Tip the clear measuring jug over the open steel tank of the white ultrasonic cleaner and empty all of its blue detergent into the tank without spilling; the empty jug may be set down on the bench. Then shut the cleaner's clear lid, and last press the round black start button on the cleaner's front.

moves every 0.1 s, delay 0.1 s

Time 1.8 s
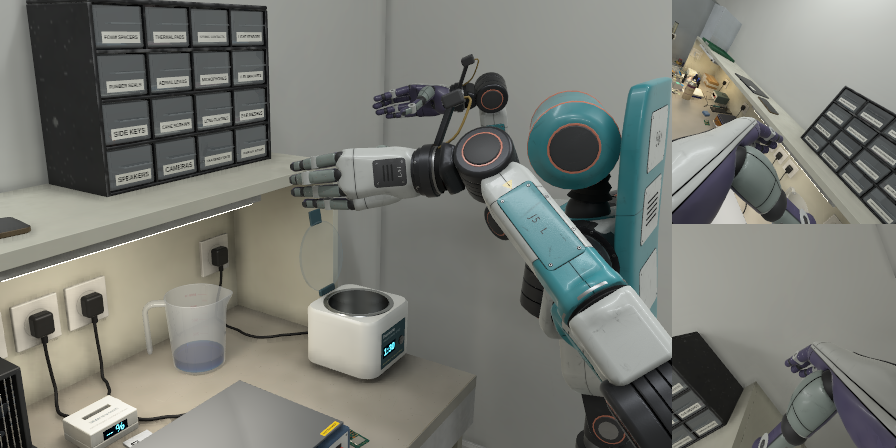C516 R529537607414528457453490588093t515490622i521603619m504605623r487605619l472601598e605604623 L497543464454523586588502547093t515510622i521397619m504395623r487394619l472399598e576581378

hold
Lt500502500i500498499m500499500
Lt500509498i500490495m500494497r500497499l500499500
Lt498518493i500480488m500485491r500494497l499494496
Lt500522487i500476482m500479485r500481488l499489492
Lt502518486i500484486m500481485r500476482l498483485
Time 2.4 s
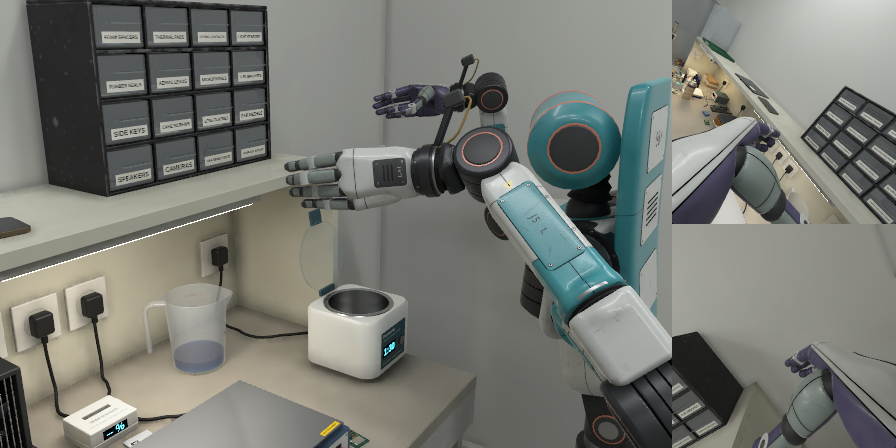C516 R529537607414528457453490588093t515490622i521603619m504605623r487605619l472601598e605604623 L497543464454523586588502547093t514523618i521382612m504385617r487390617l471395596e576581378

Lt500510490i500492491m500490491r500482485l498485485
Lt500504495i500498496m500494494r500491491
Lt499501498i500499498r500497496l499496494
Ll499497495
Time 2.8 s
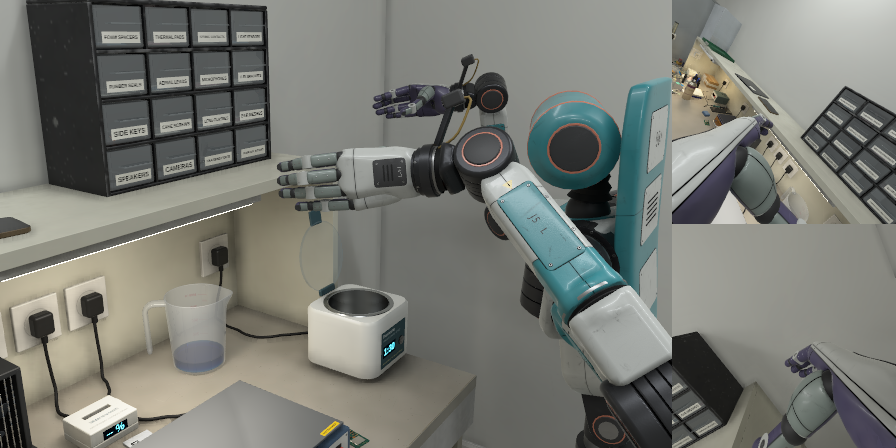C516 R529537607414528457453490588093t515490622i521603619m504605623r487605619l472601598e605604623 L497543464454523586588502547093t515537606i521370600m504370604r487368601l469379580e576581378

L497502500500501499500t500500499m500499499
L491505501499503498500
L485509503499505498500
L481514504499506497500
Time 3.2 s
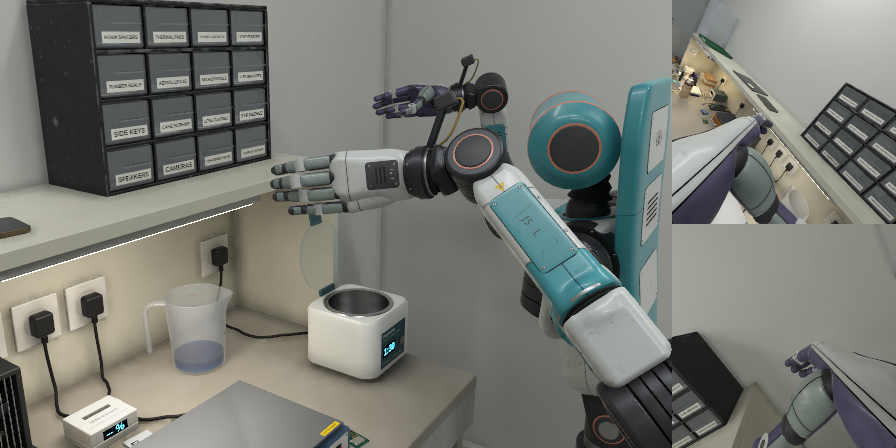C516 R529537607414528457453490588093t515490622i521603619m504605623r487605619l472601598e605604623 L495545465457525587590501544093t515537605i521370599m504368603r487367599l468376577e575581378

L476519506498507497500
L472525509497508497500
L470531513498508497500
L470534515498508497500
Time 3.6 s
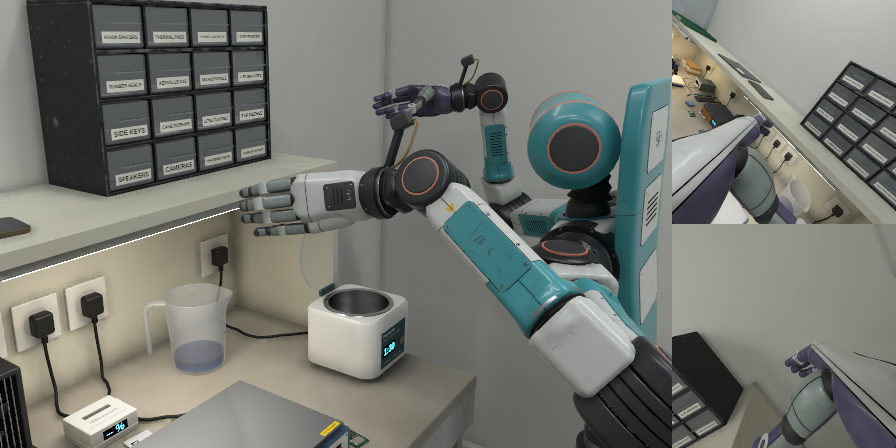C516 R528537607414528457453490588093t515490622i521603619m504605623r487605619l472601598e605604623 L484554468468529590594498533093t515537605i521370599m504368603r487367599l468376576e570581378

R501499500 L472537517498507498500
L474539518498505499500
L475540519499504500500e477501505
L476540521500503500500e473504507
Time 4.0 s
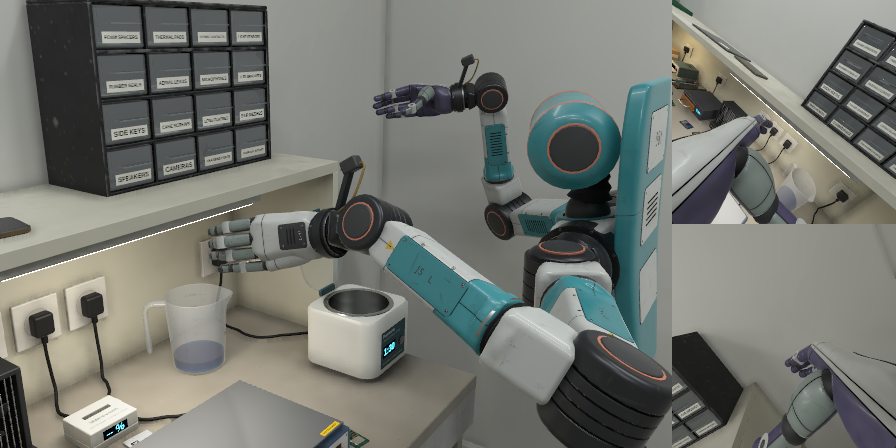C516 R529537607414528457453490588093t515490622i521603619m504605623r487605619l472601598e605604623 L472571476479532592597497524093t515537605i521370599m504368603r487367599l468376576e561580380

L476540521500502500500e472505508
L476540521500502500500
L476539521500502500500
L475538522500503500500
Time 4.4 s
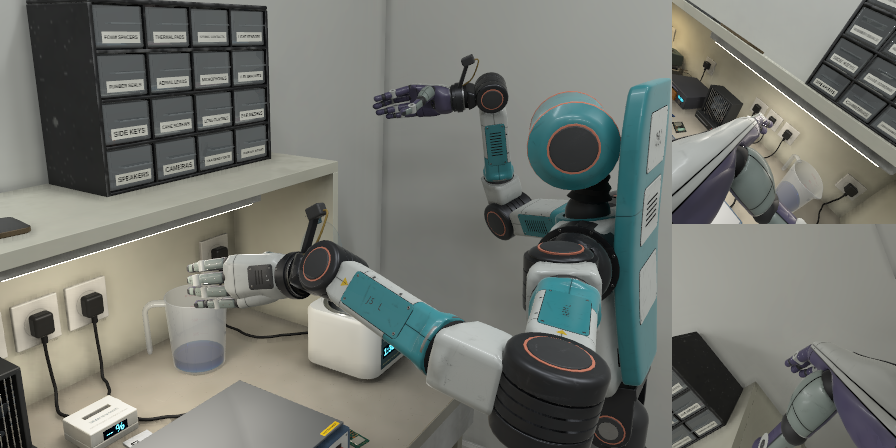C516 R529537607414528457453490588093t515490622i521603619m504605623r487605619l472601598e605604623 L462589486483532593598497519093t515537605i521370599m504368603r487367599l468376576e549582383

L474537523500503501500
L474537524500504501500
L475534524500504501500
L477531524499504501500
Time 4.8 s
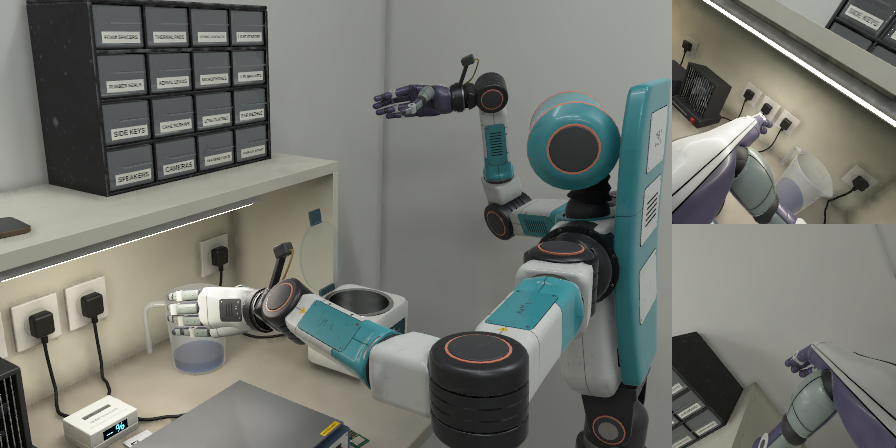C516 R529537607414528457453490588093t515490622i521603619m504605623r487605619l472601598e605604623 L451606496488532594599498513093t515537605i521370599m504368603r487367599l468376576e534585391

L480526523499504501500
L484521520499504501500
L488516515499504501500
L492511512499503501500
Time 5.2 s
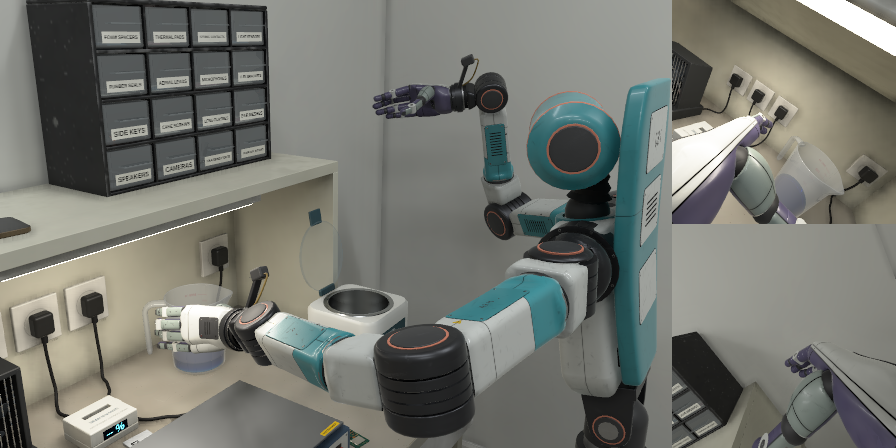C516 R529537607414528457453490588093t515490622i521603619m504605623r487605619l472601598e605604623 L443617506495533594600499506093t515537605i521370599m504368603r487367599l468376576e522586400

L496506508
L499502503
hold
hold
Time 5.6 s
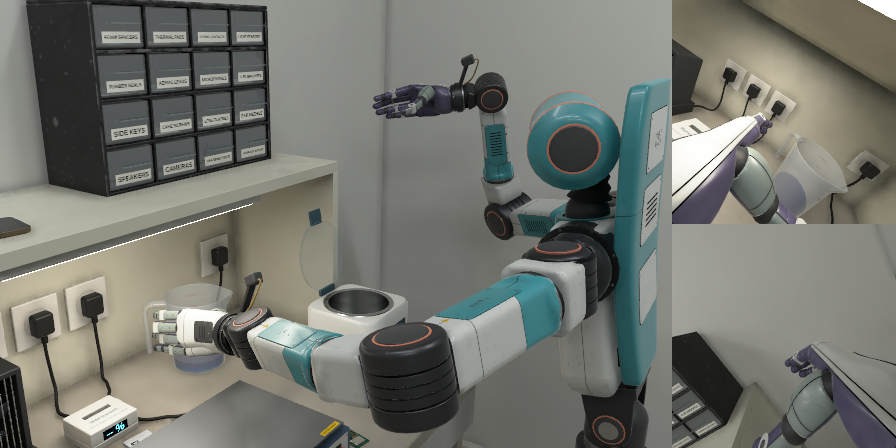C516 R529537607414528457453490588093t515490622i521603619m504605623r487605619l472601598e605604623 L441619509496534594600500504093t515537605i521370599m504368603r487367599l468376576e518588403

hold
L500499500
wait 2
Re502500499 Le499497501
R500500499
Re503500498 Le499496501
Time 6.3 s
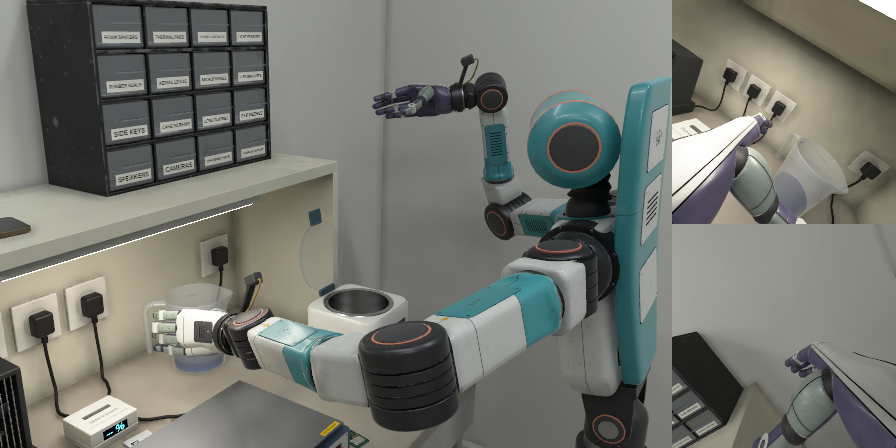C516 R529537607414528457453490588093t515490622i521603619m504605623r487605619l472601598e605604623 L441619509496534594600500504093t515537605i521370599m504368603r487367599l468376576e518587403

R500501500
Re505499498 L500500500e500496501
Re507499497 Le500496502
Re507499496 Le500495502
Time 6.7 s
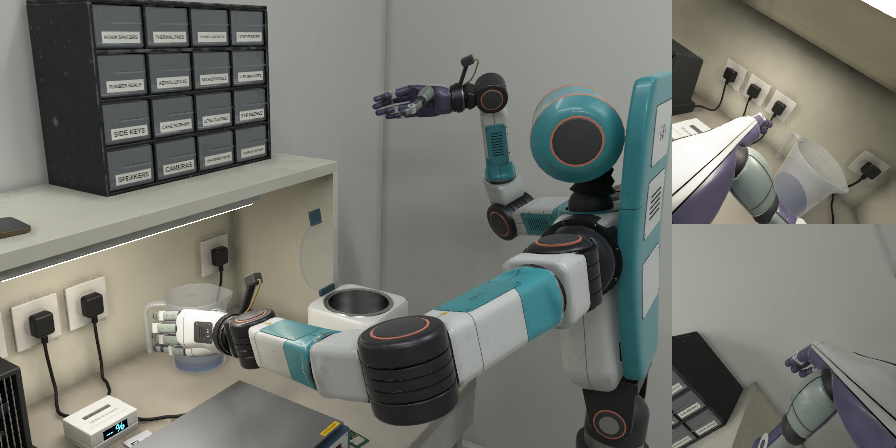C516 R528537607414528457453490588093t515490622i521603619m504605623r487605619l472601598e606604622 L441620509496534594600500504093t515537605i521370599m504368603r487367599l468376576e518586404

R500501500e507500496 Le500496502
Re507499496 Le500496502
Re507499496 Le500496502
Re508498496 Le501498502
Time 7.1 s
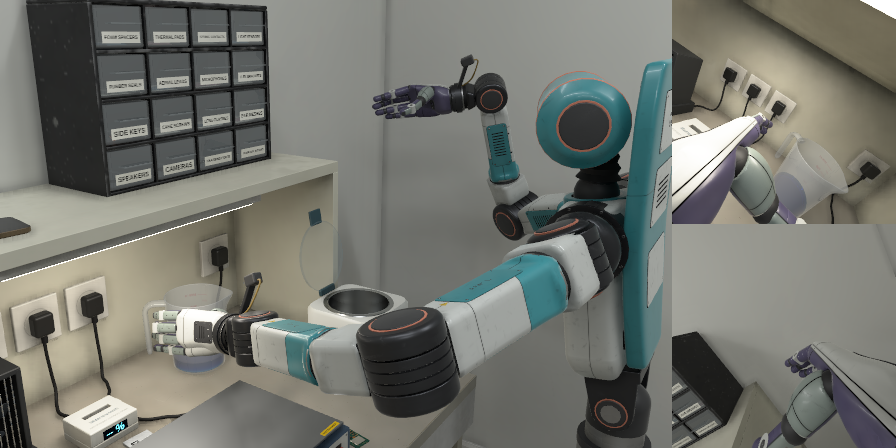C516 R528537607414528457453490588093t515490622i521603619m504605623r487605619l472601598e609603620 L441619509496534594600500504093t515537605i521370599m504368603r487367599l468376576e518584404

Re508498496 Le501499502
Re509498495 Le502499502
Re509498494 Le502499502
Re509497494 Le502499502
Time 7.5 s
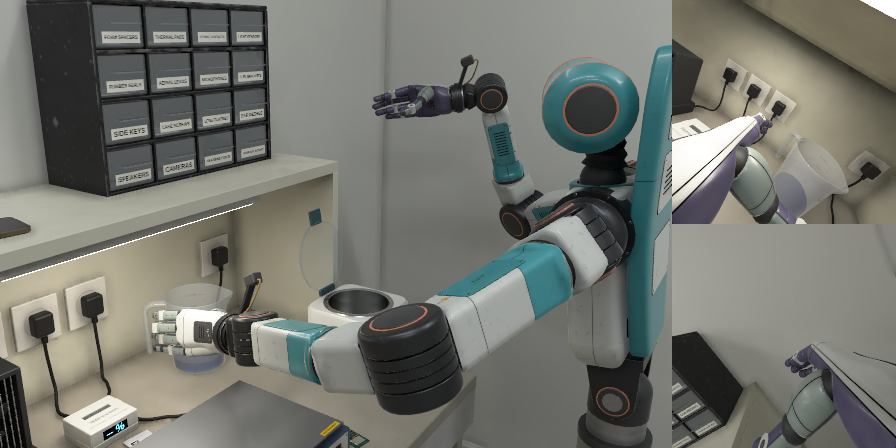C516 R528537607414528457453490588093t515490622i521603619m504605623r487605619l472601598e613603618 L441619509496534594600500504093t515537605i521370599m504368603r487367599l468376576e518583405

Re509497495 Le502499502
Re509497495 Le502499503
Re508497494 Le503499503
Re508497494 Le503499503
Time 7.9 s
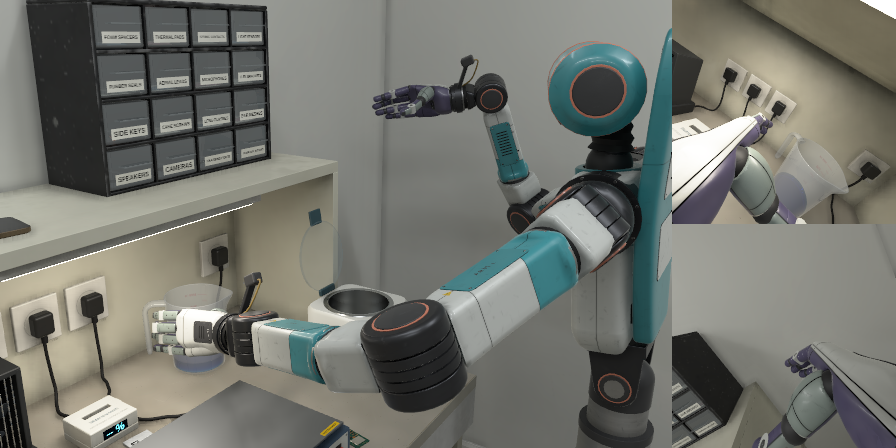C516 R528537607414528457453490588093t515490622i521603619m504605623r487605619l472601598e616601616 L441620509496534594600500504093t515537605i521370599m504368603r487367599l468376576e519583406

Re508497494 Le503499502
Re507497495 Le503499503
Re506497495 Le503499503
Re506497496 L500499500e502498503
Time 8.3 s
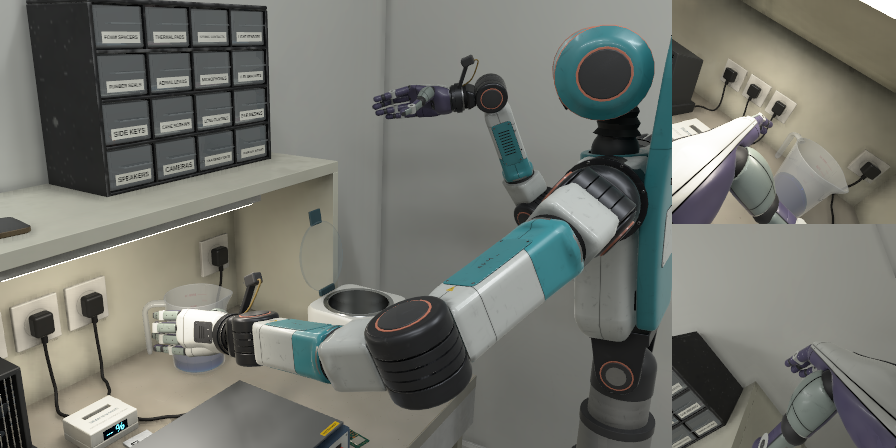C516 R528537607414528457453490588093t515490622i521603619m504605623r487605619l472601598e620600613 L441620509496534594600500504093t515537605i521370599m504368603r487367599l468376576e521583408

R501499499e506497496 Le502498502
Re505497496 Le502499502
L501499499
Re503498498 Le502499502
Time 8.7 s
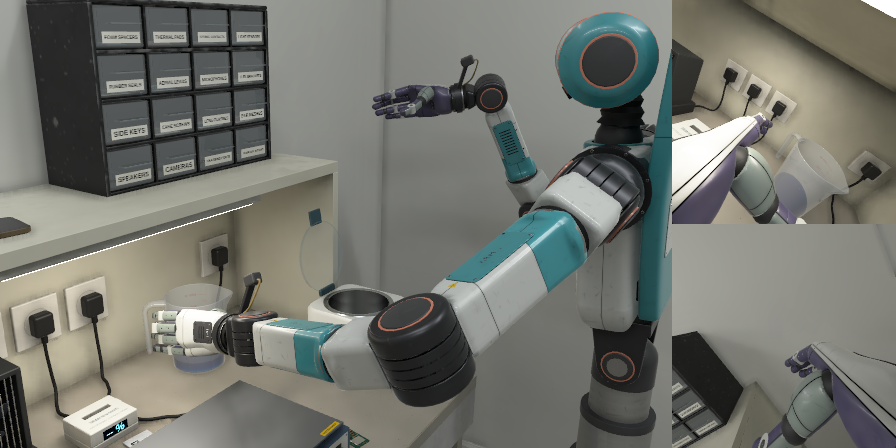C516 R528537607414528457453490588093t515490622i521603619m504605623r487605619l472601598e622599611 L441619508496534594600500504093t515537605i521370599m504368603r487367599l468376576e522582409

R500499501
hold
Re502499499 Le501499500
hold
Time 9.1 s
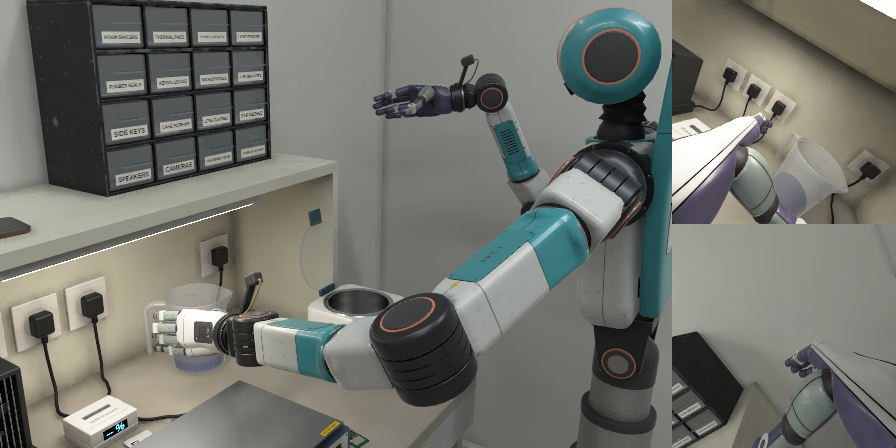C516 R529537607414528457453490588093t515490622i521603619m504605623r487605619l472601598e623598611 L441620509496534594600500504093t515537605i521370599m504368603r487367599l468376576e522583409

R501499500
hold
L500499499
hold
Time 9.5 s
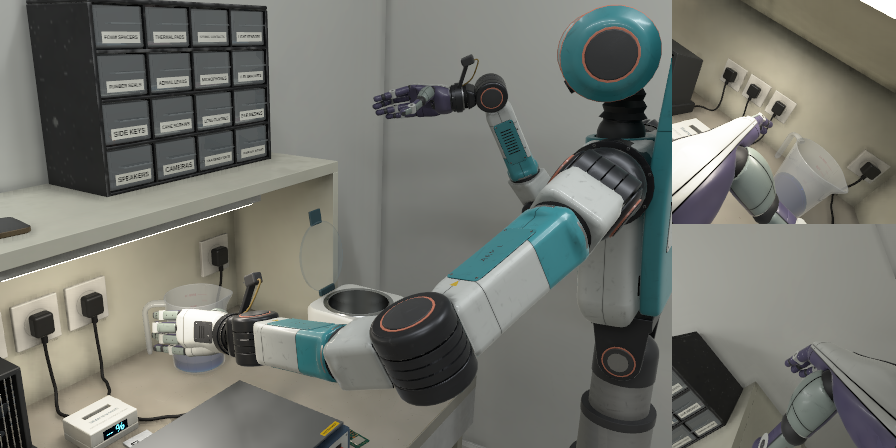C516 R529537607414528457453490588093t515490622i521603619m504605623r487605619l472601598e624598611 L441619509496534594600500504093t515537605i521370599m504368603r487367599l468376576e522582409

L499501503500501500500
L497505508500503500500
L494509514500504500500
L492512520500504500500
L492514524500504500500e487508525
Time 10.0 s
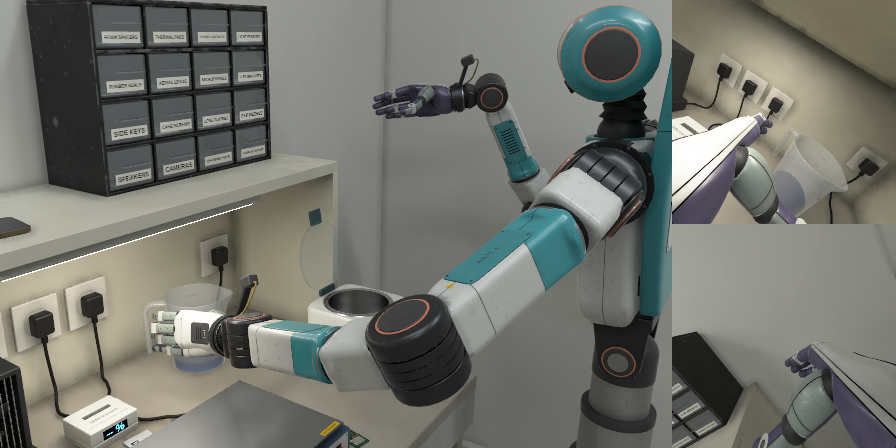C516 R529537607414528457453490588093t515490622i521603619m504605623r487605619l472601598e624598611 L439622512500534594600500500093t515537605i521370599m504368603r487367599l468376576e521585413

L492514525499503500500
L493512524
L495510522
L495508518500500500500
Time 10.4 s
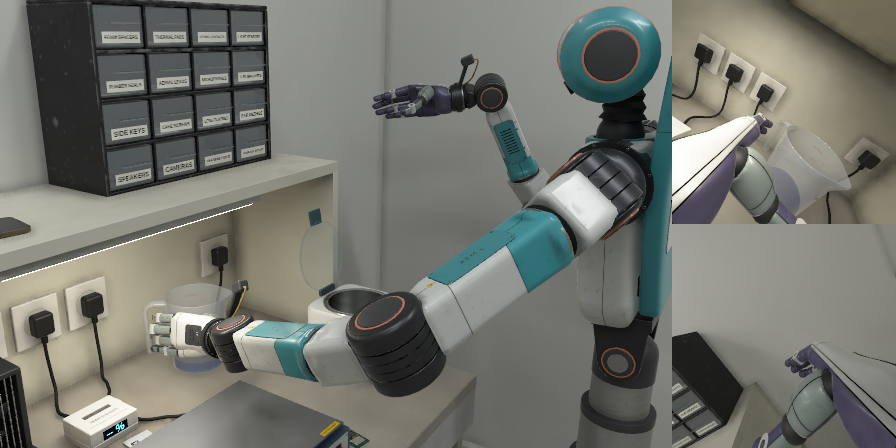C516 R528537607414528457453490588093t515490622i521603619m504605623r487605619l472601598e623598611 L436628522504534594600500496093t515537605i521370599m504368603r487367599l468376576e516589424

L495506516
L495506515
L496504514
L497504512
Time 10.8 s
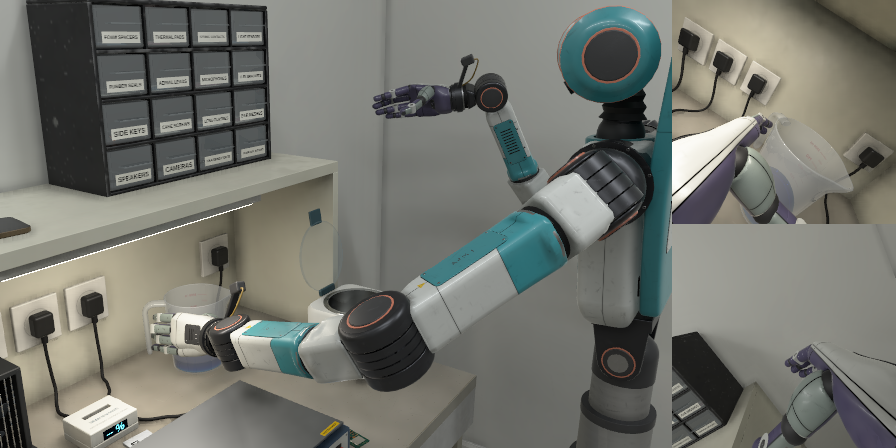C516 R529537607414528457453490588093t515490622i521603619m504605623r487605619l472601598e623598611 L434631530504534594600500495093t515537605i521370599m504368603r487367599l468376576e514592432

L497503510
L497502508
L498501505
L499500502
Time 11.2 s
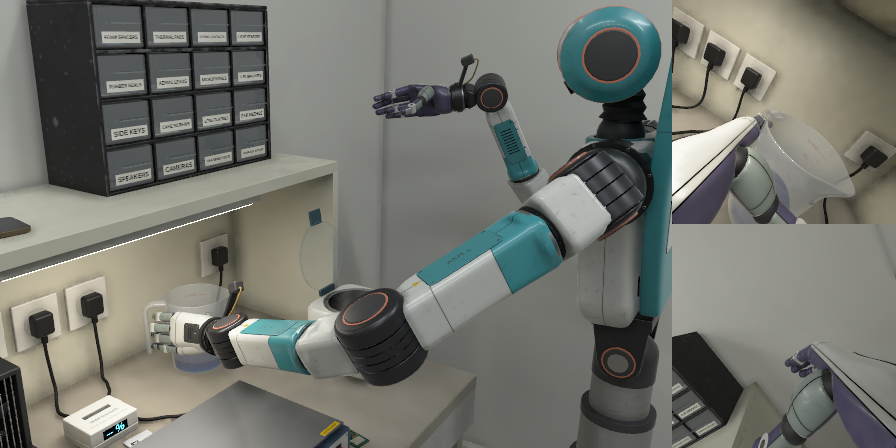C516 R529537607414528457453490588093t515490622i521603619m504605623r487605619l472601598e623598611 L432633535504534594600500495093t515537605i521370599m504368603r487367599l468376576e513593437

hold
hold
hold
hold
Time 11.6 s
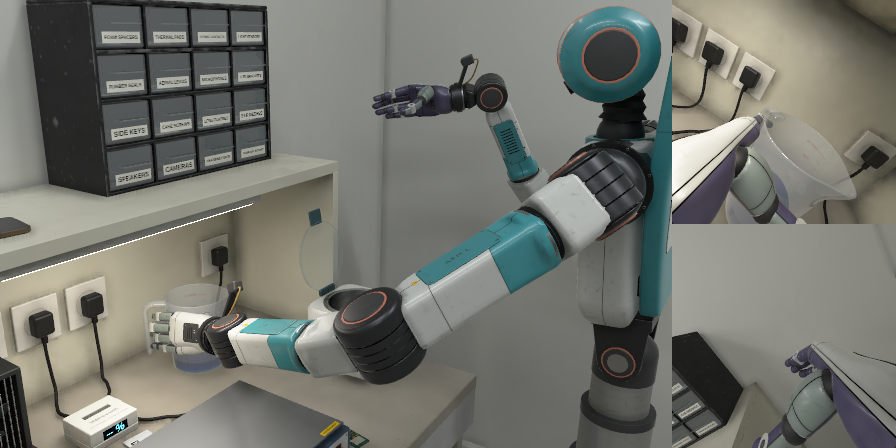C516 R528537607414528457453490588093t515490622i521603619m504605623r487605619l472601598e623598611 L432633535504534594600500496093t515537605i521370599m504368603r487367599l468376576e513593438

R501499499
L502499500
R499500500 L501499500
hold
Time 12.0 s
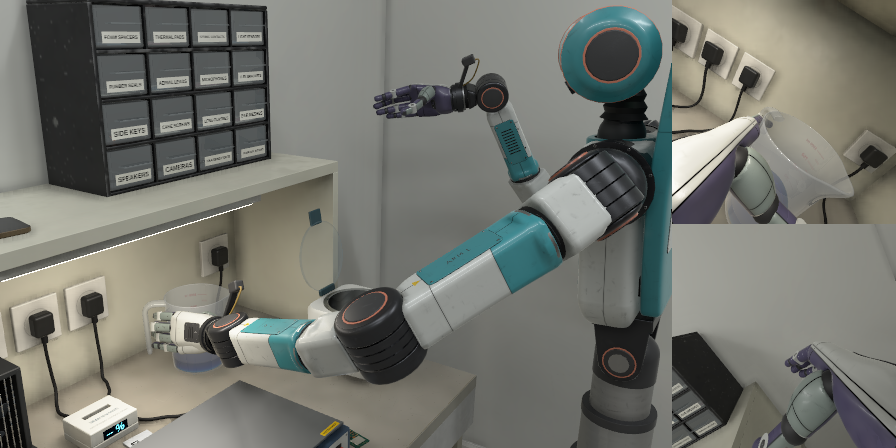C516 R529537607414528457453490588093t515490622i521603619m504605623r487605619l472601598e624598611 L433633535504534594600500496093t515537605i521369599m504368603r487367599l468376576e513593438

L500499499
hold
L501500500t500499501i500502502m500502502r500502502l501501502
Lt500495503i500506505m500505505r500505505l501504505
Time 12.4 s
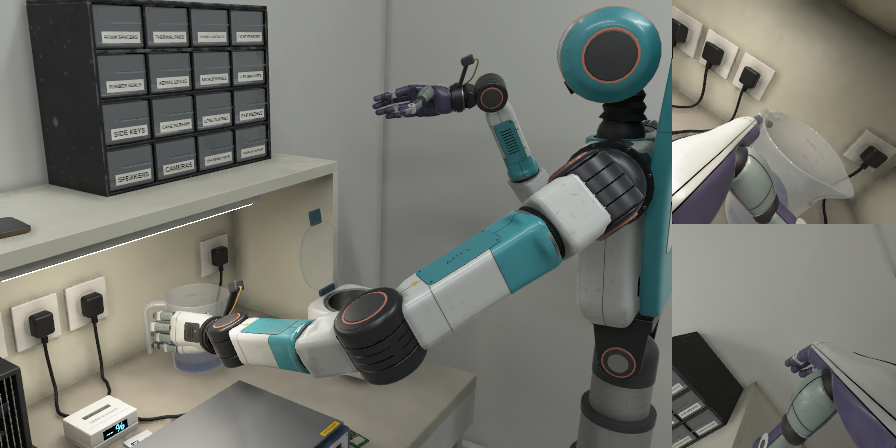C516 R528537607414528457453490588093t515490622i521603619m504605623r487605619l472601598e624598611 L432633535504534594600500496093t515537605i521369599m504368603r487367599l468376576e513593438

Lm500505505l501504505
L500499500t500495504i500505505m500505505r500505505l501503504
Lt500495504i500499499m500506504r500506505
R500499500 Lt500496505m500506504r500506505
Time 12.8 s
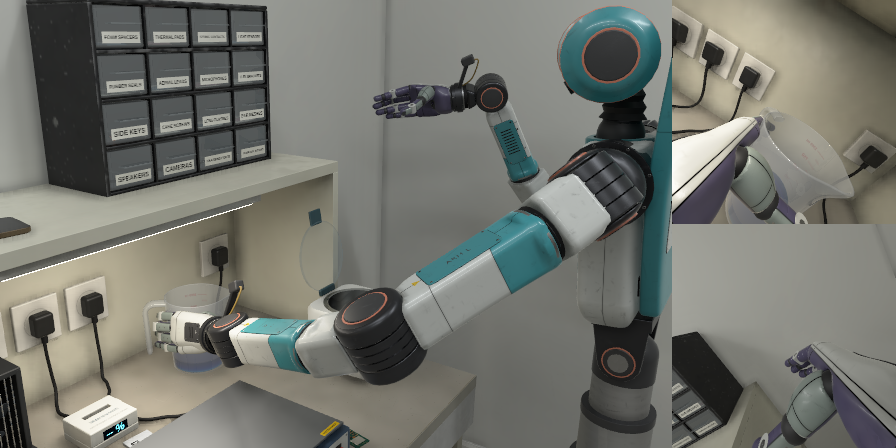C516 R529537607414528457453490588093t515490622i521603619m504605623r487605619l472601598e624598611 L432633535504534594600500496093t515531609i521375605m504374609r487373605l469380582e513593438

Lm500506504r500506505l501502503
Lt500497503m500504504r500506504l501503503
Lt500495503m500504504r500506504l501503504
Lm500504503r500506504l501503504
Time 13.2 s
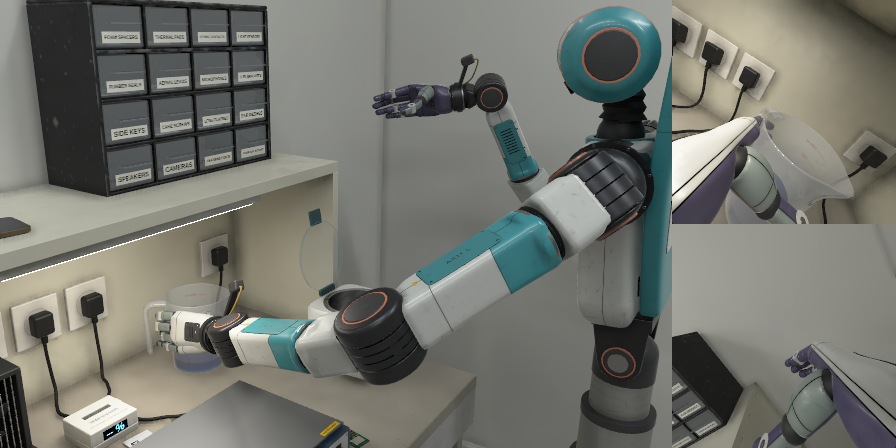C516 R528537607414528457453490588093t515490622i521603619m504605623r487605619l472601598e623598611 L433633535504534594600500496093t515527614i521373602m504381614r487381611l470383585e513593438

Lm500506504
Lm500501500l501504504
Lt500497502i500502501m500501500r500498498
Lt501488505i500506504m500505501
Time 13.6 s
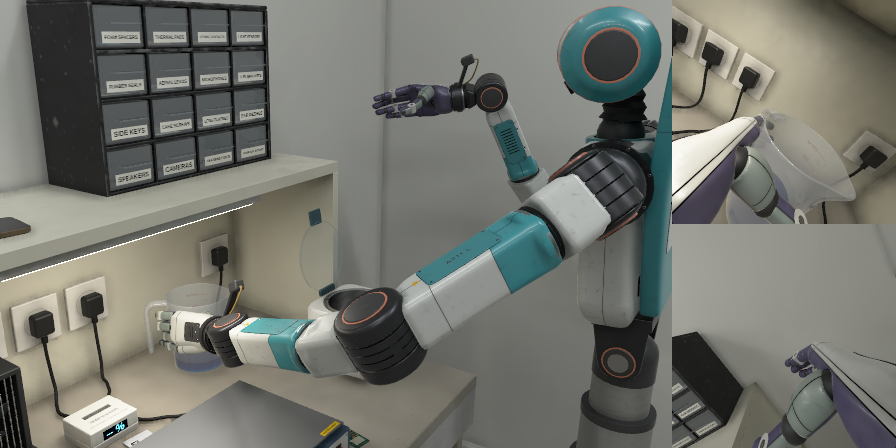C516 R529537607414528457453490588093t515490622i521603619m504605623r487605619l472601598e623598611 L432633535504534594600500496093t515523616i521373602m504384616r488385614l471387589e513593438

Lt502476508i499511506m500509502
Lt502473508i499511506m500510503r500503502
Li500510505m500512503r500503501
Lt500480504i500508504m500515504r500503501l500501501
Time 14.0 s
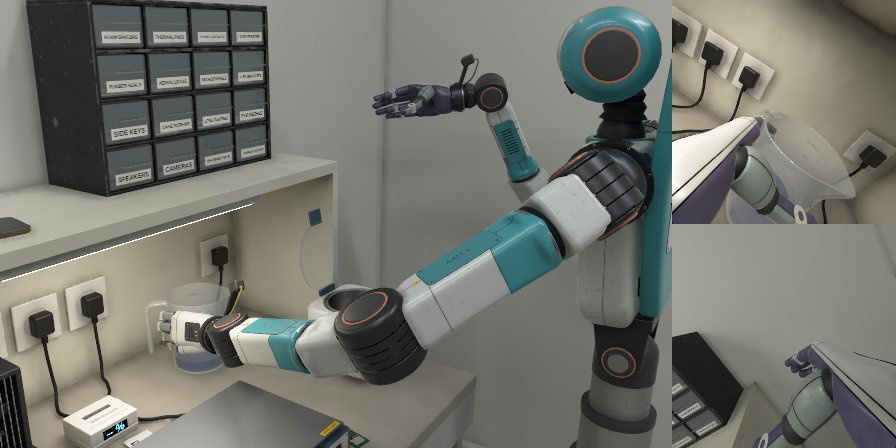C516 R529537607414528457453490588093t515490622i521603619m504605623r487605619l472601598e623598611 L433633535504534594600500496093t516510622i521381607m504384616r488384613l472388590e513593438

Lt499480503m500516504r500503501
Lt498479502i500508504m500516504r500501500l500502502
Li500509504m500516504
Lt499478502i500510505m500517504l500502502
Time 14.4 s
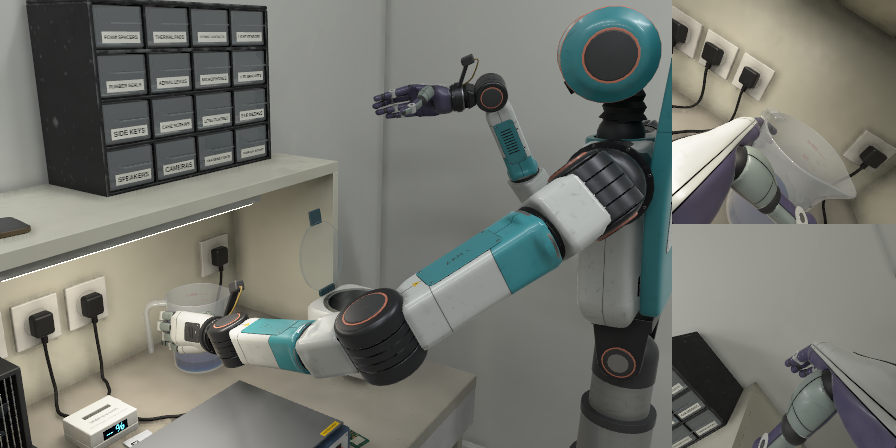C516 R529537607414528457453490588093t515490622i521603619m504605623r487605619l472601598e623598611 L433633535504534594600500496093t515510621i521383608m504385617r487386613l472390592e513593438

hold
L500500500r500498500l500502501
hold
hold
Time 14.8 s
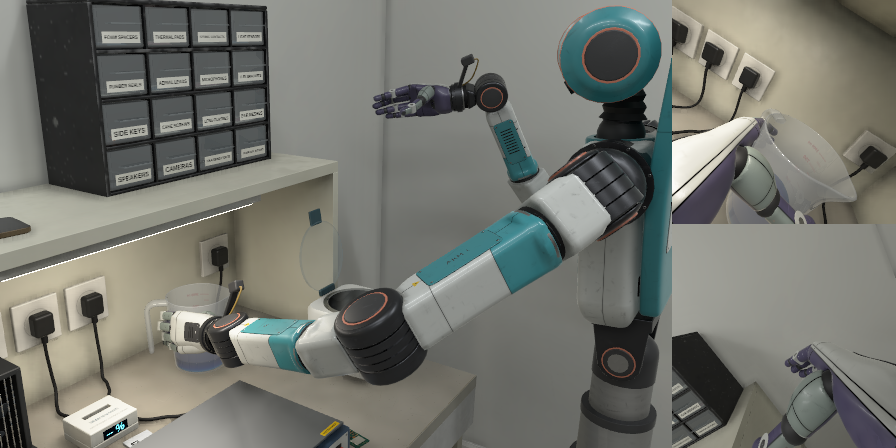C516 R529537607414528457453490588093t515490622i521603619m504605623r487605619l472601598e623598611 L432633535504534594600500496093t515511620i521384609m504387618r487385613l472392594e513593438

L500500500t501475503m500516504r500502501l500500501
hold
hold
L500500500
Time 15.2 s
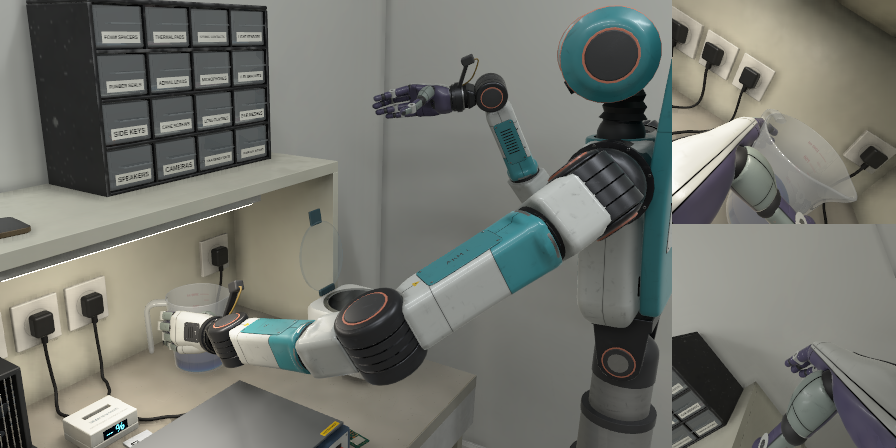C516 R529537607414528457453490588093t515490622i521603619m504605623r487605619l472601598e623598611 L432633535504534594600500496093t515512620i521384609m504387618r487386614l472392594e513593438

Lt501473503i500508504m500516504r500501501l500501501
hold
hold
Lt501472503i499509504m499517504r500502501
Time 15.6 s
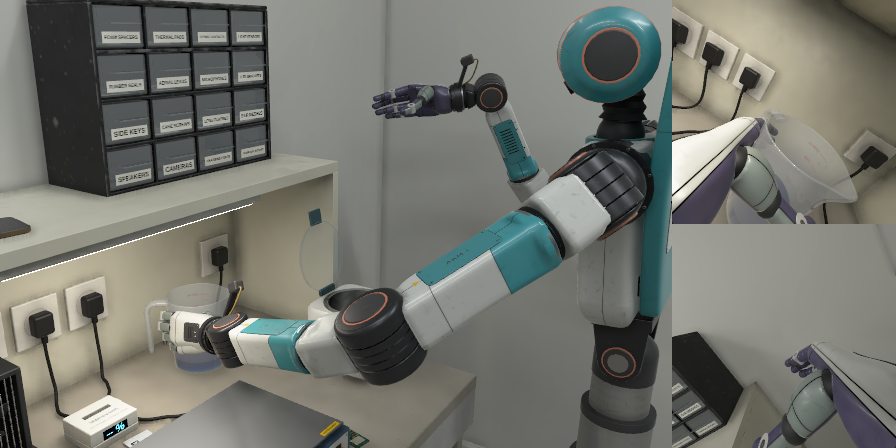C516 R528537607414528457453490588093t515490622i521603619m504605623r487605619l472601598e623598611 L432633535504534594600500496093t515512620i521384610m505387619r488387614l472393595e513593438

L500500500
L500500501
hold
Lr500502501
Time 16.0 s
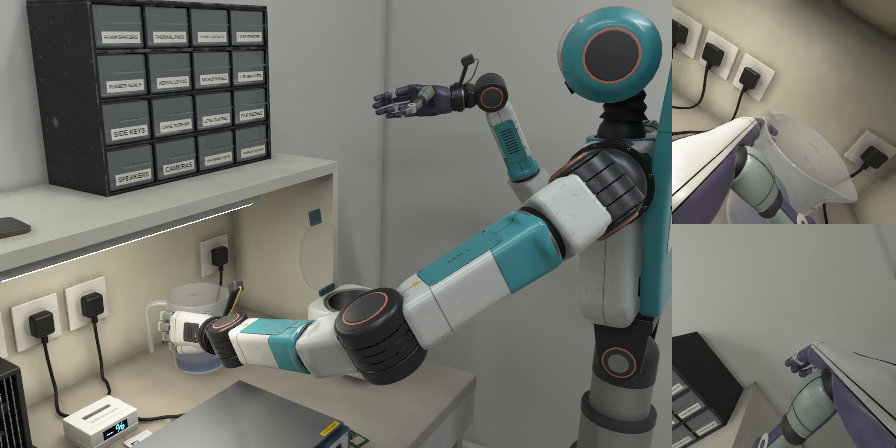C516 R529537607414528457453490588093t515490622i521603619m504605623r487605619l472601598e623598611 L432633535504534594600500496093t515512620i521384610m504387619r487388615l472393595e513593438

hold
hold
R500500499 L501500499
Lt501471503i500507503m500516503r500503501
hold
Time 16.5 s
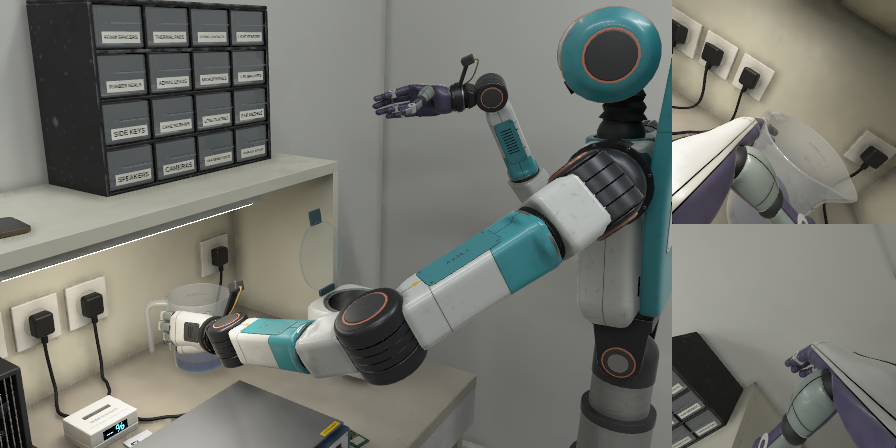C516 R529537607414528457453490588093t515490622i521603619m504605623r487605619l472601598e623598611 L432633535504534594600500496093t515512620i521384610m504387619r487388615l472393595e513593438

L500500500
hold
Lt502469503i499508504l500501501
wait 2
R501497500e499498499 L500497500e499494500
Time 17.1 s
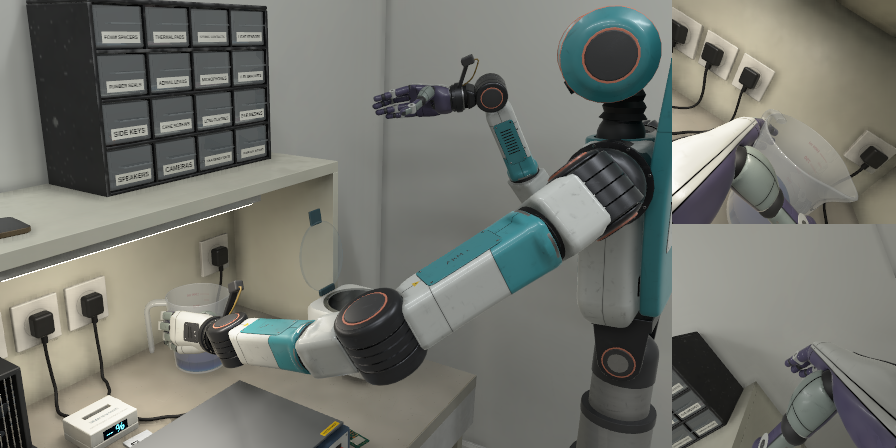C516 R529537607414528457453490588093t515490622i521603619m504605623r487605619l472601598e623598611 L432633535504534594600500496093t516512620i521384610m504387619r487388615l472394596e513593438

R501489500e497492497 L501490500e498485501
R501481499e496485495 L500480500e498475501
R502475499e496480495 L500472499t501469503i500507503r502503501e497470500
R502475500e496478496 L501472499e497469499
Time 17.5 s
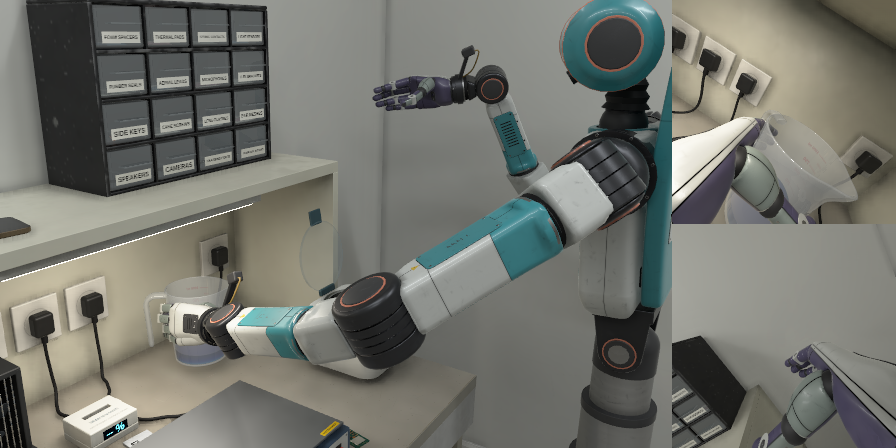C516 R529531607414528457453490588093t515490622i521603619m504605623r487605619l472601598e622594610 L432627535504534594600500496093t516512620i520384610m503387619r487389615l472395596e512588438

R500476500e496479496 L500475500e498471500
R499482500e498483495 L500481500e499475503
R500490500e501490493 L501489500e500482505
Re500498495 Le500492504
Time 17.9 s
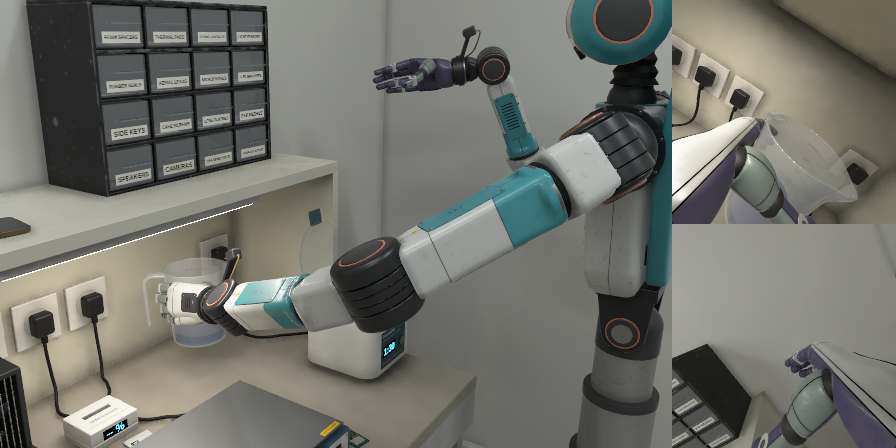C516 R528522607414528457453490588093t515490622i521603619m504605623r487605619l472601598e621585608 L432618535504534594600500496093t515512620i520384610m503387619r487388615l472395596e511575439

R500500500
Li500506503r501504502
hold
hold
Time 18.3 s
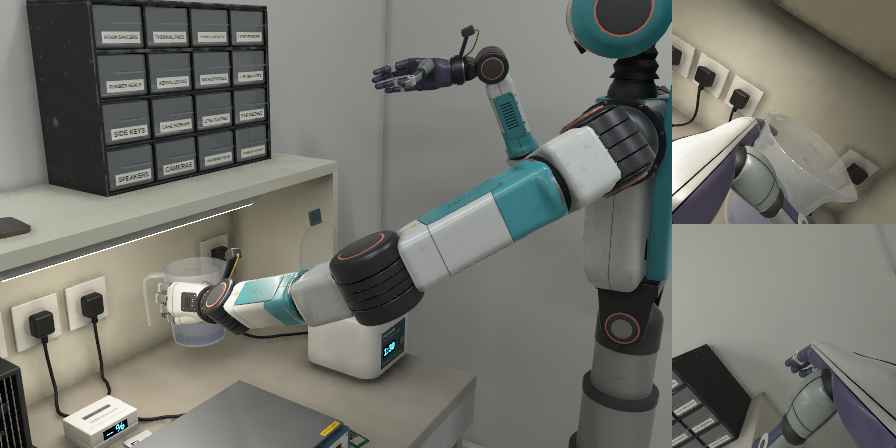C516 R528522607414528457453490588093t515490622i521603619m504605623r487605619l472601598e620585607 L432618535504534594600499496093t515512620i520384610m503387619r487388615l472395596e512573440

L505496498498499501500t500468503r501506502
R500500500 L509494497496497503500
R500499499 L514491493495496504500
L519488490494495505500
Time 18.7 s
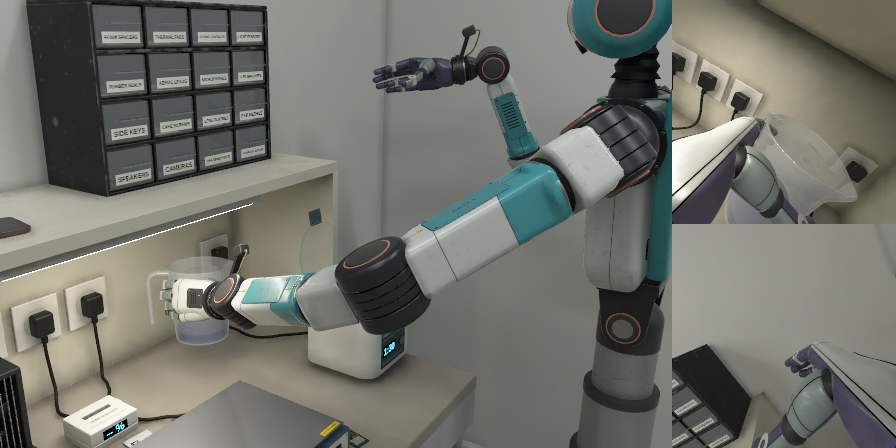C516 R528522607414528457453490588093t515490622i521603619m504605623r487605619l472601598e621585606 L435617535501538592600502498093t515512620i520384610m503387619r487389616l472395596e513575436

L524485486492494508500i501505502m501515503
R501500500 L530484483491493510500
L534482480492492512500
L537482478493492514500
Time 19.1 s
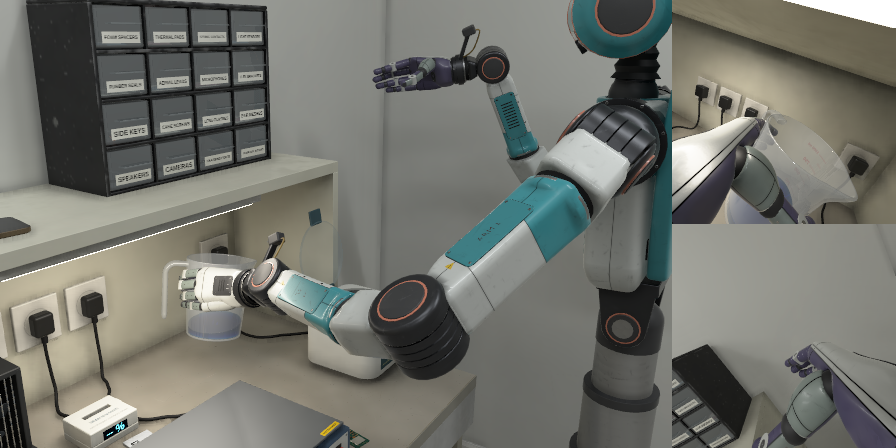C516 R528522607414528457453490588093t515490622i521603619m504605623r487605619l472601598e621585606 L445611528486549586599515508093t515512620i520384610m503387619r487389615l472395596e523583425

L539483478494492515500
L541484479495491515500
L543485482496491515500
L543486486497491515500
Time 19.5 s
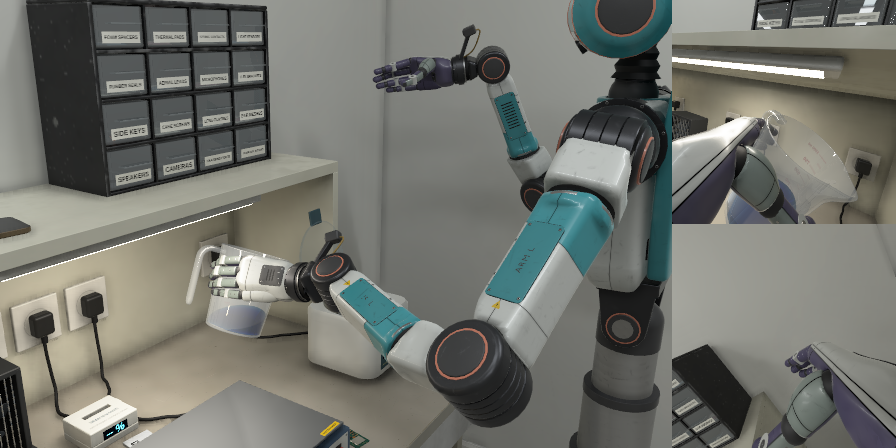C516 R528522607414528457453490588093t515490622i521603619m504605623r487605619l472601598e621585606 L462604517464551578591537518093t515512620i520384610m503387619r487389615l472395596e540593414

L543488492497491515500i501504502m500514503r501507503e542527502
L542488498497490515500e541526509
L538488503498490514500e538526516
L535489506498490513500t500467503m501514503r501508503e533524521
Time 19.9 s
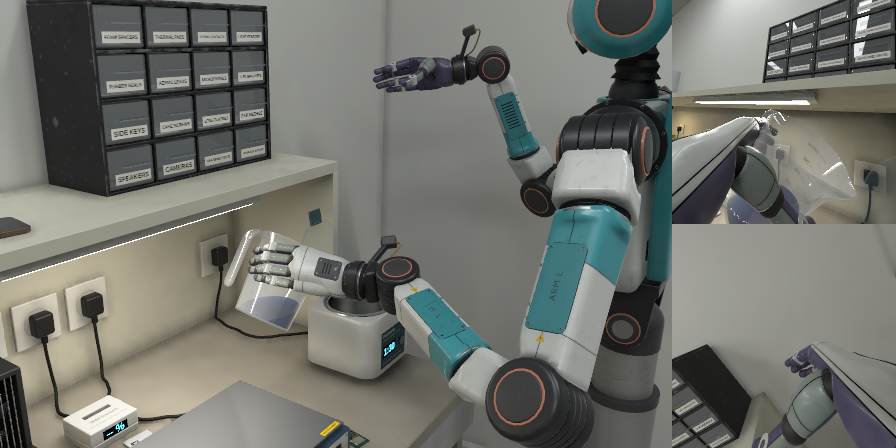C516 R528522607414528457453490588093t515490622i521603619m504605623r487605619l472601598e621585607 L479599513442544568577557529093t515512620i520384610m503387619r487389616l472395596e558604414

L529492509498491511500e526520522
L522493510498493508500
L516494509498495506500
L511495506499496505500
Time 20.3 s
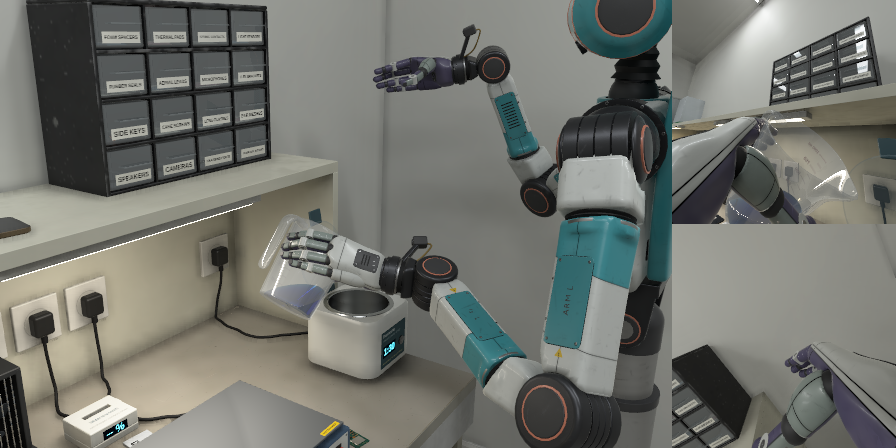C516 R529522607414528457453490588093t515490622i521603619m504605623r487605619l472601598e621585607 L489595516428537558564568536093t516512620i520384610m503387619r487389616l472395596e570613422

L506497504
Lt498467503i501503502r501509503
L501499500499500500500
hold
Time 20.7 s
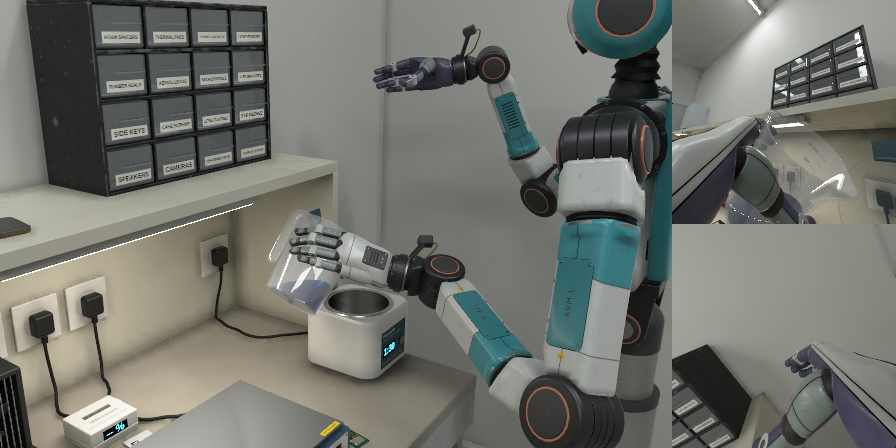C516 R529522607414528457453490588093t515490622i521603619m504605623r487605619l472601598e621585607 L491594517425535556561570537093t516512620i521383610m503387619r487389616l472395596e573615426

hold
L502500501498500502500
L503500502496500504500
L504500503494501507500t497466503i501503501m501513503
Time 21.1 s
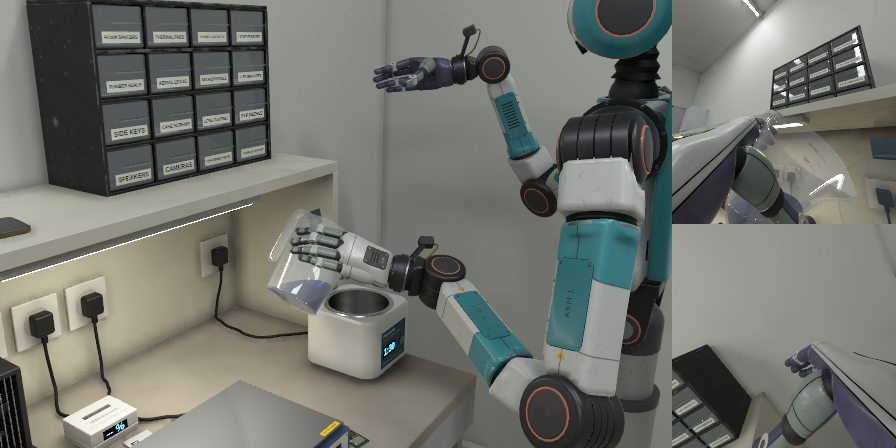C516 R529522607414528457453490588093t515490622i521603619m504605623r487605619l472601598e621585607 L492594517424535555559572535093t516512620i521383610m503388619r487389616l472395596e573615426

L505500504492501509500
L506501504491500509500
L506501505490500508500
L505500504491500508500
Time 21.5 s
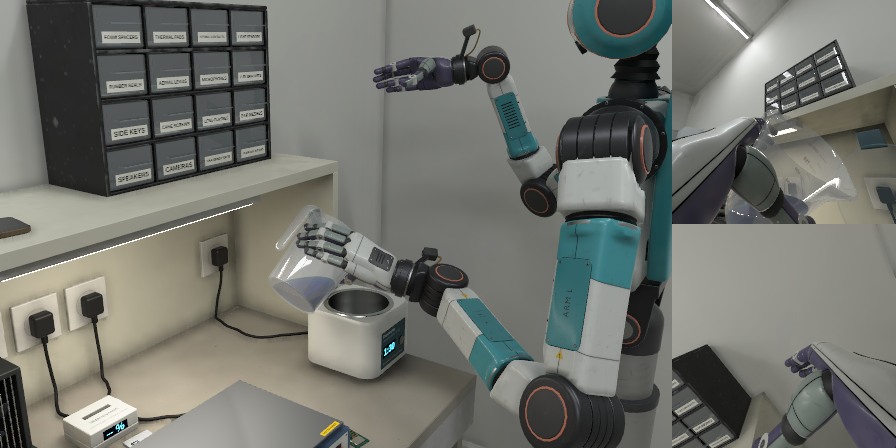C516 R528522607414528457453490588093t515490622i521603619m504605623r487605619l472601598e621585607 L493595519421532551550582526093t515512620i521383610m503387619r487389616l472395596e573614425

L504499503492500508500
L504499503492500507500
L503499504493501505500i501502501r501510504e493497498
L503499504494501505500e493498498
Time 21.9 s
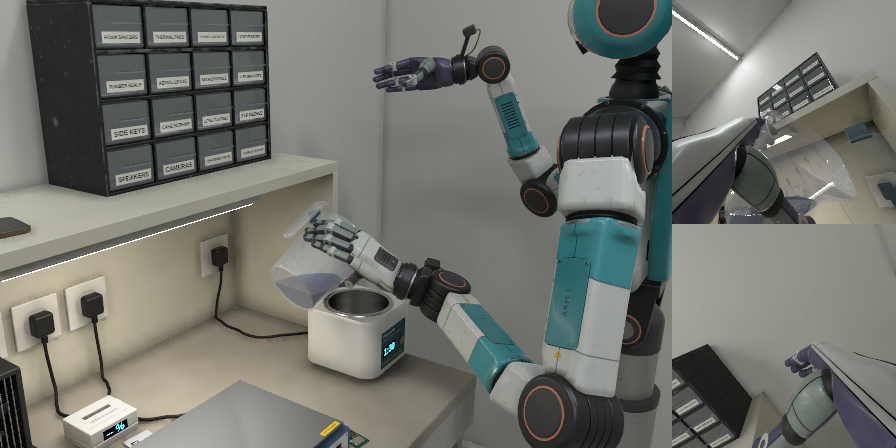C516 R528522607414528457453490588093t515490622i521603619m504605623r487605619l472601598e620585607 L495595520417530547541590515093t515512620i521383610m503387619r487389616l472395596e572614424

L503499503495500505500e496499499
L503500503495500504500r501513504
L503499502495500504500
L503499501495500504500
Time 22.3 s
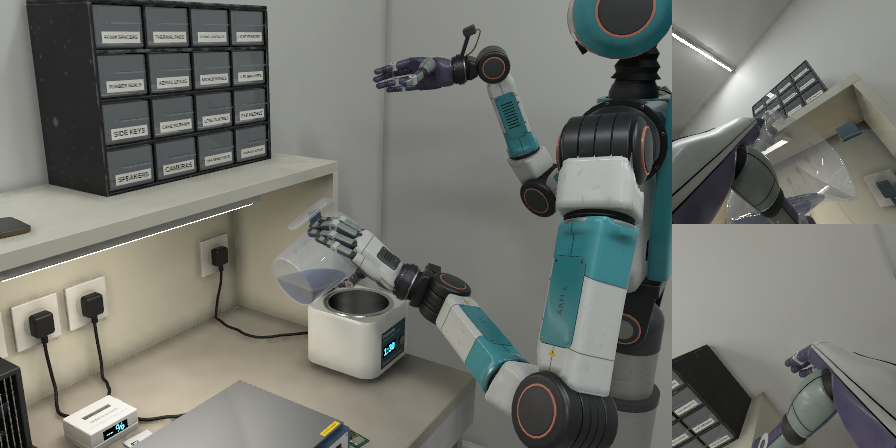C516 R529522607414528457453490588093t515490622i521603619m504605623r487605619l472601598e621585607 L496595522416528546535593508093t515512620i521383610m503388620r487390617l472395596e570613424

L503499501495500504500t497465502m501512502r502512504
L503500502496500504500
L502500503496500505500
L502499503495500505500t496465503
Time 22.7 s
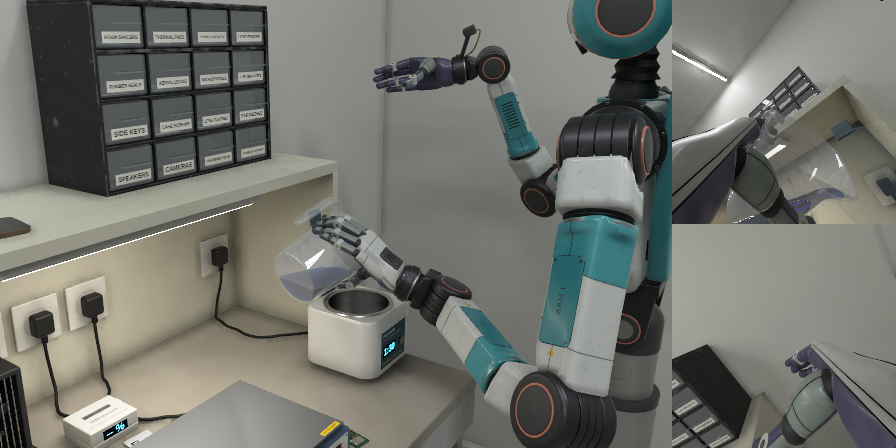C516 R529522607414528457453490588093t515490622i521603619m504605623r487605619l472601598e621585607 L497595523414526544530595502093t515512620i521383610m504387619r487389617l472395596e569613423

L503499503495500504500r501513504
L503499502495500504500
L503499502495500504500
L503499503496500504500i500502501
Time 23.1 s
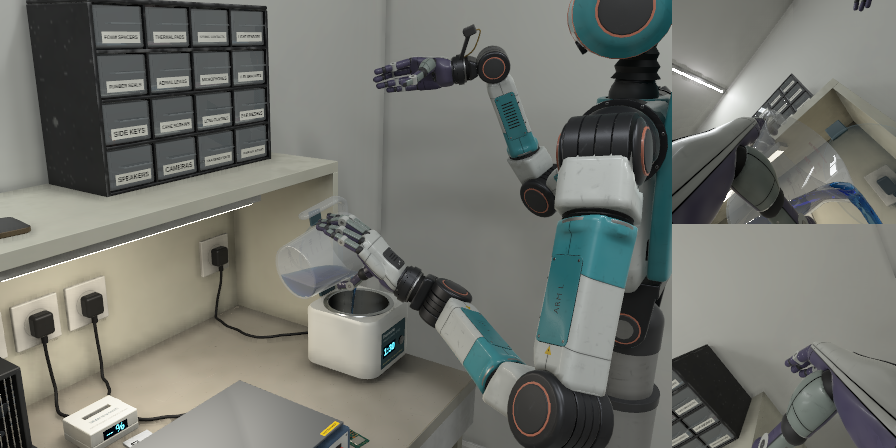C516 R529522607414528457453490588093t515490622i521603619m504605623r487605619l472601598e620585607 L498595524412524542524597495093t515512620i521383610m504388619r487390617l472395596e568613423

L503499503496500504500
L503499503495500504500t497464502
L503498503495500504500
L503498503496500504500m501511502
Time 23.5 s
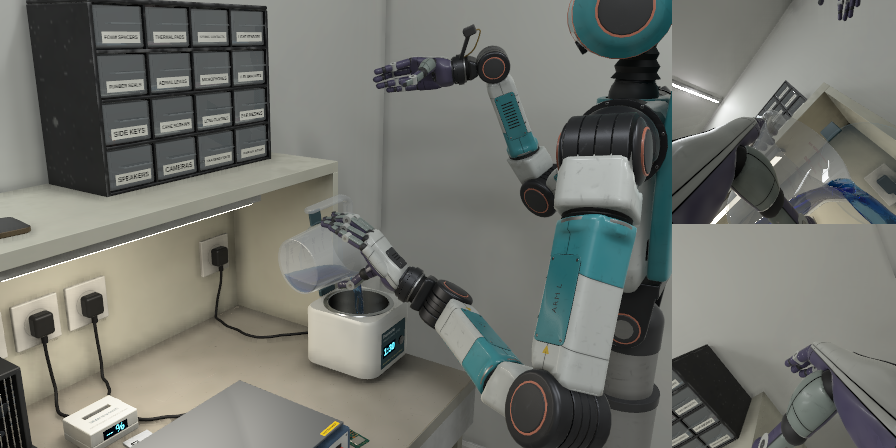C516 R529522607414528457453490588093t515490622i521603619m504605623r487605619l472601598e620585607 L499595525411521540518598488093t515512620i520383610m504388619r487390617l472395596e567612423

L503498503496500504500
L504498503495500504500
L504498503495500504500
L504498503496500504500
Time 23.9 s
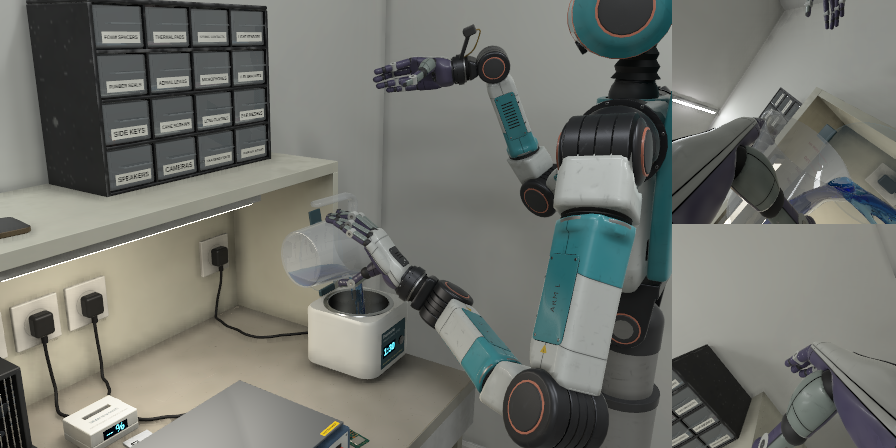C516 R529522607414528457453490588093t515490622i521603619m504605623r487605619l472601598e620585607 L500594527410519538512597481093t515512620i520383610m504387619r487389616l472395596e566612423

L503498503495500504500
L503498503495500504500
L503498503496500504500
L503499503496500504500
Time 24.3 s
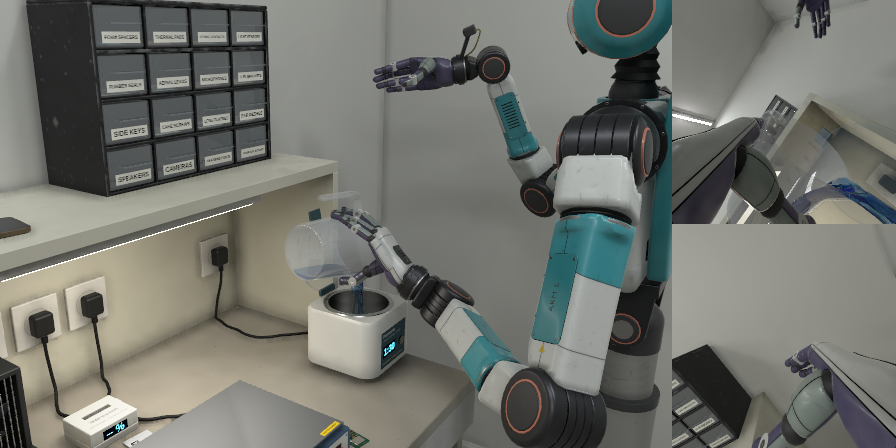C516 R529522607414528457453490588093t515490622i521603619m504605623r487605619l472601598e620585607 L501594528409516537507597475093t515512620i520383609m504387619r487389616l472395596e566612423

L503499503496500504500
L503498503496501504500
L503498503496501503500
L503499503496500503500t495465502r502514505
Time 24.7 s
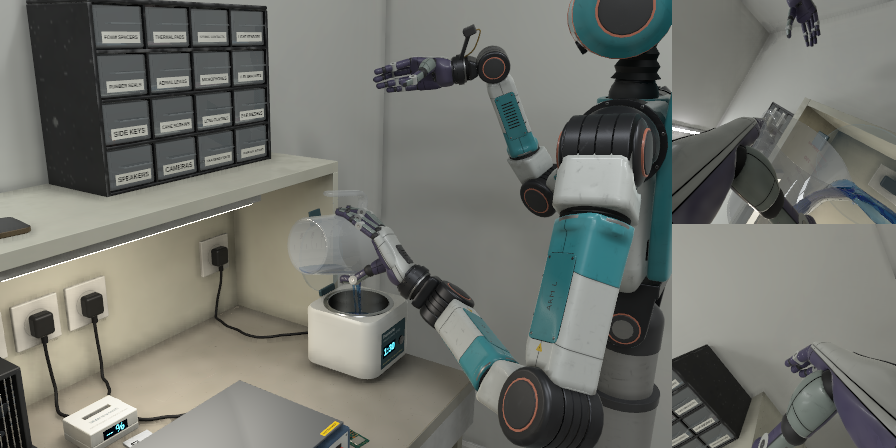C516 R529522607414528457453490588093t515490622i521603619m504605623r487605619l472601598e620585607 L503593530408513537501595469093t516512620i520383609m504387619r487389616l472395596e565612423

L503499503496500503500
L503499502496500503500
L502499502497500503500i501503501r501517505
L502499501498500503500
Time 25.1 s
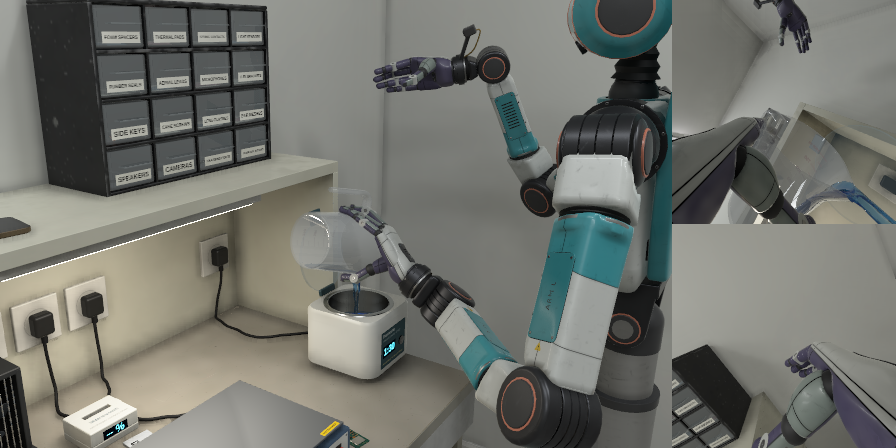C516 R529522607414528457453490588093t515490622i521603619m504605623r487605619l472601598e620585607 L504593531407511536497593464093t515511620i521383609m504387619r488389617l472395596e564612423

L501499501498500502500
L501499500t496464502r501515505
hold
hold
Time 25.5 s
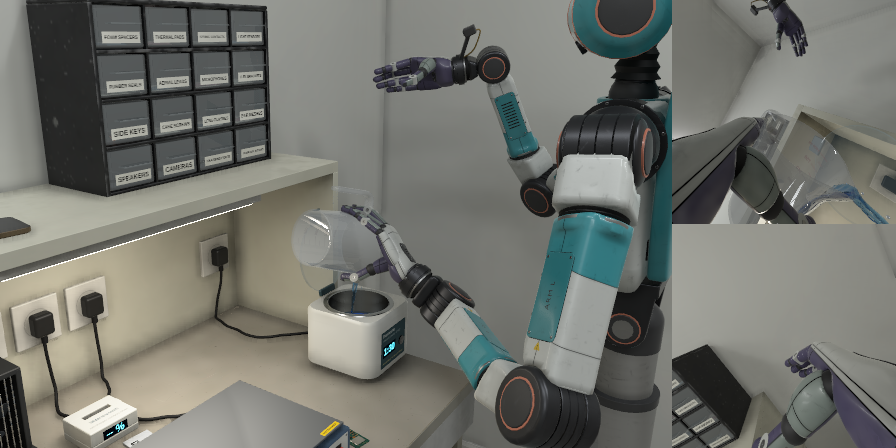C516 R529522607414528457453490588093t515490622i521603619m504605623r487605619l472601598e621585607 L504593531407510536495592462093t515512620i521383609m504387619r487389617l472395596e564612423

Lr501516505
Lr501515505
hold
hold
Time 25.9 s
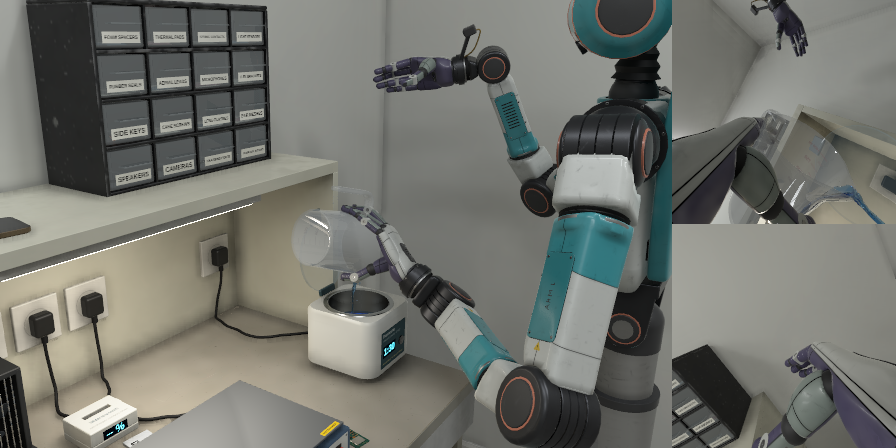C516 R529522607414528457453490588093t515490622i521603619m504605623r487605619l472601598e621585607 L504593531407510536495592462093t515512620i521383609m504387619r487389617l472395596e564611423

hold
hold
hold
hold
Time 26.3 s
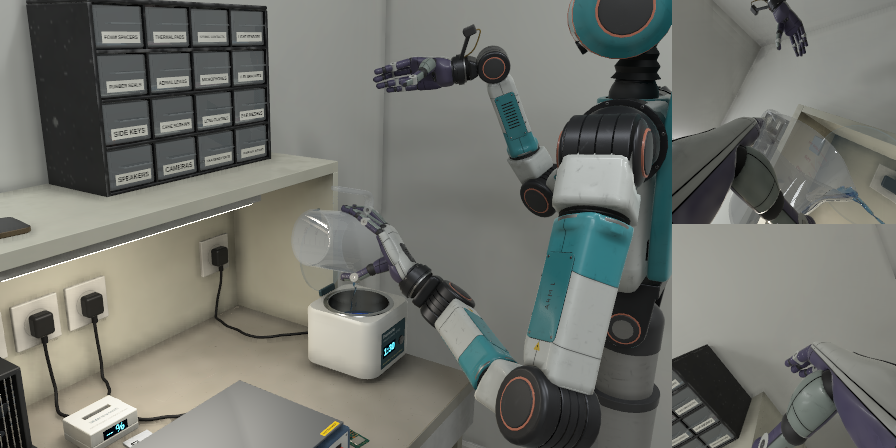C516 R529522607414528457453490588093t515490622i521603619m504605623r487605619l472601598e621585607 L504593531407510536495592462093t515512620i521383609m504387619r487389617l472395596e564611423

hold
hold
hold
hold
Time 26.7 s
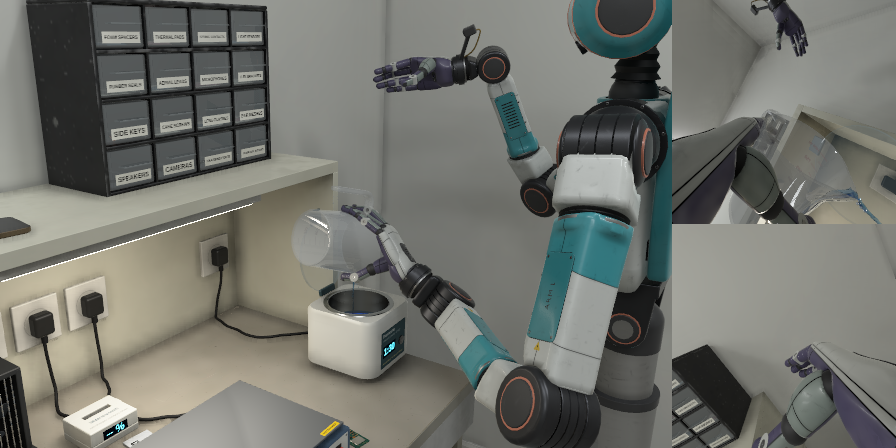C516 R529522607414528457453490588093t515490622i521603619m504605623r487605619l472601598e621585607 L504593531407510536495592462093t515512620i521383609m504387619r487389617l472395596e564611423

hold
hold
hold
Lt497464502r501514505
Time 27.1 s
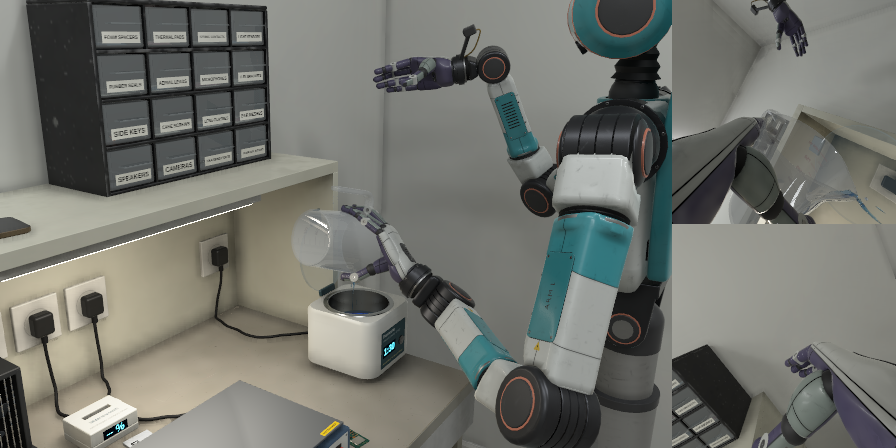C516 R529522607414528457453490588093t515490622i521603619m504605623r487605619l472601598e621585607 L504593531407510536495592462093t515512620i521383609m504387619r487389617l472395596e564611423

hold
hold
Lm500511503r501513504
hold
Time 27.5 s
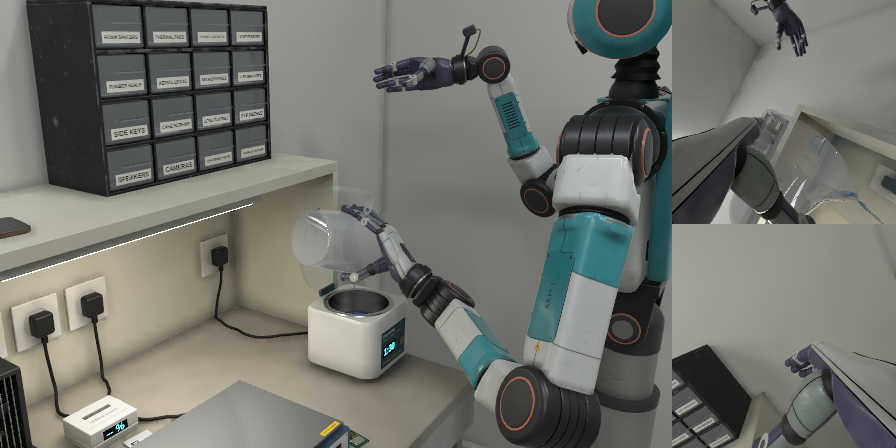C516 R529522607414528457453490588093t515490622i521603619m504605623r487605619l472601598e621585607 L504593531407510536495592462093t515511621i521383609m504387619r487389617l472395596e564611423

hold
Lt498464502r501515505
Lm500511502r501516505
hold
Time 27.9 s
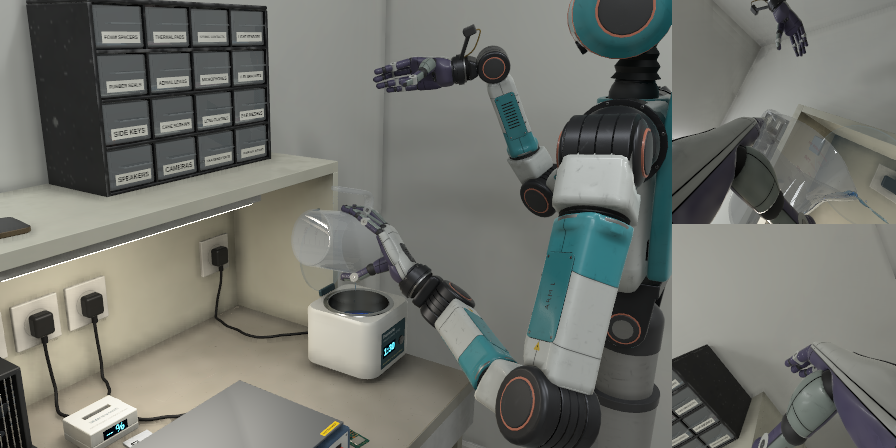C516 R529522607414528457453490588093t515490622i521603619m504605623r487605619l472601598e621585607 L504593531407510536495592462093t515511621i521383609m504387619r487389617l472395596e564611423

hold
hold
hold
hold
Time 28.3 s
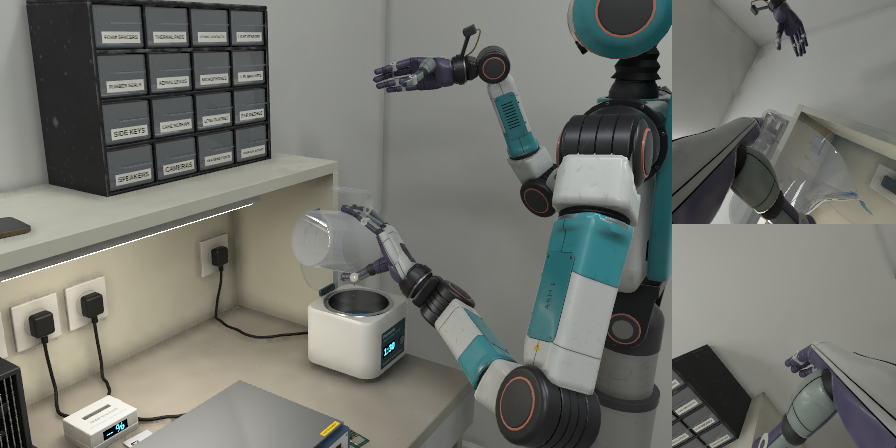C516 R529522607414528457453490588093t515490622i521603619m504605623r487605619l472601598e621585607 L504593531407510536495592462093t515511621i521383609m504387619r487389617l472395596e564611423

Lt497463502
hold
hold
Lt496464502
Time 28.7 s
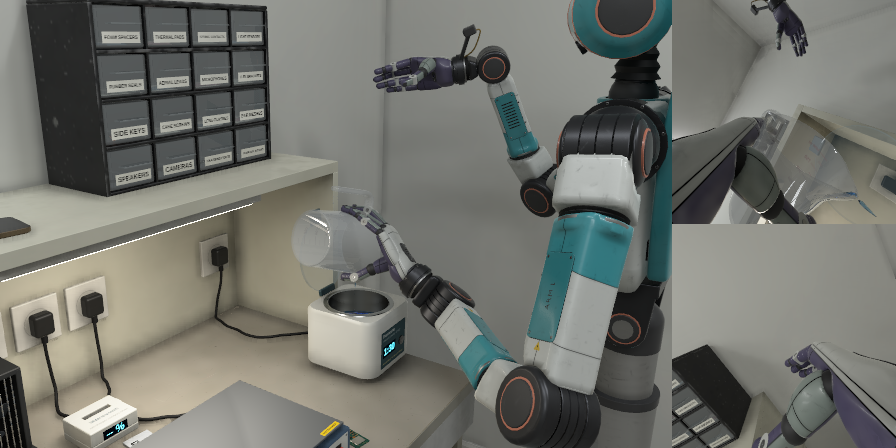C516 R529522607414528457453490588093t515490622i521603619m504605623r487605619l472601598e621585607 L504593531407510536495592462093t516511621i521383609m504387619r487389617l472395596e564611423

hold
hold
hold
Lt496463502
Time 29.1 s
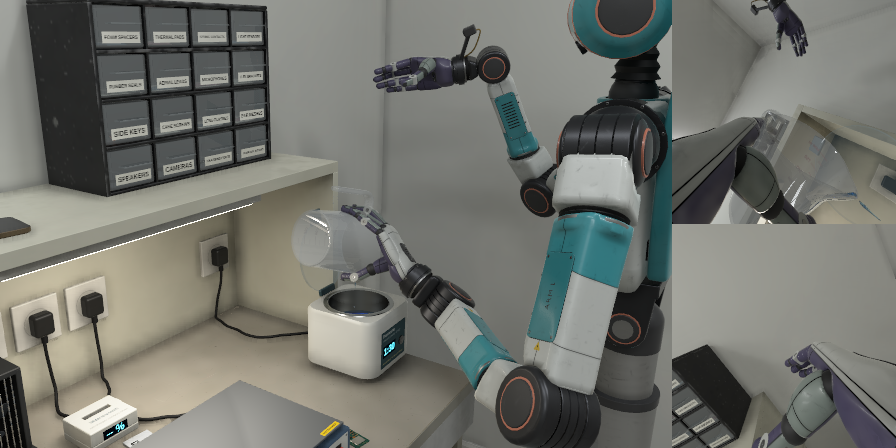C516 R529522607414528457453490588093t515490622i521603619m504605623r487605619l472601598e621585607 L504593531407510536495592462093t515511621i521383609m504387619r487389617l472395596e564611423

hold
hold
hold
hold
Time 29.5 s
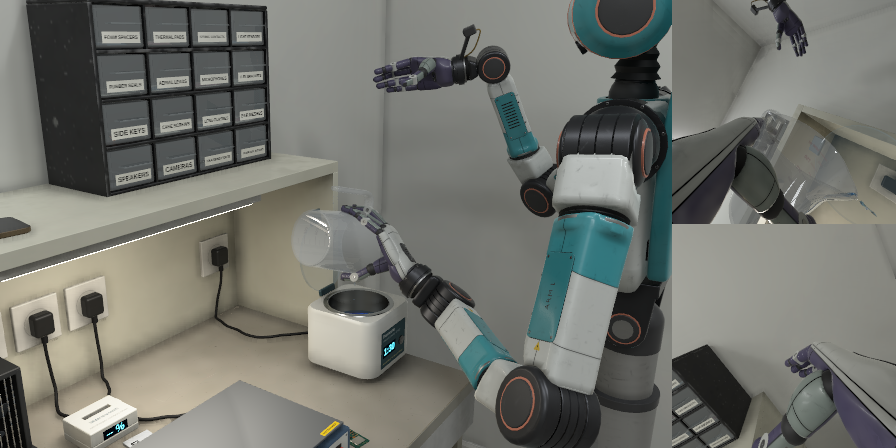C516 R529522607414528457453490588093t515490622i521603619m504605623r487605619l472601598e621585607 L504593531407510536495592462093t515511621i521383609m504387619r487389617l472395596e564611423

hold
hold
hold
hold
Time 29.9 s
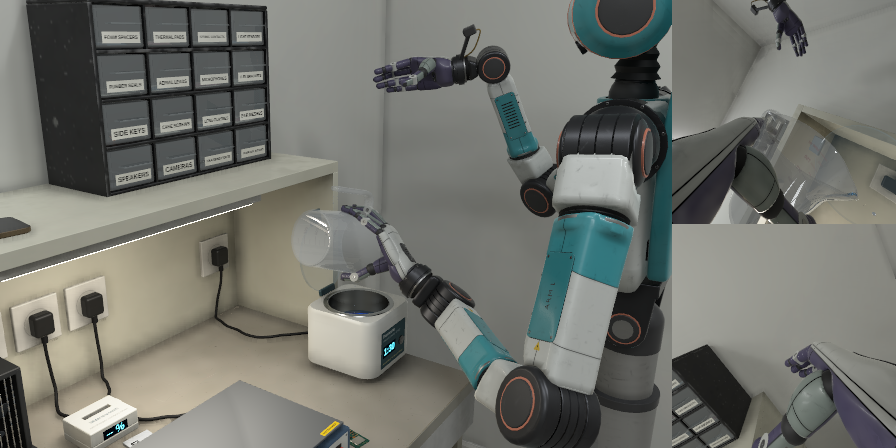C516 R529522607414528457453490588093t515490622i521603619m504605623r487605619l472601598e621585607 L504593531407510536495592462093t515511621i521383609m504387619r487389617l472395596e564611423

hold
hold
hold
Lm501510502
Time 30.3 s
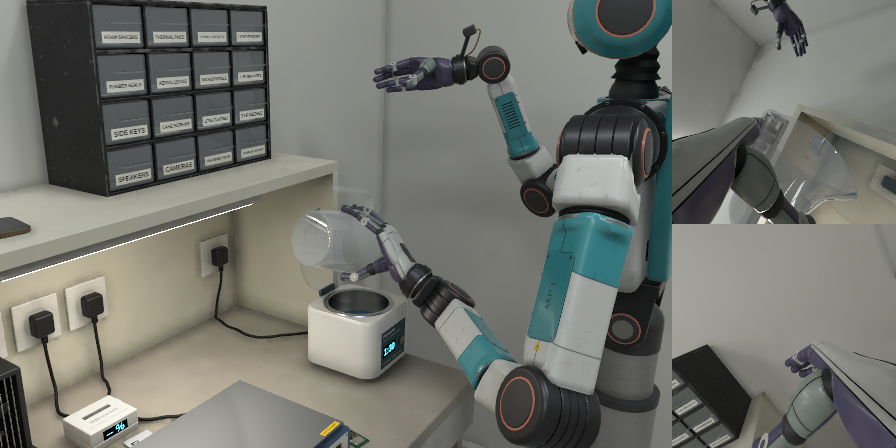C516 R529522607414528457453490588093t515490622i521603619m504605623r487605619l472601598e621585607 L504593531407510536495592462093t515511621i521383609m504387619r487389617l472395596e564611423

hold
Lt495463501
Lr502516505
hold
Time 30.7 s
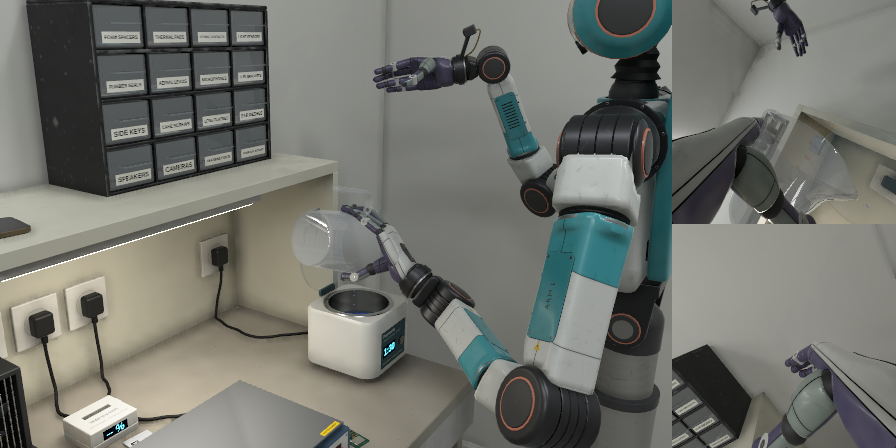C516 R529522607414528457453490588093t515490622i521603619m504605623r487605619l472601598e621585607 L504593531407510536495592462093t515511621i521383609m504387619r487389617l472395596e564611423

hold
hold
Lt496464502r501516505
hold
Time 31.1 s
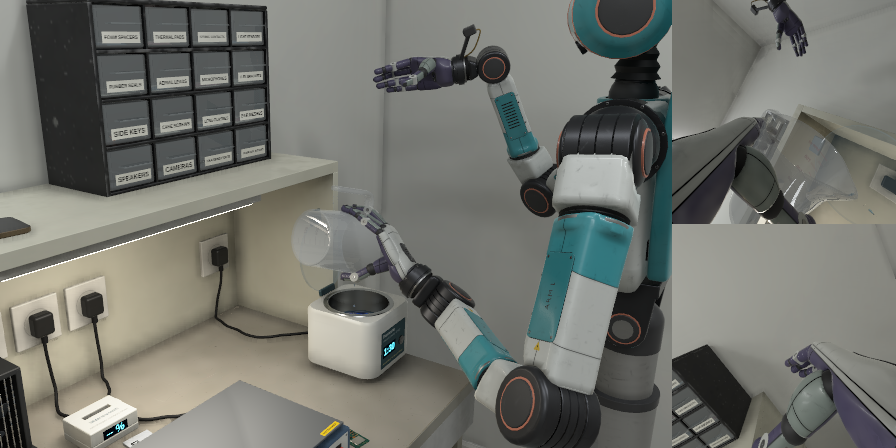C516 R529522607414528457453490588093t515490622i521603619m504605623r487605619l472601598e621585607 L504593531407510536495592462093t515511621i521383609m504387619r488389617l472395596e564611423

hold
hold
hold
hold
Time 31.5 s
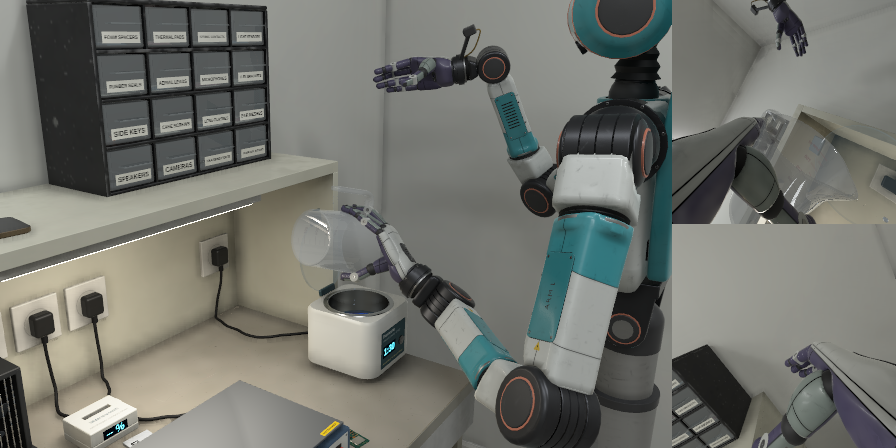C516 R529522607414528457453490588093t515490622i521603619m504605623r487605619l472601598e621585607 L504593531407510536495592462093t515511621i521383609m504387619r487389617l472395596e564611423

hold
hold
hold
hold
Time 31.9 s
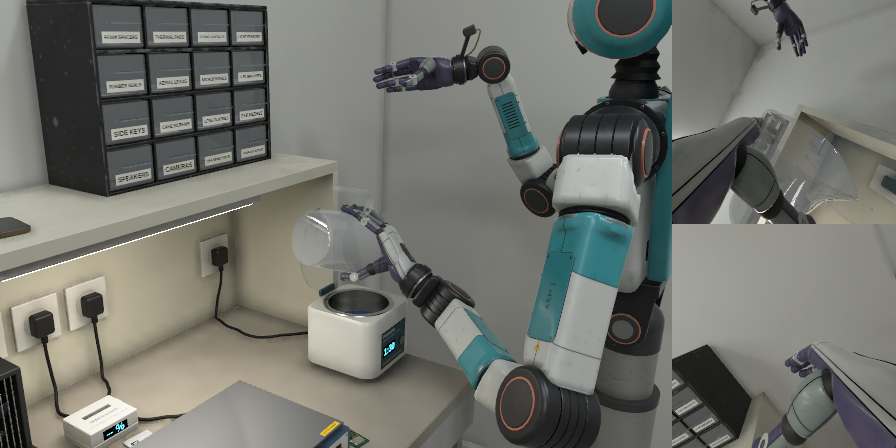C516 R529522607414528457453490588093t515490622i521603619m504605623r487605619l472601598e621585607 L504593531407510536495592462093t515511621i521383609m504387619r487389617l472395596e564611423

hold
hold
hold
hold
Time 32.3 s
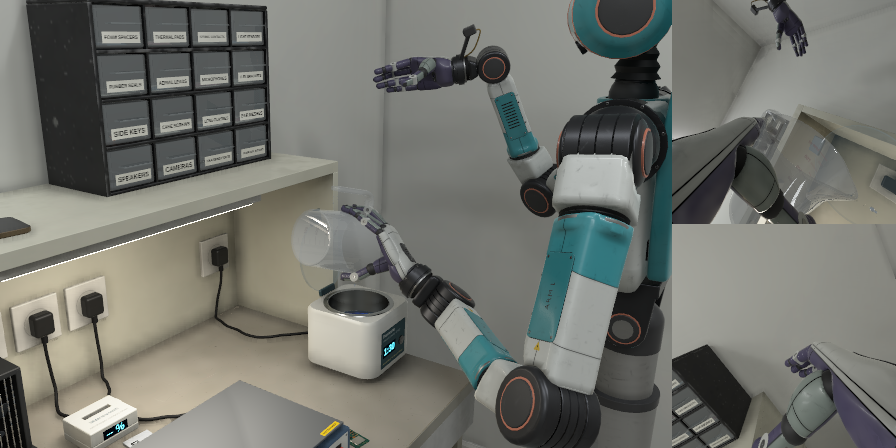C516 R529522607414528457453490588093t515490622i521603619m504605623r487605619l472601598e621585607 L504593531407510536495592462093t515511621i521383609m504387619r487389617l472395596e564611423

hold
hold
hold
Lm500510503
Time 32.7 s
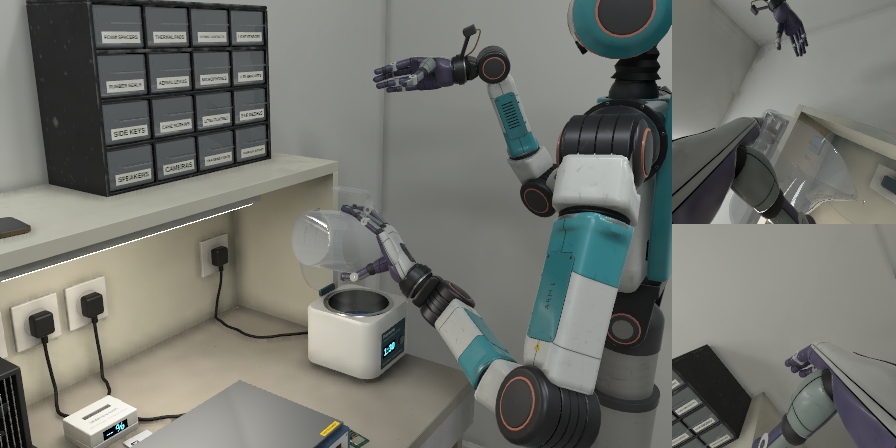C516 R529522607414528457453490588093t515490622i521603619m504605623r487605619l472601598e621585607 L504593531407510536495592462093t515511621i521383609m504387619r487389617l472395596e564611423

hold
Lm500510502
hold
hold
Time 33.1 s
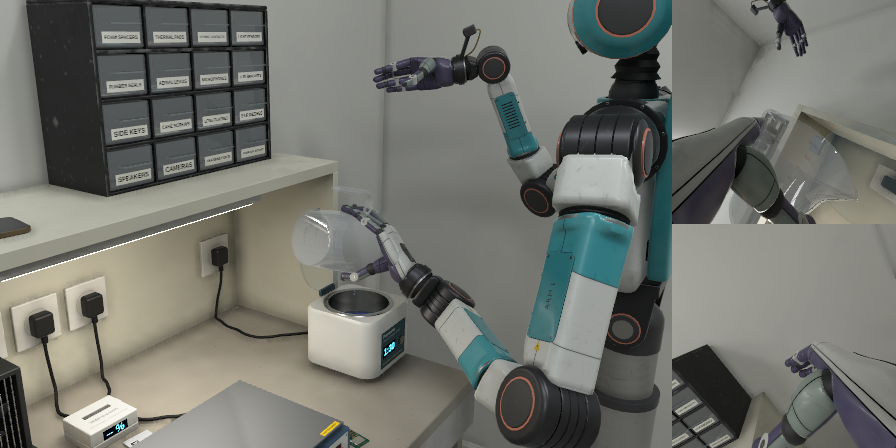C516 R529522607414528457453490588093t515490622i521603619m504605623r487605619l472601598e621585607 L504593531407510536495592462093t515511621i521383609m504387619r487389617l472395596e564611423

hold
hold
hold
hold
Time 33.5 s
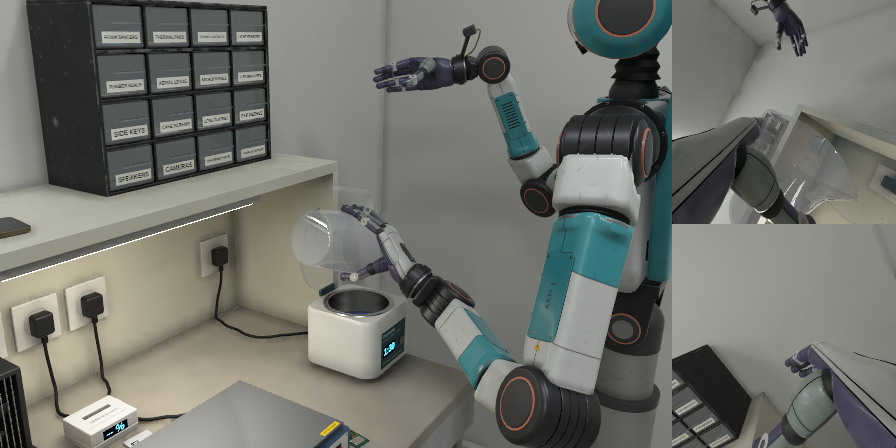C516 R529522607414528457453490588093t515490622i521603619m504605623r487605619l472601598e621585607 L504593531407510536495592462093t515511621i521383609m504387619r487389617l472395596e564611423

hold
hold
hold
hold
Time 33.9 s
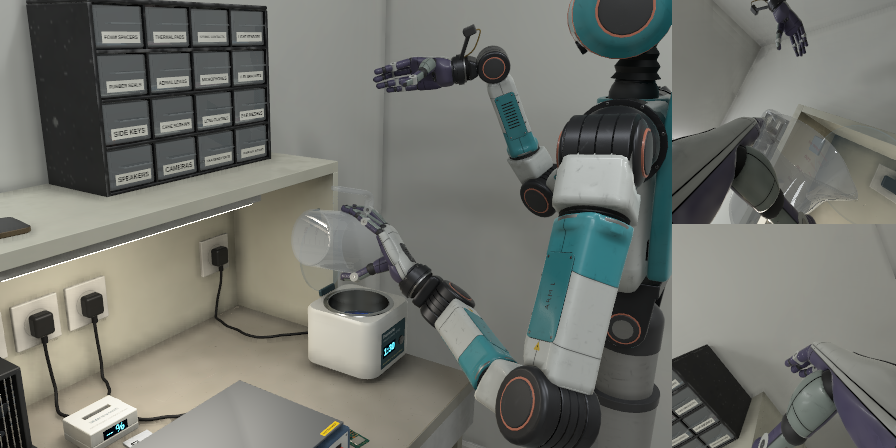C516 R529522607414528457453490588093t515490622i521603619m504605623r487605619l472601598e621585607 L504593531407510536495592462093t515511621i521383609m504387619r487389617l472395596e564611423

hold
hold
hold
hold
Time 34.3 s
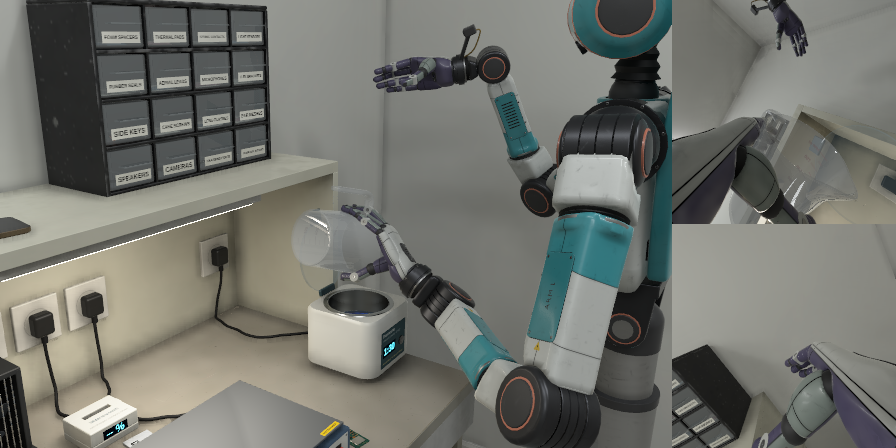C516 R529522607414528457453490588093t515490622i521603619m504605623r487605619l472601598e621585607 L504593531407510536495592462093t515511621i521383609m504387619r487389617l472395596e564611423

L499500499502499498500
L498500497504499497500
L496501495506498495500
L495501493509497493500
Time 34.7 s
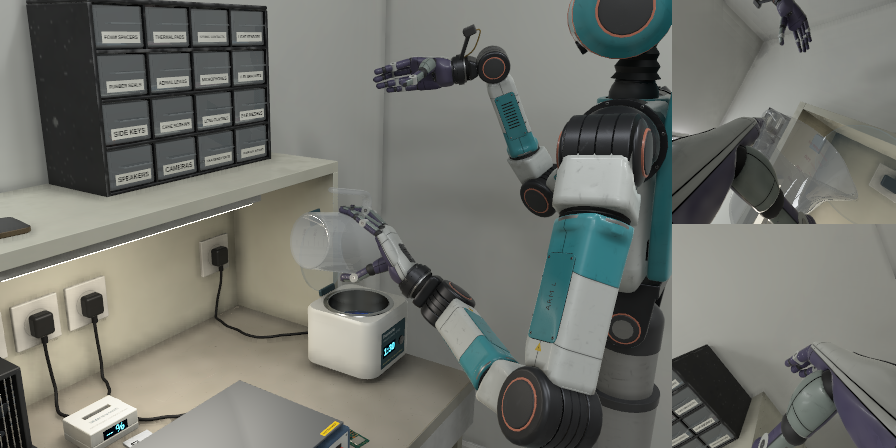C516 R529522607414528457453490588093t515490622i521603619m504605623r487605619l472601598e621585607 L503593530407512535499594465093t515511621i521383609m504387619r487389617l472395596e565612424

L494502492511497491500
L492502491512497490500
L491501491513497489500
L492501491514498488500
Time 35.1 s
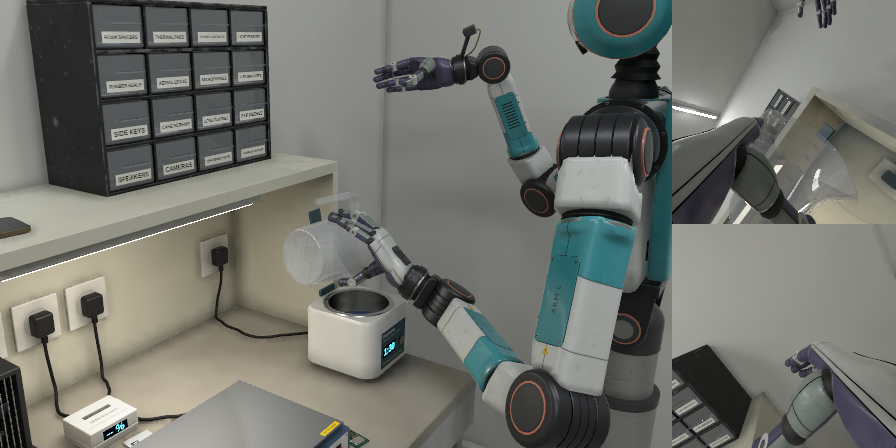C516 R529522607414528457453490588093t515490622i521603619m504605623r487605619l472601598e620585607 L500595527408519534514597482093t515511621i521383609m504387619r487389617l472395596e568614426

L493500491514499488500m500510502
L493498490514499488500
L493498491514499489500
L493498491514499489500e504501502
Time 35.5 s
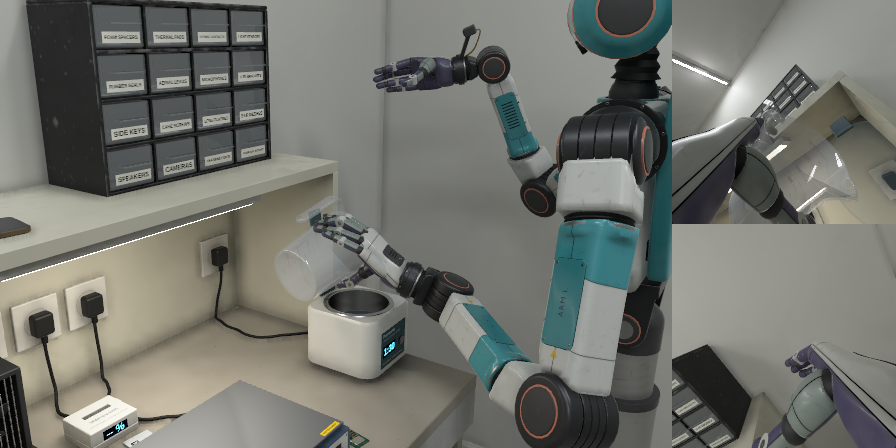C516 R529522607414528457453490588093t515490622i521603619m504605623r487605619l472601598e620585607 L497595523412528537532595503093t515511621i521383609m504387619r487389617l472395596e572615427

L493499491513500488500
L490500489513501488500
L486502486513501488500t497463502
L480504484512502488500
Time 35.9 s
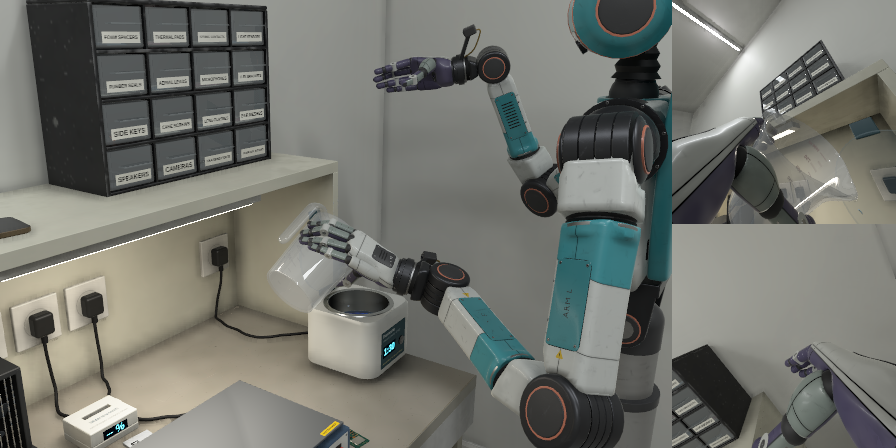C516 R529522607414528457453490588093t515490622i521603619m504605623r487605619l472601598e621585607 L493595519418535545548585522093t515511621i521383609m504387619r487389617l472395596e573615427

L473507485512503487500
L466510487512504487500e482492489
L461512492511505487500
L457513498510505487500
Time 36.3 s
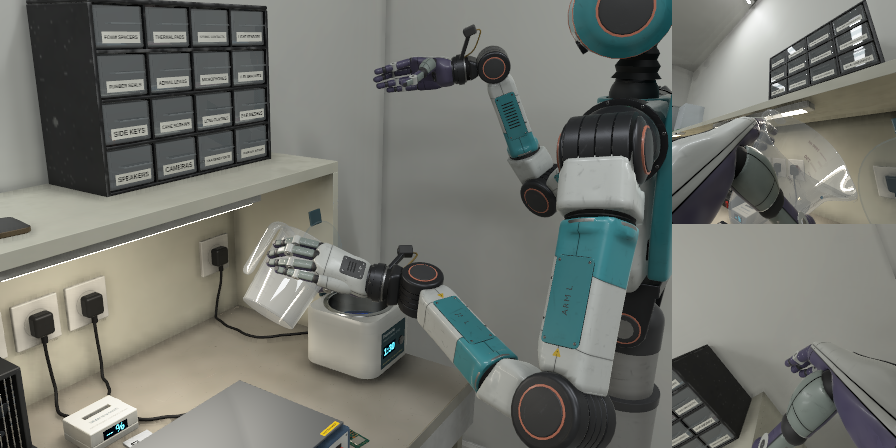C516 R529522607414528457453490588093t515490622i521603619m504605623r487605619l472601598e621585607 L480600513428542556565568533093t515511621i521383609m504387619r487389617l472395596e569613423

L455514506510506487500
L454514513510506487500e465492511
L454514517510506487500e462490515
L455514521510506486500e463490519
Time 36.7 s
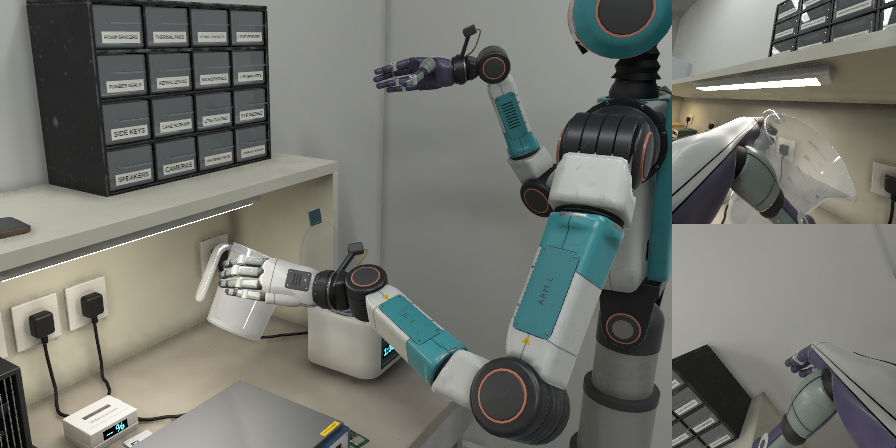C516 R529522607414528457453490588093t515490622i521603619m504605623r487605619l472601598e621585607 L460606518443545569580548535093t515511621i521383609m504387619r487389617l472395596e556610426

L457516524510506486500e464489523
L459518524510506487500e466487524
L464521522509507488500
L470524520509507488500
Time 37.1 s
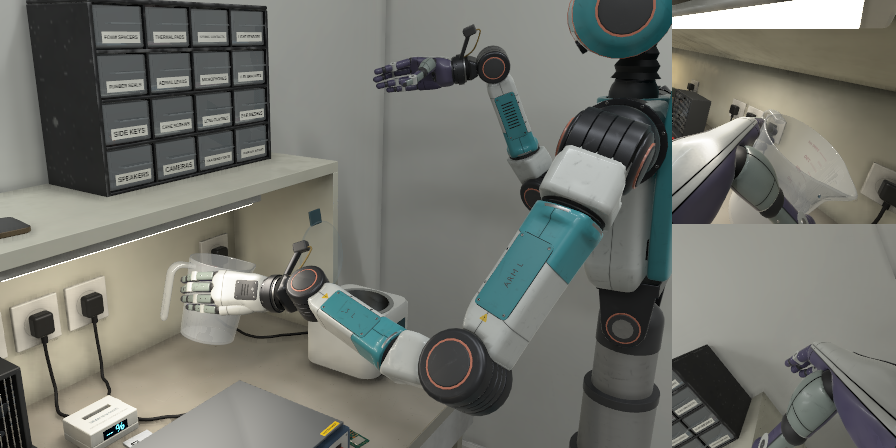C516 R529522607414528457453490588093t515490622i521603619m504605623r487605619l472601598e621585607 L442614528459543581591525533093t515511621i521383609m503387619r487389617l472395596e541605435

L477526516508505489500
L483526512507504491500
L490524507505503493500
L495521504503502496500
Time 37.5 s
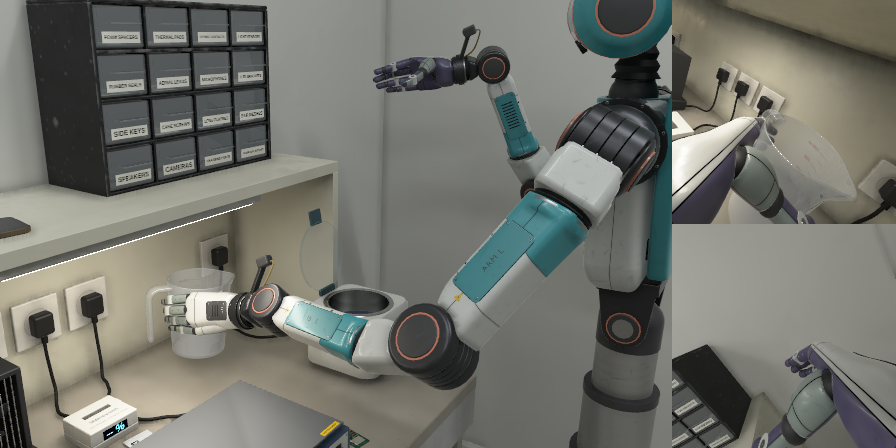C516 R529522607414528457453490588093t515490622i521603619m504605623r487605619l472601598e621585606 L433625534472537589596506528093t515511621i521383609m503386619r487389617l472395596e531601445

L499516502501501498500
L501511501
L501506501500500500500
L500504500
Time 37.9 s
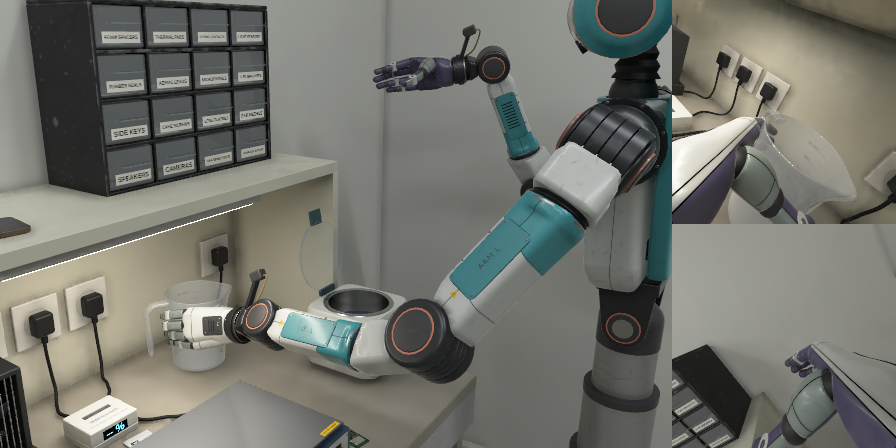C516 R529522607414528457453490588093t515490622i521603619m504605623r487605619l472601598e621585606 L432631535474536590596503526093t515511621i521383609m503386619r487389617l472395596e531600448

L500502500
hold
hold
hold
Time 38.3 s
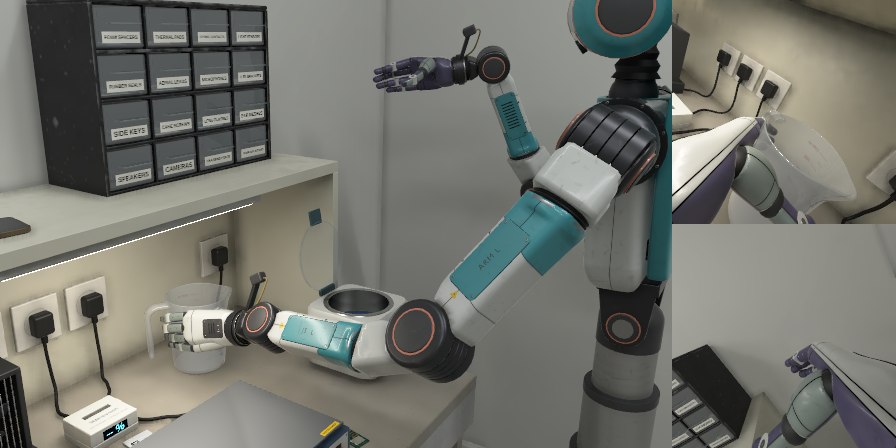C516 R529522607414528457453490588093t515490622i521603619m504605623r487605619l472601598e621585606 L432632535474536590596503527093t515511621i521383609m503386619r487389617l472395596e531601450

hold
hold
hold
Lt498464502
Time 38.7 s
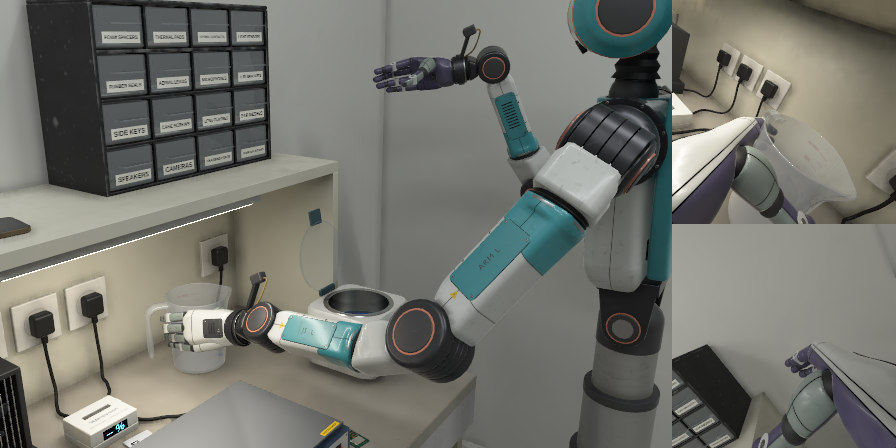C516 R529522607414528457453490588093t515490622i521603619m504605623r487605619l472601598e621585606 L432632535474536590596503527093t515511621i521383609m503386619r487389617l472395596e531601450

hold
hold
hold
hold
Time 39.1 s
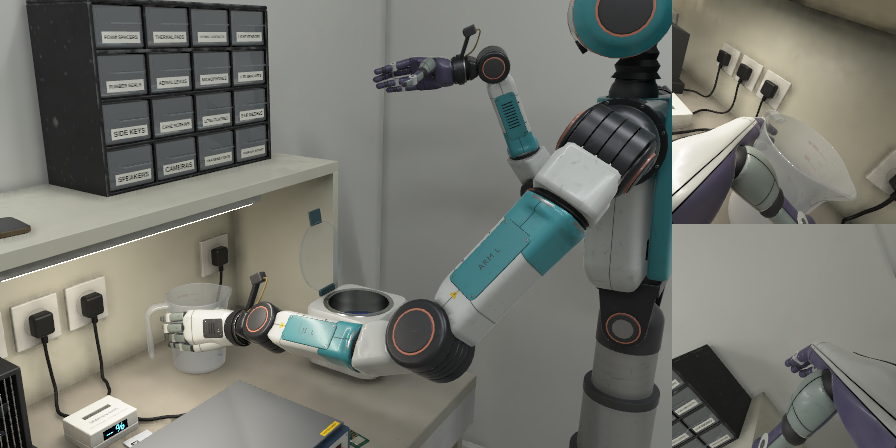C516 R529522607414528457453490588093t515490622i521603619m504605623r487605619l472601598e621585606 L432632535474536590596503527093t515511621i521383609m503386619r487389617l472395596e531601450

Li500503502
Lt500477503i500502501m500506502r501509503
Lt499495501i500501500m500501500r500502501
L502499500t500501500i500500499m500499500r500499500
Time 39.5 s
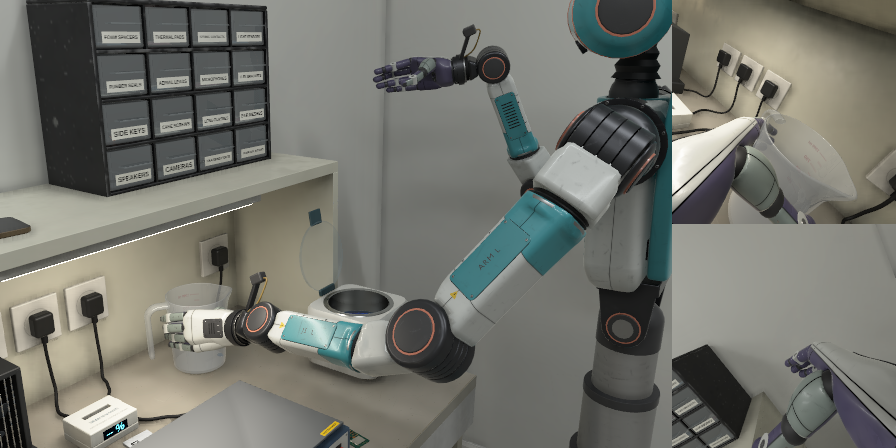C516 R529522607414528457453490588093t515490622i521603619m504605623r487605619l472601598e621585606 L432632535474536590596503527093t515511621i520383609m503386619r487388616l472395596e531601450

Lt498500499i500499499m500499499r500499500l500499499
L502500500t499500500i500498499r500500499l500498499
L502500500t502501500m500499499r500497498l500498498
L502500500t502504499i500496497m500497497r501497497l500496497
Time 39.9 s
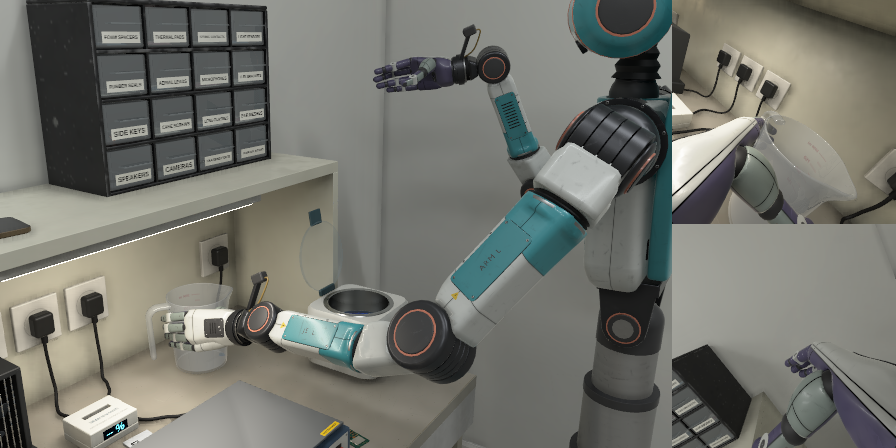C516 R529522607414528457453490588093t515490622i521603619m504605623r487605619l472601598e621585606 L433632536474536590596503527093t514513620i520381608m503385618r487387616l472393595e531601449

L502500500t499509497i501491493m500492493r501492494l500493494
L502500500t497515490i501491493m501489490r501489491l499490490
L502500500t499516489i501493495r500488490l498489488
L502500500i500496497m501495495r500494494
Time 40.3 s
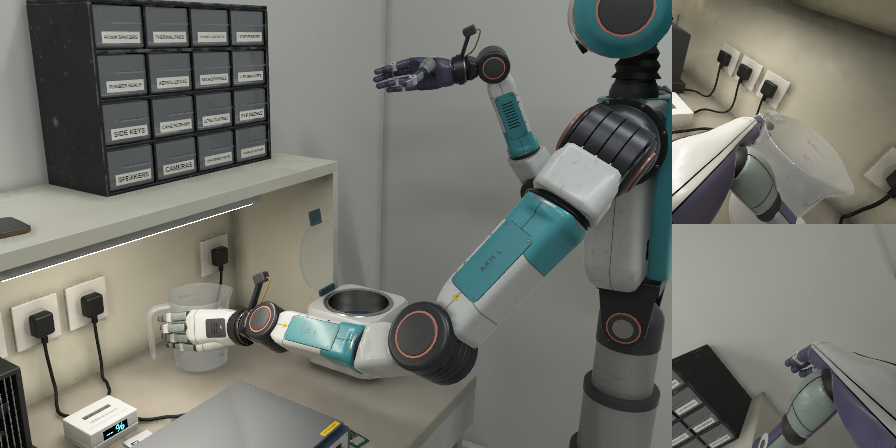C516 R529522607414528457453490588093t515490622i521603619m504605623r487605619l472601598e621585606 L434632536474536590596503527093t513526615i521372601m504375609r488377608l471384587e532602449

Lt502505495r500497497l499496495
L501499500t501502497i500499499
L503498497t501501499
L505496493
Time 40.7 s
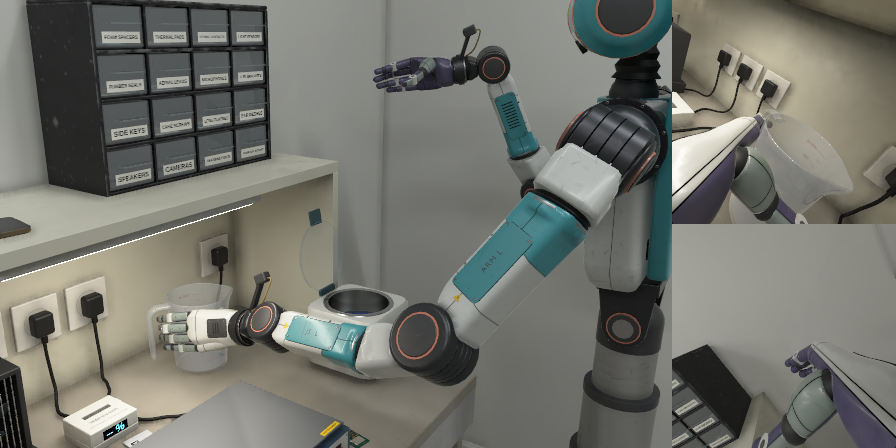C516 R529522607414528457453490588093t515490622i521603619m504605623r487605619l472601598e621585606 L434632536474536590596503527093t515533608i521370599m504372606r487372603l469379580e532602449

L508494489i500501501
L510493486i500502502
L512492483i500503503
L513490480i500503503
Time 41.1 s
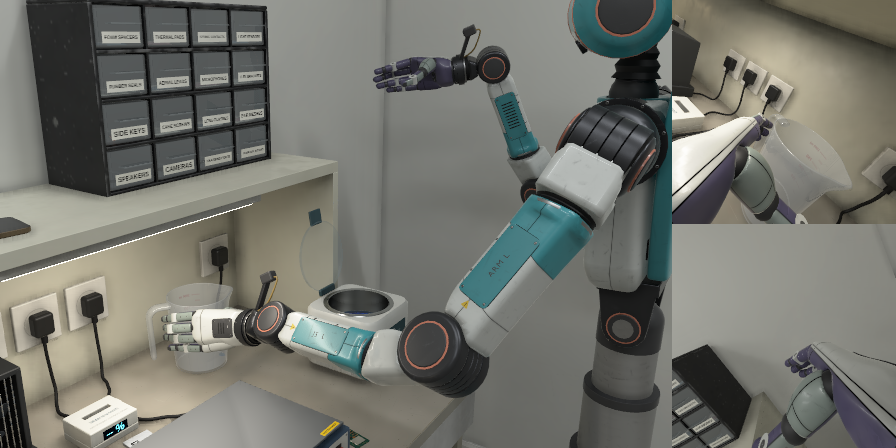C516 R529522607414528457453490588093t515490622i521603619m504605623r487605619l472601598e621585606 L438630530474536590596503527093t515533607i521371600m504372606r487372603l469379580e534603443

L514488477e507494468
L515484474
L516483473
L515483475
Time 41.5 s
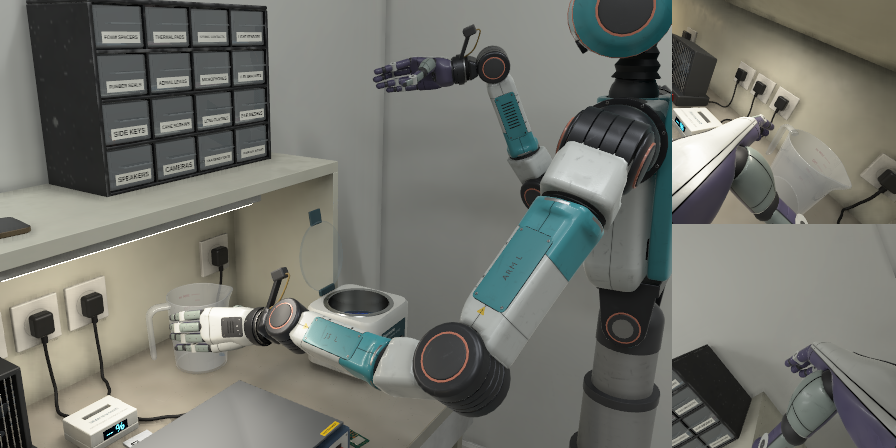C516 R529522607414528457453490588093t515490622i521603619m504605623r487605619l472601598e621585606 L444624520474536590596503527093t515533607i521374603m504372606r487372603l469379580e538601429

L511486481
L507491487
L503496494
hold
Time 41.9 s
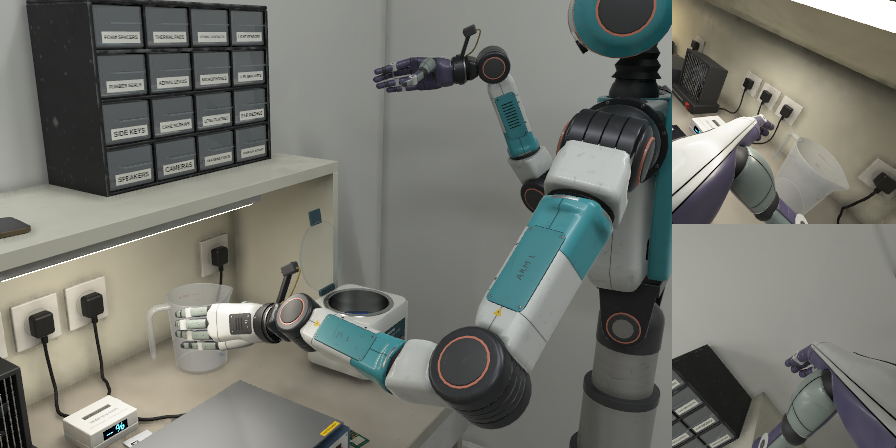C516 R529522607414528457453490588093t515490622i521603619m504605623r487605619l472601598e621585606 L448619512474536590596503527093t515533607i521374603m504372606r487372603l469379580e541597419

hold
L503496502501502500500t500497502i500503502m500502502r500502502l501502503
L507493504502504501500t500495505i500506505m500505505r500505505l502505506
L509489506503507502500t500492507i500509507m500508507r500509507l502507508
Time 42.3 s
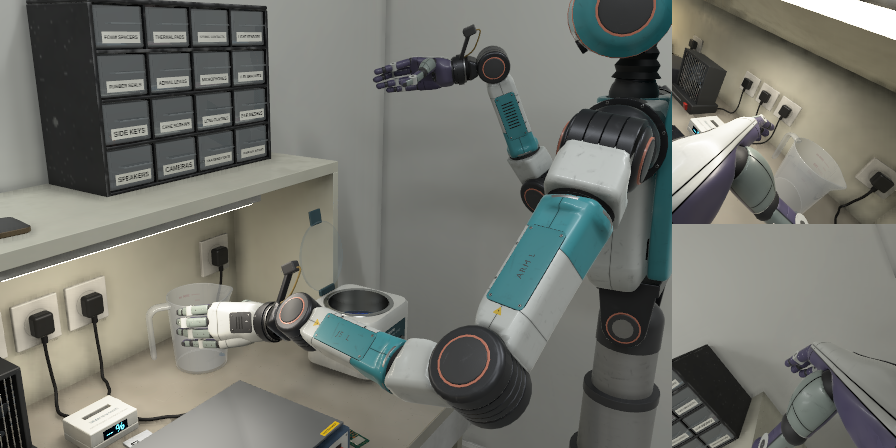C516 R529522607414528457453490588093t515490622i521603619m504605623r487605619l472601598e621585606 L449618513476535591597503525093t515532608i521375604m504373607r487373604l469380582e541597418

L512486508504509503500t500489507i500510508m500510508r500510508l502509509
L514482511505511503500t500489506i500511508m500511508r500511508l501510509
L517480513506514503500t500490505i500511508m500511508r500511507l500510508
L518476514507515504500i500511507m500511507r500511506l500510507
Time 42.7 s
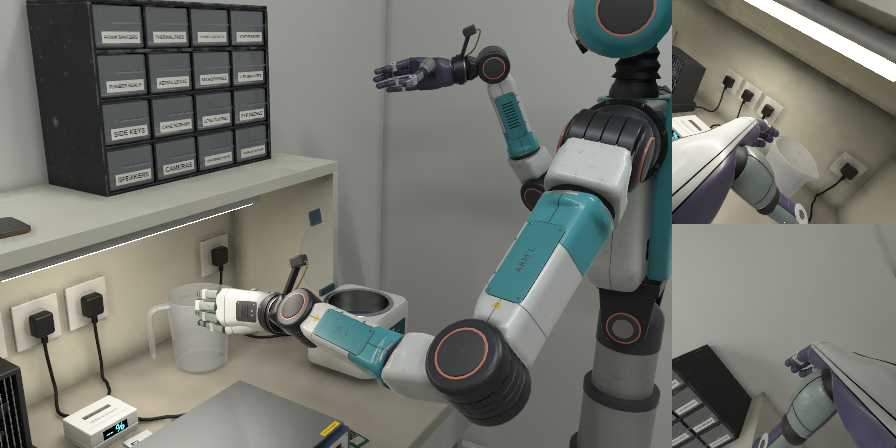C516 R529522607414528457453490588093t515490622i521603619m504605623r487605619l472601598e621585606 L455611517488528595599506511093t515520617i521388614m504385617r488385614l472391593e540593415

L519475515506516504500t500496501i500511505m500511504r500511504l500509506
L519475515506517504500t500498501i500510504m500511502r500511502l501508505
L518475515507517504500t500495502i500510503m500511500r500510501l501507504
L518477516507517504500t500493502i500508502m500511500r500510500l500506503
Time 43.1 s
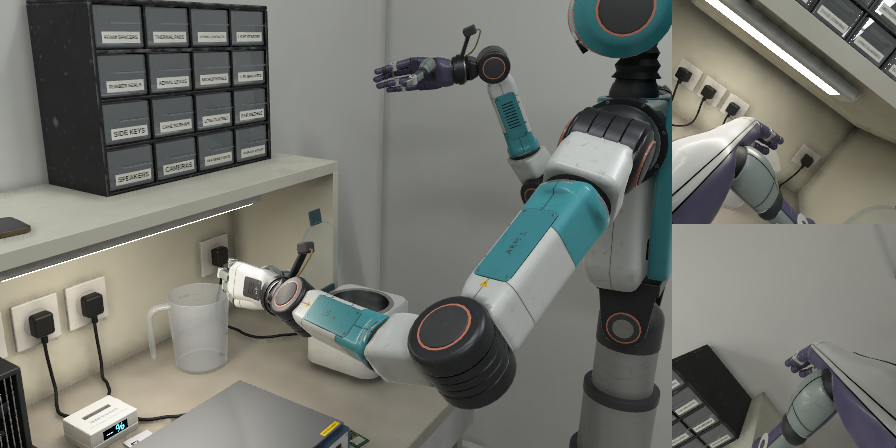C516 R529522607414528457453490588093t515490622i521603619m504605623r487605619l472601598e621585606 L464601524510519598598512487093t515514620i521401620m504399623r488400619l472402600e534585412

L517478517506517504500t500490501i500508502m500511500r500510500l500507503
L515480517506516504500t500490500i500508501m500511500r500510500l500508503e486491509
L514483516505514504500t500491500i500510501m500511500r500510500l500509503
L513487514504512504500t500491500m500505500r500505500l500508503
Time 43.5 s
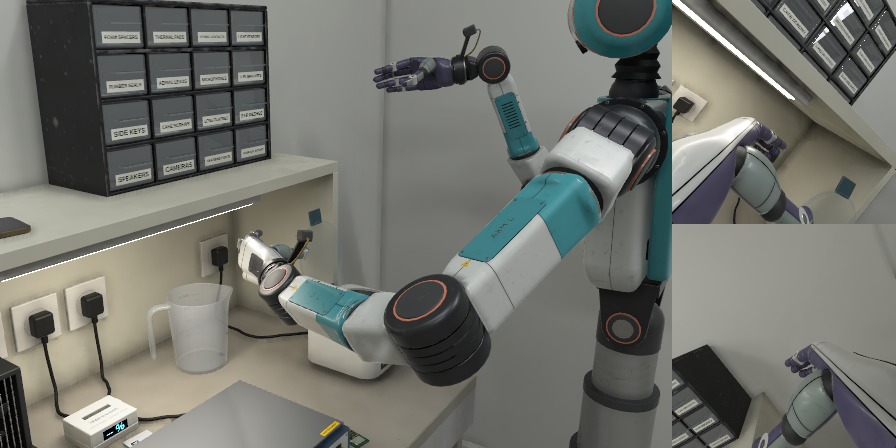C516 R529522607414528457453490588093t515490622i521603619m504605623r487605619l472601598e621585606 L472591532533511594592520465075t515502622i521412623m504413623r488412619l472411604e527579414

L510489512503510503500t500490500i500506500m500505500r500505500l500501500
L507493510502508502500t500489500i500504500r500504500l501502500
L505496508502506502500t500494500i500501500m499501500l501502500
L503498504t500492500i500506500m500504500
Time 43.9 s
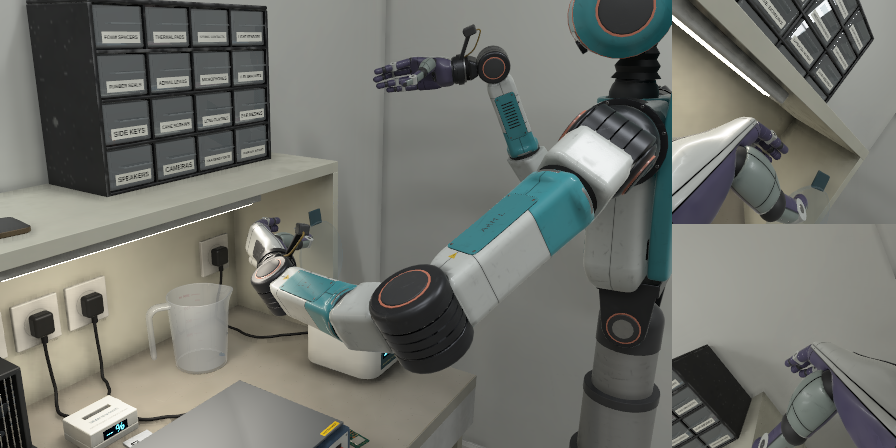C516 R529522607414528457453490588093t515490622i521603619m504605623r487605619l472601598e621585607 L476587536545509589585525454056t515490622i521419623m504419623r488419619l472416606e523578419

Lt500501500i500501500m500501500l500496499
Lt500498500l500498500
Lt500496500i500501500m500501500l500501501
Lt499500500r500501500l500497499
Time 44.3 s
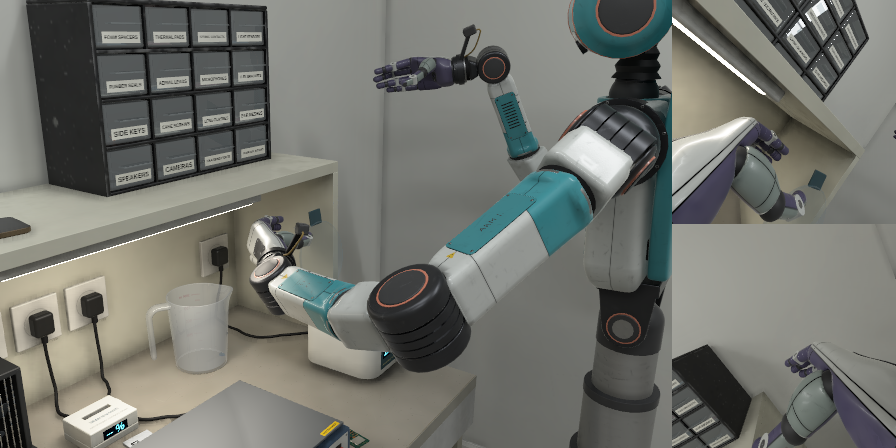C516 R529522607414528457453490588093t515490622i521603619m504605623r487605619l472601598e621585607 L477587537547508588584526453051t515487622i521421623m504420623r488419619l473415605e522578420

L502499503t500498500i500505500m500505500r500505500l500499500
L505499507t500496500i500505500r500508500l500502500
L509499513t500491500i500505500m500505500r500505500l500507502
L512500516t500490500i500505500m500505500r500505500l500509502
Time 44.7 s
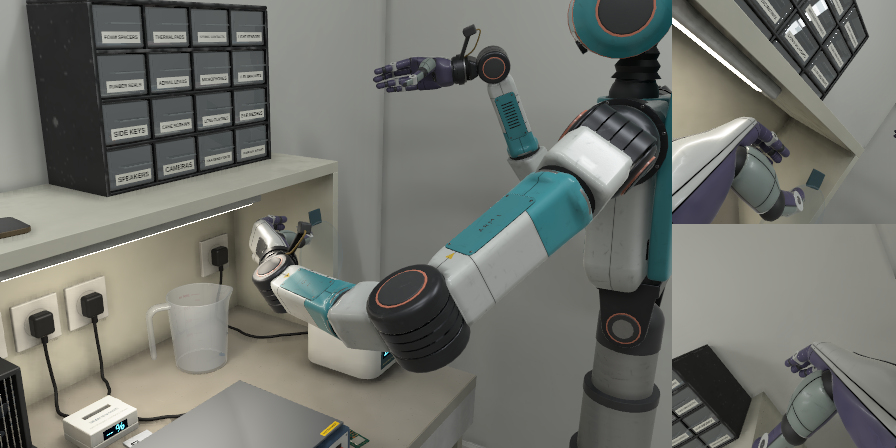C516 R529522607414528457453490588093t515490622i521603619m504605623r487605619l472601598e621585607 L478587539547509588584526453042t515483622i521426623m504425623r488425619l473416606e522579420

L513500518i500504500m500505500r500504500l500507501
L513499518500501500500t500498499i500505500m500503500r500504500l500508501
L513499517t501486496i500510499m500506499
L512500515500500501500t500499500i501500500m500501500
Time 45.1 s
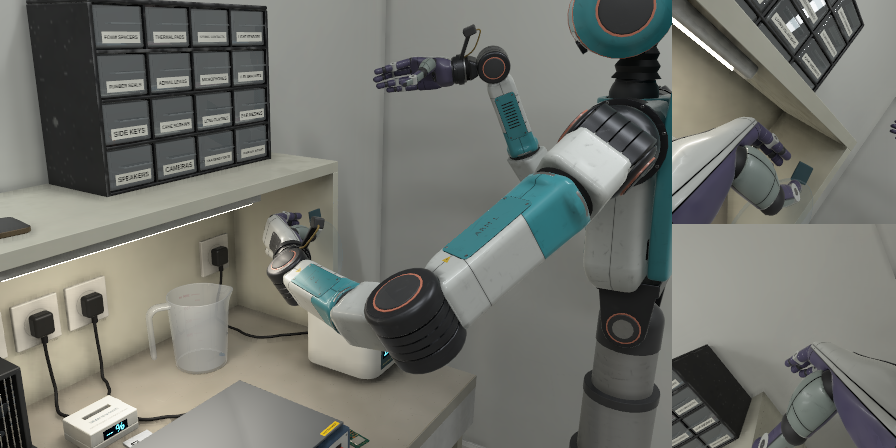C516 R529522607414528457453490588093t515490622i521603619m504605623r487605619l472601598e621585607 L484587547547508588584526452029t515475622i521432623m504430623r488430619l472426608e522581424

L512499511t500494499i500502499m500502500
L512498507499499502500t499505502i500495501m500498501
L513498501498498505500i500497500
L516497496497498508500
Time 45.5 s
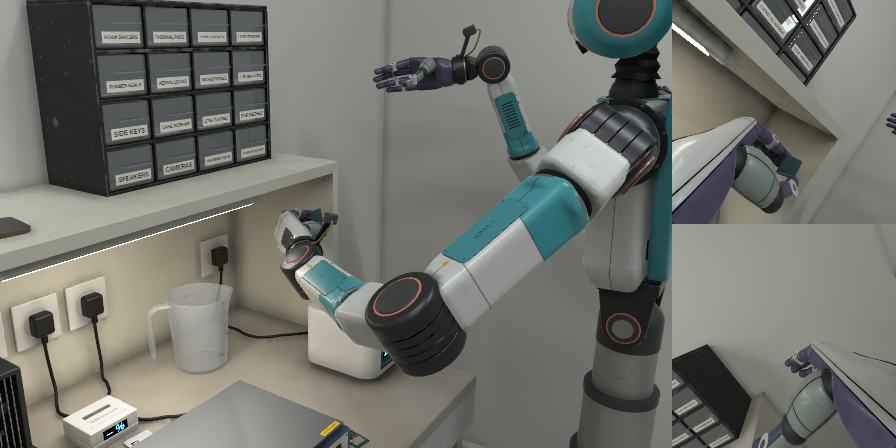C516 R529522607414528457453490588093t515490622i521603619m504605623r487605619l472601598e621585607 L489587551546510588584528453023t515471621i521433623m504432623r488430619l472428608e522583426

L519497491497497511500
L522498487496496513500t500501500
L525501485495496514500
L527502484495495516500
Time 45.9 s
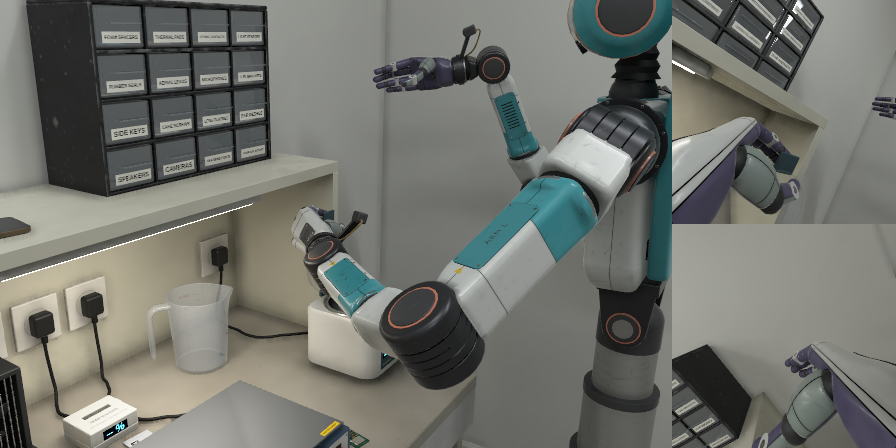C516 R529522607414528457453490588093t515490622i521603619m504605623r487605619l472601598e621585607 L497587547538523589580539455027t515473622i521431623m504431623r488430619l472428608e526584420

L528506483496494516500
L528509483496493516500
L527513485496493516500
L526515486496493515500
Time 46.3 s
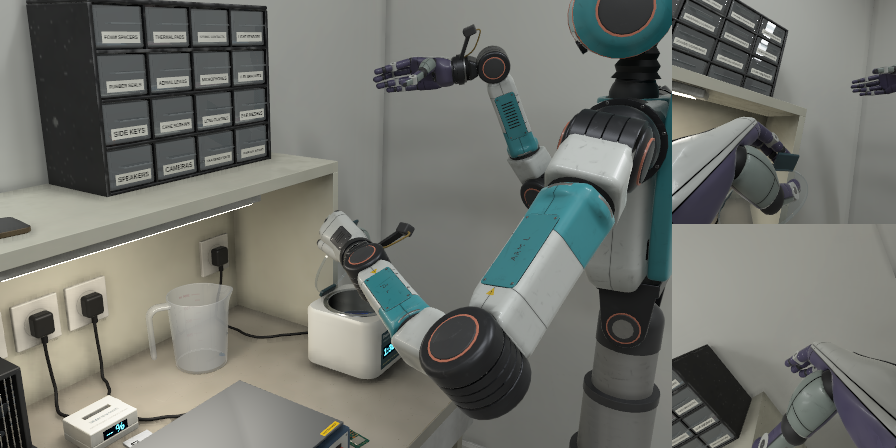C516 R529522607414528457453490588093t515490622i521603619m504605623r487605619l472601598e621585607 L508590540522537590573555459027t515474622i521431623m504431623r488430619l472428608e537588410

L524518487496492515500
L523520487497491515500
L521523489498491515500
L520525490498491515500
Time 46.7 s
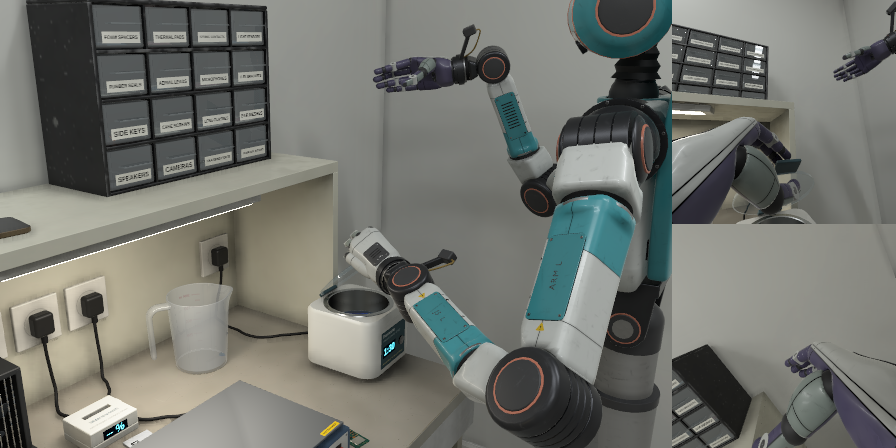C516 R529522607414528457453490588093t515490622i521603619m504605623r487605619l472601598e621585607 L518599534501545589563569465027t515474622i521431623m504431623r488430619l472428608e556597406

L517525492498491514500
L515525493498491513500
L512524494498491511500e571519529
L511522495499492510500e566513534
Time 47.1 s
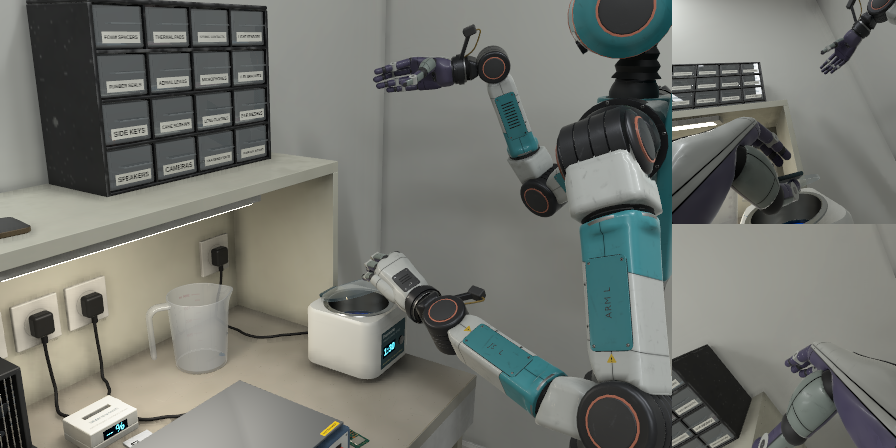C516 R529522607414528457453490588093t515490622i521603619m504605623r487605619l472601598e621585607 L524610530479545587552580471028t515474622i521431623m504431623r488430619l472429608e586609412

L510518496500495508500e552507530
L508514495500497505500e538502524
L508511495501498503500e528500517
L509508495501499503500e522498512
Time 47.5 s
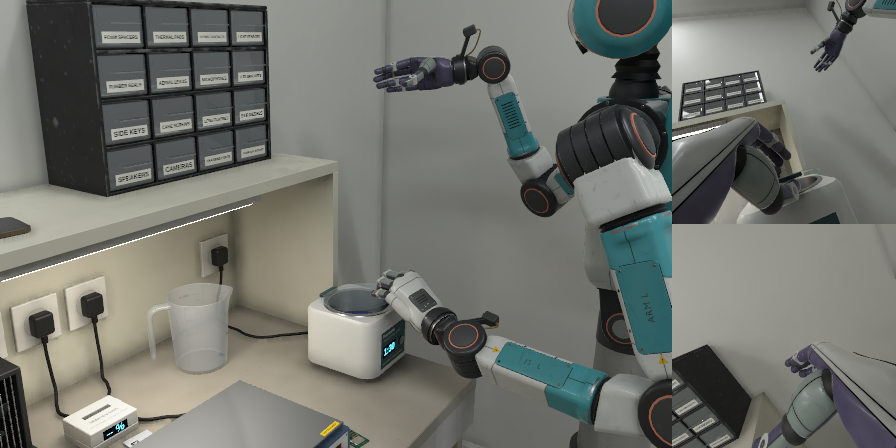C516 R529522607414528457453490588093t515490622i521603619m504605623r487605619l472601598e621585607 L527617528468543584546585474028t515474622i521431623m504431623r488430619l472428608e609612425

L510506494501500503500e517497507
L511506492501500502500e515495502
L512505491501500501500e512493497
L513504491500500501500e509492492
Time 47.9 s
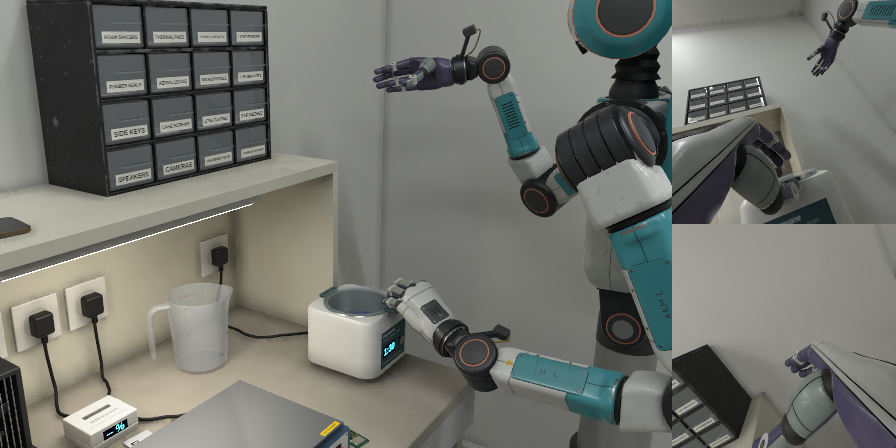C516 R529522607414528457453490588093t515490622i521603619m504605623r487605619l472601598e621585607 L532620525466540585543587476028t515474622i521431623m504431623r488430619l472429608e618611428

L513505491498500503500e507492488
L512506491495500504500
L509507492491500505500
L507509493488500507500
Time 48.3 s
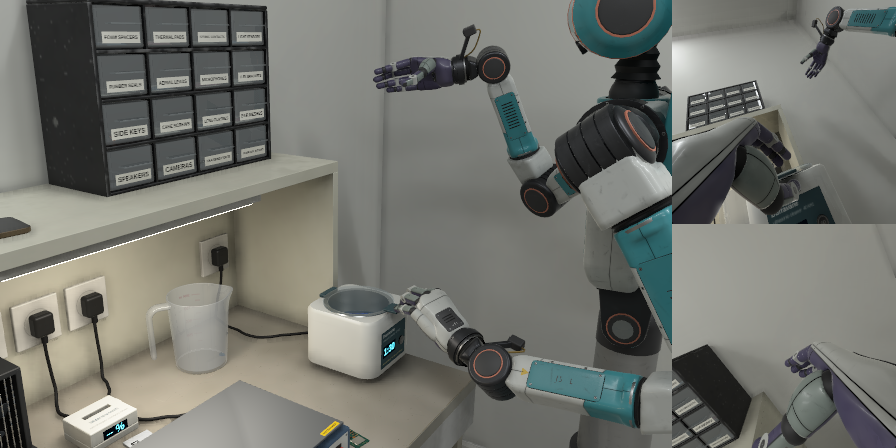C516 R529522607414528457453490588093t515490622i521603619m504605623r487605619l472601598e621585607 L537623521464543583539588471028t515474622i521431623m504431623r488430619l472428608e622607424

L505511494486500508500
L504512494484500509500
L503512495484500509500
L503513495484500509500
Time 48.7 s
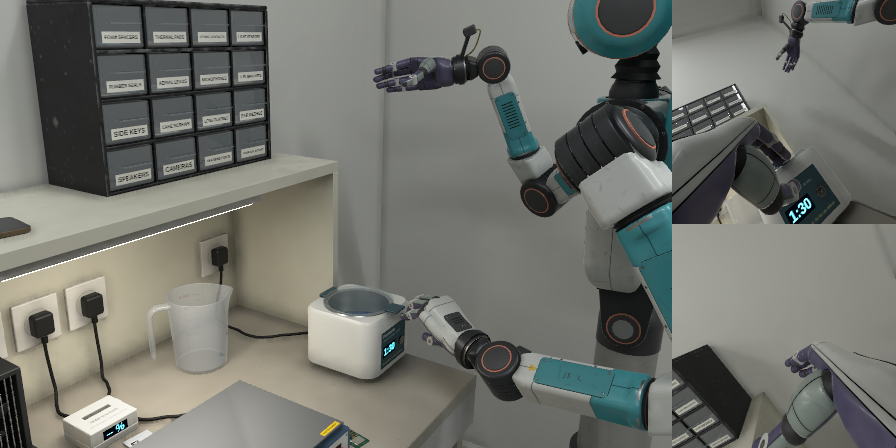C516 R529522607414528457453490588093t515490622i521603619m504605623r487605619l472601598e621585607 L539628518458555572528583452028t515474622i521431623m504431623r488430619l472429608e621604418

L504513495484500509500
L504513495484500509500
L503513495484500508500
L503512495485500508500
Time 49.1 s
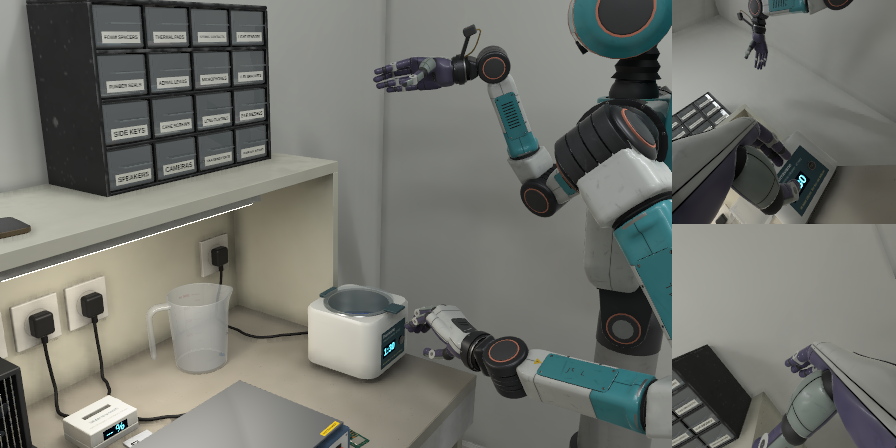C516 R529522607414528457453490588093t515490622i521603619m504605623r487605619l472601598e621585607 L540634515449565557517572433028t515474622i521431623m504431623r488430619l472428608e617602411

L503511496486500508500
L504511496487500507500
L503508497490500506500
L501505498493500504500
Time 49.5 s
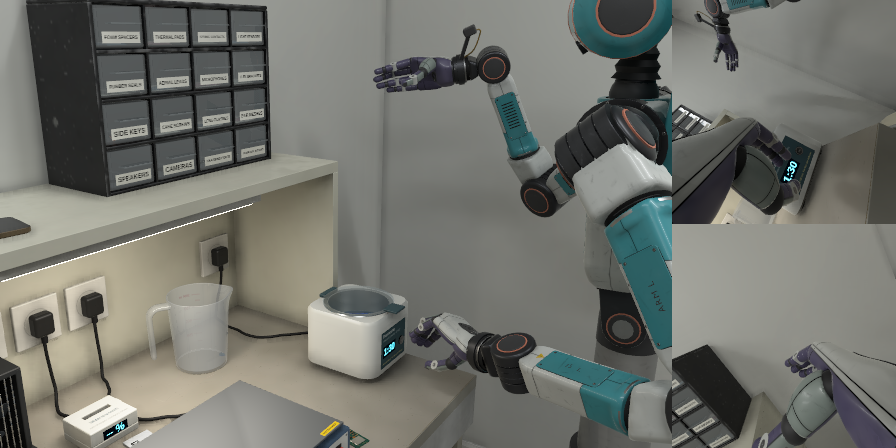C516 R529522607414528457453490588093t515490622i521603619m504605623r487605619l472601598e621585607 L541640513442569543510559420028t515474622i521431623m504431623r488430619l472429608e607599403

L501503499
hold
L500500499500500500500
hold
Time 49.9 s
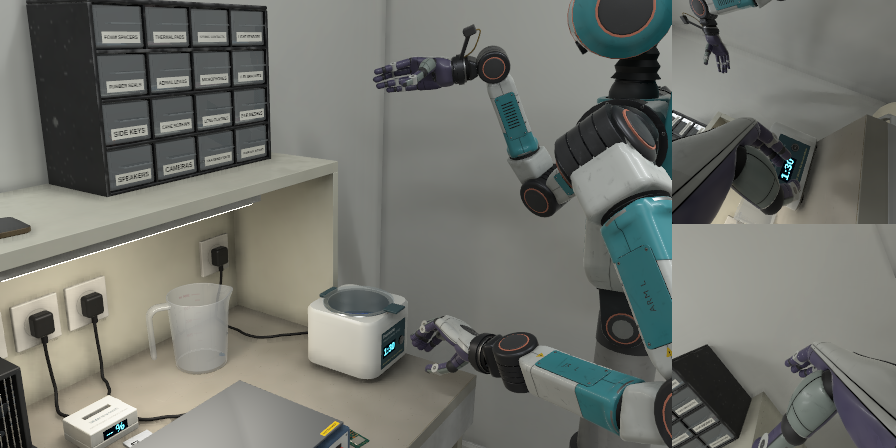C516 R529522607414528457453490588093t515490622i521603619m504605623r487605619l472601598e621585607 L541641513440569540509555417028t515474622i521431623m504431623r488430619l472428608e603599401

L500499500
hold
Lt504498500i500496501m500499500
Lt528485498i501480500m499488502r499495501l500499500
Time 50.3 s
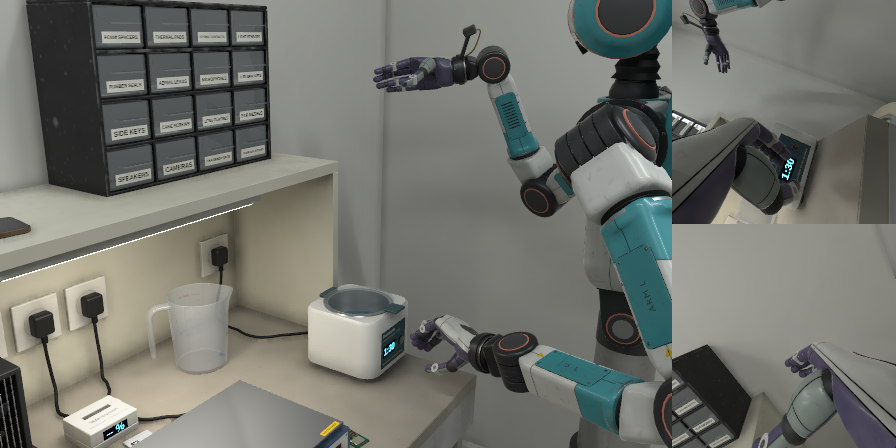C516 R529522607414528457453490588093t515490622i521603619m504605623r487605619l472601598e621585607 L541641513440569540509555417028t515474622i521431623m504431623r488430619l472429608e602599401

Lt547467487i503450488m499457499r498474500l497492499
Lt546450471i505441475m500440490r496448490l492472491
Lt521442459i504453472m501437473r496440476l490462483
Lt494450461i503476480m501460475r497456475l492463477
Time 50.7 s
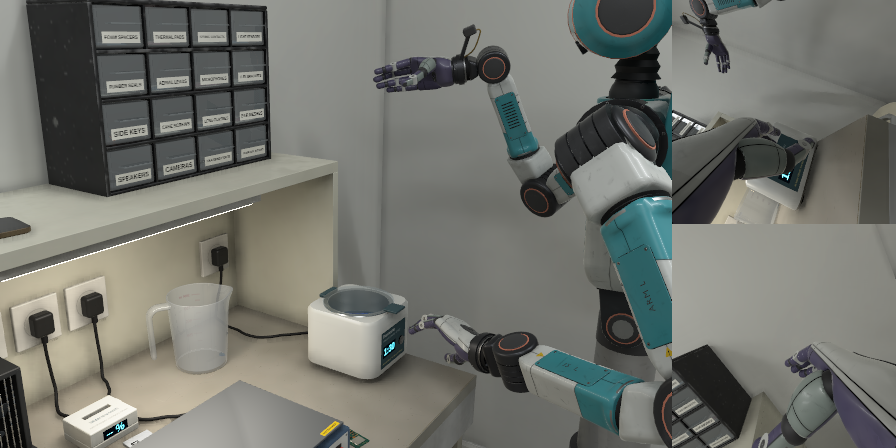C516 R529522607414528457453490588093t515490622i521603619m504605623r487605619l472601598e621585607 L541641513440569540508555417042t567435604i525376608m504381620r485392617l467410604e602599401

Lt486471478l496479483
Li501499499m500496496
Lt498504506i501506506m500520516r500506505l499499499
Lt494512514i502512512m500572523r502546523l501518513
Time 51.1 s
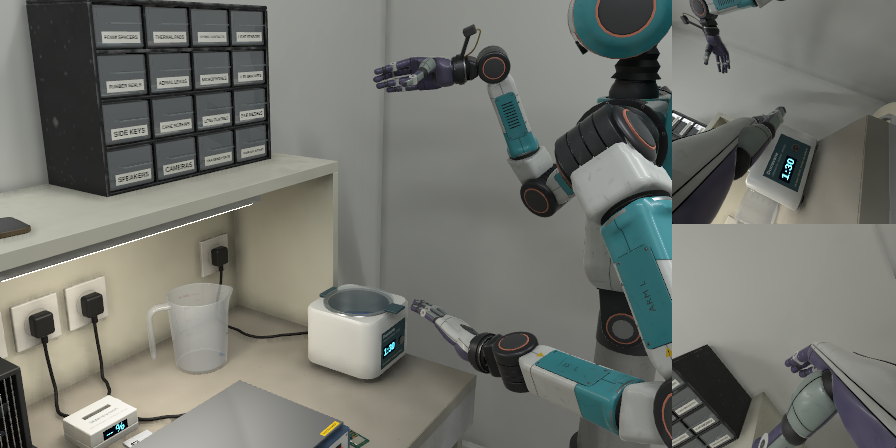C516 R529522607414528457453490588093t515490622i521603619m504605623r487605619l472601598e621585607 L541641513440569540508555417024t557397575i527362595m504353600r483361595l461382584e602599401

Lt486518517i502522517m501607491r506593508l510558517
Lt478519514m501592463r508600470l517580493
Lt482514508i501510507m501549453r508567455l517567471
Lt490507502i500508504r504524463l513533466
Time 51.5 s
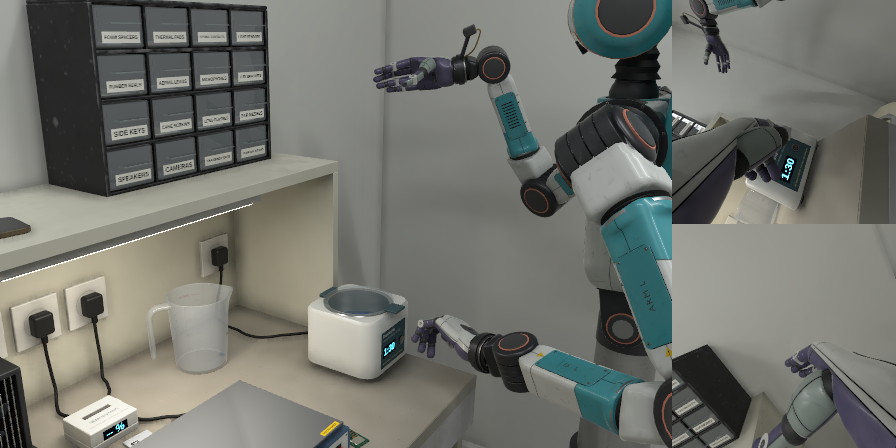C516 R529522607414528457453490588093t515490622i521603619m504605623r487605619l472601598e621585607 L541641513440569540509555417000t539416594i529383612m505464593r490463596l471453595e602599401

Lt497503499m500503488r501504489l507509479
Lt500502500r500501495l502502491
L499502501t500501500r500501497
L496505502l501500498
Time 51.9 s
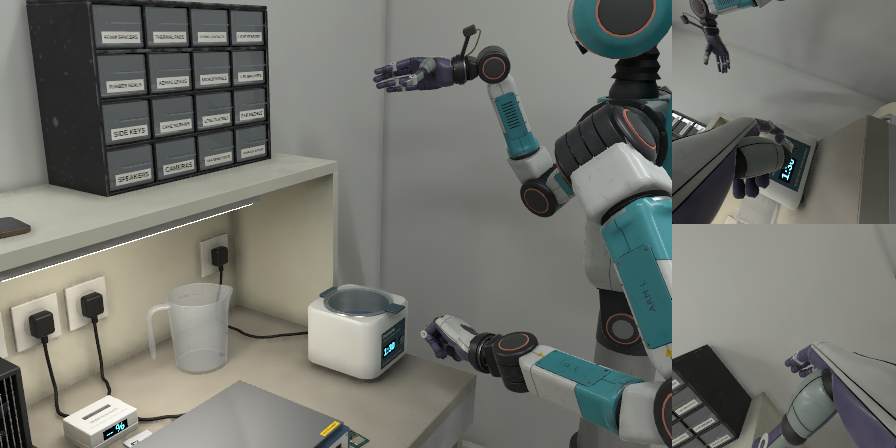C516 R529522607414528457453490588093t515490622i521603619m504605623r487605619l472601598e621585607 L541641513440569540508555417000t533421594i529389615m505471575r492474572l481471566e603599401

L493510504r500500497
L489515506l501500499
L487517508
L487515508
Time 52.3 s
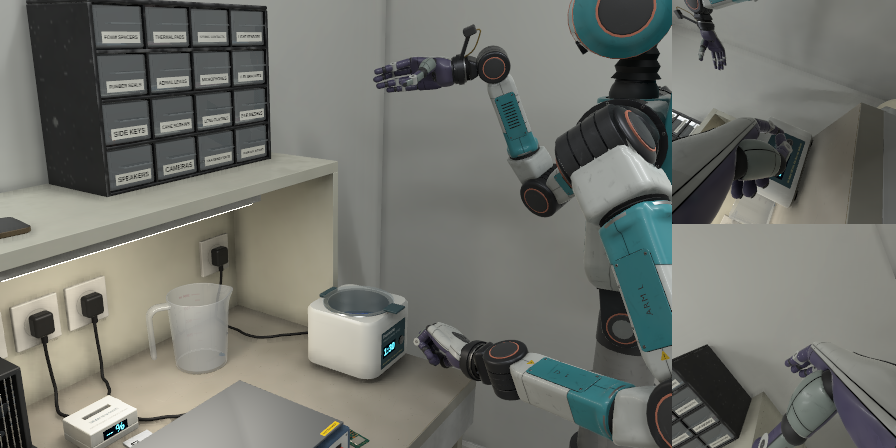C516 R529522607414528457453490588093t515490622i521603619m504605623r487605619l472601598e621585607 L537646515440569540508555417000t533422594i529389615m505471574r492474570l481471564e603602405

L488512507
L490507506
L492502506
L493501505
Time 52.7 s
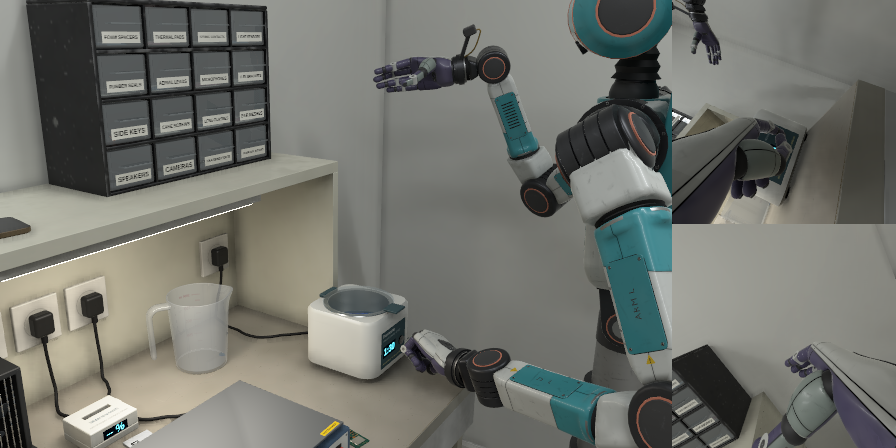C516 R529522607414528457453490588093t515490622i521603619m504605623r487605619l472601598e621585607 L532650518440569540509555417000t533422595i529389615m505471574r492474569l481471564e600606410

L494500504
L495500503
L496499502
L496499502
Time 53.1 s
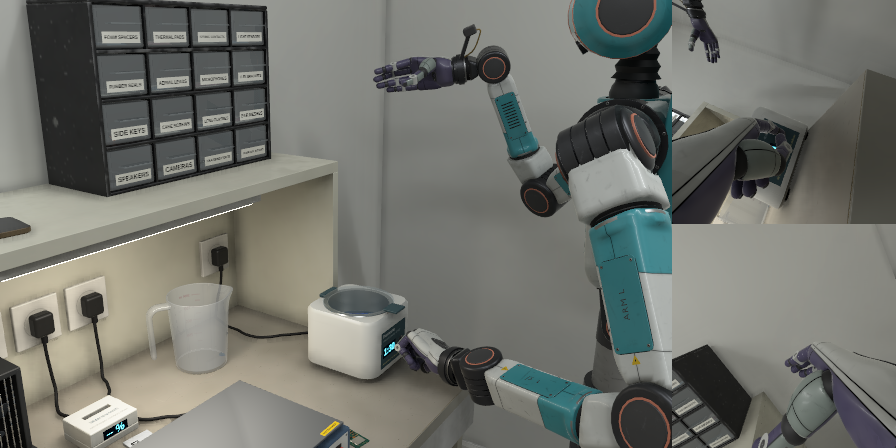C516 R529522607414528457453490588093t515490622i521603619m504605623r487605619l472601598e621585607 L530650520440569540508556417000t533422595i530390616m505471574r492474569l481471564e595607410

hold
Li498498500
hold
Li497497499
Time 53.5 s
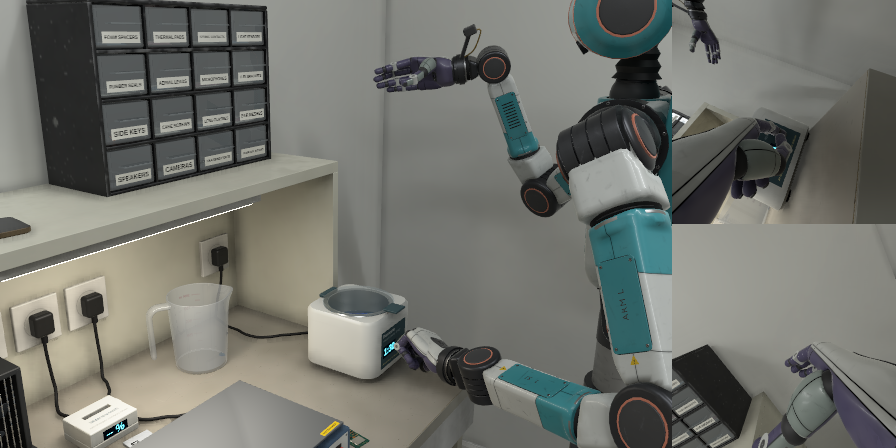C516 R529522607414528457453490588093t515490622i521603619m504605623r487605619l472601598e621585607 L530650520440569541507556417000t533422595i530392617m505471574r492474569l481471564e595607410

hold
hold
Li496497498
hold
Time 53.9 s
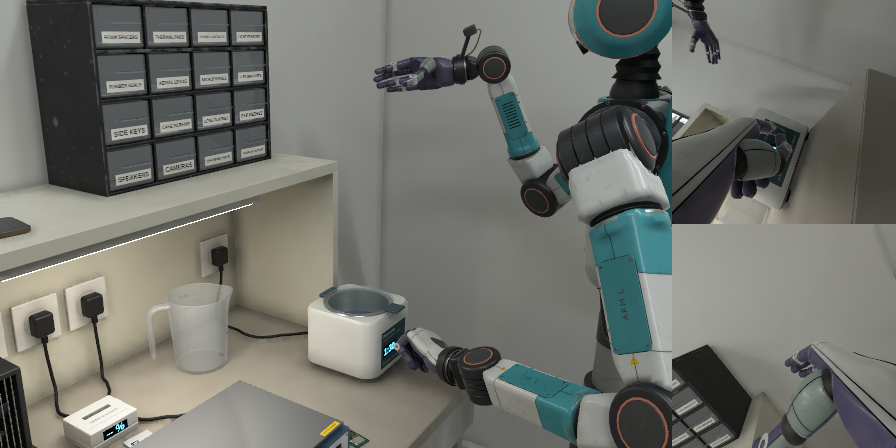C516 R529522607414528457453490588093t515490622i521603619m504605623r487605619l472601598e621585607 L530650520440569541507556417000t533422595i530391616m505471574r492474569l481471564e595607410

L498501500i496496498
L500500498
L503499496
L507497492i497498499
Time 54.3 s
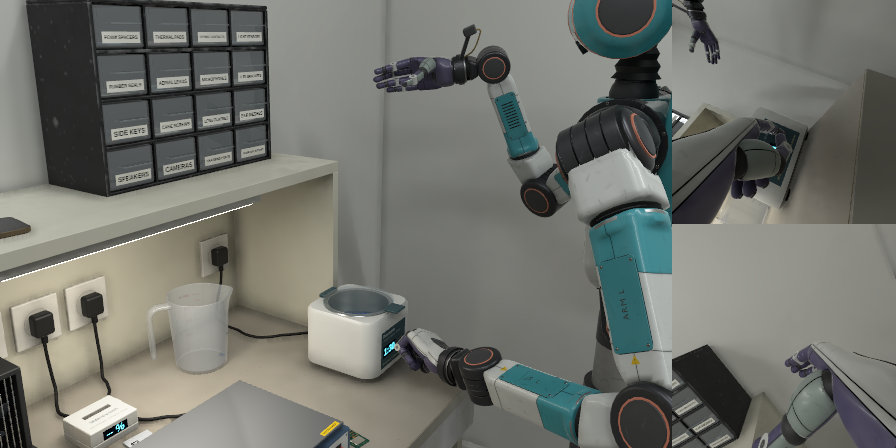C516 R529522607414528457453490588093t515490622i521603619m504605623r487605619l472601598e621585607 L530650519440569541507556417000t533422595i528389615m505471574r492474569l481471564e595607410

L508494486
L505489481i502501501
L501485476i503502501
L496481471
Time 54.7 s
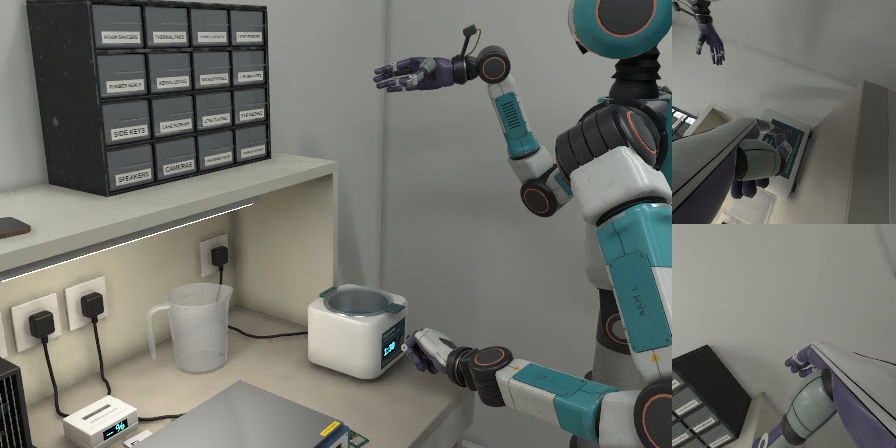C516 R529522607414528457453490588093t515490622i521603619m504605623r487605619l472601598e621585607 L533647513440569540508555417000t533422595i527388615m505471574r492474569l481471564e600604406

L493479468
L491477467
L491478469
L492480472
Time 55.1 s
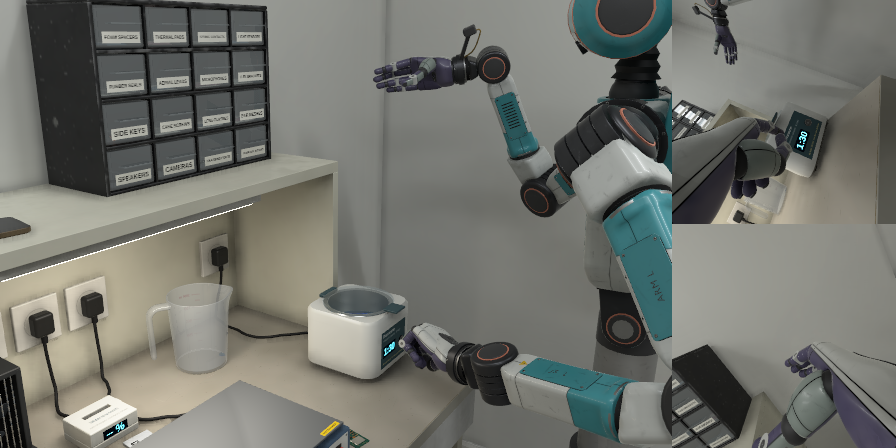C516 R529522607414528457453490588093t515490622i521603619m504605623r487605619l472601598e621585607 L530637499440569540508555417000t533422595i529390615m505471574r492474569l481471564e601594396

L493483476e511484490
L495487482
L497492488
hold
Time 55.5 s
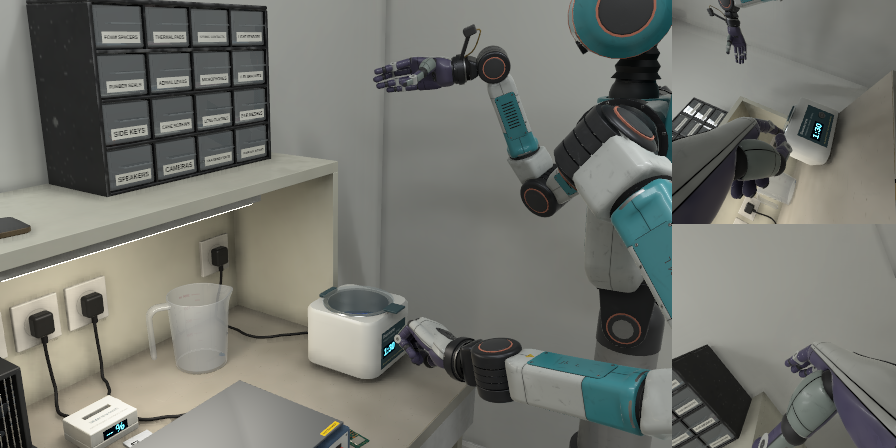C516 R529522607414528457453490588093t515490622i521603619m504605623r487605619l472601598e621585607 L527631490440569540508555417000t533422595i529390615m505471574r492474569l481471564e604586390

hold
hold
hold
hold
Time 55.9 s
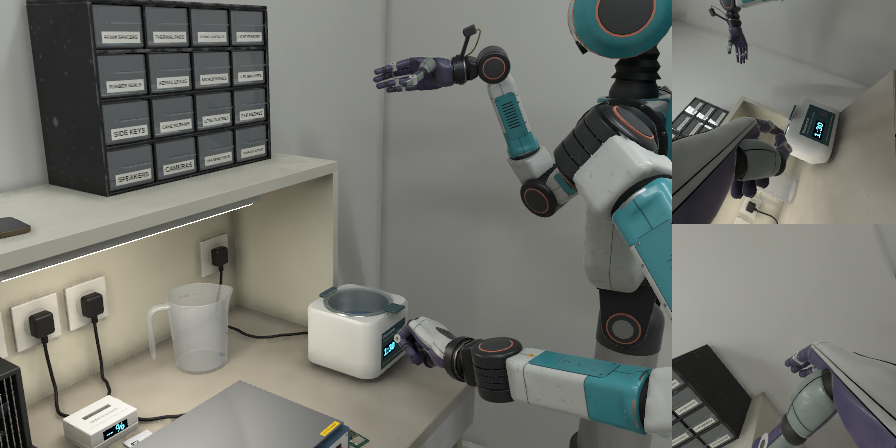C516 R529522607414528457453490588093t515490622i521603619m504605623r487605619l472601598e621585607 L527631489440569540508555417000t533422595i529390615m505471574r492474569l481471564e605585390

Lt499505505i499501501m500500503
Lt497525520i497503502m500493520r499500510l500500504
Lt492554529i494505503m499473540r497484537l499495520
Lt488570523i494506503m499445543r495454551l494468539
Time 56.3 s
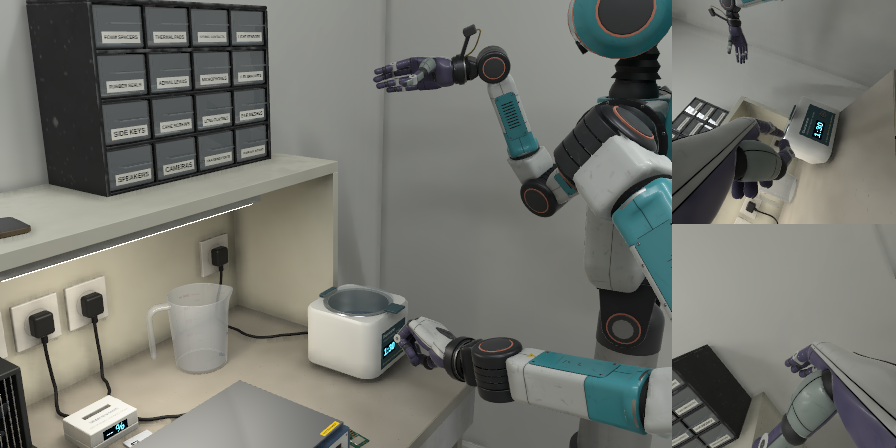C516 R529522607414528457453490588093t515490622i521603619m504605623r487605619l472601598e621585607 L527631489440569540508555417000t532435607i527391617m505468587r492474575l481471567e605585390

Lt488558510m499438529r494432539l491437532
Lt489541499i498502501m499452510r497437514l493439515
Lt493521497m500474500r501462499l497457496
Lm500488499r501483496l500484495
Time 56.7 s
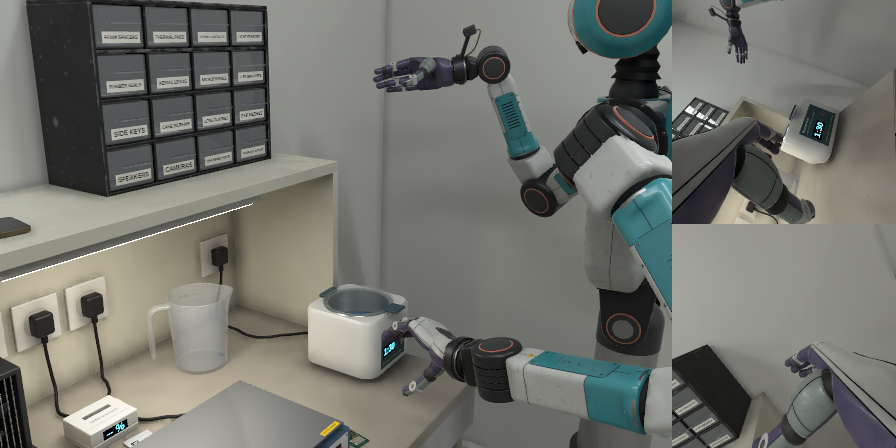C516 R529522607414528457453490588093t515490622i521603619m504605623r487605619l472601598e621585607 L527631489440569540508555417089t518503624i522396619m504402624r486404622l472411604e605585390

Lm500495499l500494497
Lr501498499l500497498
hold
hold
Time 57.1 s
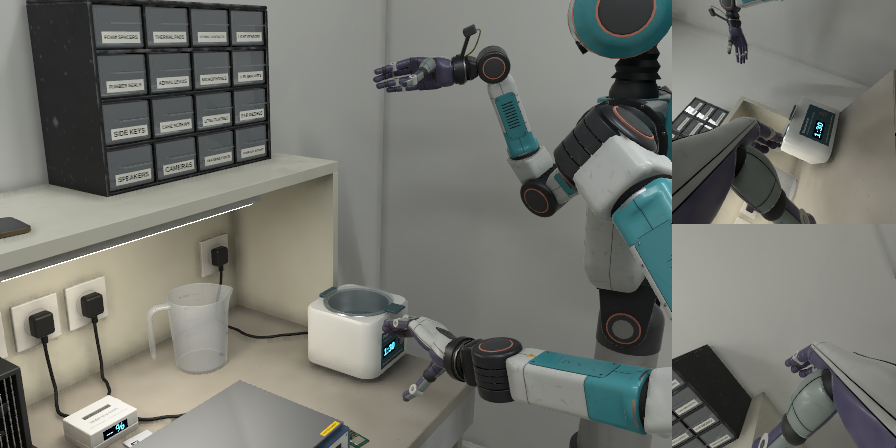C516 R529522607414528457453490588093t515490622i521603619m504605623r487605619l472601598e621585607 L527631489440569540508555417093t515510622i521396619m504395623r487394619l472400599e605585390

hold
hold
hold
hold
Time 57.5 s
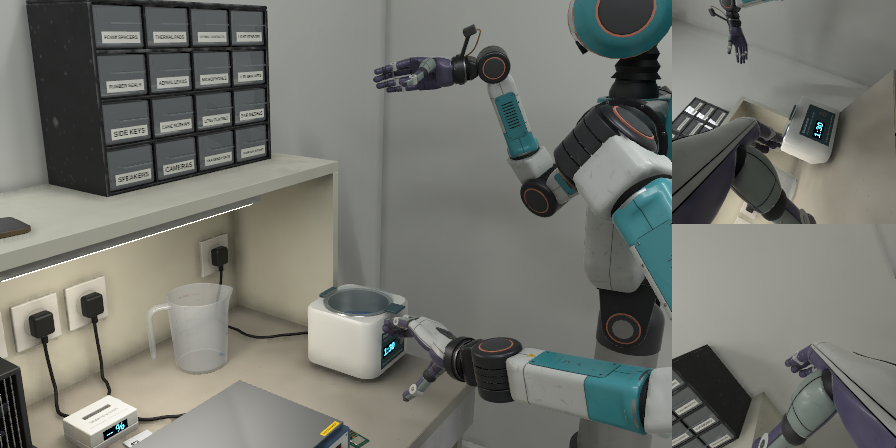C516 R529522607414528457453490588093t515490622i521603619m504605623r487605619l472601598e621585607 L527631489440569540508555417093t515510622i521396619m504395623r488395619l472399598e605585390

hold
hold
hold
hold
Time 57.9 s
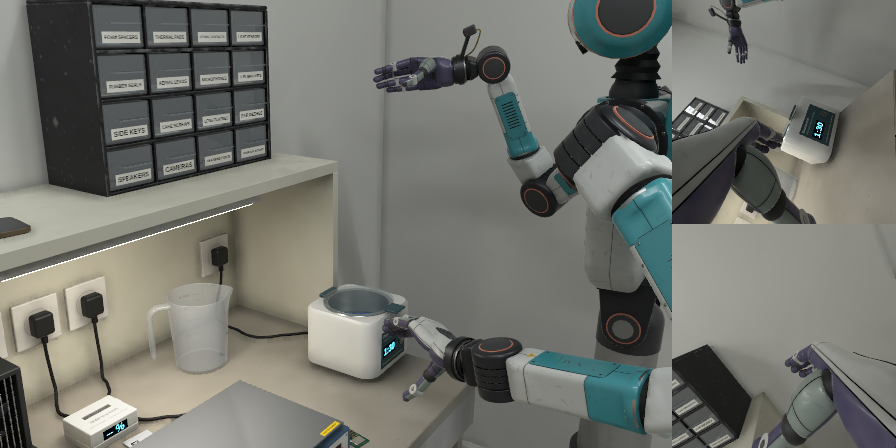C516 R529522607414528457453490588093t515490622i521603619m504605623r487605619l472601598e621585607 L527631489440569540508555417093t515510622i521396619m504395623r488395619l472399598e605585390

hold
hold
hold
hold
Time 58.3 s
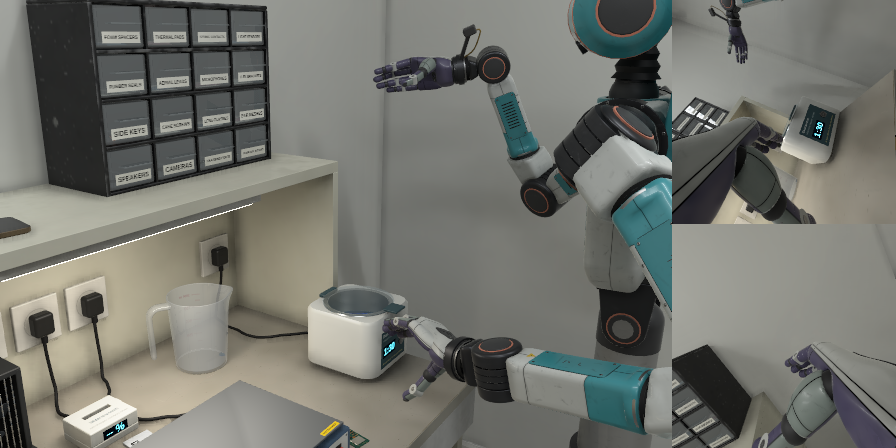C516 R529522607414528457453490588093t515490622i521603619m504605623r487605619l472601598e621585607 L527631489440569540508555417093t515510622i521396619m504395623r488395619l472399598e605585390

done
